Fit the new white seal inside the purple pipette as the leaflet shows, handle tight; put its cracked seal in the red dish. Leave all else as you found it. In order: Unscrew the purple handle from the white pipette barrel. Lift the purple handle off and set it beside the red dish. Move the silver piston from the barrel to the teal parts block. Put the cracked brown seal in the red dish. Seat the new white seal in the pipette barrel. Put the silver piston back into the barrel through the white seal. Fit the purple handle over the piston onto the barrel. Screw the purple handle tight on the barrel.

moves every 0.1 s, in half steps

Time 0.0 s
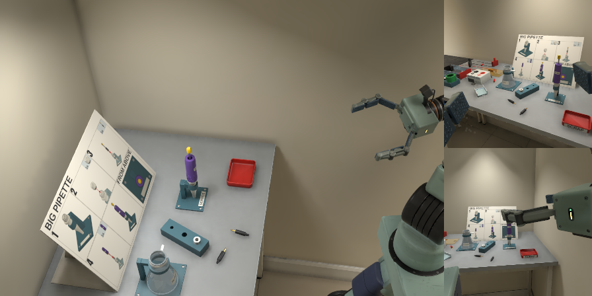C548 R581784516405507470469477592138e646706488

hold
R500494500
R500482500e500482500
R500466500e500464500
R500454500e499454498
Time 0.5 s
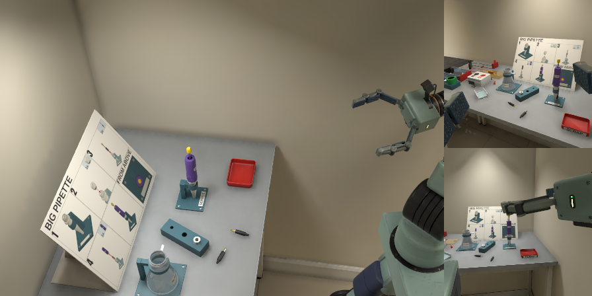C548 R581779516405507470469477592138e645702487

R500450500e497454495
R500452500e498456497
R500460500e500460500
R500466500e502464503
R500478500e509472509
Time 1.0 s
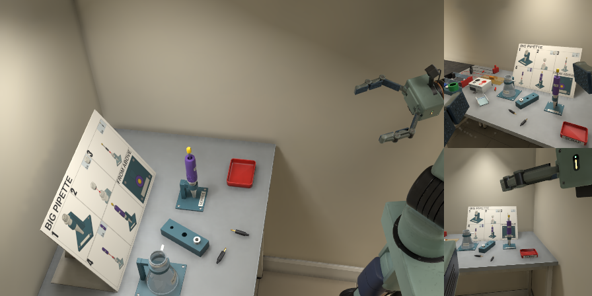C548 R581767516405507470469477592138e645691487

hold
hold
hold
hold
hold
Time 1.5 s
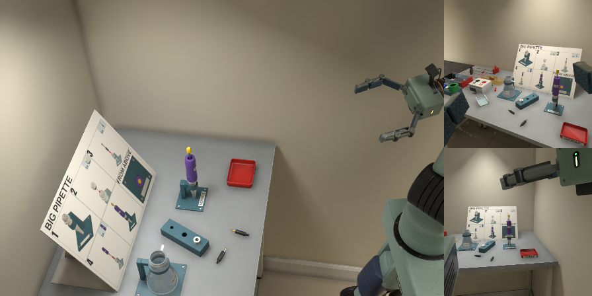C548 R581767516405507470469477592138e646689488

B503499500
B513495500
B524490500
B527488500
B519492500
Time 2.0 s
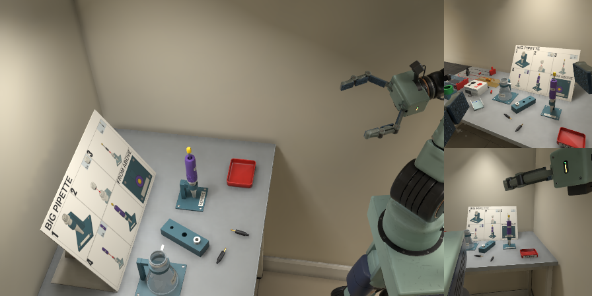C548 R571767519405507470469477592138e638689490

hold
hold
hold
hold
hold
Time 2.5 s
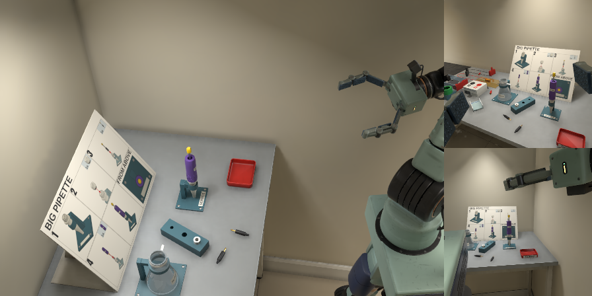C548 R571767519405507470469477592138e636689491

hold
R478506501499500491460
R452516505498502480460
R421524507496502466460
R401530509496504456460
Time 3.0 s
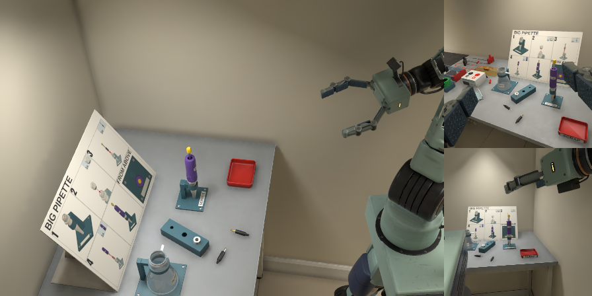C548 R559771520407524470466485593111e628685490

R389534510495506452460
R391534509495510452460e421464461
R391534509497512451460e427472459
R389532510499512450474e432480467
R388532511500514451500
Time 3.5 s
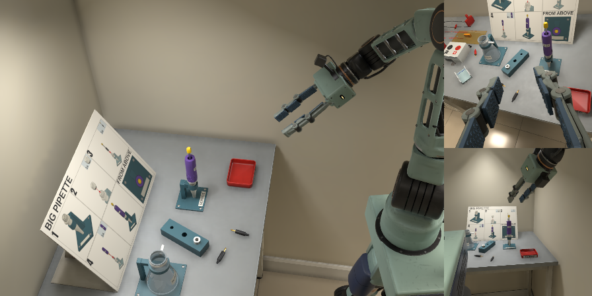C548 R529780523425562475471504596049e607677482

R388534511500516451500
R390534511501518453500
R389532513502518454500
R390530511505520455500
R392530510506520457500
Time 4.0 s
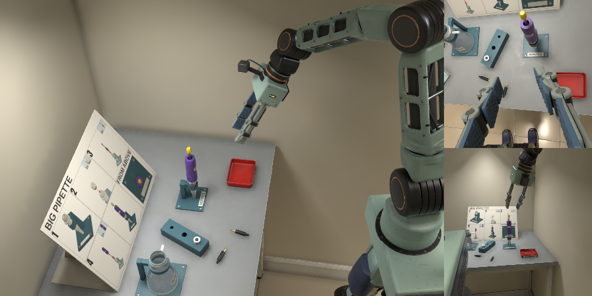C548 R500789525456588485490512599049e589679486

R394530509507520458500
R395532511509520457500
R398532511510520459500
R398532511510520459500e360582511
R414528510512518465500e379584505
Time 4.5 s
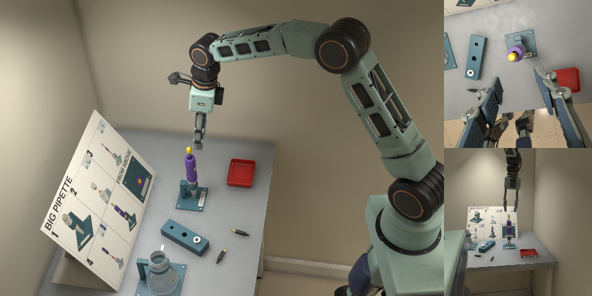C548 R472797528491600496511505599049e554694491

R437522508510512473500
R466512504507506485500
hold
R501500502501502502500
hold
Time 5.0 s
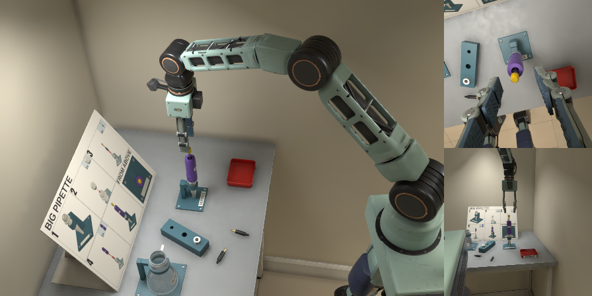C548 R466799529500600500516500599049e541705491

R500502500
R502514496500498500500
R504532492500498500496
R504554492501498502500
R503572493
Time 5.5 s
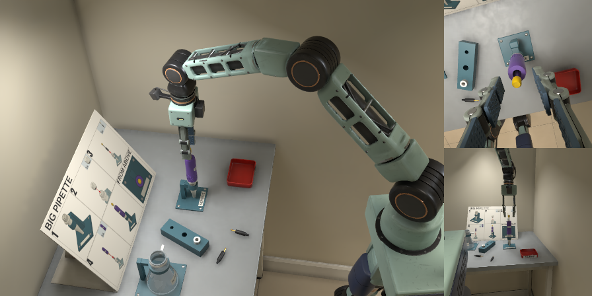C548 R467808527500600500514500599045e541705491

R502576496
R499572498
R500554500
R500534500
R500518500
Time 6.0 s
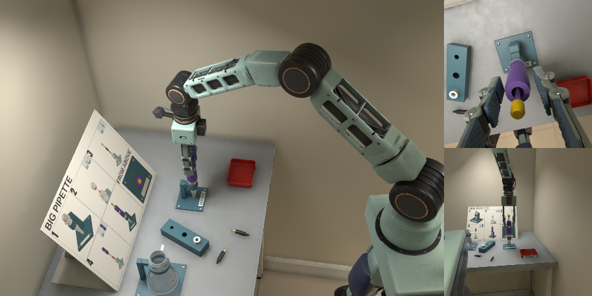C548 R467823527500600500514500599045e537711493

R500508500
R500504500
hold
R500500500500500500474
hold
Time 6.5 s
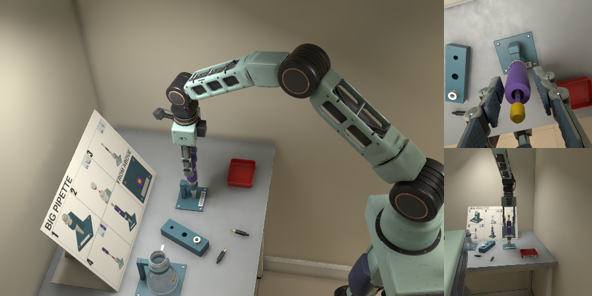C548 R467824527499600500514500599041e536711493

hold
hold
hold
hold
hold
hold
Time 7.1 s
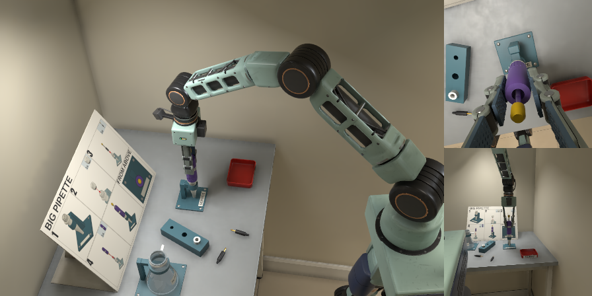C548 R467824527499600500514500599030e536711493

R500500500500456500500e510504517
R500500500500412500500
R500500500500394500500
R500500500500392500500
R500500500500394500500e515508528
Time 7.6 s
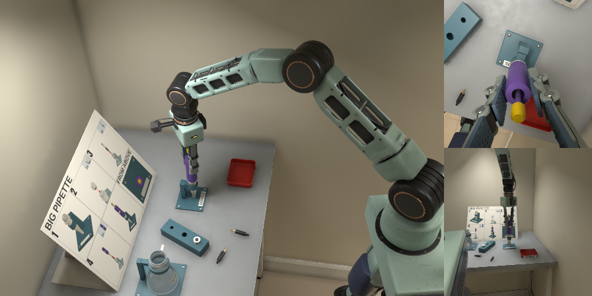C548 R467824527499600500447500585030e539713498

R500500500502394499500
R500500500503396500500
R500500500501396502500e516508526
R500502500500396500500
R500502500500396500500
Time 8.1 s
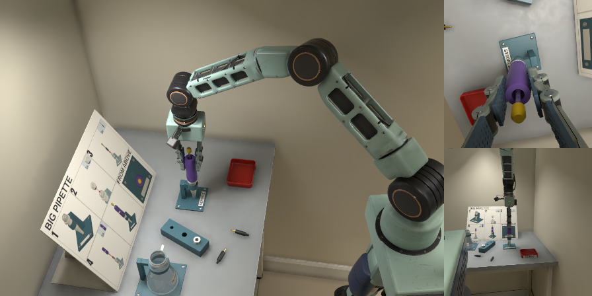C548 R467823527500600500400500503030e543715505

R500502500501394502500e516512526
R500502500501396502500
R500502500500396500500
R500502500500394500500e513518525
R500502500500394500500
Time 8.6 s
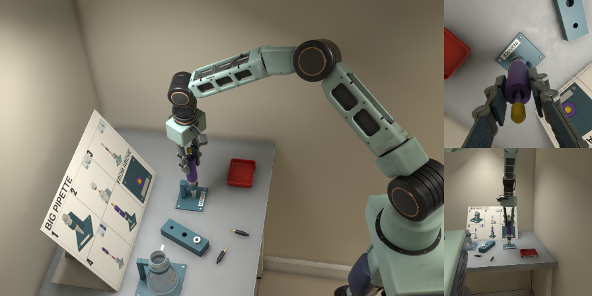C548 R467823527500600500443500418030e546719511

R500502500500396500500
R500502500500396500500e512518521
R500502500500394500500
R500502500501394502500
R499502498501396502500e508520519
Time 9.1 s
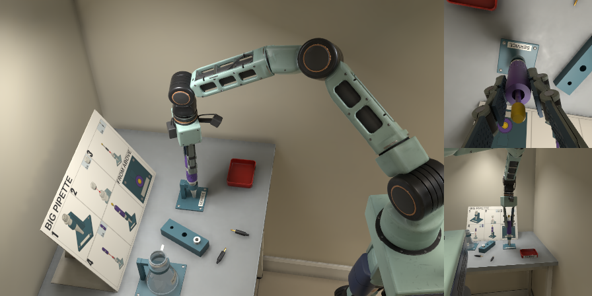C548 R467823527500600500536500407030e549724516

R499502498501396502500
R499502498501396502500
R499502498501396502500e509518516
R499502498501396502500
R499502498501394502500
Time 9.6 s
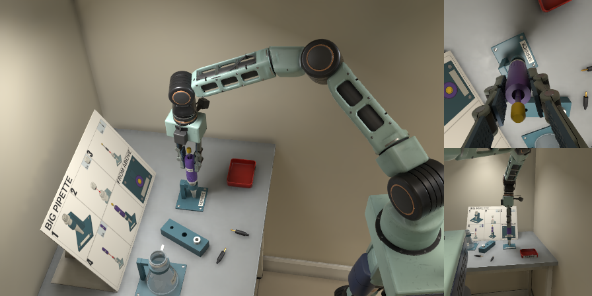C548 R467823527500600500597500477030e551729520

R499502498501394502500e508520514
R500502497501394502500
R500502497501394502500
R500502497501392502500e506518513
R500502497500394500500
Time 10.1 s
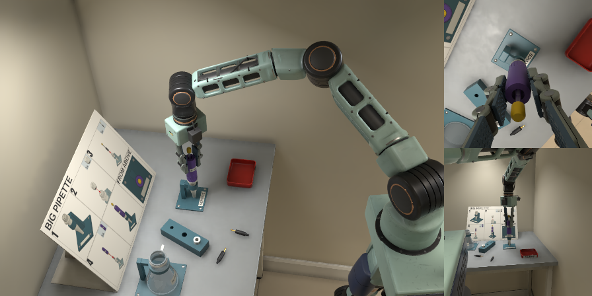C548 R466823527500600501572500569030e552734523

R500502497500396500500
R502502499500402500500e505520511
R502502499500438500500
R502502499500478500500
hold
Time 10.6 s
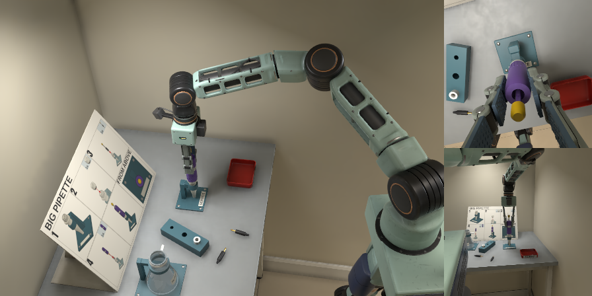C548 R466823527500600500514500599030e553737525

hold
R500502497500546500510
R499502498500592500500
R500502500500614500500e496482491
R500500500498614501500
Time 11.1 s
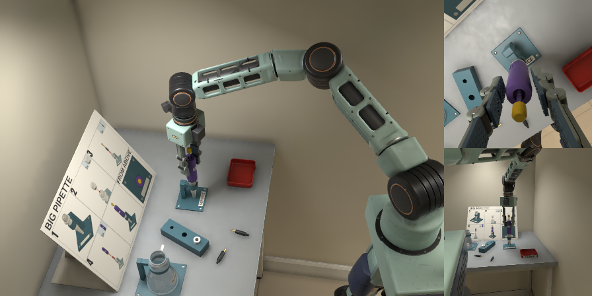C548 R466823527500600500563500577040e553734524

R501500502498612501500
R500498500500612500500e495482489
R499498498500612500500
R500500500500612500500
R500500500500612500500e494482487
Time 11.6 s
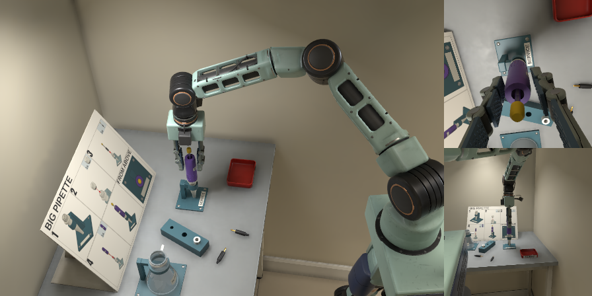C548 R467823527500600500599500484040e551729521

R498498501500612500500
R500500500498610501500
R500500500498612501500
R500500500499612498500e493484483
R498498501500610500500
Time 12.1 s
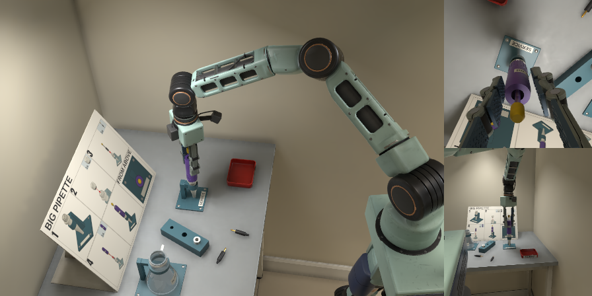C548 R466823527500600500535500406040e549724516

R500500500500610500500
R500500500500612500500e492482481
R500500500498612501500
R500500500498610501500
R500498500500612500500e489484478
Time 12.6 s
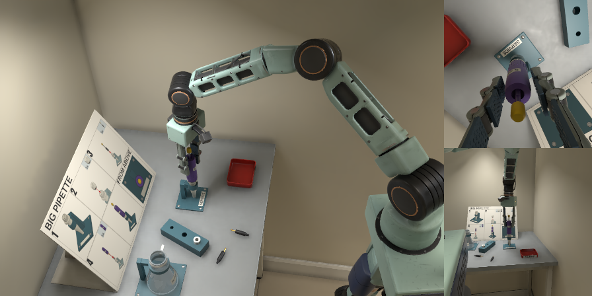C548 R467823527499600500438500422040e546719511

R500500500500614500500
R501500502500614500500
R500500500498610501500
R497498500498610501500e489488478
R500500500500596500479
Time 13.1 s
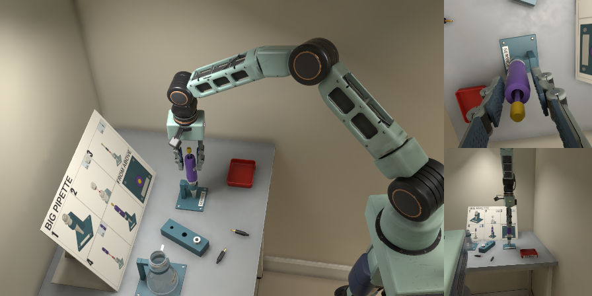C548 R466823527499600500401499514040e543715505

R500500500500520500500
R500500500500436500500e510508517
R500500503500394500500
R500500503500388500500
R500500503501386502500e516514526
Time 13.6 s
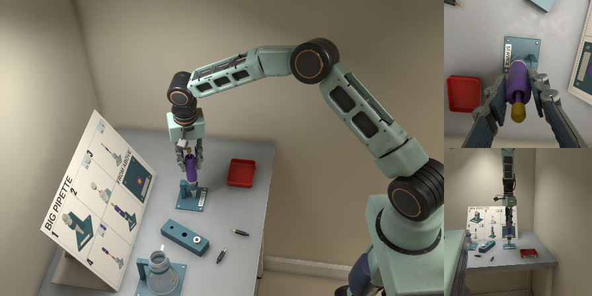C548 R467823527500600500405500470030e544716507

R498500501503386500500
R498500501503386500500e514518527
R498500501500386500500
R498500501500386500500
R498500501500386500500
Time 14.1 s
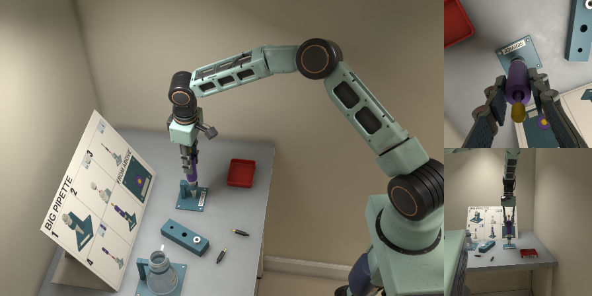C548 R467823527500600500479500402030e548721514

R498500501500388500500e511522522
R497500500501390502500
R497500500501390502500
R497500500501388502500e511522519
R497500500501390502500
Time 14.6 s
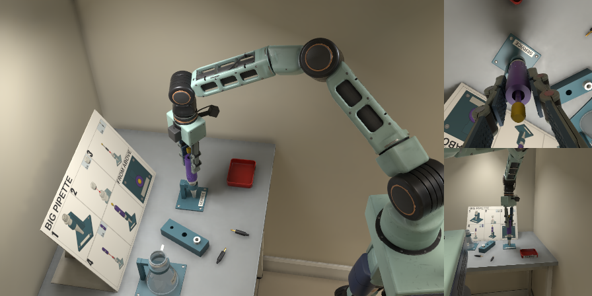C548 R467823527500600500573500432030e550726519

R499500498501388502500
R499500498501386502500e509520516
R499500498501386502500
R499500498501388502500
R499500498501388502500e508520514
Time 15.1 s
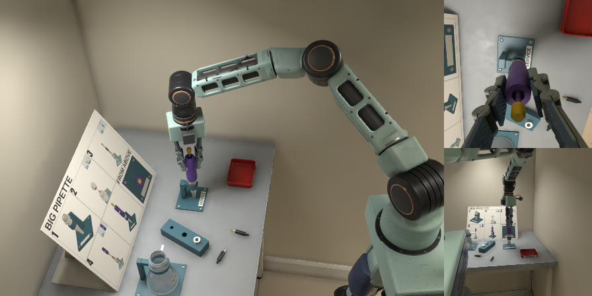C548 R466823527500600500595500530030e552731522

R499500498501388502500
R502500499500388500500
R502500499500388500500e508520511
R502500499500396500500
R502500499500434500500
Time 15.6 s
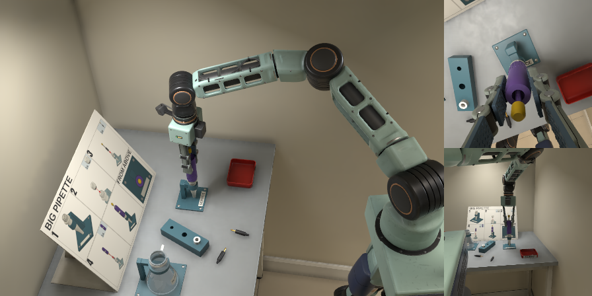C548 R466823527500600500524500597030e553737525

hold
R500500500500496500500
hold
hold
R502500499500548500510
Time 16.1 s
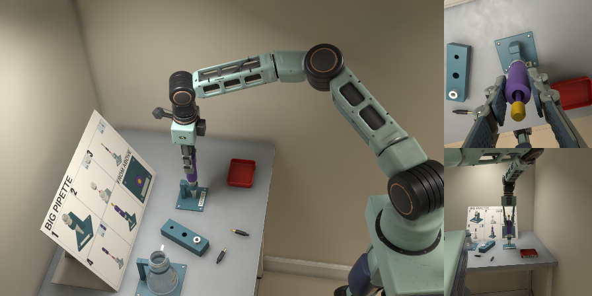C548 R466823527500600500514500599030e553737525

R500500500500594500500e498486494
R500500500500610500500
R500500500498612501500e498484494
R500500500500610500500
R501500502500610500500
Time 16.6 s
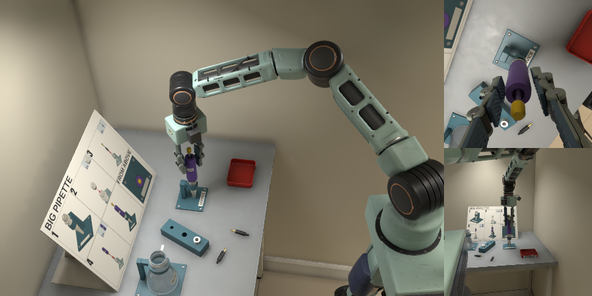C548 R467823527500600500589500545040e552732523

R498500501500610500500e495484489
R498498501500612500500
R500500500500612500500
R500498500500610500500e498480487
R500500500498612501500
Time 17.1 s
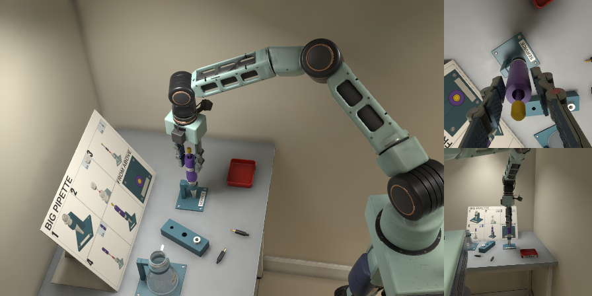C548 R466823527500600500584500446040e550727519

R500500500498612501500
R500500500500610500500e494482485
R500500500500614500500
R500500500500614500500
R500498500500612500500
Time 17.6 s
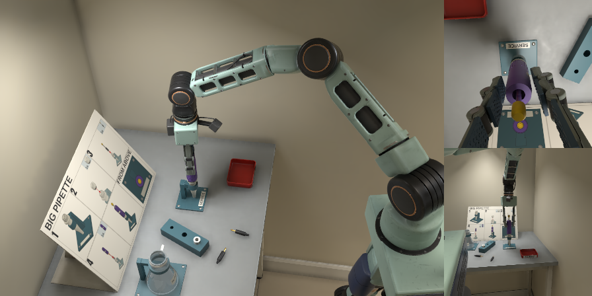C548 R466823527500600501495500400040e548722514

R499500498498612501500e490484483
R500500500498612501500
R500500500498610501500
R500500500500610500500e489486478
R500500500500612500500
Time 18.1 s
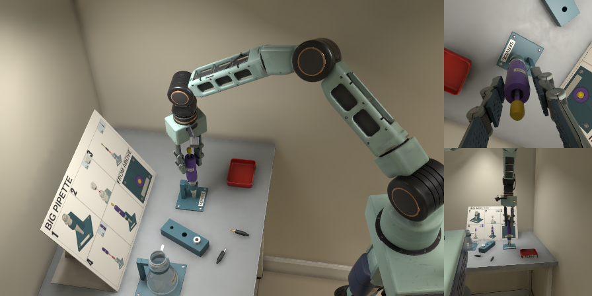C548 R466823527499600500411500454040e545717509

R500500500500612500500
R500498500498610501500e489488481
R500500500498596501479
R501500502500520500500
R499500498502436499500
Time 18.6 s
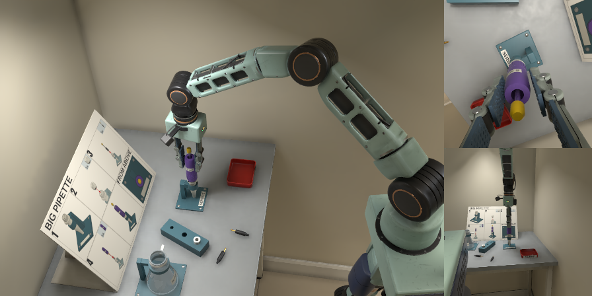C548 R466823527500600500404500528031e543714504

R498500501502396499500
R498500501500388500500e515516528
R498500501500386500500
R498500501500386500500
R498500501500388500500e514520527
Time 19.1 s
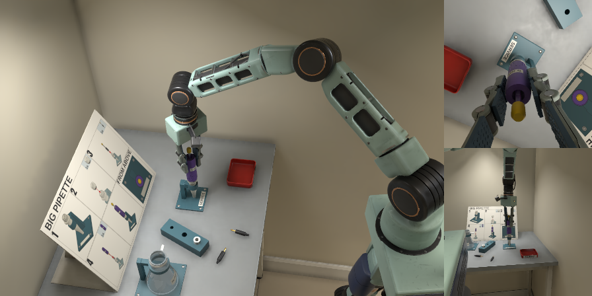C548 R467823527500600500425500433029e546718510

R497500502500388500500
R497500502500386500500
R497500502500386500500e512520521
R497500500501388502500
R497500500501388502500e509520520
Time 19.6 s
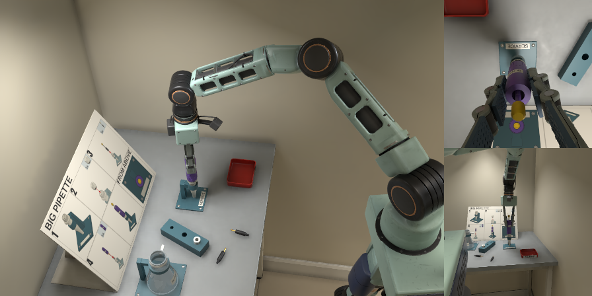C548 R467823527500600500520500402029e549723516

R497500500503388500500
R497500500501386502500
R497500500501388502500e510520517
R497500500501388502500
R497500500501388502500e509520516
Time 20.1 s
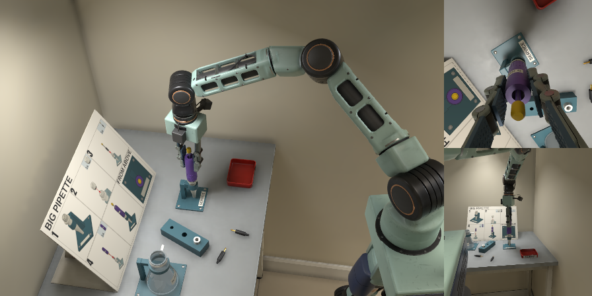C548 R467822527500600500594500467029e551728520

R497500500501386502500
R497500500501386502500e509522516
R497500500501390502500
R497500500501390502500
R499500498501386502500e509520513
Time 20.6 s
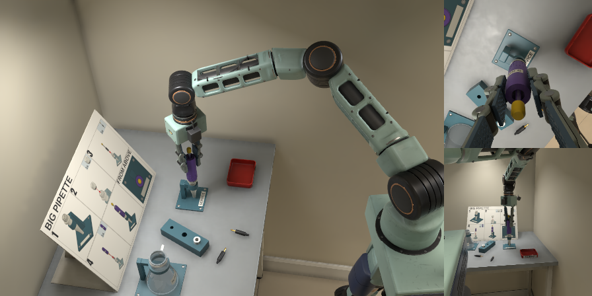C548 R466822527500600500575500566029e552733523

R500500500500388500500
R500500500500396500500
R500500500500434500500
hold
R500500500500496500500
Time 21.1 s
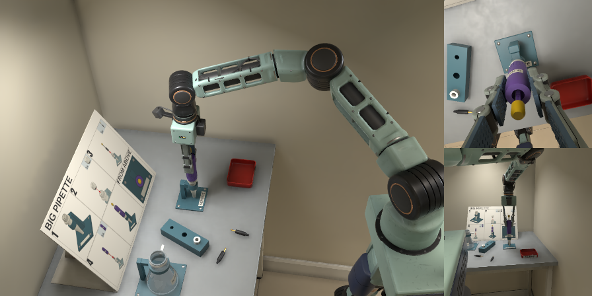C548 R466822527500600500515500599029e553737525

hold
hold
R500500500500546500510e500500500
R500500500500590500500
R500500500500608500500
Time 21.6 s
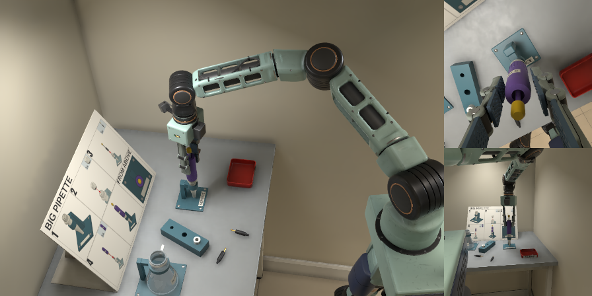C548 R466822527500600500554500584040e553736525

R500500500500610500500e496482491
R500500500500610500500
R498500501500608500500
R498498501498608501500e496482491
R500500500498608501500
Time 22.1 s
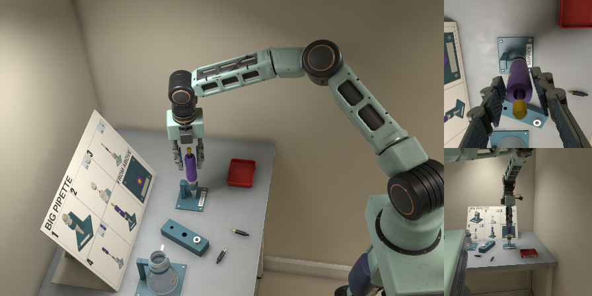C548 R466822527499600500600501498040e552731522

R503500500500610500500e497482490
R500500497500608500500
R499500498500608500500
R500500500500608500500e491482484
R498498501500608500500
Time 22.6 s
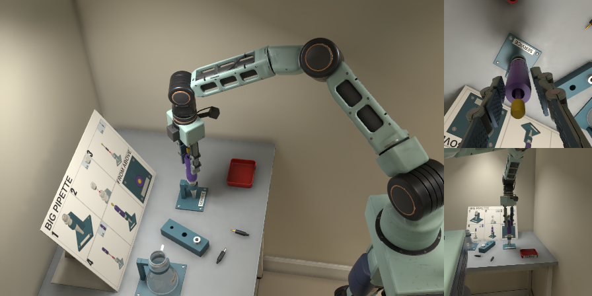C548 R466822527500600500551501414040e550725518

R501500502498610501500
R500500500498610501500e494482485
R502500499500610500500
R500500500500608500500
R499500498498608501500e490486483
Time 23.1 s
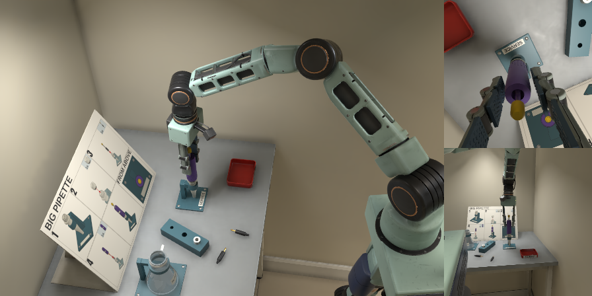C548 R466823527500600501453500412040e547720513

R498498501498610501500
R501500502500610500500
R500500500500608500500e488486479
R499500498498606501500
R500500500498608501500
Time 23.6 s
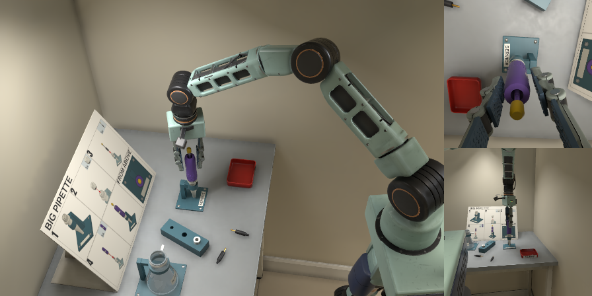C548 R466822527499600500400499493040e544716507

R500498500500602500500
R500500500500566500500
hold
hold
R500500500500500500479
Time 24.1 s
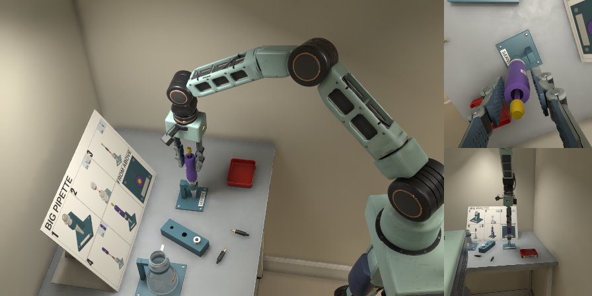C548 R466822527499600500405499532040e542714503

hold
hold
hold
hold
hold
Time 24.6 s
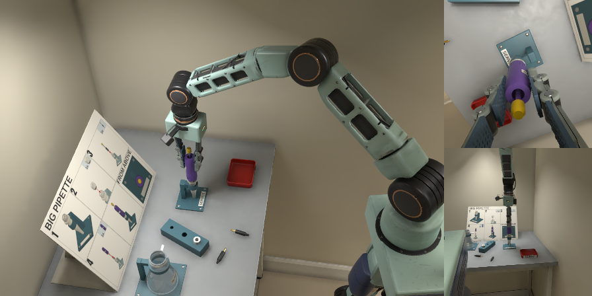C548 R467823527500600500405500532029e542714503

hold
hold
R497500500500454500500e509508516
R497500500500408500500
R498500501500390500500
R498500501500388500500e514516527
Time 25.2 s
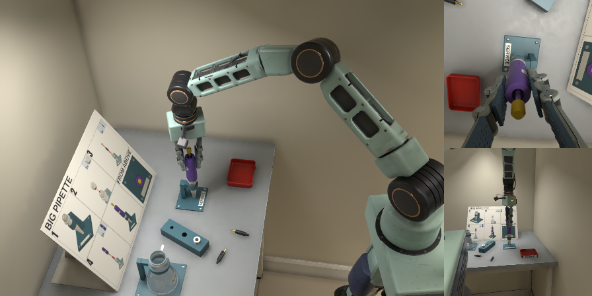C548 R467822527500600500405500470029e544716507

R498500501500390500500
R500500500500390500500
R500500500503392500500e513516522
R500500500503390500500
R500500500500390500500
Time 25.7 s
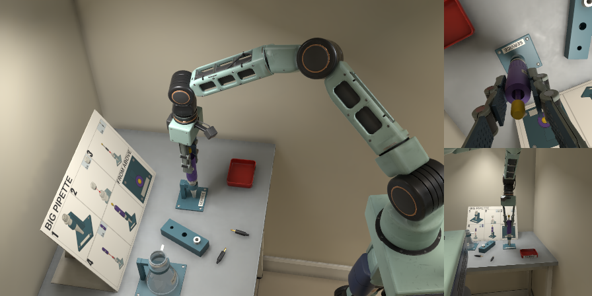C548 R466822527499600500476500403029e548721513

R500500500502392499500
R500500500502392499500e509522520
R500500500502392499500
R501500502501392502500
R501500502501390502500
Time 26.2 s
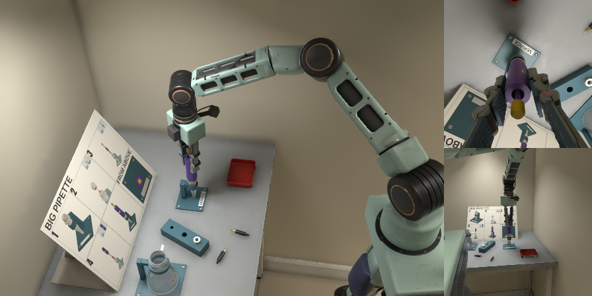C548 R466822527500600500571500429029e550726518

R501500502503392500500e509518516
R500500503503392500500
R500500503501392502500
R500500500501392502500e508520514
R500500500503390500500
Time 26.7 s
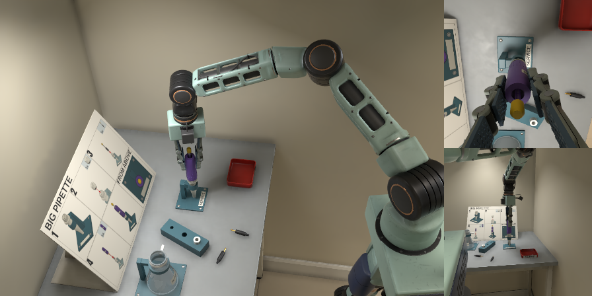C548 R467822527499600500598501522029e552731522

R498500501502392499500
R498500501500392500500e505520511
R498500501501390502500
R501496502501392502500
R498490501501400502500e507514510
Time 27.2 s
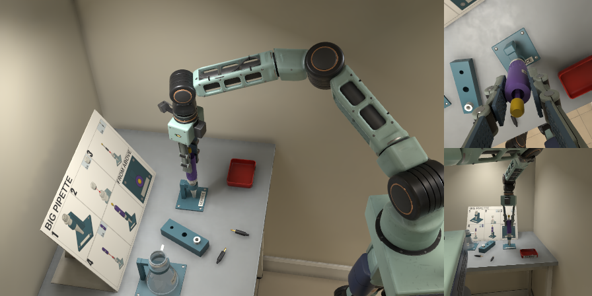C548 R467821527500600500533500595029e553735525

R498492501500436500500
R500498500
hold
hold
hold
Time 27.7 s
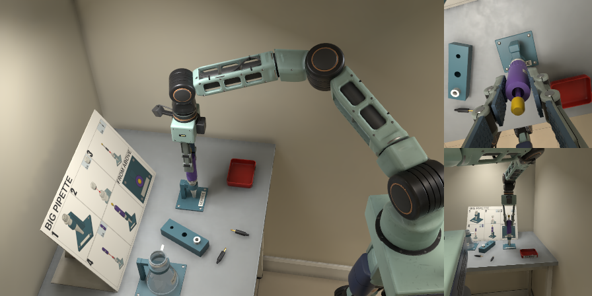C548 R466821527500600500514500599030e554737525

hold
hold
hold
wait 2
R501500502500500500516
hold
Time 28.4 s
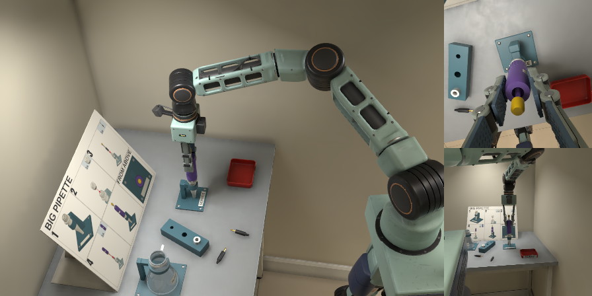C548 R467821527500600500515500599033e554737525

hold
hold
R499500498500502500500
R499500498500518500500
R499502498500538500500
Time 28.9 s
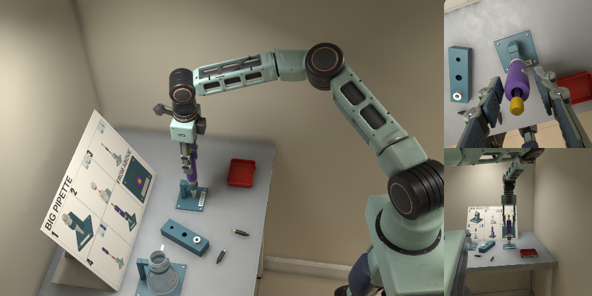C548 R467821527500600500524500597046e554737525

R499502498500562500500
R499504498500582500500e498490494
R500504500500588500500
R500504500500586500500
R500502500500566500500
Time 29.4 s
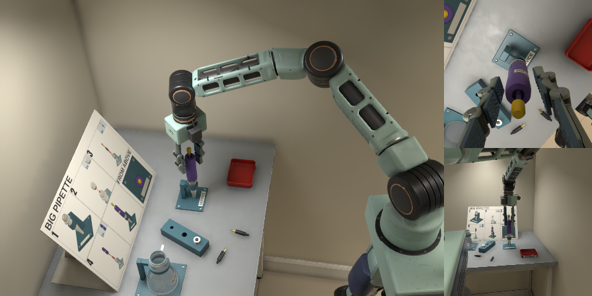C548 R466822527500600500583500556046e553733523

R500502500500544500500e500498500
R498502501500526500500
R500502500500512500473
hold
R500498500
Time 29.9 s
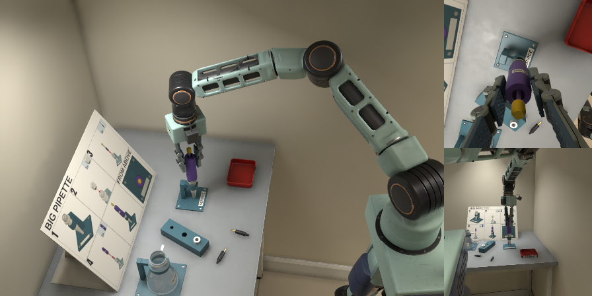C548 R467822527500600500591500541030e552733523

hold
hold
hold
hold
hold
R498498501500454500500
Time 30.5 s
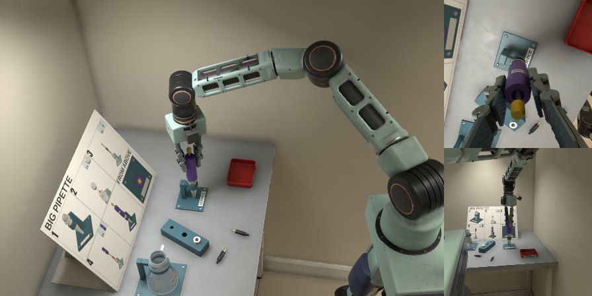C548 R466822527500600500591500542029e552733523

R498498501500408500500
R500494500500390500500e507518510
R502490499501396502500
R502490499501434502500
R500492500500474500500
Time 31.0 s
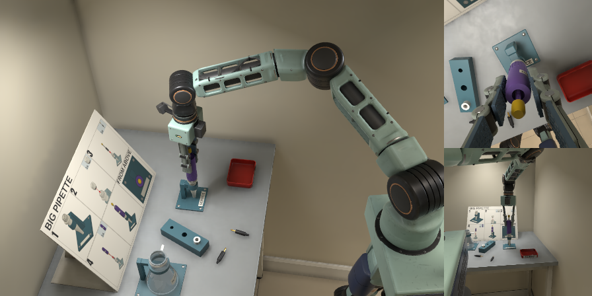C548 R466822527499600501534500594030e554736525

hold
hold
hold
R502500499
R500496500
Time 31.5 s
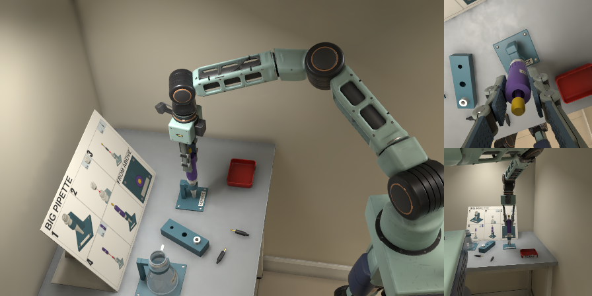C548 R466821527499600500531500595029e553736525

R498488501
R498484501
R500484500
R500488500
hold
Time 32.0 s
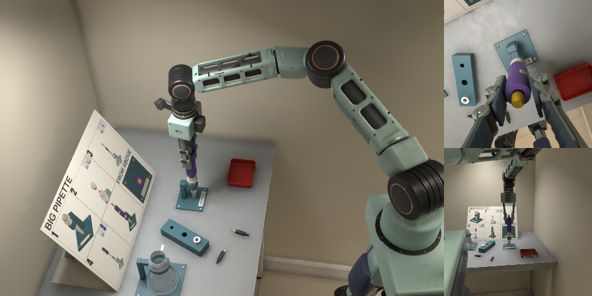C548 R466817527500600500532500595029e554734524

hold
hold
R500500497
hold
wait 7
R502496499
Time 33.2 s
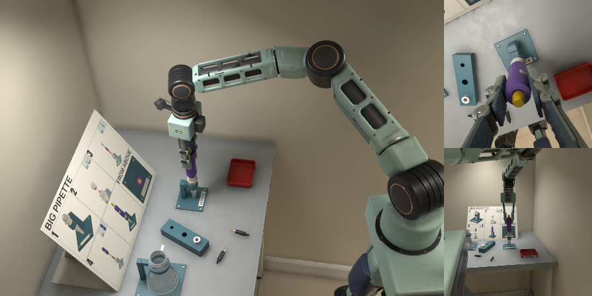C548 R466817527500600500532500595029e554734524

R502490499
R501488502
R501488502
R500492500
hold
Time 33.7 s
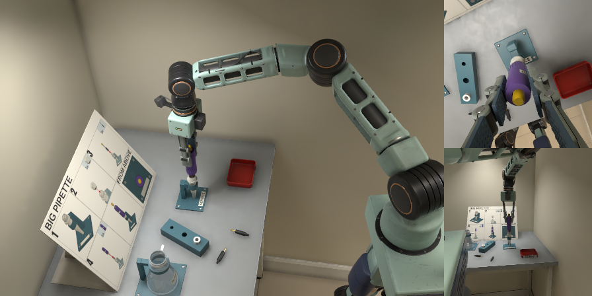C548 R467815527499600500532500595029e554732524

hold
hold
hold
hold
R500502500
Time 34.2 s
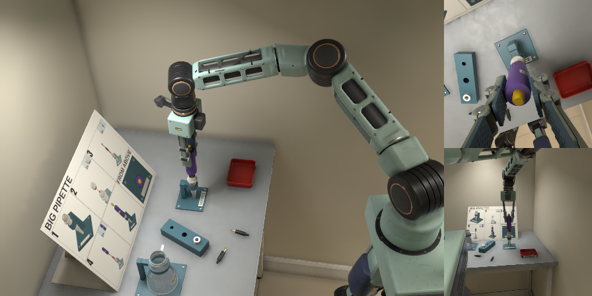C548 R466815527500600500532500595029e554732524

R500504500
R500504500
hold
hold
R500504500500500500500
R500504500501500502500
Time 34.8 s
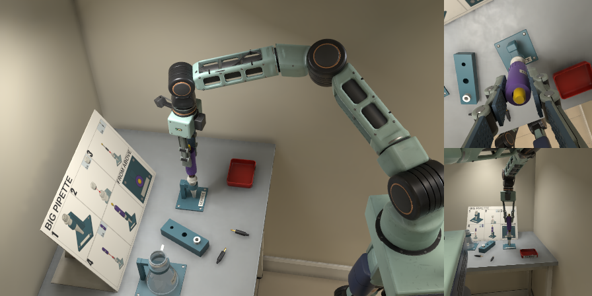C548 R466815527499600501532499595029e554732524

hold
hold
hold
R498506501
R498510501
R498516501
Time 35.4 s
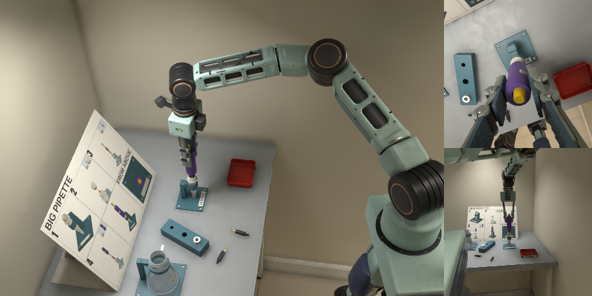C548 R466815527499600502532499595029e554732524

R500520500
R500500500
hold
hold
hold
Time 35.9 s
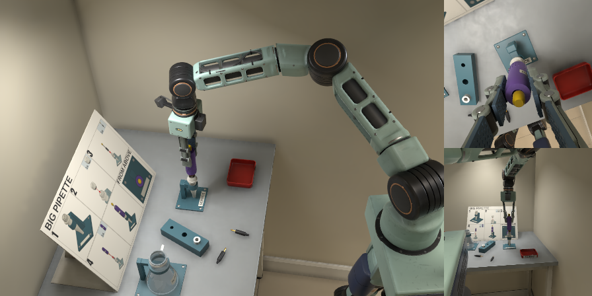C548 R466815527499600501532499595029e554732524

hold
hold
R500502500
R500508500
R500512500
R500512497
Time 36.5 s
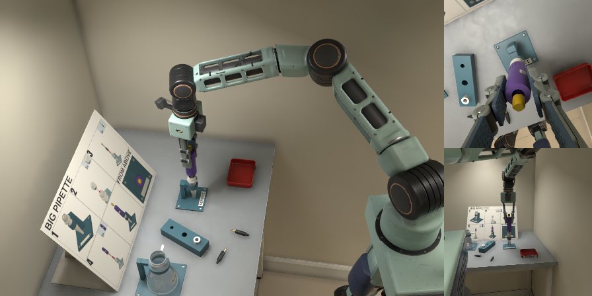C548 R466817527499600501532499595029e554733524

R502512499
R500512500
R500512500
R500510500
R500510500
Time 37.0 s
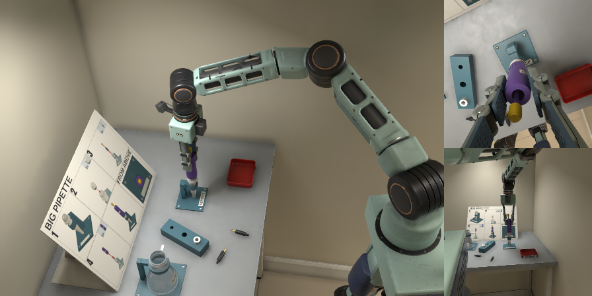C548 R466820527499600501532499595029e554734524

R500510500
R500512500
R500512500
R500508500
R500508500
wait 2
R498500501
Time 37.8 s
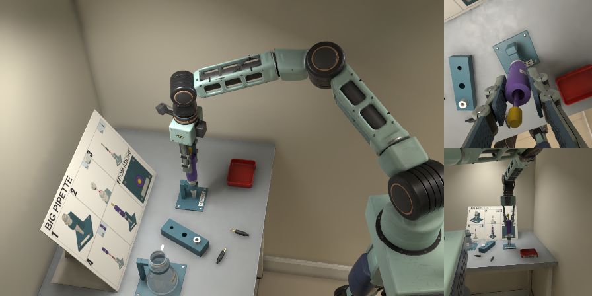C548 R466822527499600501532499595029e554735524

hold
hold
hold
R500502500500500500516
hold
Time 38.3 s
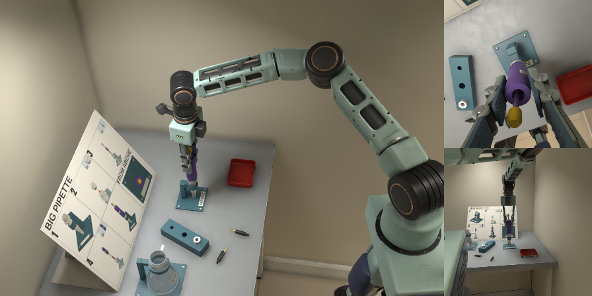C548 R466822527499600501532500595034e554735524

hold
R500500500
hold
hold
R500494500
R502478499
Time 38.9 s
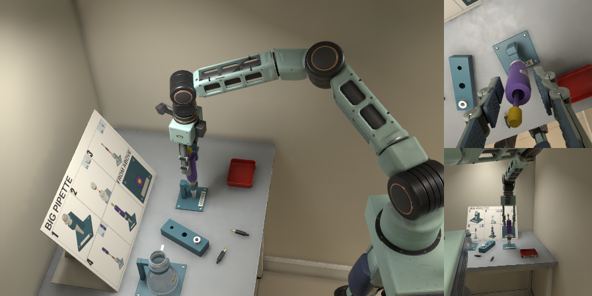C548 R466821527499600501532499595046e554735524

R502460499
R502448499499500498500
R502446499
R502456499
R503470500
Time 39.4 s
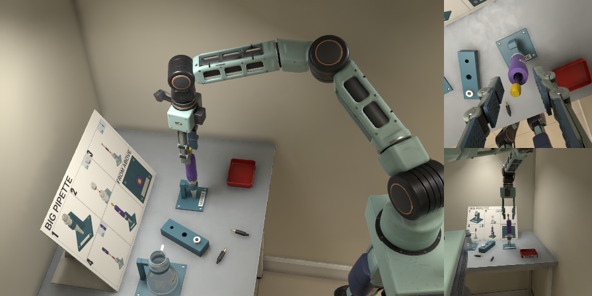C548 R467809527499600501532500595046e555728523

R501484502
R498492501
hold
hold
R502502499499500498460
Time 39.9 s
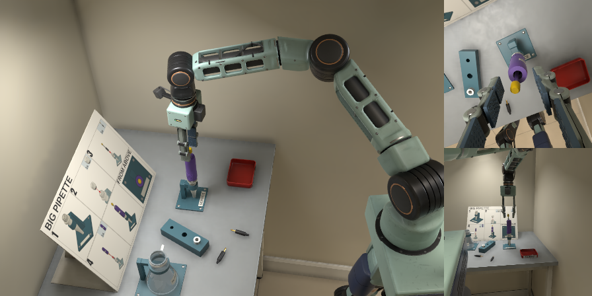C548 R467807527500600500532500595046e555727522

R500502500499500498460
R500500500500500500460
R500500500500500500466
hold
hold
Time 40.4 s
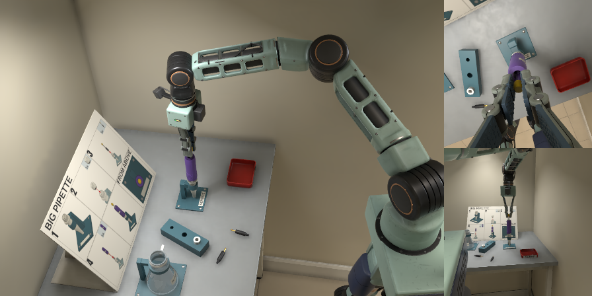C548 R467807527500600500532500595011e554728522

hold
hold
R500500500
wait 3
R496500501
R494502502
R494506502
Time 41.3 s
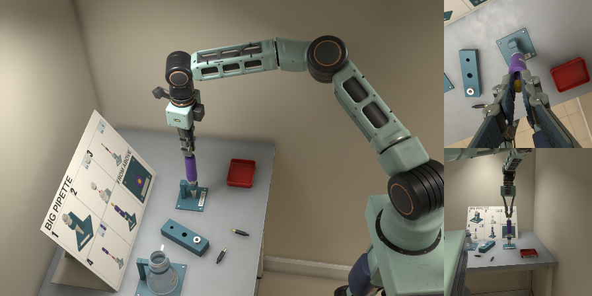C548 R466807527501600500532500595011e553728522

R498512501e505510507
R500516500
R498520501
R500522503
R500522500
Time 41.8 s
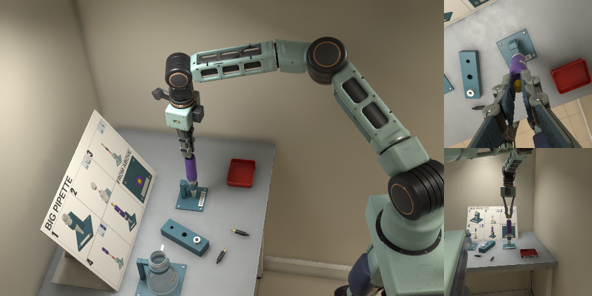C548 R466808527500600500532500595011e553729522

R498500501
hold
hold
hold
hold
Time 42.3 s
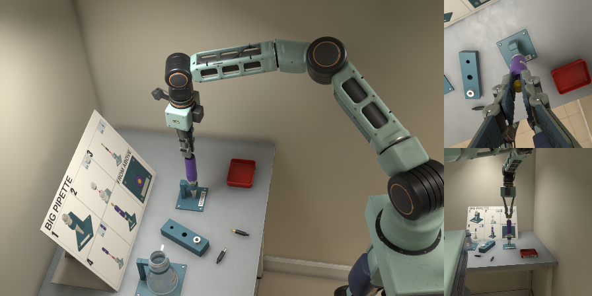C548 R466808527500600500532500595011e553729522

hold
R503502500500500500535
hold
hold
hold
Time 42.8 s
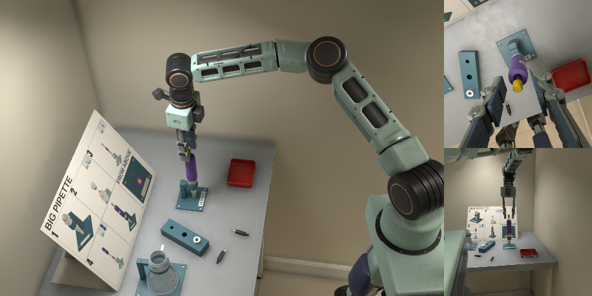C548 R466809527500600500532500595045e553729522

hold
hold
R500500500500502500500
R500510500500516500500
R500520500500536500500
R502534499500558500500
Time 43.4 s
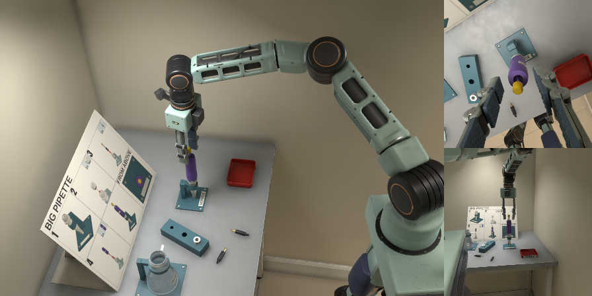C548 R466811527500600500544500590046e553729522

R502542499500572500500e498506501
R502544499500574500500e497510502
R500538500501564502500e496508501
R500528500501548502500
R502518499500532500500
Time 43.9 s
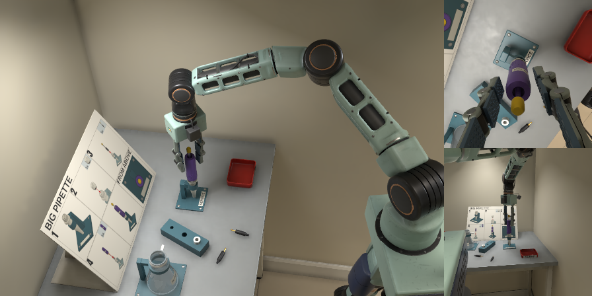C548 R466821527500600501587500550046e552731522

R500508500500516500500
R500504500500506500473
R500502500
hold
hold
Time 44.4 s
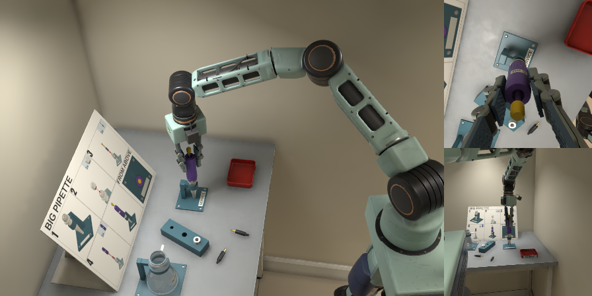C548 R466822527500600500590500543030e552731522

hold
hold
hold
hold
R500500500500456500500
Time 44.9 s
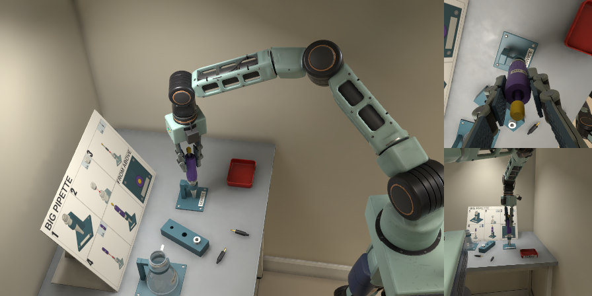C548 R466822527500600500589500546030e552731522

R500500500500410500500
R500496500500390500500e506518513
R500490500500394500500
R498490501500432500500
hold
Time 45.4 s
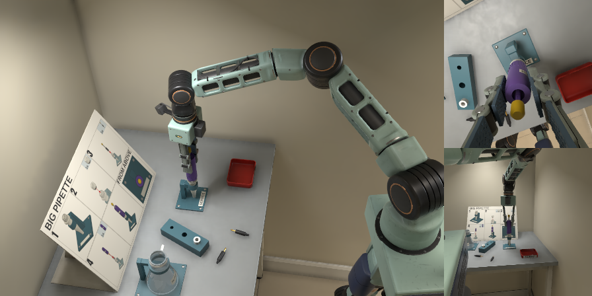C548 R466822527500600500532500595030e553734524

R500492500
hold
R502500499500500500500
R502494499501500502500
R503486498502500503500
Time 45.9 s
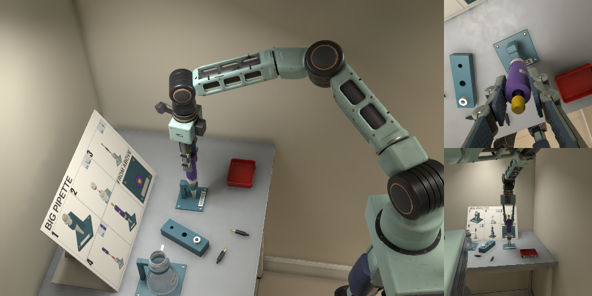C548 R467820527499600501531499595029e553733524

R503484498
R502488499
R500494500
hold
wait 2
R498498501
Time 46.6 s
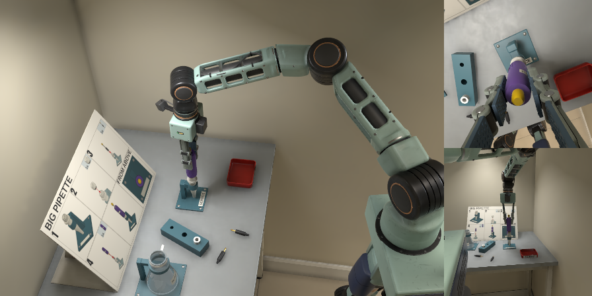C548 R467818526499600501531499595029e554731524

R497498502
hold
hold
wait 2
R497498500
R497494500
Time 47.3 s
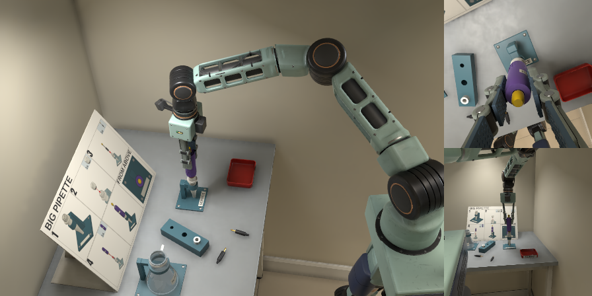C548 R466817527499600501531499595029e554731523

R499492498
R500488500
R501488502
R500492500
R500496500
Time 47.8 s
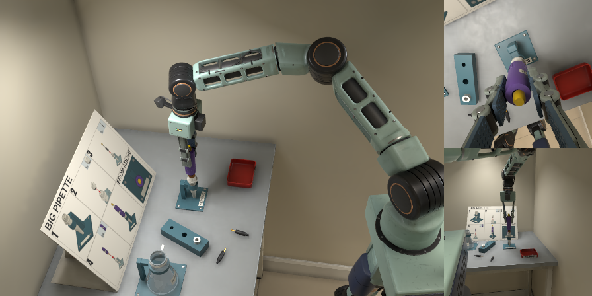C548 R466815527499600501531499595029e554730523

hold
hold
R502502499
R500504500
R500504500
hold
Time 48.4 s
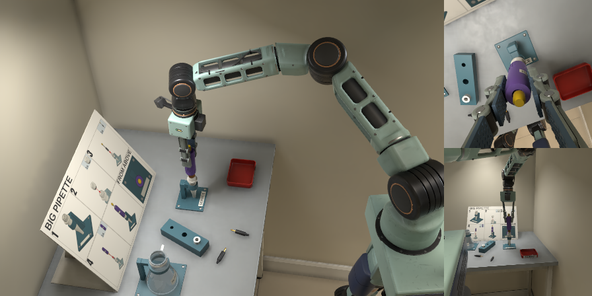C548 R466816527499600501531499595029e554731523

hold
hold
hold
R501498502
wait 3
R498500501
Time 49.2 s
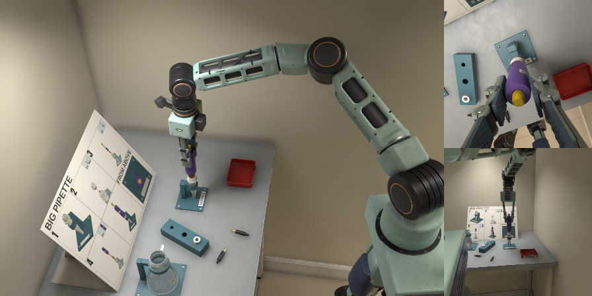C548 R466815527499600501531499595029e554730523

hold
hold
hold
R500496500
R500490500e501502502
R500486500
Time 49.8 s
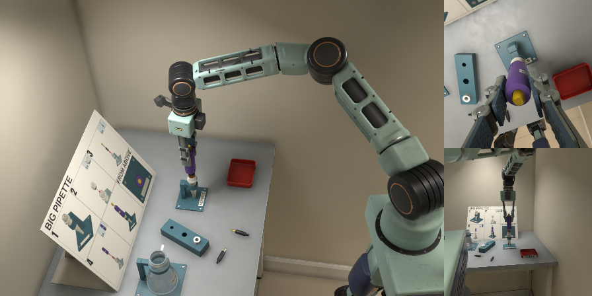C548 R466814527499600501531499595029e554731523

R501488502
hold
R500498500
hold
hold
R500474500
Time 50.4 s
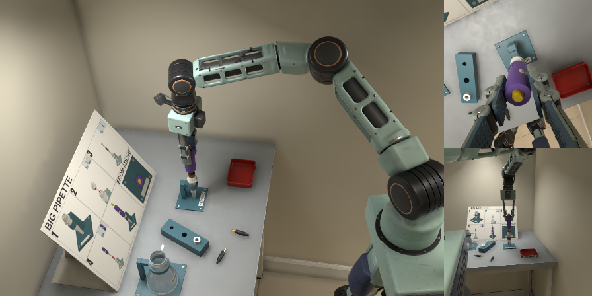C548 R466813527499600501531499595029e554730523

R500448500
R502420499
R500404500e503466483
R500396500e499466481
R502404503499510498500e498468480
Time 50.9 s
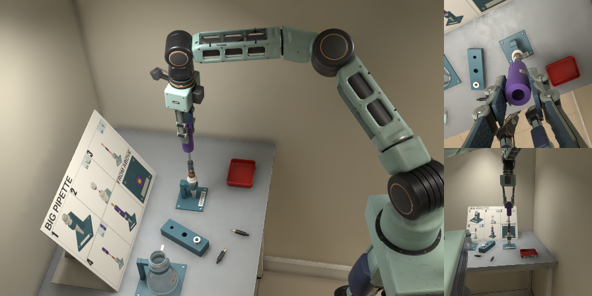C548 R466789527498600501532499595029e555722519

R505434514497544500500e498474484
R510468527498578501500e503482490
R513500535498592501500e506490498
R514514537500598500500e506496501
R513522535500596500500
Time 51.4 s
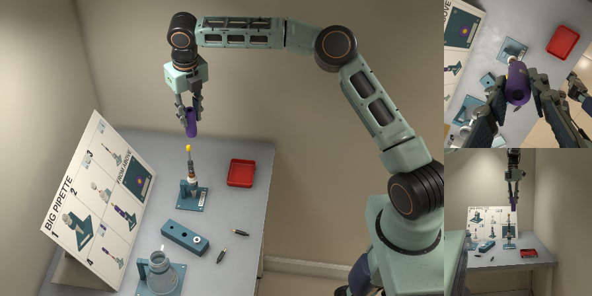C548 R469784535499600501588501547029e556717517

R511526534498596501500
R513534535498598501500
R513544535497598500500
R511554534497598500500e503514510
R511562534500598500500e502518513
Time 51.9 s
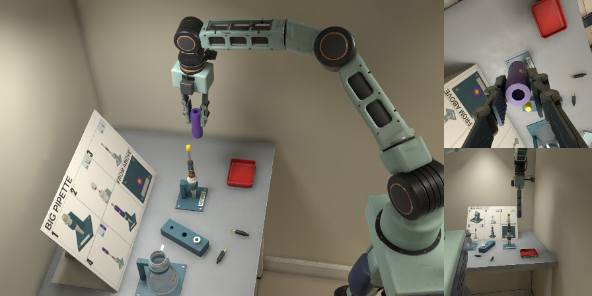C548 R473796544499600500591501458029e557718519

R514574534500598500500
R513580535500596500500
R513590535500598500500
R511598534500598500500
R513600532500596500500e489544515
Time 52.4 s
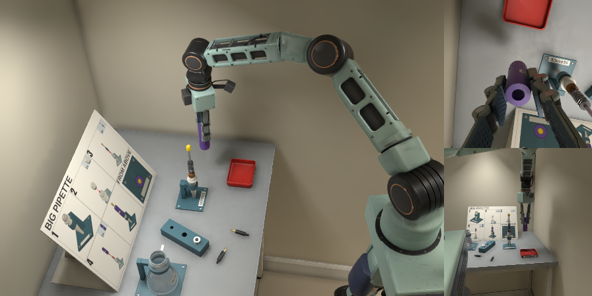C548 R476820554500600500522500403029e555725521

R513602532500594500500
R511590529500580500500
R508578521500562500500
R504564512500538500500
R503550508501520502500
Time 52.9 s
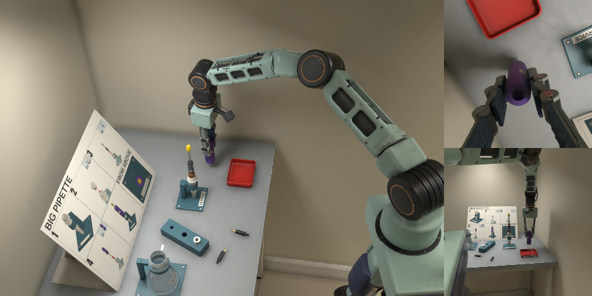C548 R478842559500600499466499406029e551738524

R502540503
R501534502500502500500
R499522498
R499510498
hold
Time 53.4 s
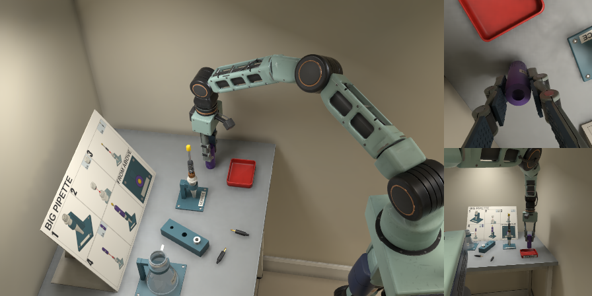C548 R478848560500600500463500407029e550741524

R500504500500500500500
hold
hold
R500500500
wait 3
R500500500500500500516
hold
hold
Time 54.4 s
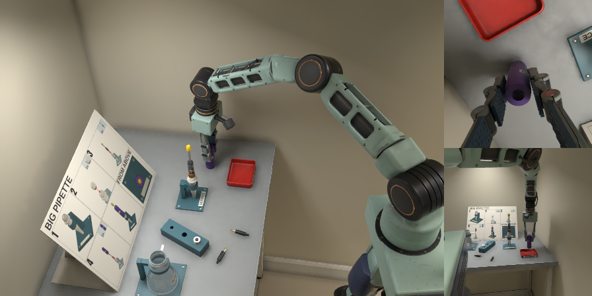C548 R478848560500600500463500407036e550741524

hold
hold
hold
R500492500
R500470500
R502444496501506502500
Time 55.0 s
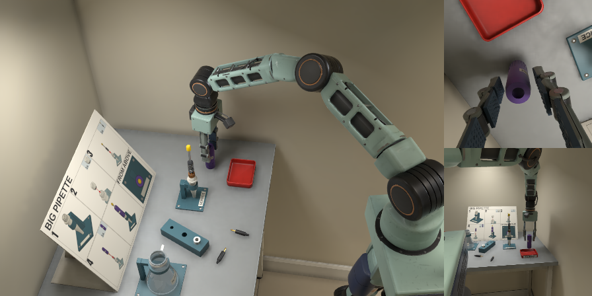C548 R478846560500600500463500407046e550740524

R504428488502522506500
R507428475503544510500
R514446461503572518500
R517462448503592525500e543394464
R520474445500598527500
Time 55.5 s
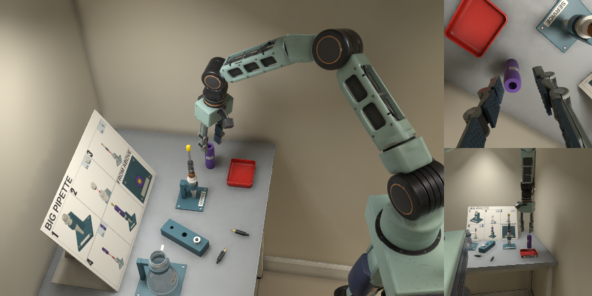C548 R481830552488599506423494436046e559716518

R516478447495598531500
R512480448490596534500
R507480451487594536500
R503484456481594538500
R497486461477592541500
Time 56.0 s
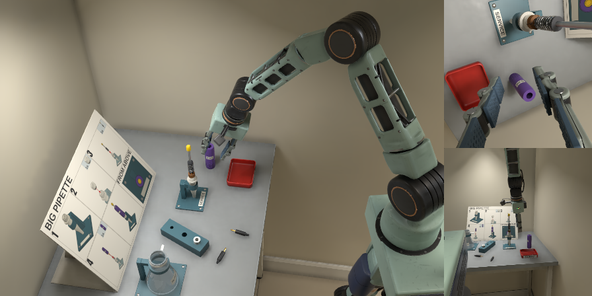C548 R484824538467593518409463520046e561695499

R493486463474590543500
R489486464471588545500
R487490468467586548500
R485492472465582547500e497494485
R483492473460580550500e503500505
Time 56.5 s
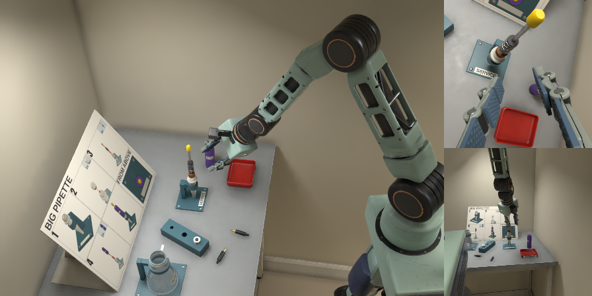C548 R481821529448581529475454585046e558690488

R480492472458574552500
R482494474457570553500
R481494477459562549500
R483496483466546541500
R487496489478528528500
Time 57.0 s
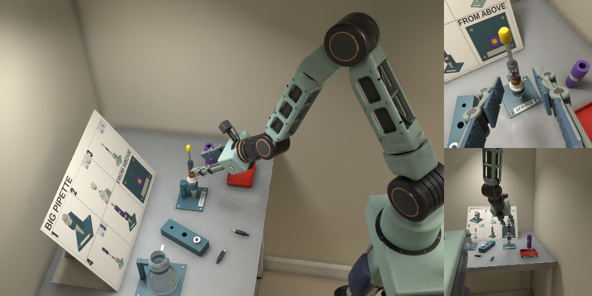C548 R476819522435566537544493589046e560694497

R495498496489512513500
Re506504513
R500500500
hold
R492504503
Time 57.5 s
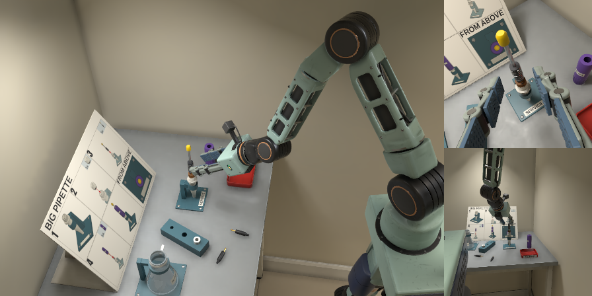C548 R475819522433564538549500587046e561695499

R476512512
R464518518
R466522517
R476520512
R487512506
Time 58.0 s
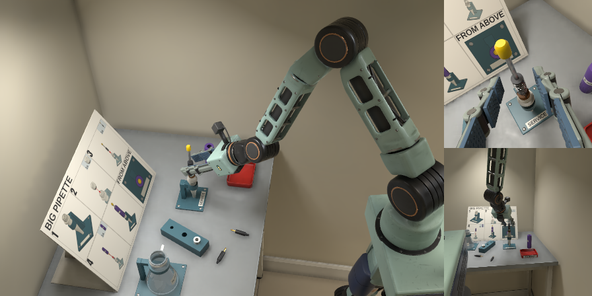C548 R468824526433564538549500587046e556701503

R495504503
R498500501
hold
R500500500500500500461
hold
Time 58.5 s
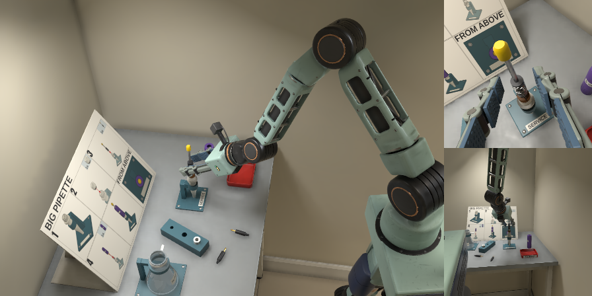C548 R467824526433564538549500587044e555702503

hold
R498502501
hold
R500500500
hold
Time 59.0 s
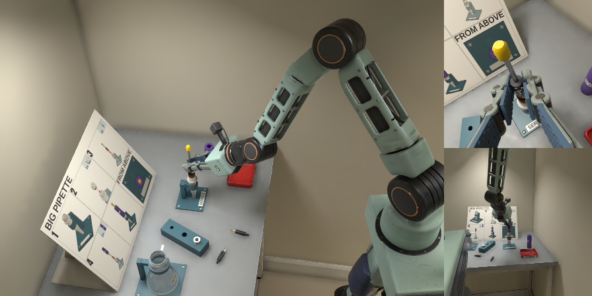C548 R467824526433564538549500587014e555702503

hold
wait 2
R500494500
R500488500
R500484500
R500482500
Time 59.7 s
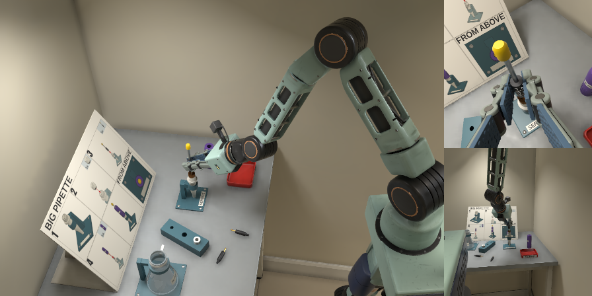C548 R467822526433564538549500587014e556700502

R500476500
R500472500
R500470500
R500474500
R500480500
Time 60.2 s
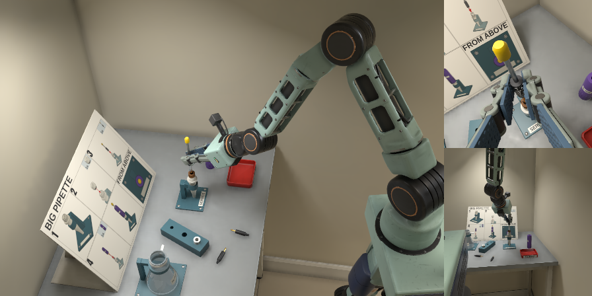C548 R467816526433564538549500587014e559695498

R502494499
hold
hold
R489496481500496500500
R477494460500490500500
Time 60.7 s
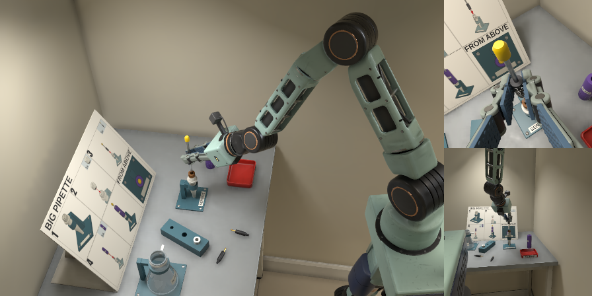C548 R467815525433564537548500588014e559695497

R463502438499486498500
R457518425499482498500
R456542428500482500500
R463562438498484501500e451552517
R469574446498486501500
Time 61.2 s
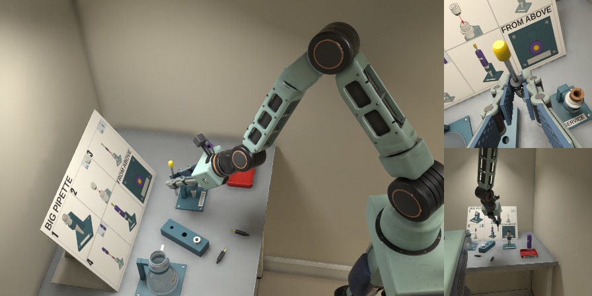C548 R456822507429565526535500594014e550701497

R475578454501488502500
R485566472501492502500
R494548487
R499524496
hold
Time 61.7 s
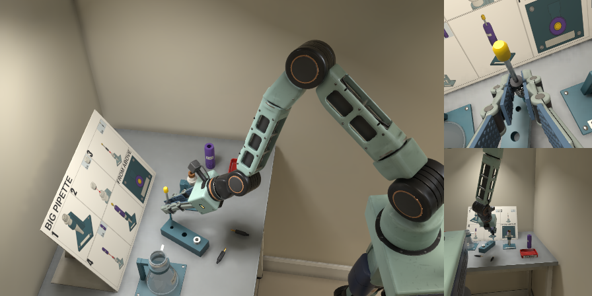C548 R452837500427564522529500596014e541715502

R500500500
hold
hold
R500500497
R501502492
R502504489
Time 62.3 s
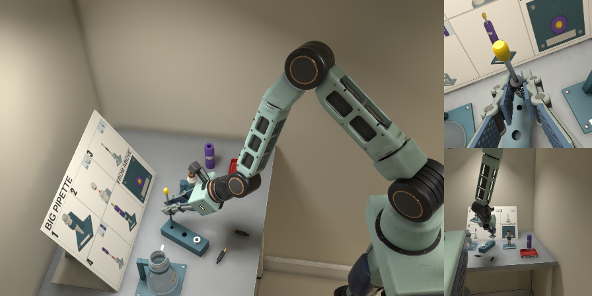C548 R452838499427564522529500596014e541715502

R502504489
R502504489
R502504489
R502504489
R502504489
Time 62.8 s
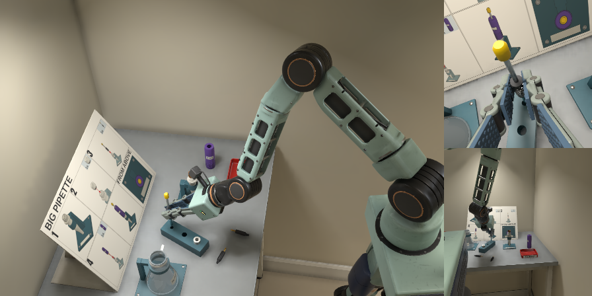C548 R453839496427564522529500596014e539716501

R501506492
R500510497
R500512500
R500512500
R500510500
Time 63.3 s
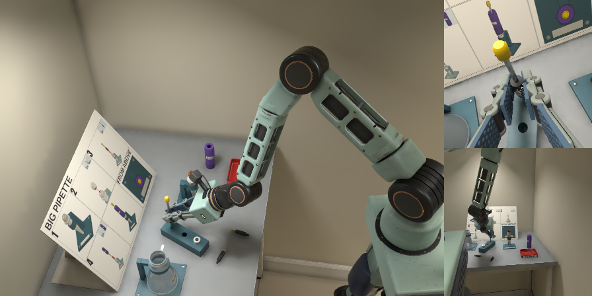C548 R453842495427564522529500596014e538718501

R500510500
R500512500
R500512500
R500512500
R500510500
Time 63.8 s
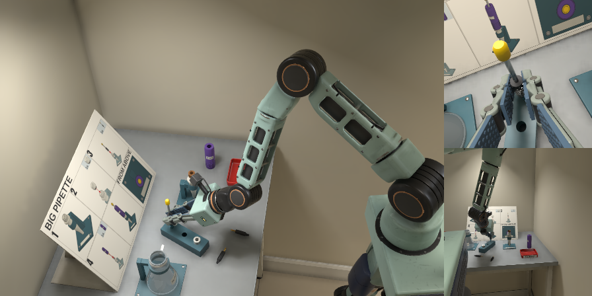C548 R453845495427564522529500596014e537721502

R500510500
R500512500
R500512500
R500512500
R500512500
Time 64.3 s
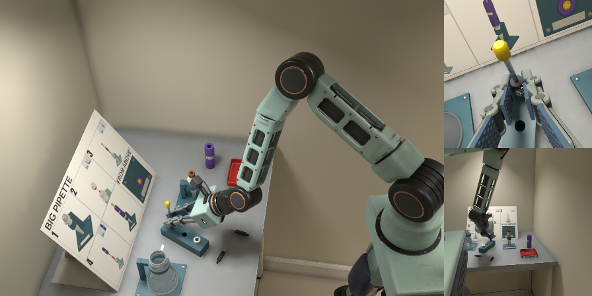C548 R453847495426564522529500596014e536723503

R500500500500500500500
hold
hold
hold
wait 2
R500500500500500500526
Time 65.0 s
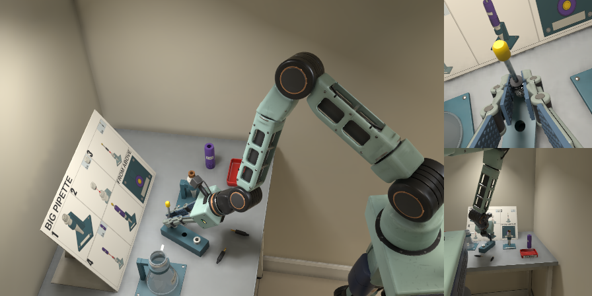C548 R453847495426564522529500596014e536723503

hold
hold
hold
hold
hold
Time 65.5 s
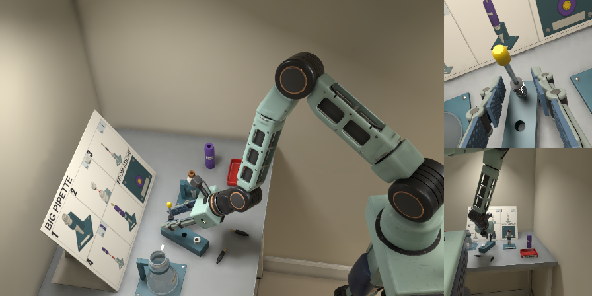C548 R453847495426564522529500596040e536723503

R502498499
R515488494
R533472491500500500506
R549458493
R558452496500502500500
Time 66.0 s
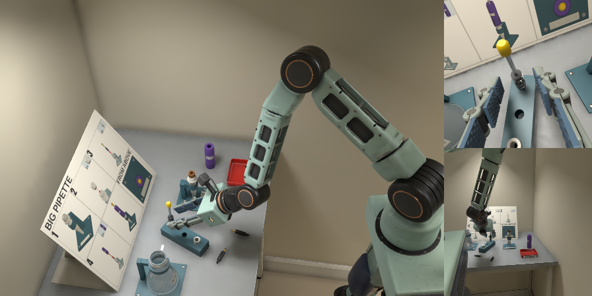C548 R459841494426564522529500596046e540717503

R567450511499506498500
R572450532498512497500
R564452555497516495500
R548456571498516494500
R524466586499518496500
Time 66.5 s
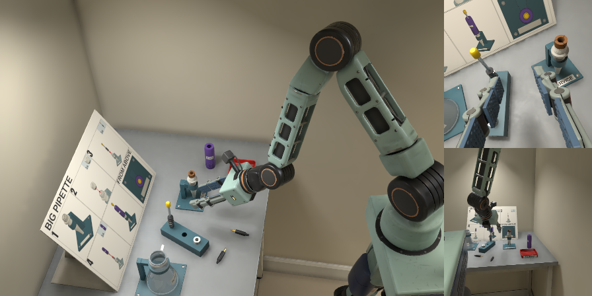C548 R476828504431567529539501592046e555701502

R503474594498518497500
R488484580498514497500
R486488559500510497500e500492490
R491496529502506499500
hold
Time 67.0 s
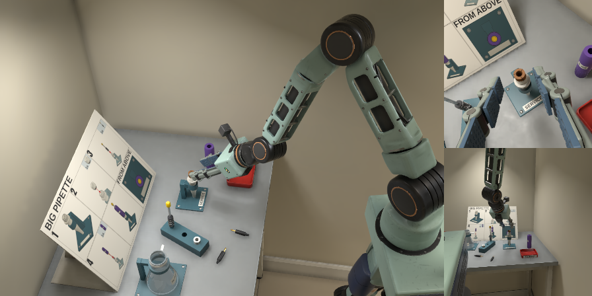C548 R475824522436568536549500587046e559698501

hold
R499500498500500500500
R499500498
hold
hold
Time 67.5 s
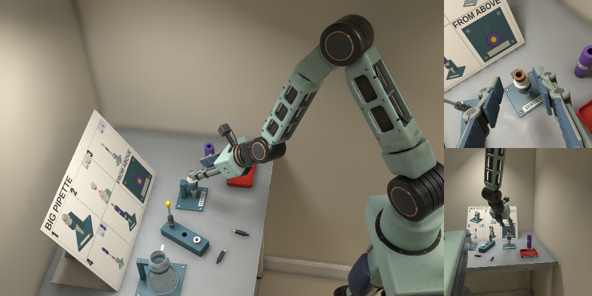C548 R474824522436568536549500587046e559698501

hold
hold
hold
R498502501
R486516508
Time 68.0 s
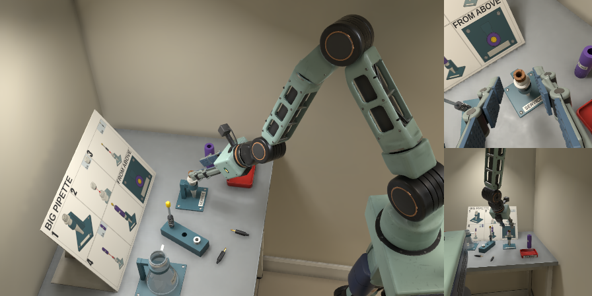C548 R474824522436568536549500587046e558698501

R473532514
R469536519
R476528517
R484516509
R492508503
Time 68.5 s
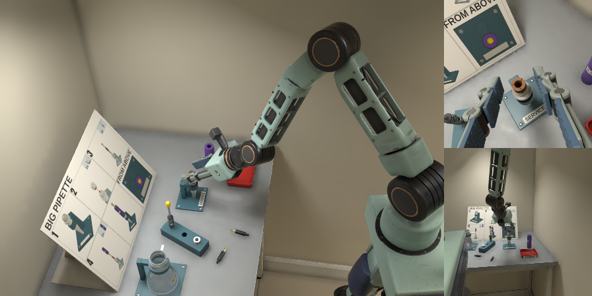C548 R468832526437568536549500587046e553706505

hold
R500500500
R500500500500500500463
hold
hold
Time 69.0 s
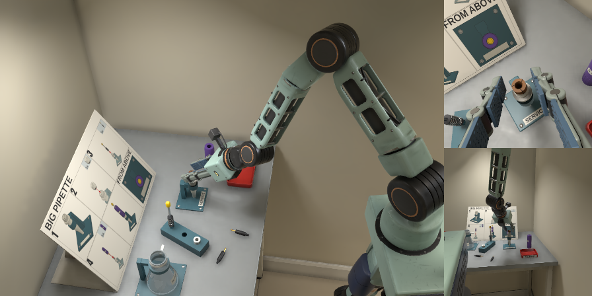C548 R468832526436568536549500587034e553706505

hold
hold
hold
hold
hold
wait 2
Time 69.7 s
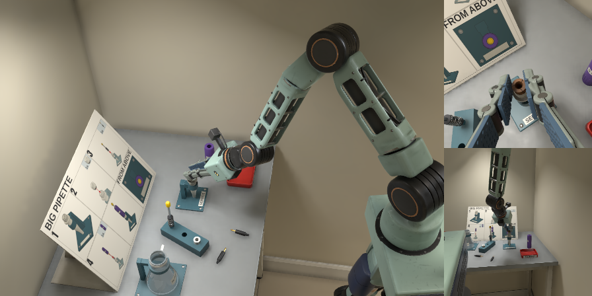C548 R468832526436568536549500587019e553706505

R500484500
R502468503
R512460514501502502500
R526466526
R542500542500504500500
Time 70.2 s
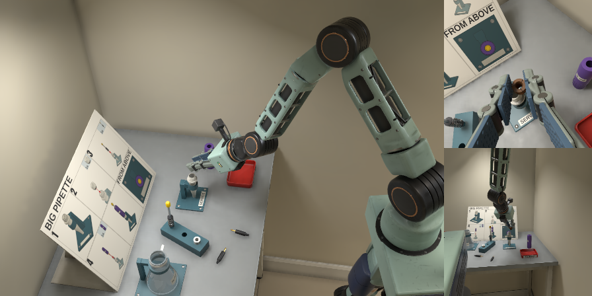C548 R471826530437568537551500586019e557701504

R554522560500506500500
R567534560500506500500
R574538553500506500500
R579540542500506500500e556532558
R580544534499506498500e559536556
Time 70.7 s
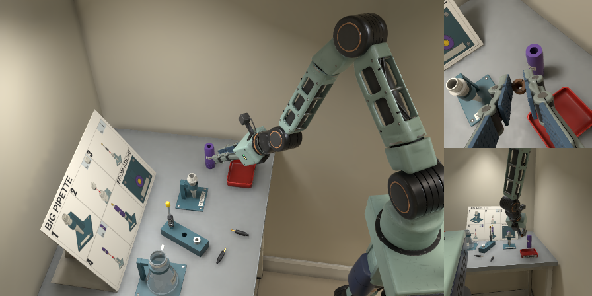C548 R490835544439568540555500583019e569707517

R580546527500506500500e551536547
R573548520500506500500e539536538
R551546513e523536533
R526540506
R508524501
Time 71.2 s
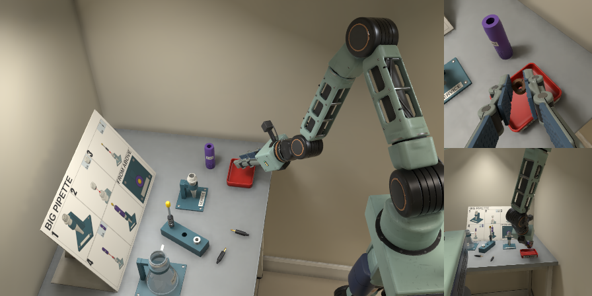C548 R504847547440568542558501581019e578717527

hold
R500500500
hold
R498504501
R498522501
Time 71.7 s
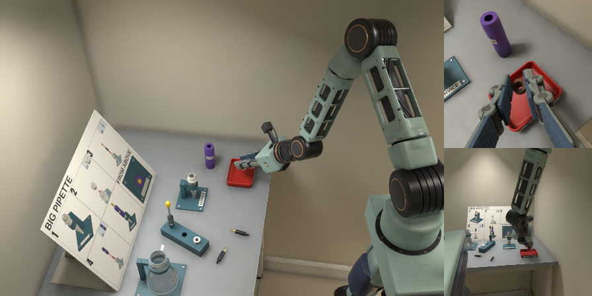C548 R504848548440568542558500581019e578718528

R497540502
R497542502
R497536500
R499522498
R502512499
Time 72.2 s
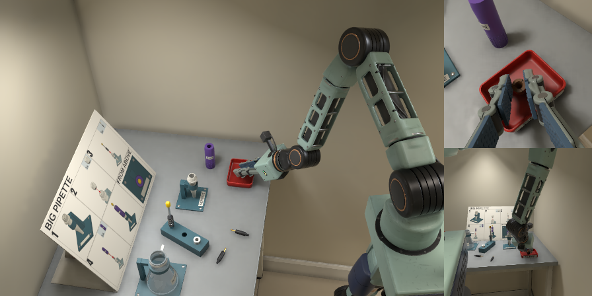C548 R503857548440568542558500581019e576728532

R500504500
hold
R500500500
hold
R500500500500500500513
hold
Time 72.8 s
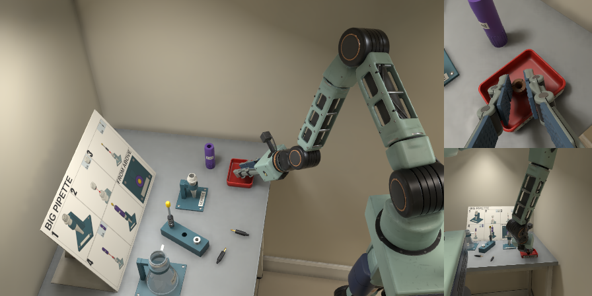C548 R503857548440568542558500581025e576728532

hold
hold
R502498499
R513484491
R524470478500500500514
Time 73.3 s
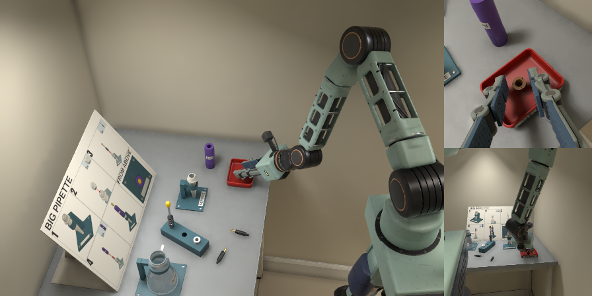C548 R505855546441568542558500581032e577727531

R522462458500494497500
R509464440499486496500
R483474424498476497500e485464476
R463488413497470495500e472478478
R453494409497468495500e467486481
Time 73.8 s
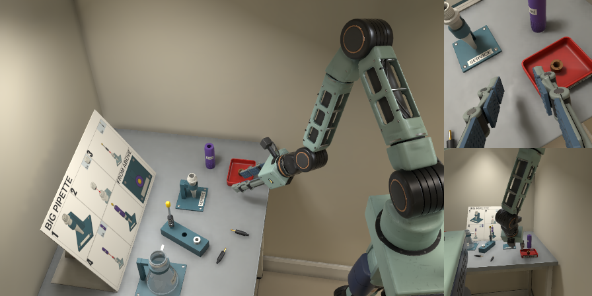C548 R502848527436571530542500591046e575717526

R453492409498468497500
R453492409499466498500
R455492409498466501500
R455492409498468504500
R455492409498468504500
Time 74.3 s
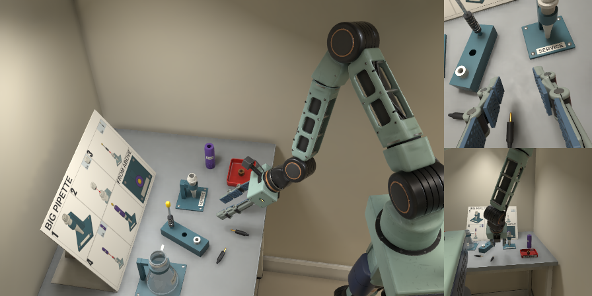C548 R490846503430571508513501599046e567716522

R455492412501468504500
R456492416499468506500e470508489
R466494431499476506500e475510493
R475494451499482506500e484510499
R487496475e494508502
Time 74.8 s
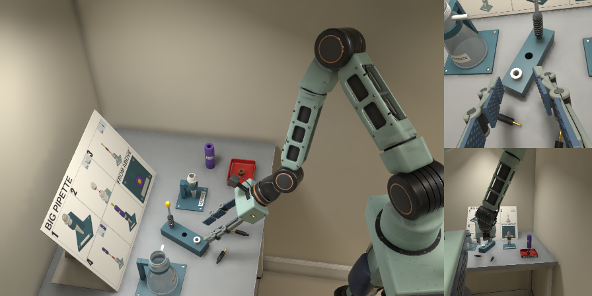C548 R480844485427568492490500600046e560718520

hold
hold
hold
R483518497
R467532494
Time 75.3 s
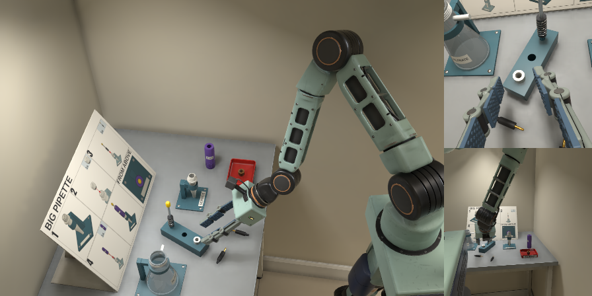C548 R478846484427568492490501599046e558720521

R464536494
R470528496
R482516498
R492508499
hold
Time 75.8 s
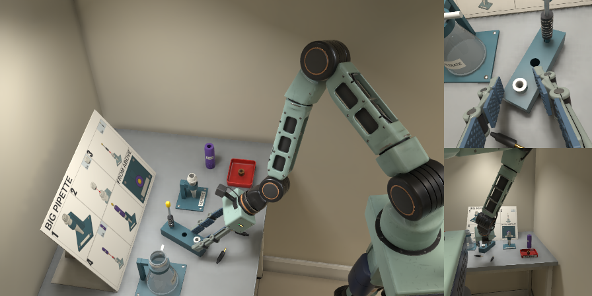C548 R472852483427568492490501599046e552727520

R498500501
R498500501500500500463
hold
hold
hold
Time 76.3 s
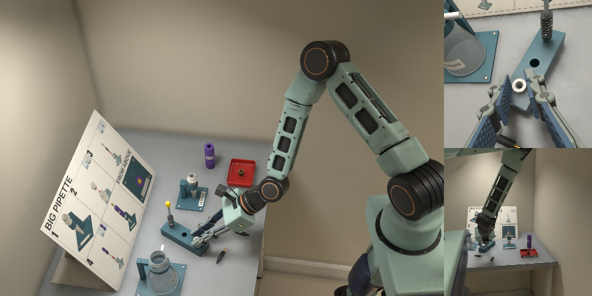C548 R472852483427568492490501599019e552727520

hold
hold
hold
hold
R501482502
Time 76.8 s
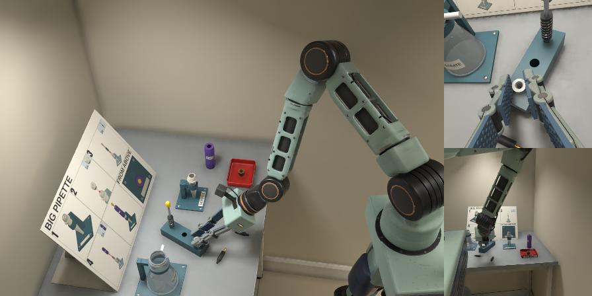C548 R472852483427568492490501599019e552727520

R501464504
R499454513502504499500
R497456527500512497500
R493458549499522496500
R489458571499530496500e509444464
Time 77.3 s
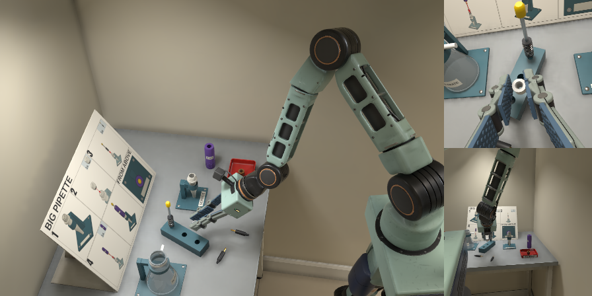C548 R471840492428570501502501600019e556715516

R490458583500534497500e507446461
R490458583500536497500
R492458586502538499500
R491460585501536502500
R491460585502536503500
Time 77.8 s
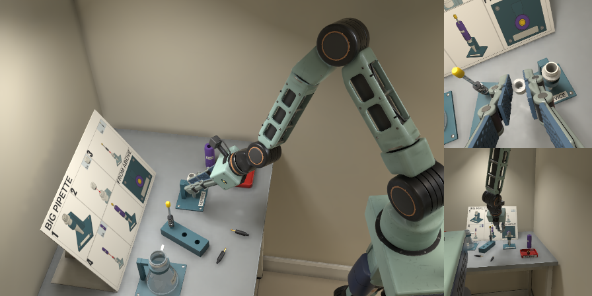C548 R469829514433570524534501594019e558703507

R491466580502534503500
R493488559502526503500
R497510537502516503500
R500514517
hold
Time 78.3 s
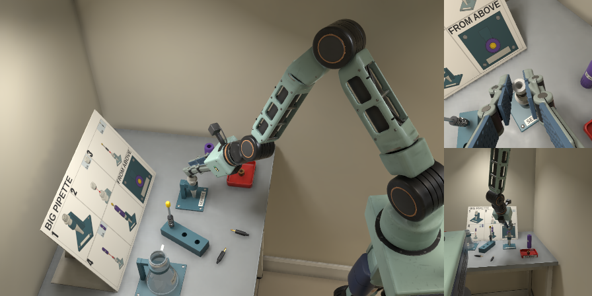C548 R468828526436568536549501587019e556703505

R500500500
hold
R500502500
R500506500
R500508500501500502500
R501510502
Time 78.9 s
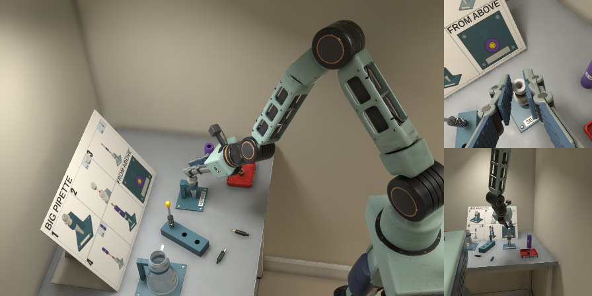C548 R468829526436568536549501587019e555704505

R503512500
R501512502
R499508498
R498506497
R498510497
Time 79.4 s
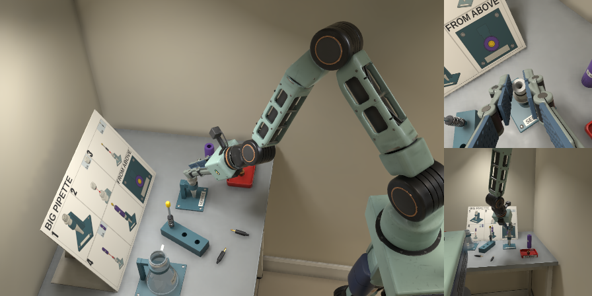C548 R468830526436567536549500587019e555706507

R499514498
R500518500
R498522501
R498526501
R497504502499500498500
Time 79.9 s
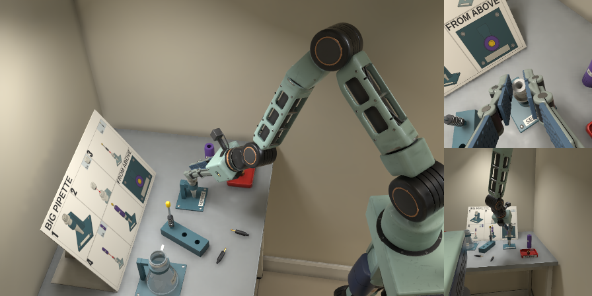C548 R468832526435567537549500587019e554707508

hold
R497496500
hold
hold
hold
R497492500500500500500
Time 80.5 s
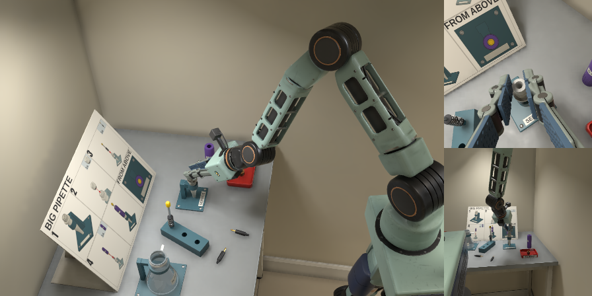C548 R468831526436567536549500587019e554707507

R497488500
hold
hold
hold
R500494500
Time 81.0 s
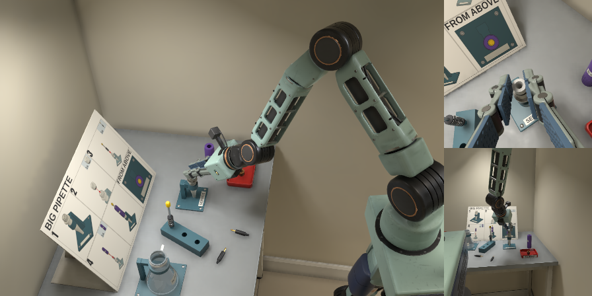C548 R468831526436568536549500587019e554706506

hold
R500500500
R502508499
R502516499
R502518499
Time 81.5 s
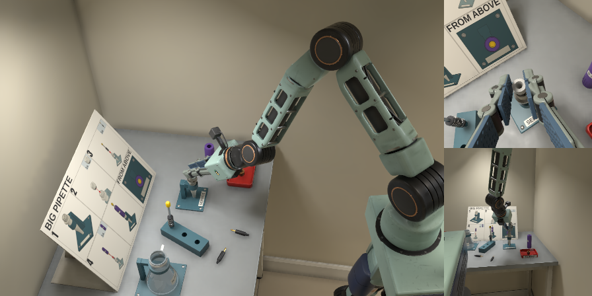C548 R468830526435567537549500587019e554706507

R500524500
R498524501
R500522500
R500528500
R500532500
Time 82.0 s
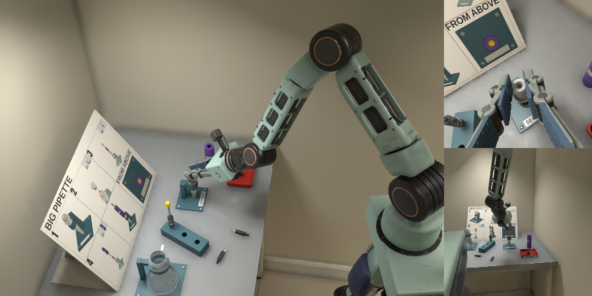C548 R468832526434566537549500587019e554708508

R498536501
R498540501
R500544500
R497504502499500498500
R498504501497500495500
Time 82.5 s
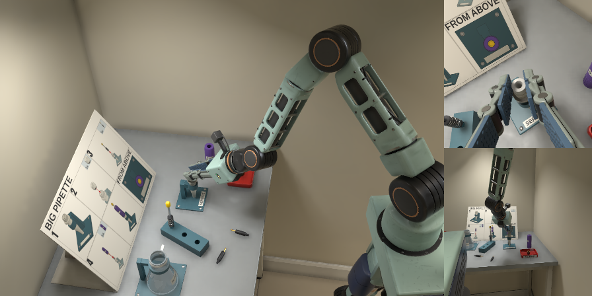C548 R468832526434565537549500587019e554709509

hold
hold
hold
hold
R500502500499500498500
R500498500
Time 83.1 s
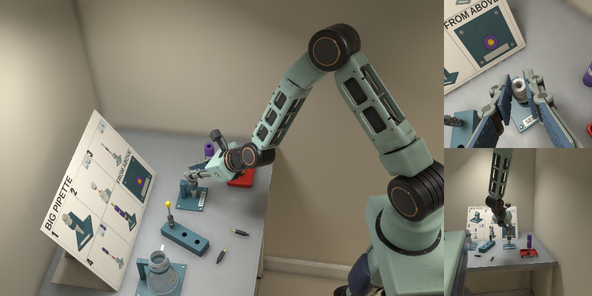C548 R468832526435567537549500587019e554708508

hold
hold
R502498499500500500519
hold
hold
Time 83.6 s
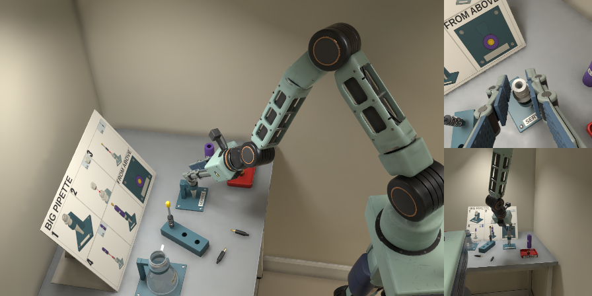C548 R468832526436567536549500587031e554707507

hold
hold
R500500500
R508492494
R522476487
R538466471498498501508
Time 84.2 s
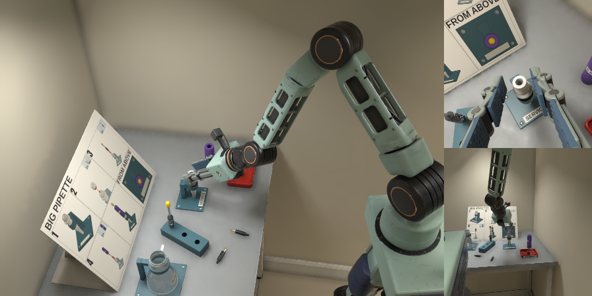C548 R470830524436567536549500587038e556705506

R549466451498494501500
R546480430500490500500
R542496414500484500500
R517518410500478500500
R477536419500476503500
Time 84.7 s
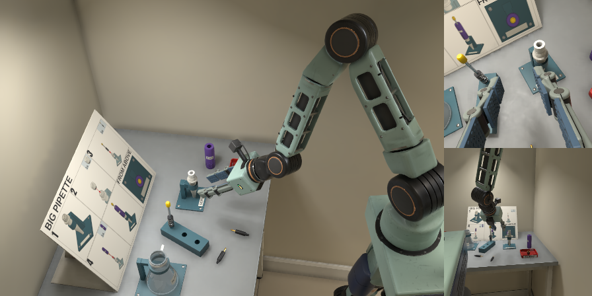C548 R480826505431567528539501592046e560699504

R442550436500476503500
R423556454500478503500
R426548472501482502500e448560513
R441538483501488502500e460546506
R464522491500492503500e478530503
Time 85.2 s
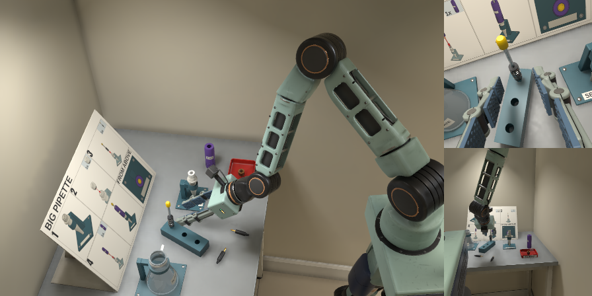C548 R463839494426565516522501598046e547715508

R486508498e492512503
Re500502503
hold
hold
R482516505
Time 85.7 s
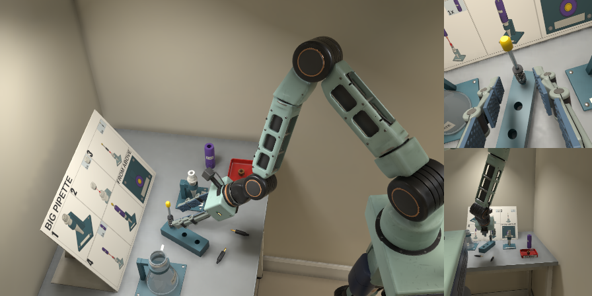C548 R461840494425565515520501598046e546716508

R465530510
R463534509
R469526505
R480516502
R491508501
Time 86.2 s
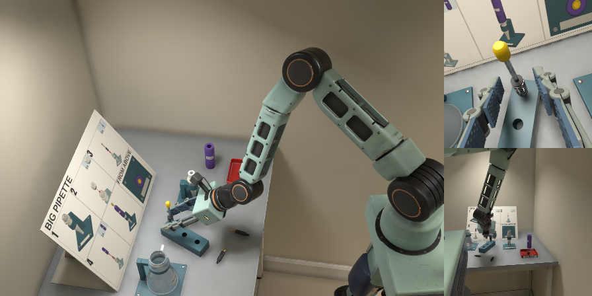C548 R453847495425565515520501598046e541724509

hold
hold
R500500500500500500461
hold
hold
hold
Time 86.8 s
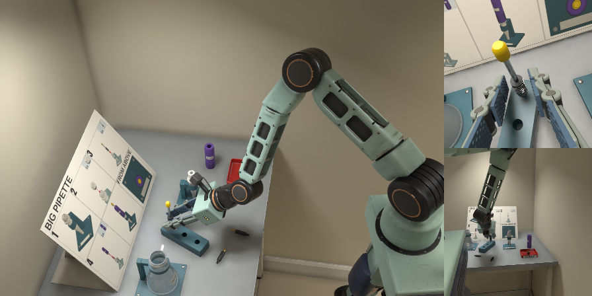C548 R453847495425565515520501598026e540725509

hold
hold
hold
hold
hold
hold
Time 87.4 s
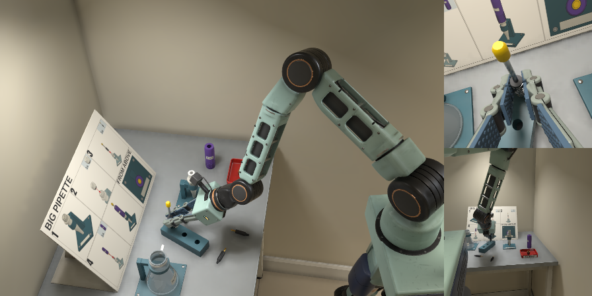C548 R453847495425565515520501598014e540725509

R500476500
R498454501
R502438506500502500500
R506436515500506500500
R517436537500514497500
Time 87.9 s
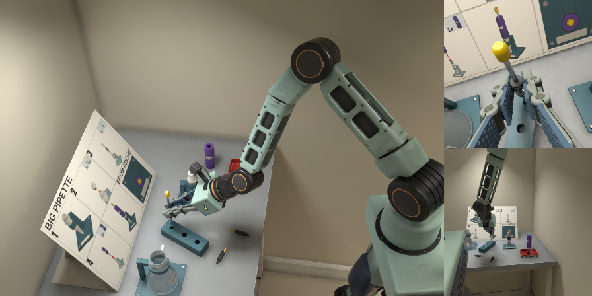C548 R454835497426565516522501597014e545714506

R527436559499522496500
R536436575499528496500
R539436583499532498500
R537436584500532500500e535442456
R535444578503530500500e528454456
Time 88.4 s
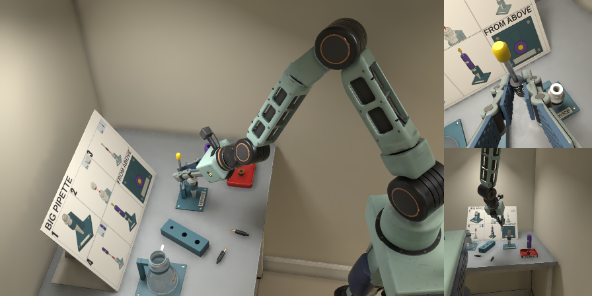C548 R463818516433567533546502589014e556697497

R527470559503524500500e513478476
R519500541503516500500
R508508521501508502500
hold
hold
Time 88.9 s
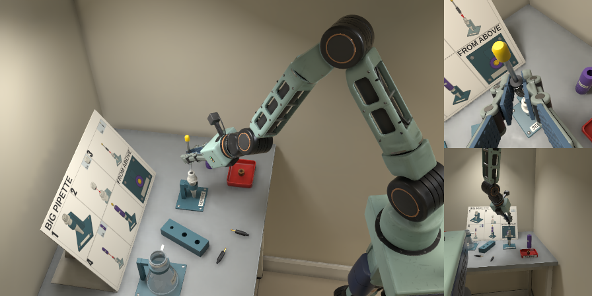C548 R467815526438566542557501582014e558694495

hold
R500502500
R500506500502500499500
R500510500
R500512500
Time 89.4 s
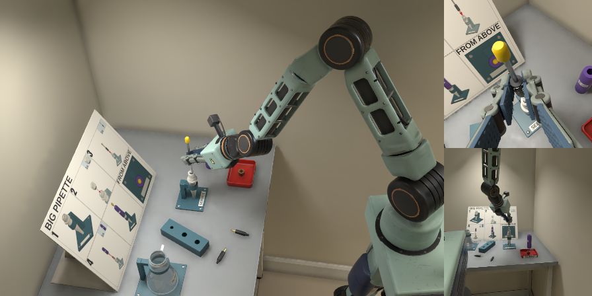C548 R467816526438566543557500582014e557695495

R500510500
R500510500
R500512500
R500512500
R502514499
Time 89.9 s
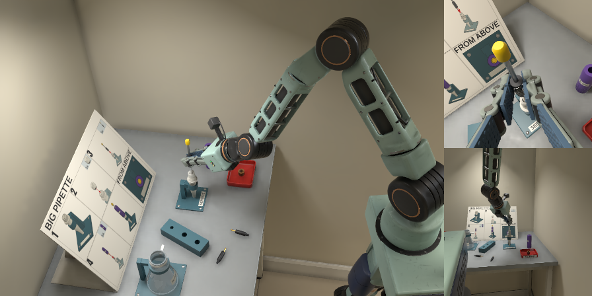C548 R467819526438565543557500582014e555697497

R500518500
R500518500
R500518500
R500518500
R500518500
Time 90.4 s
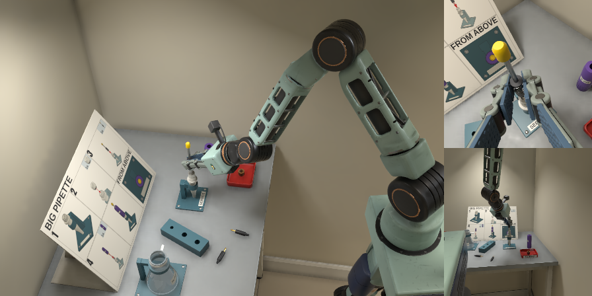C548 R467822526438565543557500582014e554699499

R500518500
R500518500
R500518500
R500518500
R500518500
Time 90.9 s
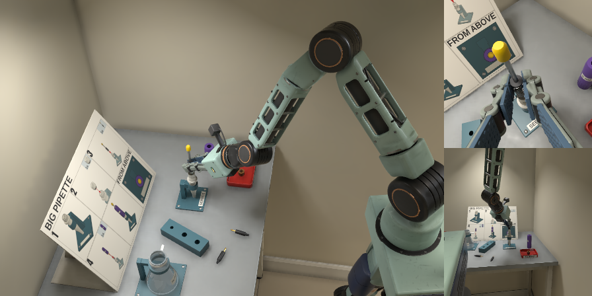C548 R467825526438565543557500582014e553702501

R500518500
R500518500
R500518500
R500518500
R500522500
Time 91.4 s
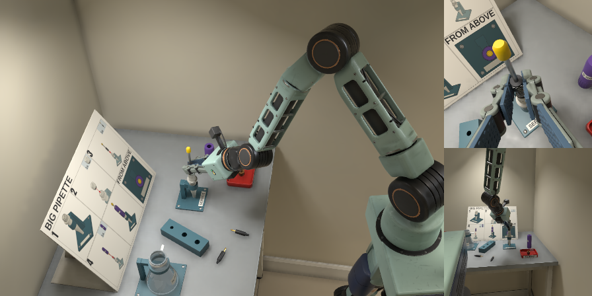C548 R467827526437565544557500582014e552704502

R500526500
R498502501499500498500
hold
hold
hold
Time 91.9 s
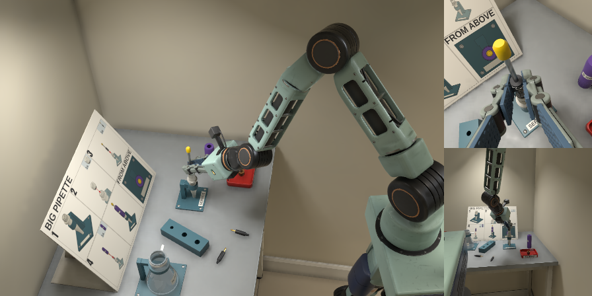C548 R467827526438565543557500582014e552704502

hold
R500502500
R500500500499500498500
R502496499
hold
R502494499
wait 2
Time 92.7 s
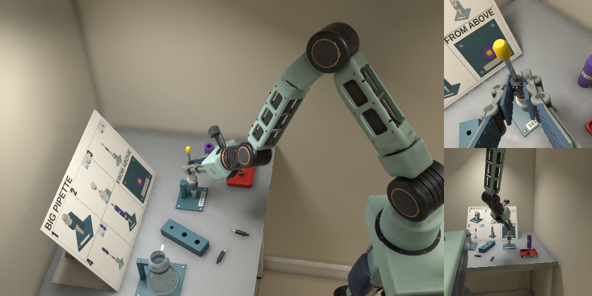C548 R467827526438566543557500582014e552703502

R502496499
R502502499
R502506499
R500512500
R500516500
R500522500
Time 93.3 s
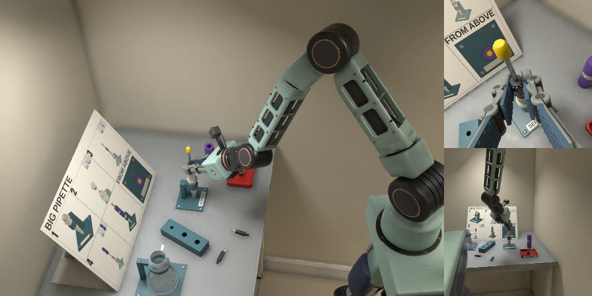C548 R467827526437565544557500582014e552704502

R500526500
R500532500
R500534500
R500538500
R502538499
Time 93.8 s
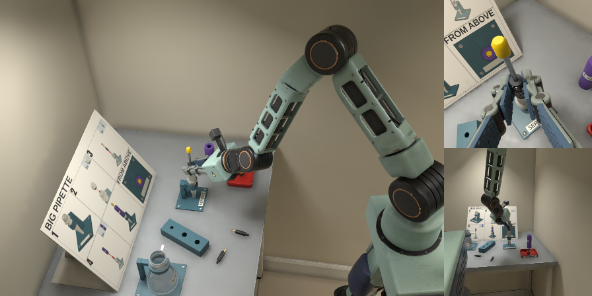C548 R467828526437564544557499582014e551706503

R497502502500500500500
hold
hold
hold
hold
R498502501500500500500
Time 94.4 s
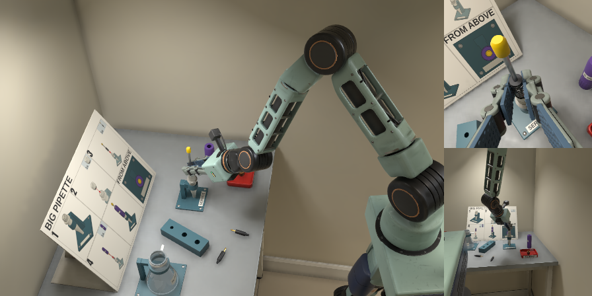C548 R467828526437564544557499582014e551706503

hold
R498498501
R498496501
R498494501
hold
hold
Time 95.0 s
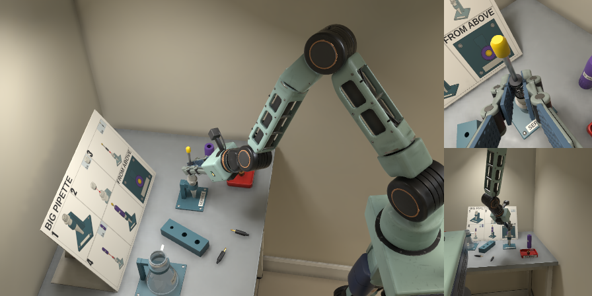C548 R467828526437564544557499582014e551705503

R500500500500500500500
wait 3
R502500499500500500532
hold
hold
R500502500
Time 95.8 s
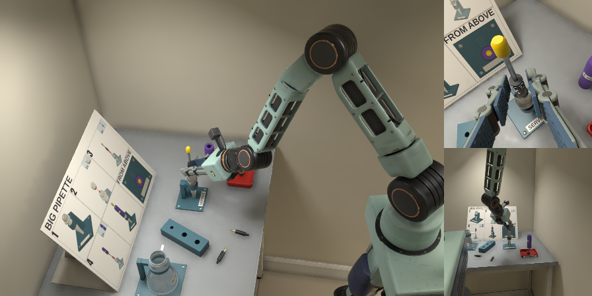C548 R467828526437564544557499582033e551705503

hold
hold
R505496497
R520478486501500502500
R532462480505496497500
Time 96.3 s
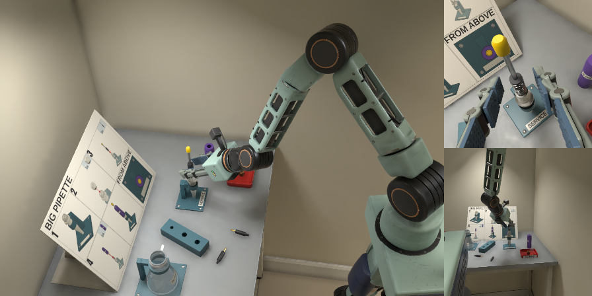C548 R468826525437564544557499582046e552703502

R543458482514480482503
R543466492525462465503
R534484510536446450503
R523500525540434442503
R513508532539426441500
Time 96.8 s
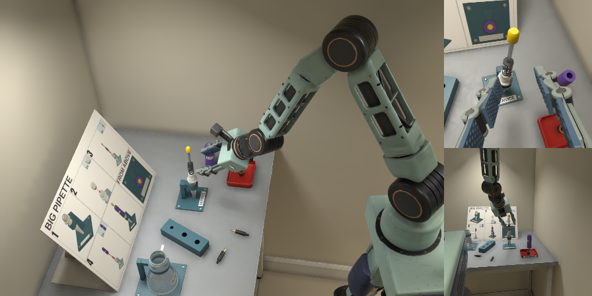C548 R478820525445574538515464592049e557691489

R510510535536424443500
R508510536534420444500
R507512537530418449500
R506514540527416452500
R507516544525412453500
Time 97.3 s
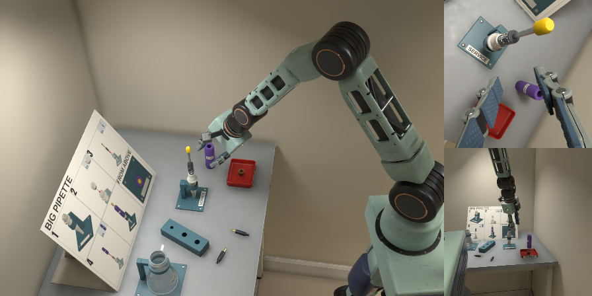C548 R480823535461588526431453556049e552692485

R502516540520410456500
R500516542516410457500
R498516546511408460500e507548576
R496518547509404464500
R497518548504404468500
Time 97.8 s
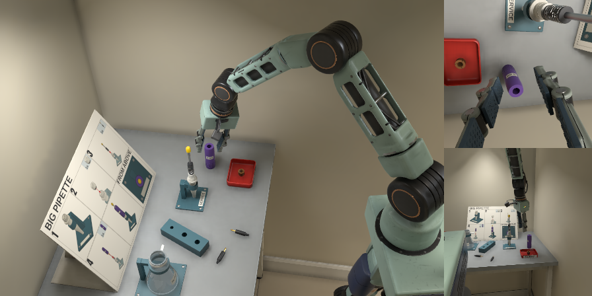C548 R480827547480597514405484474049e553704503

R495518545501402470500
R492518545498404472500
R494516543495412476500
R494514533494430485500
R498508521496452491500
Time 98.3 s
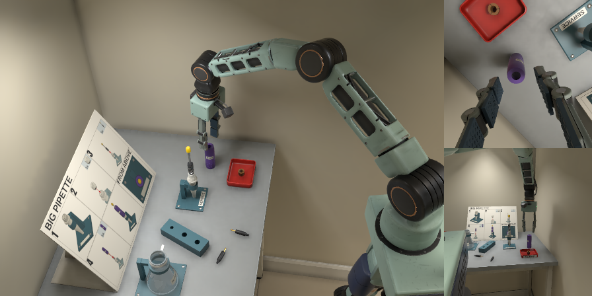C548 R479832559498600501453500412049e549725517

R500502510499478496500
hold
hold
R497522500500500500500
R496544498
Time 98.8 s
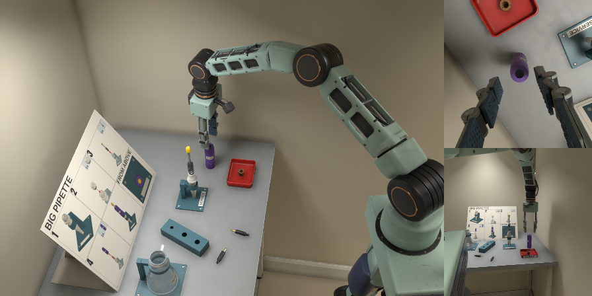C548 R479833560500600500462500407049e547729518

R496562498
R497562500
R500550500
R500534500
R500518500
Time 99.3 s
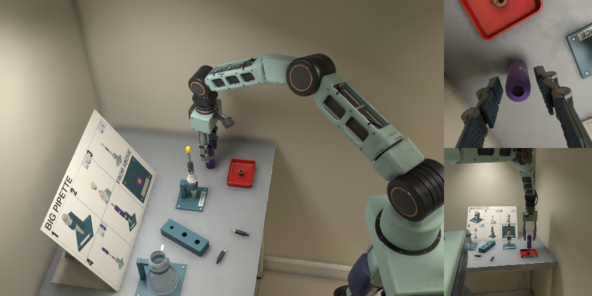C548 R478847560500600500462500407049e544737519

hold
R500504500
hold
hold
R500498500500500500470
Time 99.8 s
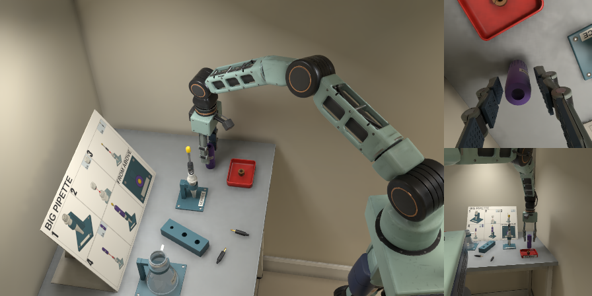C548 R478849560500600500462500407049e544738519

hold
hold
hold
hold
hold
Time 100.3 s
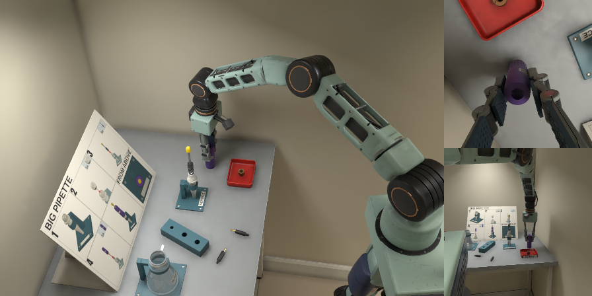C548 R478848560500600500462500407030e544738519

hold
hold
R499476498500498500500e508488501
R498446497500490500500e512472499
R491414491500464500500e513458494
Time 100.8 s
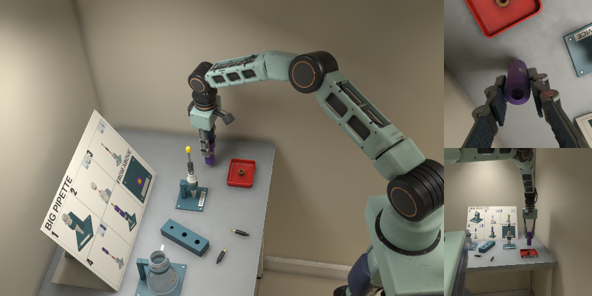C548 R478841559500600500468500405029e546735519

R483400483500436500500e511456492
R475404478502414499500
R474418477500404497500
R473422475499400498500
R472420474498400501500
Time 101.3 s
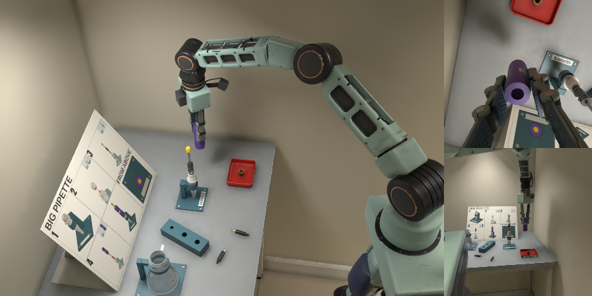C548 R471816553500600500550500413029e547726516

R474422474500398500500
R474426474500398500500
R478428472500400500500
R480430468500398500500e496492491
R487436465500398500500e500488493
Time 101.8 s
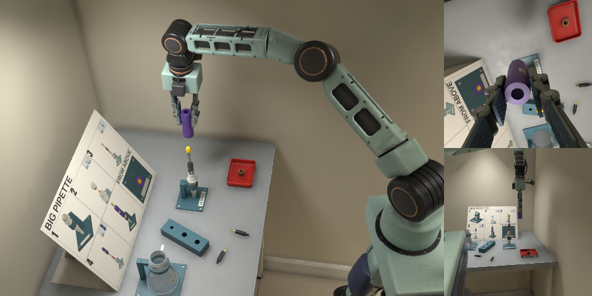C548 R465796545500600500600500491029e546722513

R492442461500400500500e504482492
R502450454500400500500e514472495
R512462448500400500500e526466499
R522474441500402500500e540464504
R529488438500408500500
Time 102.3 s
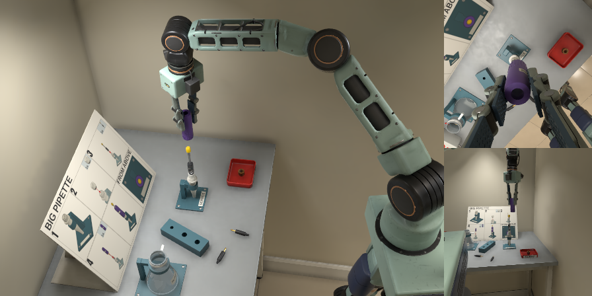C548 R467786531499600501567500574029e552714512

R527500449499426498500
R519510465499450498500
R508510484497476500500
R501504494
hold
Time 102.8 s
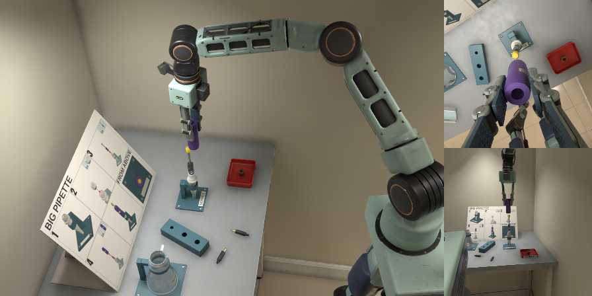C548 R471787525500600500541501591029e558710513

hold
R487508506
R476518512500498500500
R477540509501490502500
R487558506503484500500
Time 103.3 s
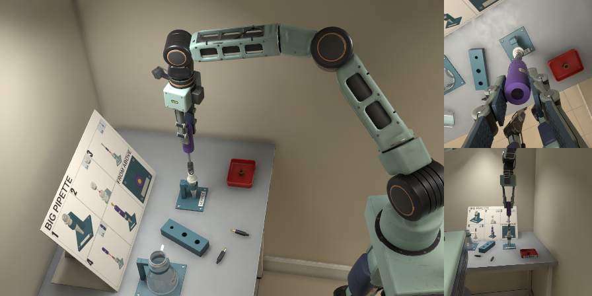C548 R467793527500600500536500593029e554714513

R497568502501482502500
R498570501500482500500
R501560502
R500550500500496500500e498524514
R502546499
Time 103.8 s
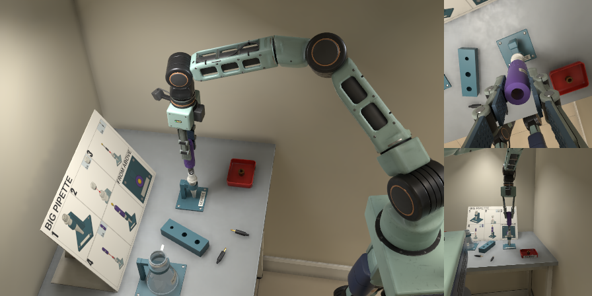C548 R467810527500600500527500596029e552721517

R502546499
R502544499
R502546499
R502538499
R500524500
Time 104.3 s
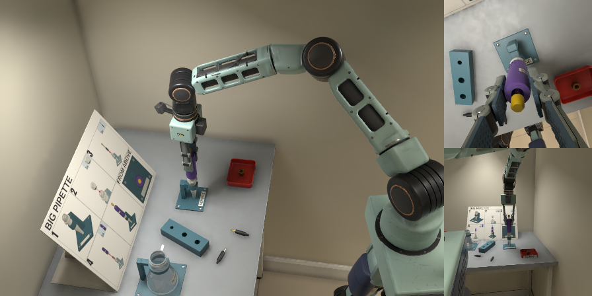C548 R467821527500600500527500596029e551726519

R500516500
R500510500
hold
hold
R500504500500544500500
R500504500500590500500e497486490
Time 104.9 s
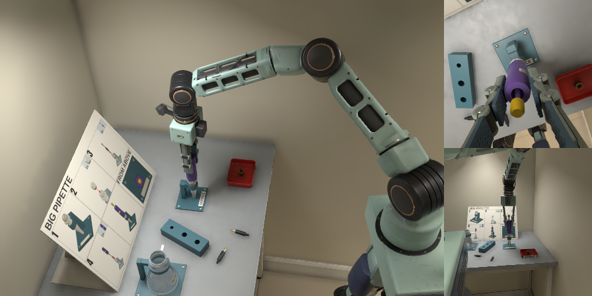C548 R467822527500600500538500593029e551726519

R500504500500608500500
R500504500500610500500
R501504502500610500500
R501504502500610500500
R501504502500610500500e494486485
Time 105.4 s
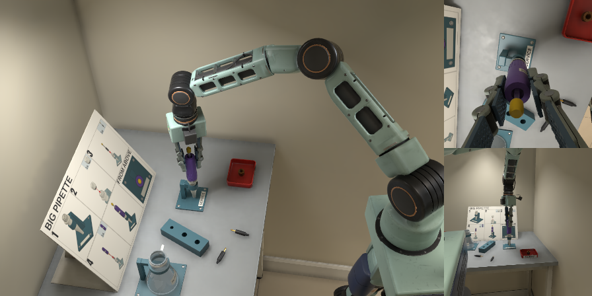C548 R467822526500600500598500518029e548721513

R501504502498610501500
R502504503498610501500
R502504503500612500500
R504504502500612500500
R504504502500610500500
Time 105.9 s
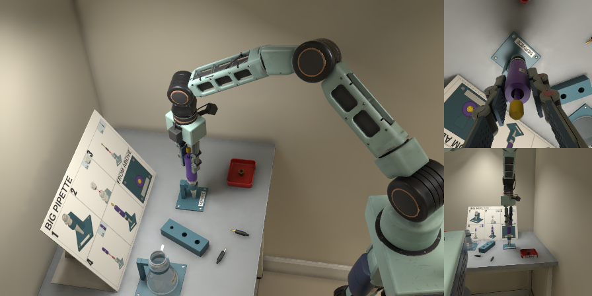C548 R466822527499600500567500426029e545717508

R504504502500610500500
R504504502500610500500e491488480
R504504499500610500500
R504504499500610500500
R504504499498608501500
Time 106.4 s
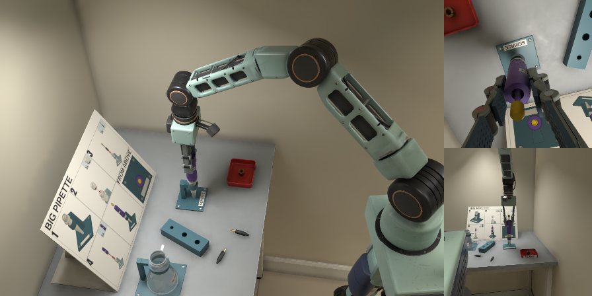C548 R466823527499600501473500404029e542713501

R504504499498608501500
R504504499497610500500
R503504498497610500500e488496479
R503504498497610500500
R503504498498610501500
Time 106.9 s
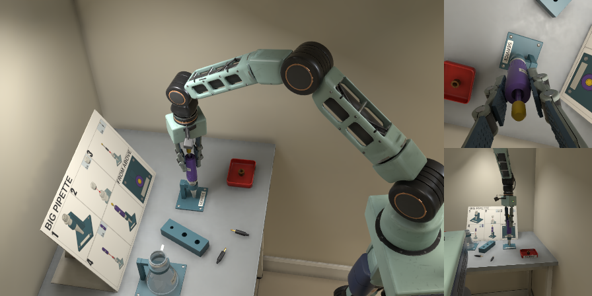C548 R467823527500600501404500472029e538711495

R503504498498610501500
R500504497497610502500
R500504497497608502500
R500504497500610503500e489498478
R500504497500612503500
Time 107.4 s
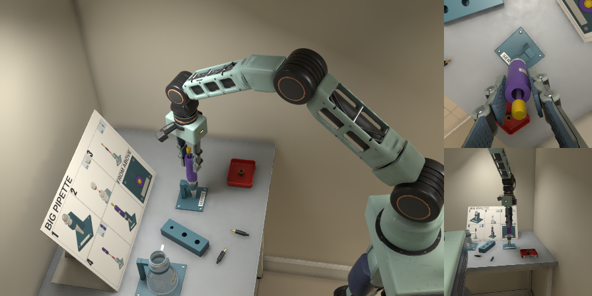C548 R467823527500600500425500566029e534711488

R500504497500610503500
R499504498498610501500
R499504498498610501500
R499504498500610500500
R499504498500602500500
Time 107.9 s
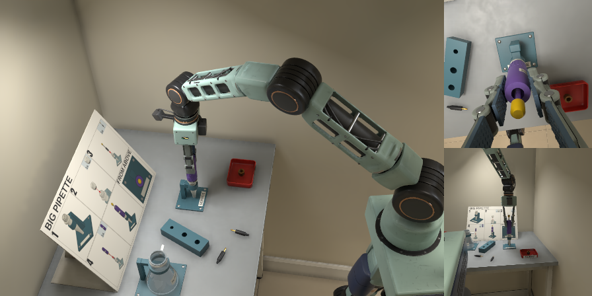C548 R467823527500600500516500599029e530712480

R499504498500564500500
hold
R498504501
hold
R500500500
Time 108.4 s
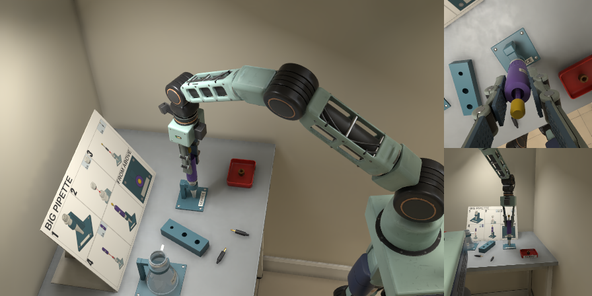C548 R467823527500600500543500590029e528713478

hold
hold
hold
R498502501500456500510
R498504501500408500500
R498504501500390500500
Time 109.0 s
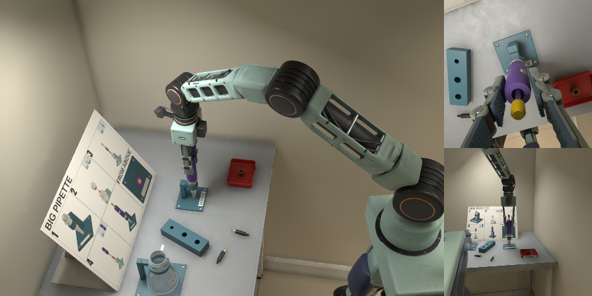C548 R467823527500600500511500599038e530712480

R500500500500388500500
R502498499500388500500
R500500500502388499500
R500500500502390499500e519498531
R500500500500388500500
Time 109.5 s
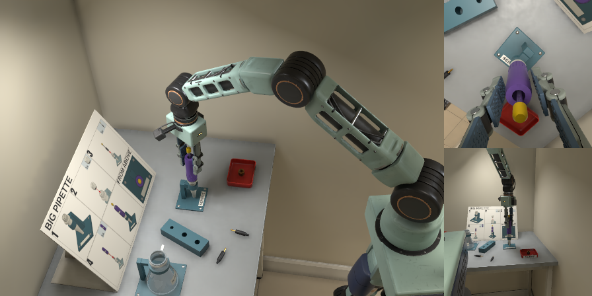C548 R467824527500600501420499560040e534711487

R501500502500388500500
R500500500500388500500
R499500498500390500500
R500500500502390499500
R500500500502388499500
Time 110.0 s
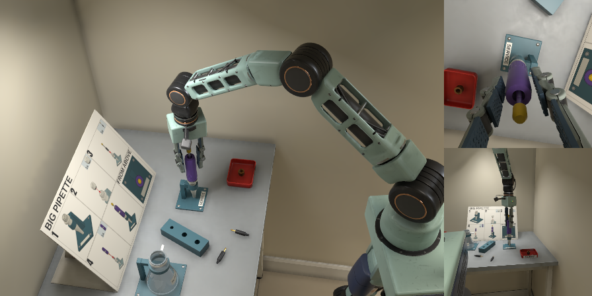C548 R467823527499600501408500460040e538712495

R502502499500390500500
R500502500500390500500e519508533
R500500500502390499500
R500500500502390499500
R500500500502388499500
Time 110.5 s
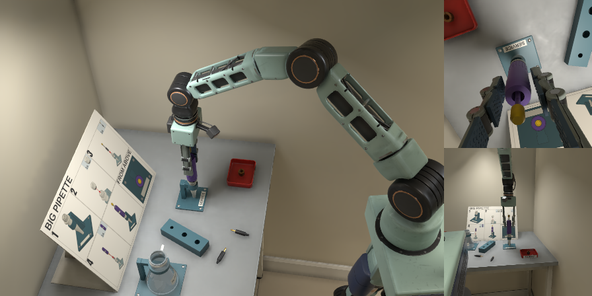C548 R467823527499600501488501401040e542714502

R500500500500388500500
R500500500500390500500
R500500500502390499500e515518528
R500500500502388499500
R500502500500388500500
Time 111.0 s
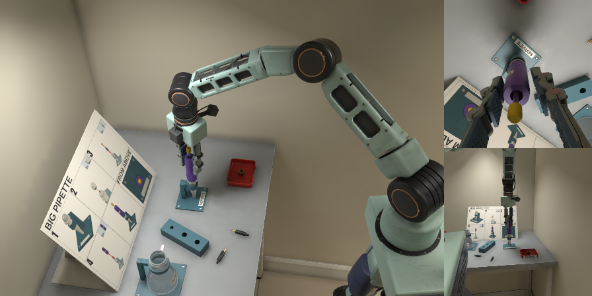C548 R467823527499600501580501440040e546718509

R500500500500406500480
R500500500500482500500
R500500500500564500500
R500500500500604500500
R502500499500612500500e488486479
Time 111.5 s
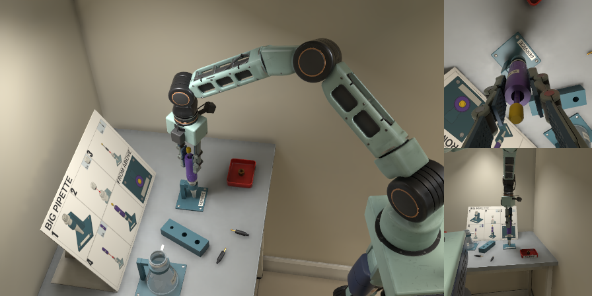C548 R467823527499600500577501436030e545717508

R502500499500612500500
R502500499498612501500
R502500499498612501500
R502500499498612501500
R500500500498610501500
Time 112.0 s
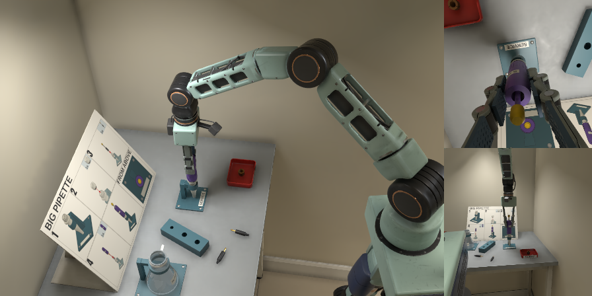C548 R467823527499600501484501401029e542713501

R500500500498612501500
R500500500498612501500e488494479
R502500499498612501500
R502500499498612501500
R500500500498612501500
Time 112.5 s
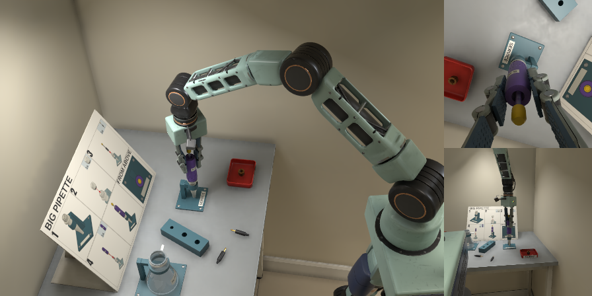C548 R467824527500600501406500465029e537712494

R500500500498612501500
R502500499500612503500
R502500499500612503500
R502500499500610503500e491496480
R502500499500612503500
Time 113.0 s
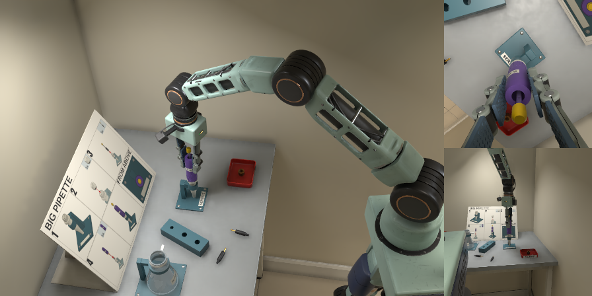C548 R467824527500600500423500563029e533712487

R502500499500610503500
R502500499501612502500
R502500499500612500500
R502500499500612500500
R502500499500604500500
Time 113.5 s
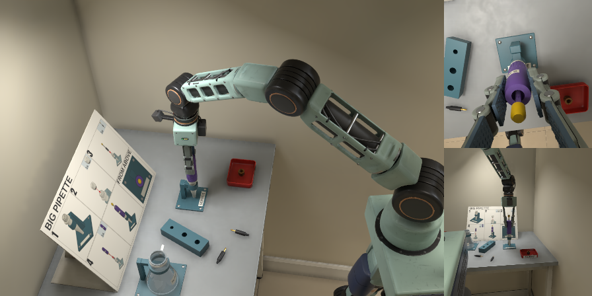C548 R467824527499600500515500599029e529712480

R502500499500566500500
R502500499500524500500
hold
hold
R502500499500452500510e513494518
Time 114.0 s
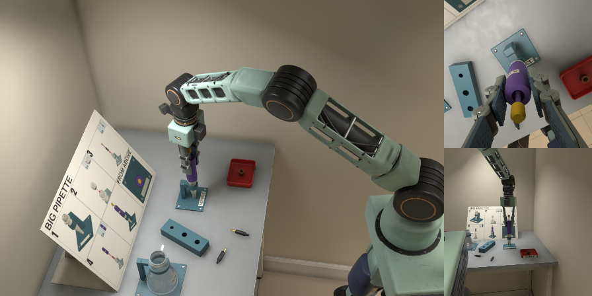C548 R467824527500600500544500590029e528713477

R502500499500406500500
R500500500500388500500
R498500501502388499500
R500500500502386499500
R500500500500388500500
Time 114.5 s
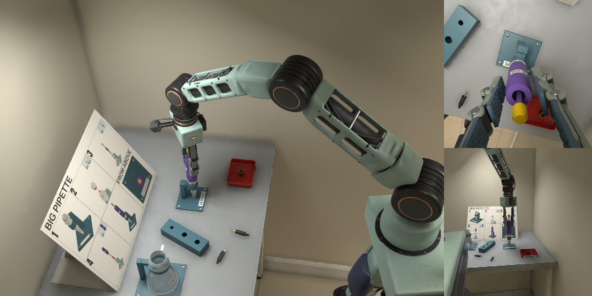C548 R467824527500600501451499587040e532712484

R501500502500388500500
R500500503500388500500e519498533
R500498500500388500500
R500500500500388500500
R500500500502388499500
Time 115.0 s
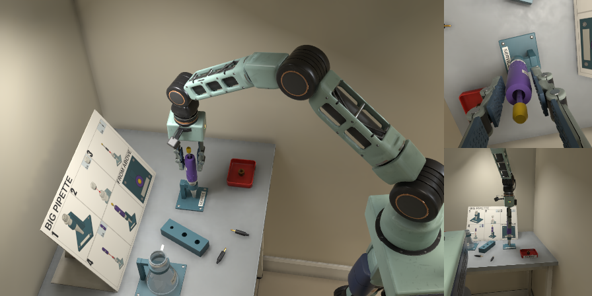C548 R467824527499600500400499501040e536711492

R500500500502390499500
R500500500500388500500e518508532
R500502500500390500500
R500500500500388500500
R499500498502390499500
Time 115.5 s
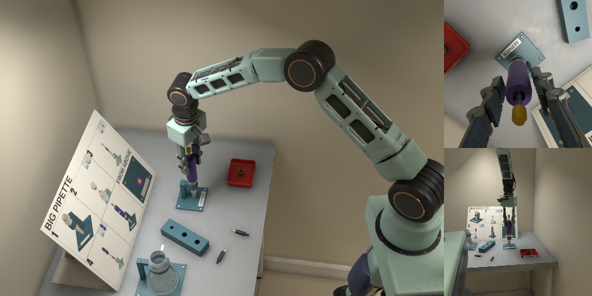C548 R467824527499600500449500414040e540713499

R500500500502390499500
R500500500502388499500e516512530
R501500502500388500500
R501500502500390500500
R500500500502390499500
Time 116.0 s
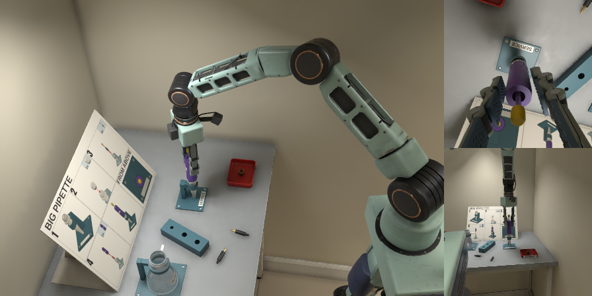C548 R467824527499600500548501412040e544716506

R499502498502388499500
R499502498500388500500
R501500502500404500480
R501500502500480500500e504506509
R499500498500564500500
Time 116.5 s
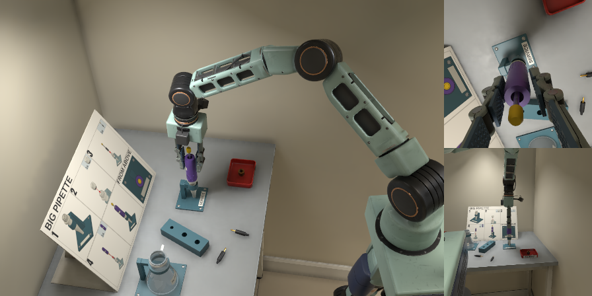C548 R467824527499600500595501470031e547719511

R499500498500606500500
R499500498498612501500
R499500498498612501500
R497500500500610500500e489490478
R498500501498612501500
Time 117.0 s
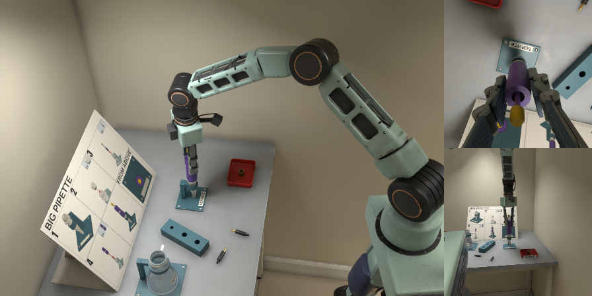C548 R467824527500600501525501403029e543715505

R498500501498612501500
R498500501498614501500
R498500501498614501500
R498500501498612501500
R498500501498610501500
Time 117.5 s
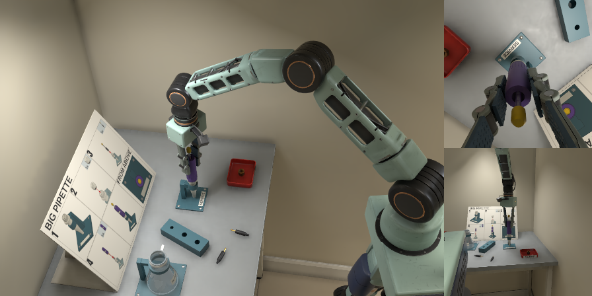C548 R467824527500600500429500429029e539713497

R498500501500612503500
R500500503500612503500e491494480
R500500503500614503500
R500500503500612503500
R500500503500612503500
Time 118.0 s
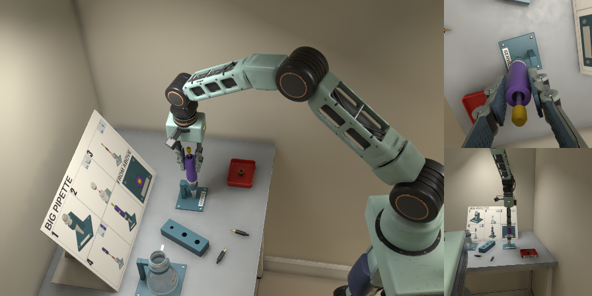C548 R467824527500600500403500526029e535712490

R500500503500612503500
R501500502501612502500
R501500502501610502500e488498476
R501500502500612500500
R501500502500612500500
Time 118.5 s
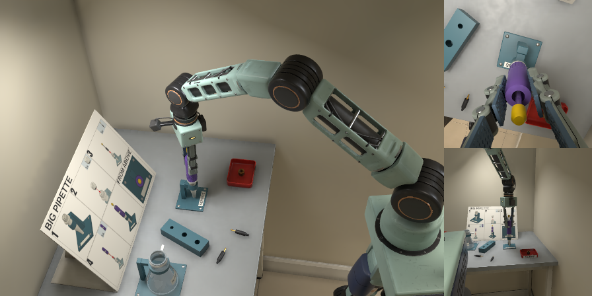C548 R466824527499600500474500597029e531712484

R501500502500610500500
R500500500500604500500
R502500499500566500500
R502500499500524500500
R500500500500504500500
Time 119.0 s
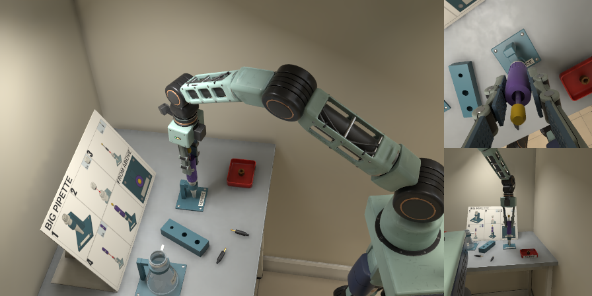C548 R467824527500600500543500590029e528713478

hold
R500500500500492500510
R502500499500456500500
R500500500500418500500
R501500502502400499500e518492529
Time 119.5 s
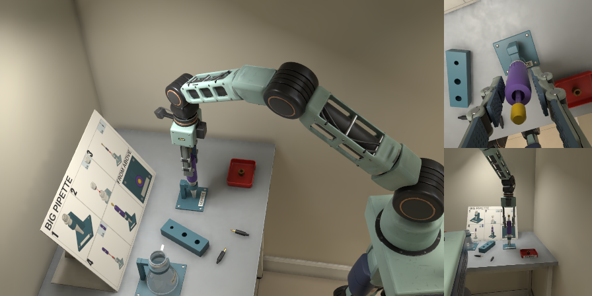C548 R467824527499600500514500599040e529713480

R500500500502396499500
R500500500500398500500
R500500500500396500500
R500500500500396500500
R500500500500396500500
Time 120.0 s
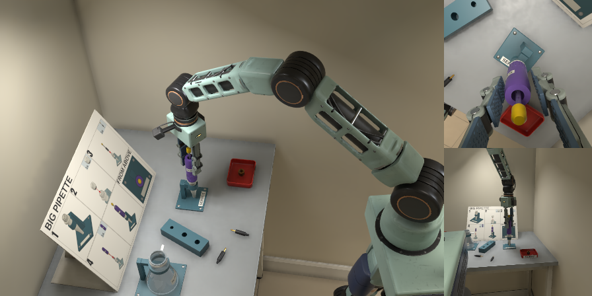C548 R467824527499600500426499567040e533712487

R500500500500398500500
R500500500502396499500
R500500500502398499500
R500500500500396500500e518504532
R500500500500398500500
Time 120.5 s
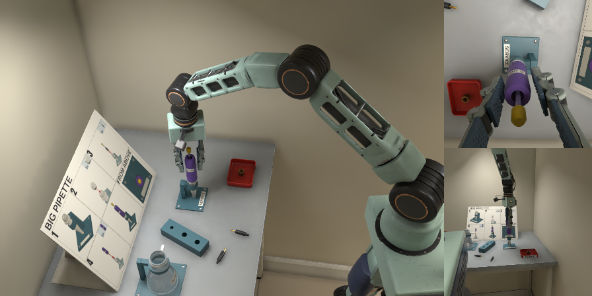C548 R466824527499600500403499477040e537712494

R501500502502398499500
R500500500502396499500
R500500500500398500500
R500500500500396500500
R500500500502396499500e515512528
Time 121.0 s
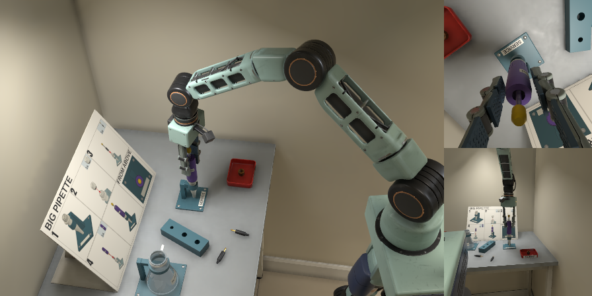C548 R467824527499600500464500407040e541713500

R499500498502398499500
R500500500500396500500
R500500500500396500500
R501500502502412499480
R500502500500482500500
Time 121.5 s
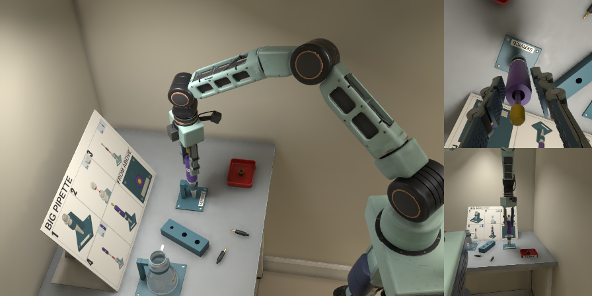C548 R467824527499600501553501415038e544716507

R500502500500560500500
R497500500500596500500
R498500501500606500500e489492481
R498500501498606501500
R497500502498606501500
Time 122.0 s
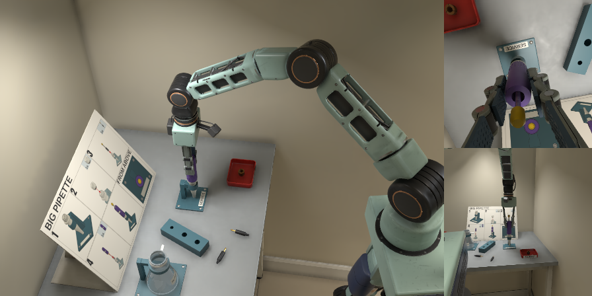C548 R467824527500600500478500402029e541714502

R497500502498604501500
R497500502500604503500
R497500502500602503500
R497500502500604503500
R497500502500606503500
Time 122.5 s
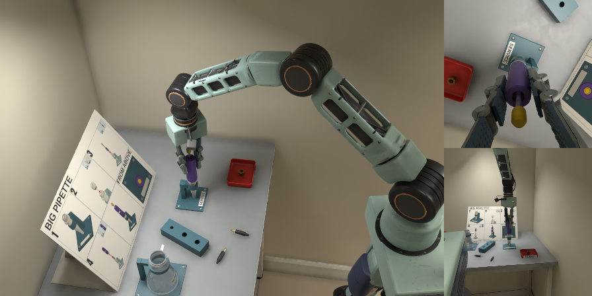C548 R467824527500600500407500462029e537713495

R498500504500604503500e491494480
R500500503500602503500
R500500503500604503500
R500500503501604502500
R500500503501604502500
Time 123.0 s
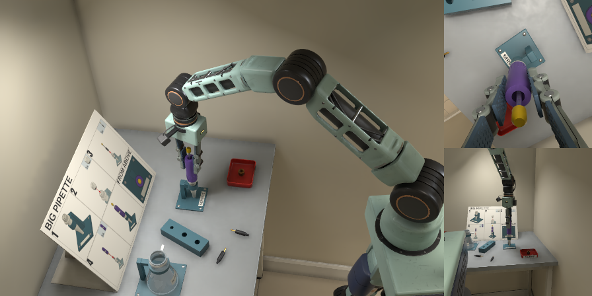C548 R467824527500600500416500554029e533712488

R500500503501606502500
R500500503501606502500e489498478
R498500501501606502500
R498500501498606501500
R498500501500606500500
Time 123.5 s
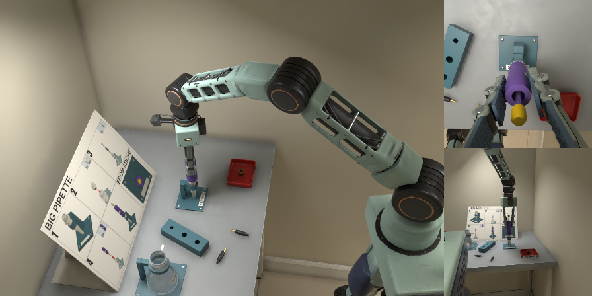C548 R467824527499600500497500600030e530713482

R500500500500600500500
R498500501501564502500
hold
hold
hold
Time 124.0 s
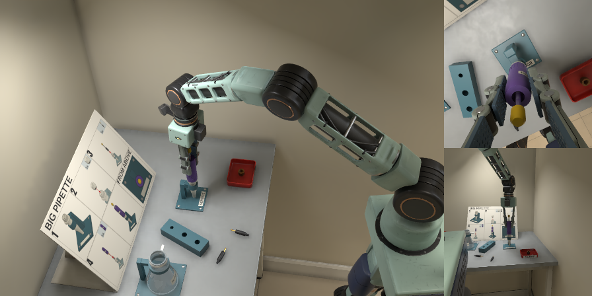C548 R466825527499600500542500591029e528713479

R502500499500504500518
hold
hold
R500500500
hold
hold
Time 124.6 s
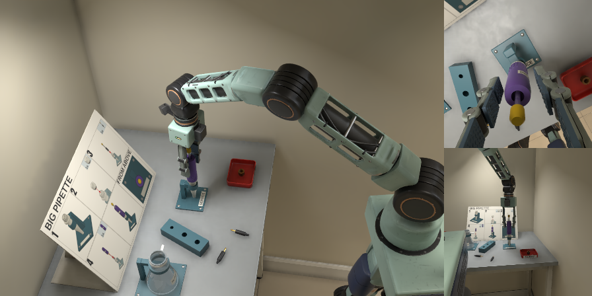C548 R467824527499600500544500590048e528713478

R500488500
R500468500
R499442498
R499420498
R500406500500498500500
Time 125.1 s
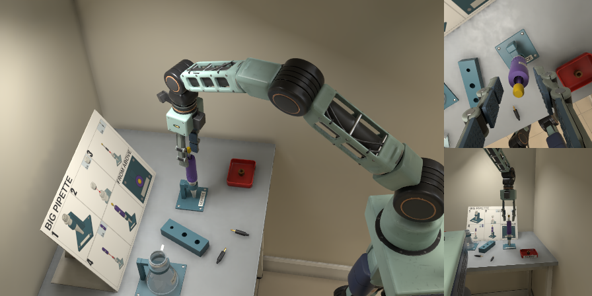C548 R466810527499600500544500590048e531708477

R504402499501498502500
R514416492505494507512
R527444483510488515500e562430471
R537468479515484521500
R540486477516482523500
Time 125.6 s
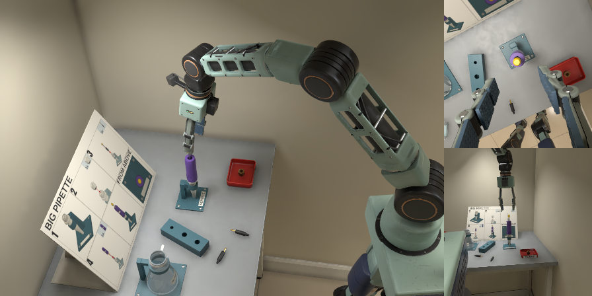C548 R473794523485599508535497594060e545692470

R539494475518482522500
R540496477518482522500
R535496480515484518500
R527498486511490512500
R513500491507494507500
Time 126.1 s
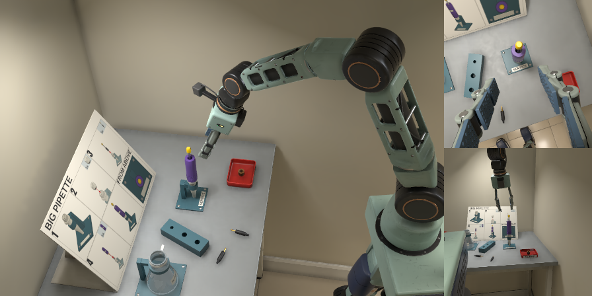C548 R481793518467593519523489597060e563680463

R505500497
hold
hold
R500502500
hold
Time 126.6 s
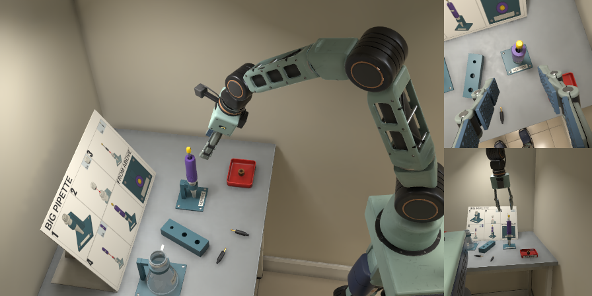C548 R482793518467592519522488597060e564679462

hold
hold
hold
hold
hold
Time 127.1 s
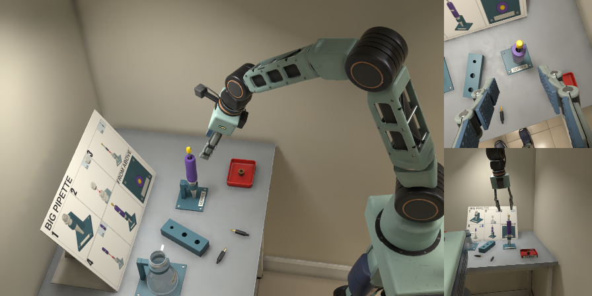C548 R482793518467592519522488597060e564679462

done
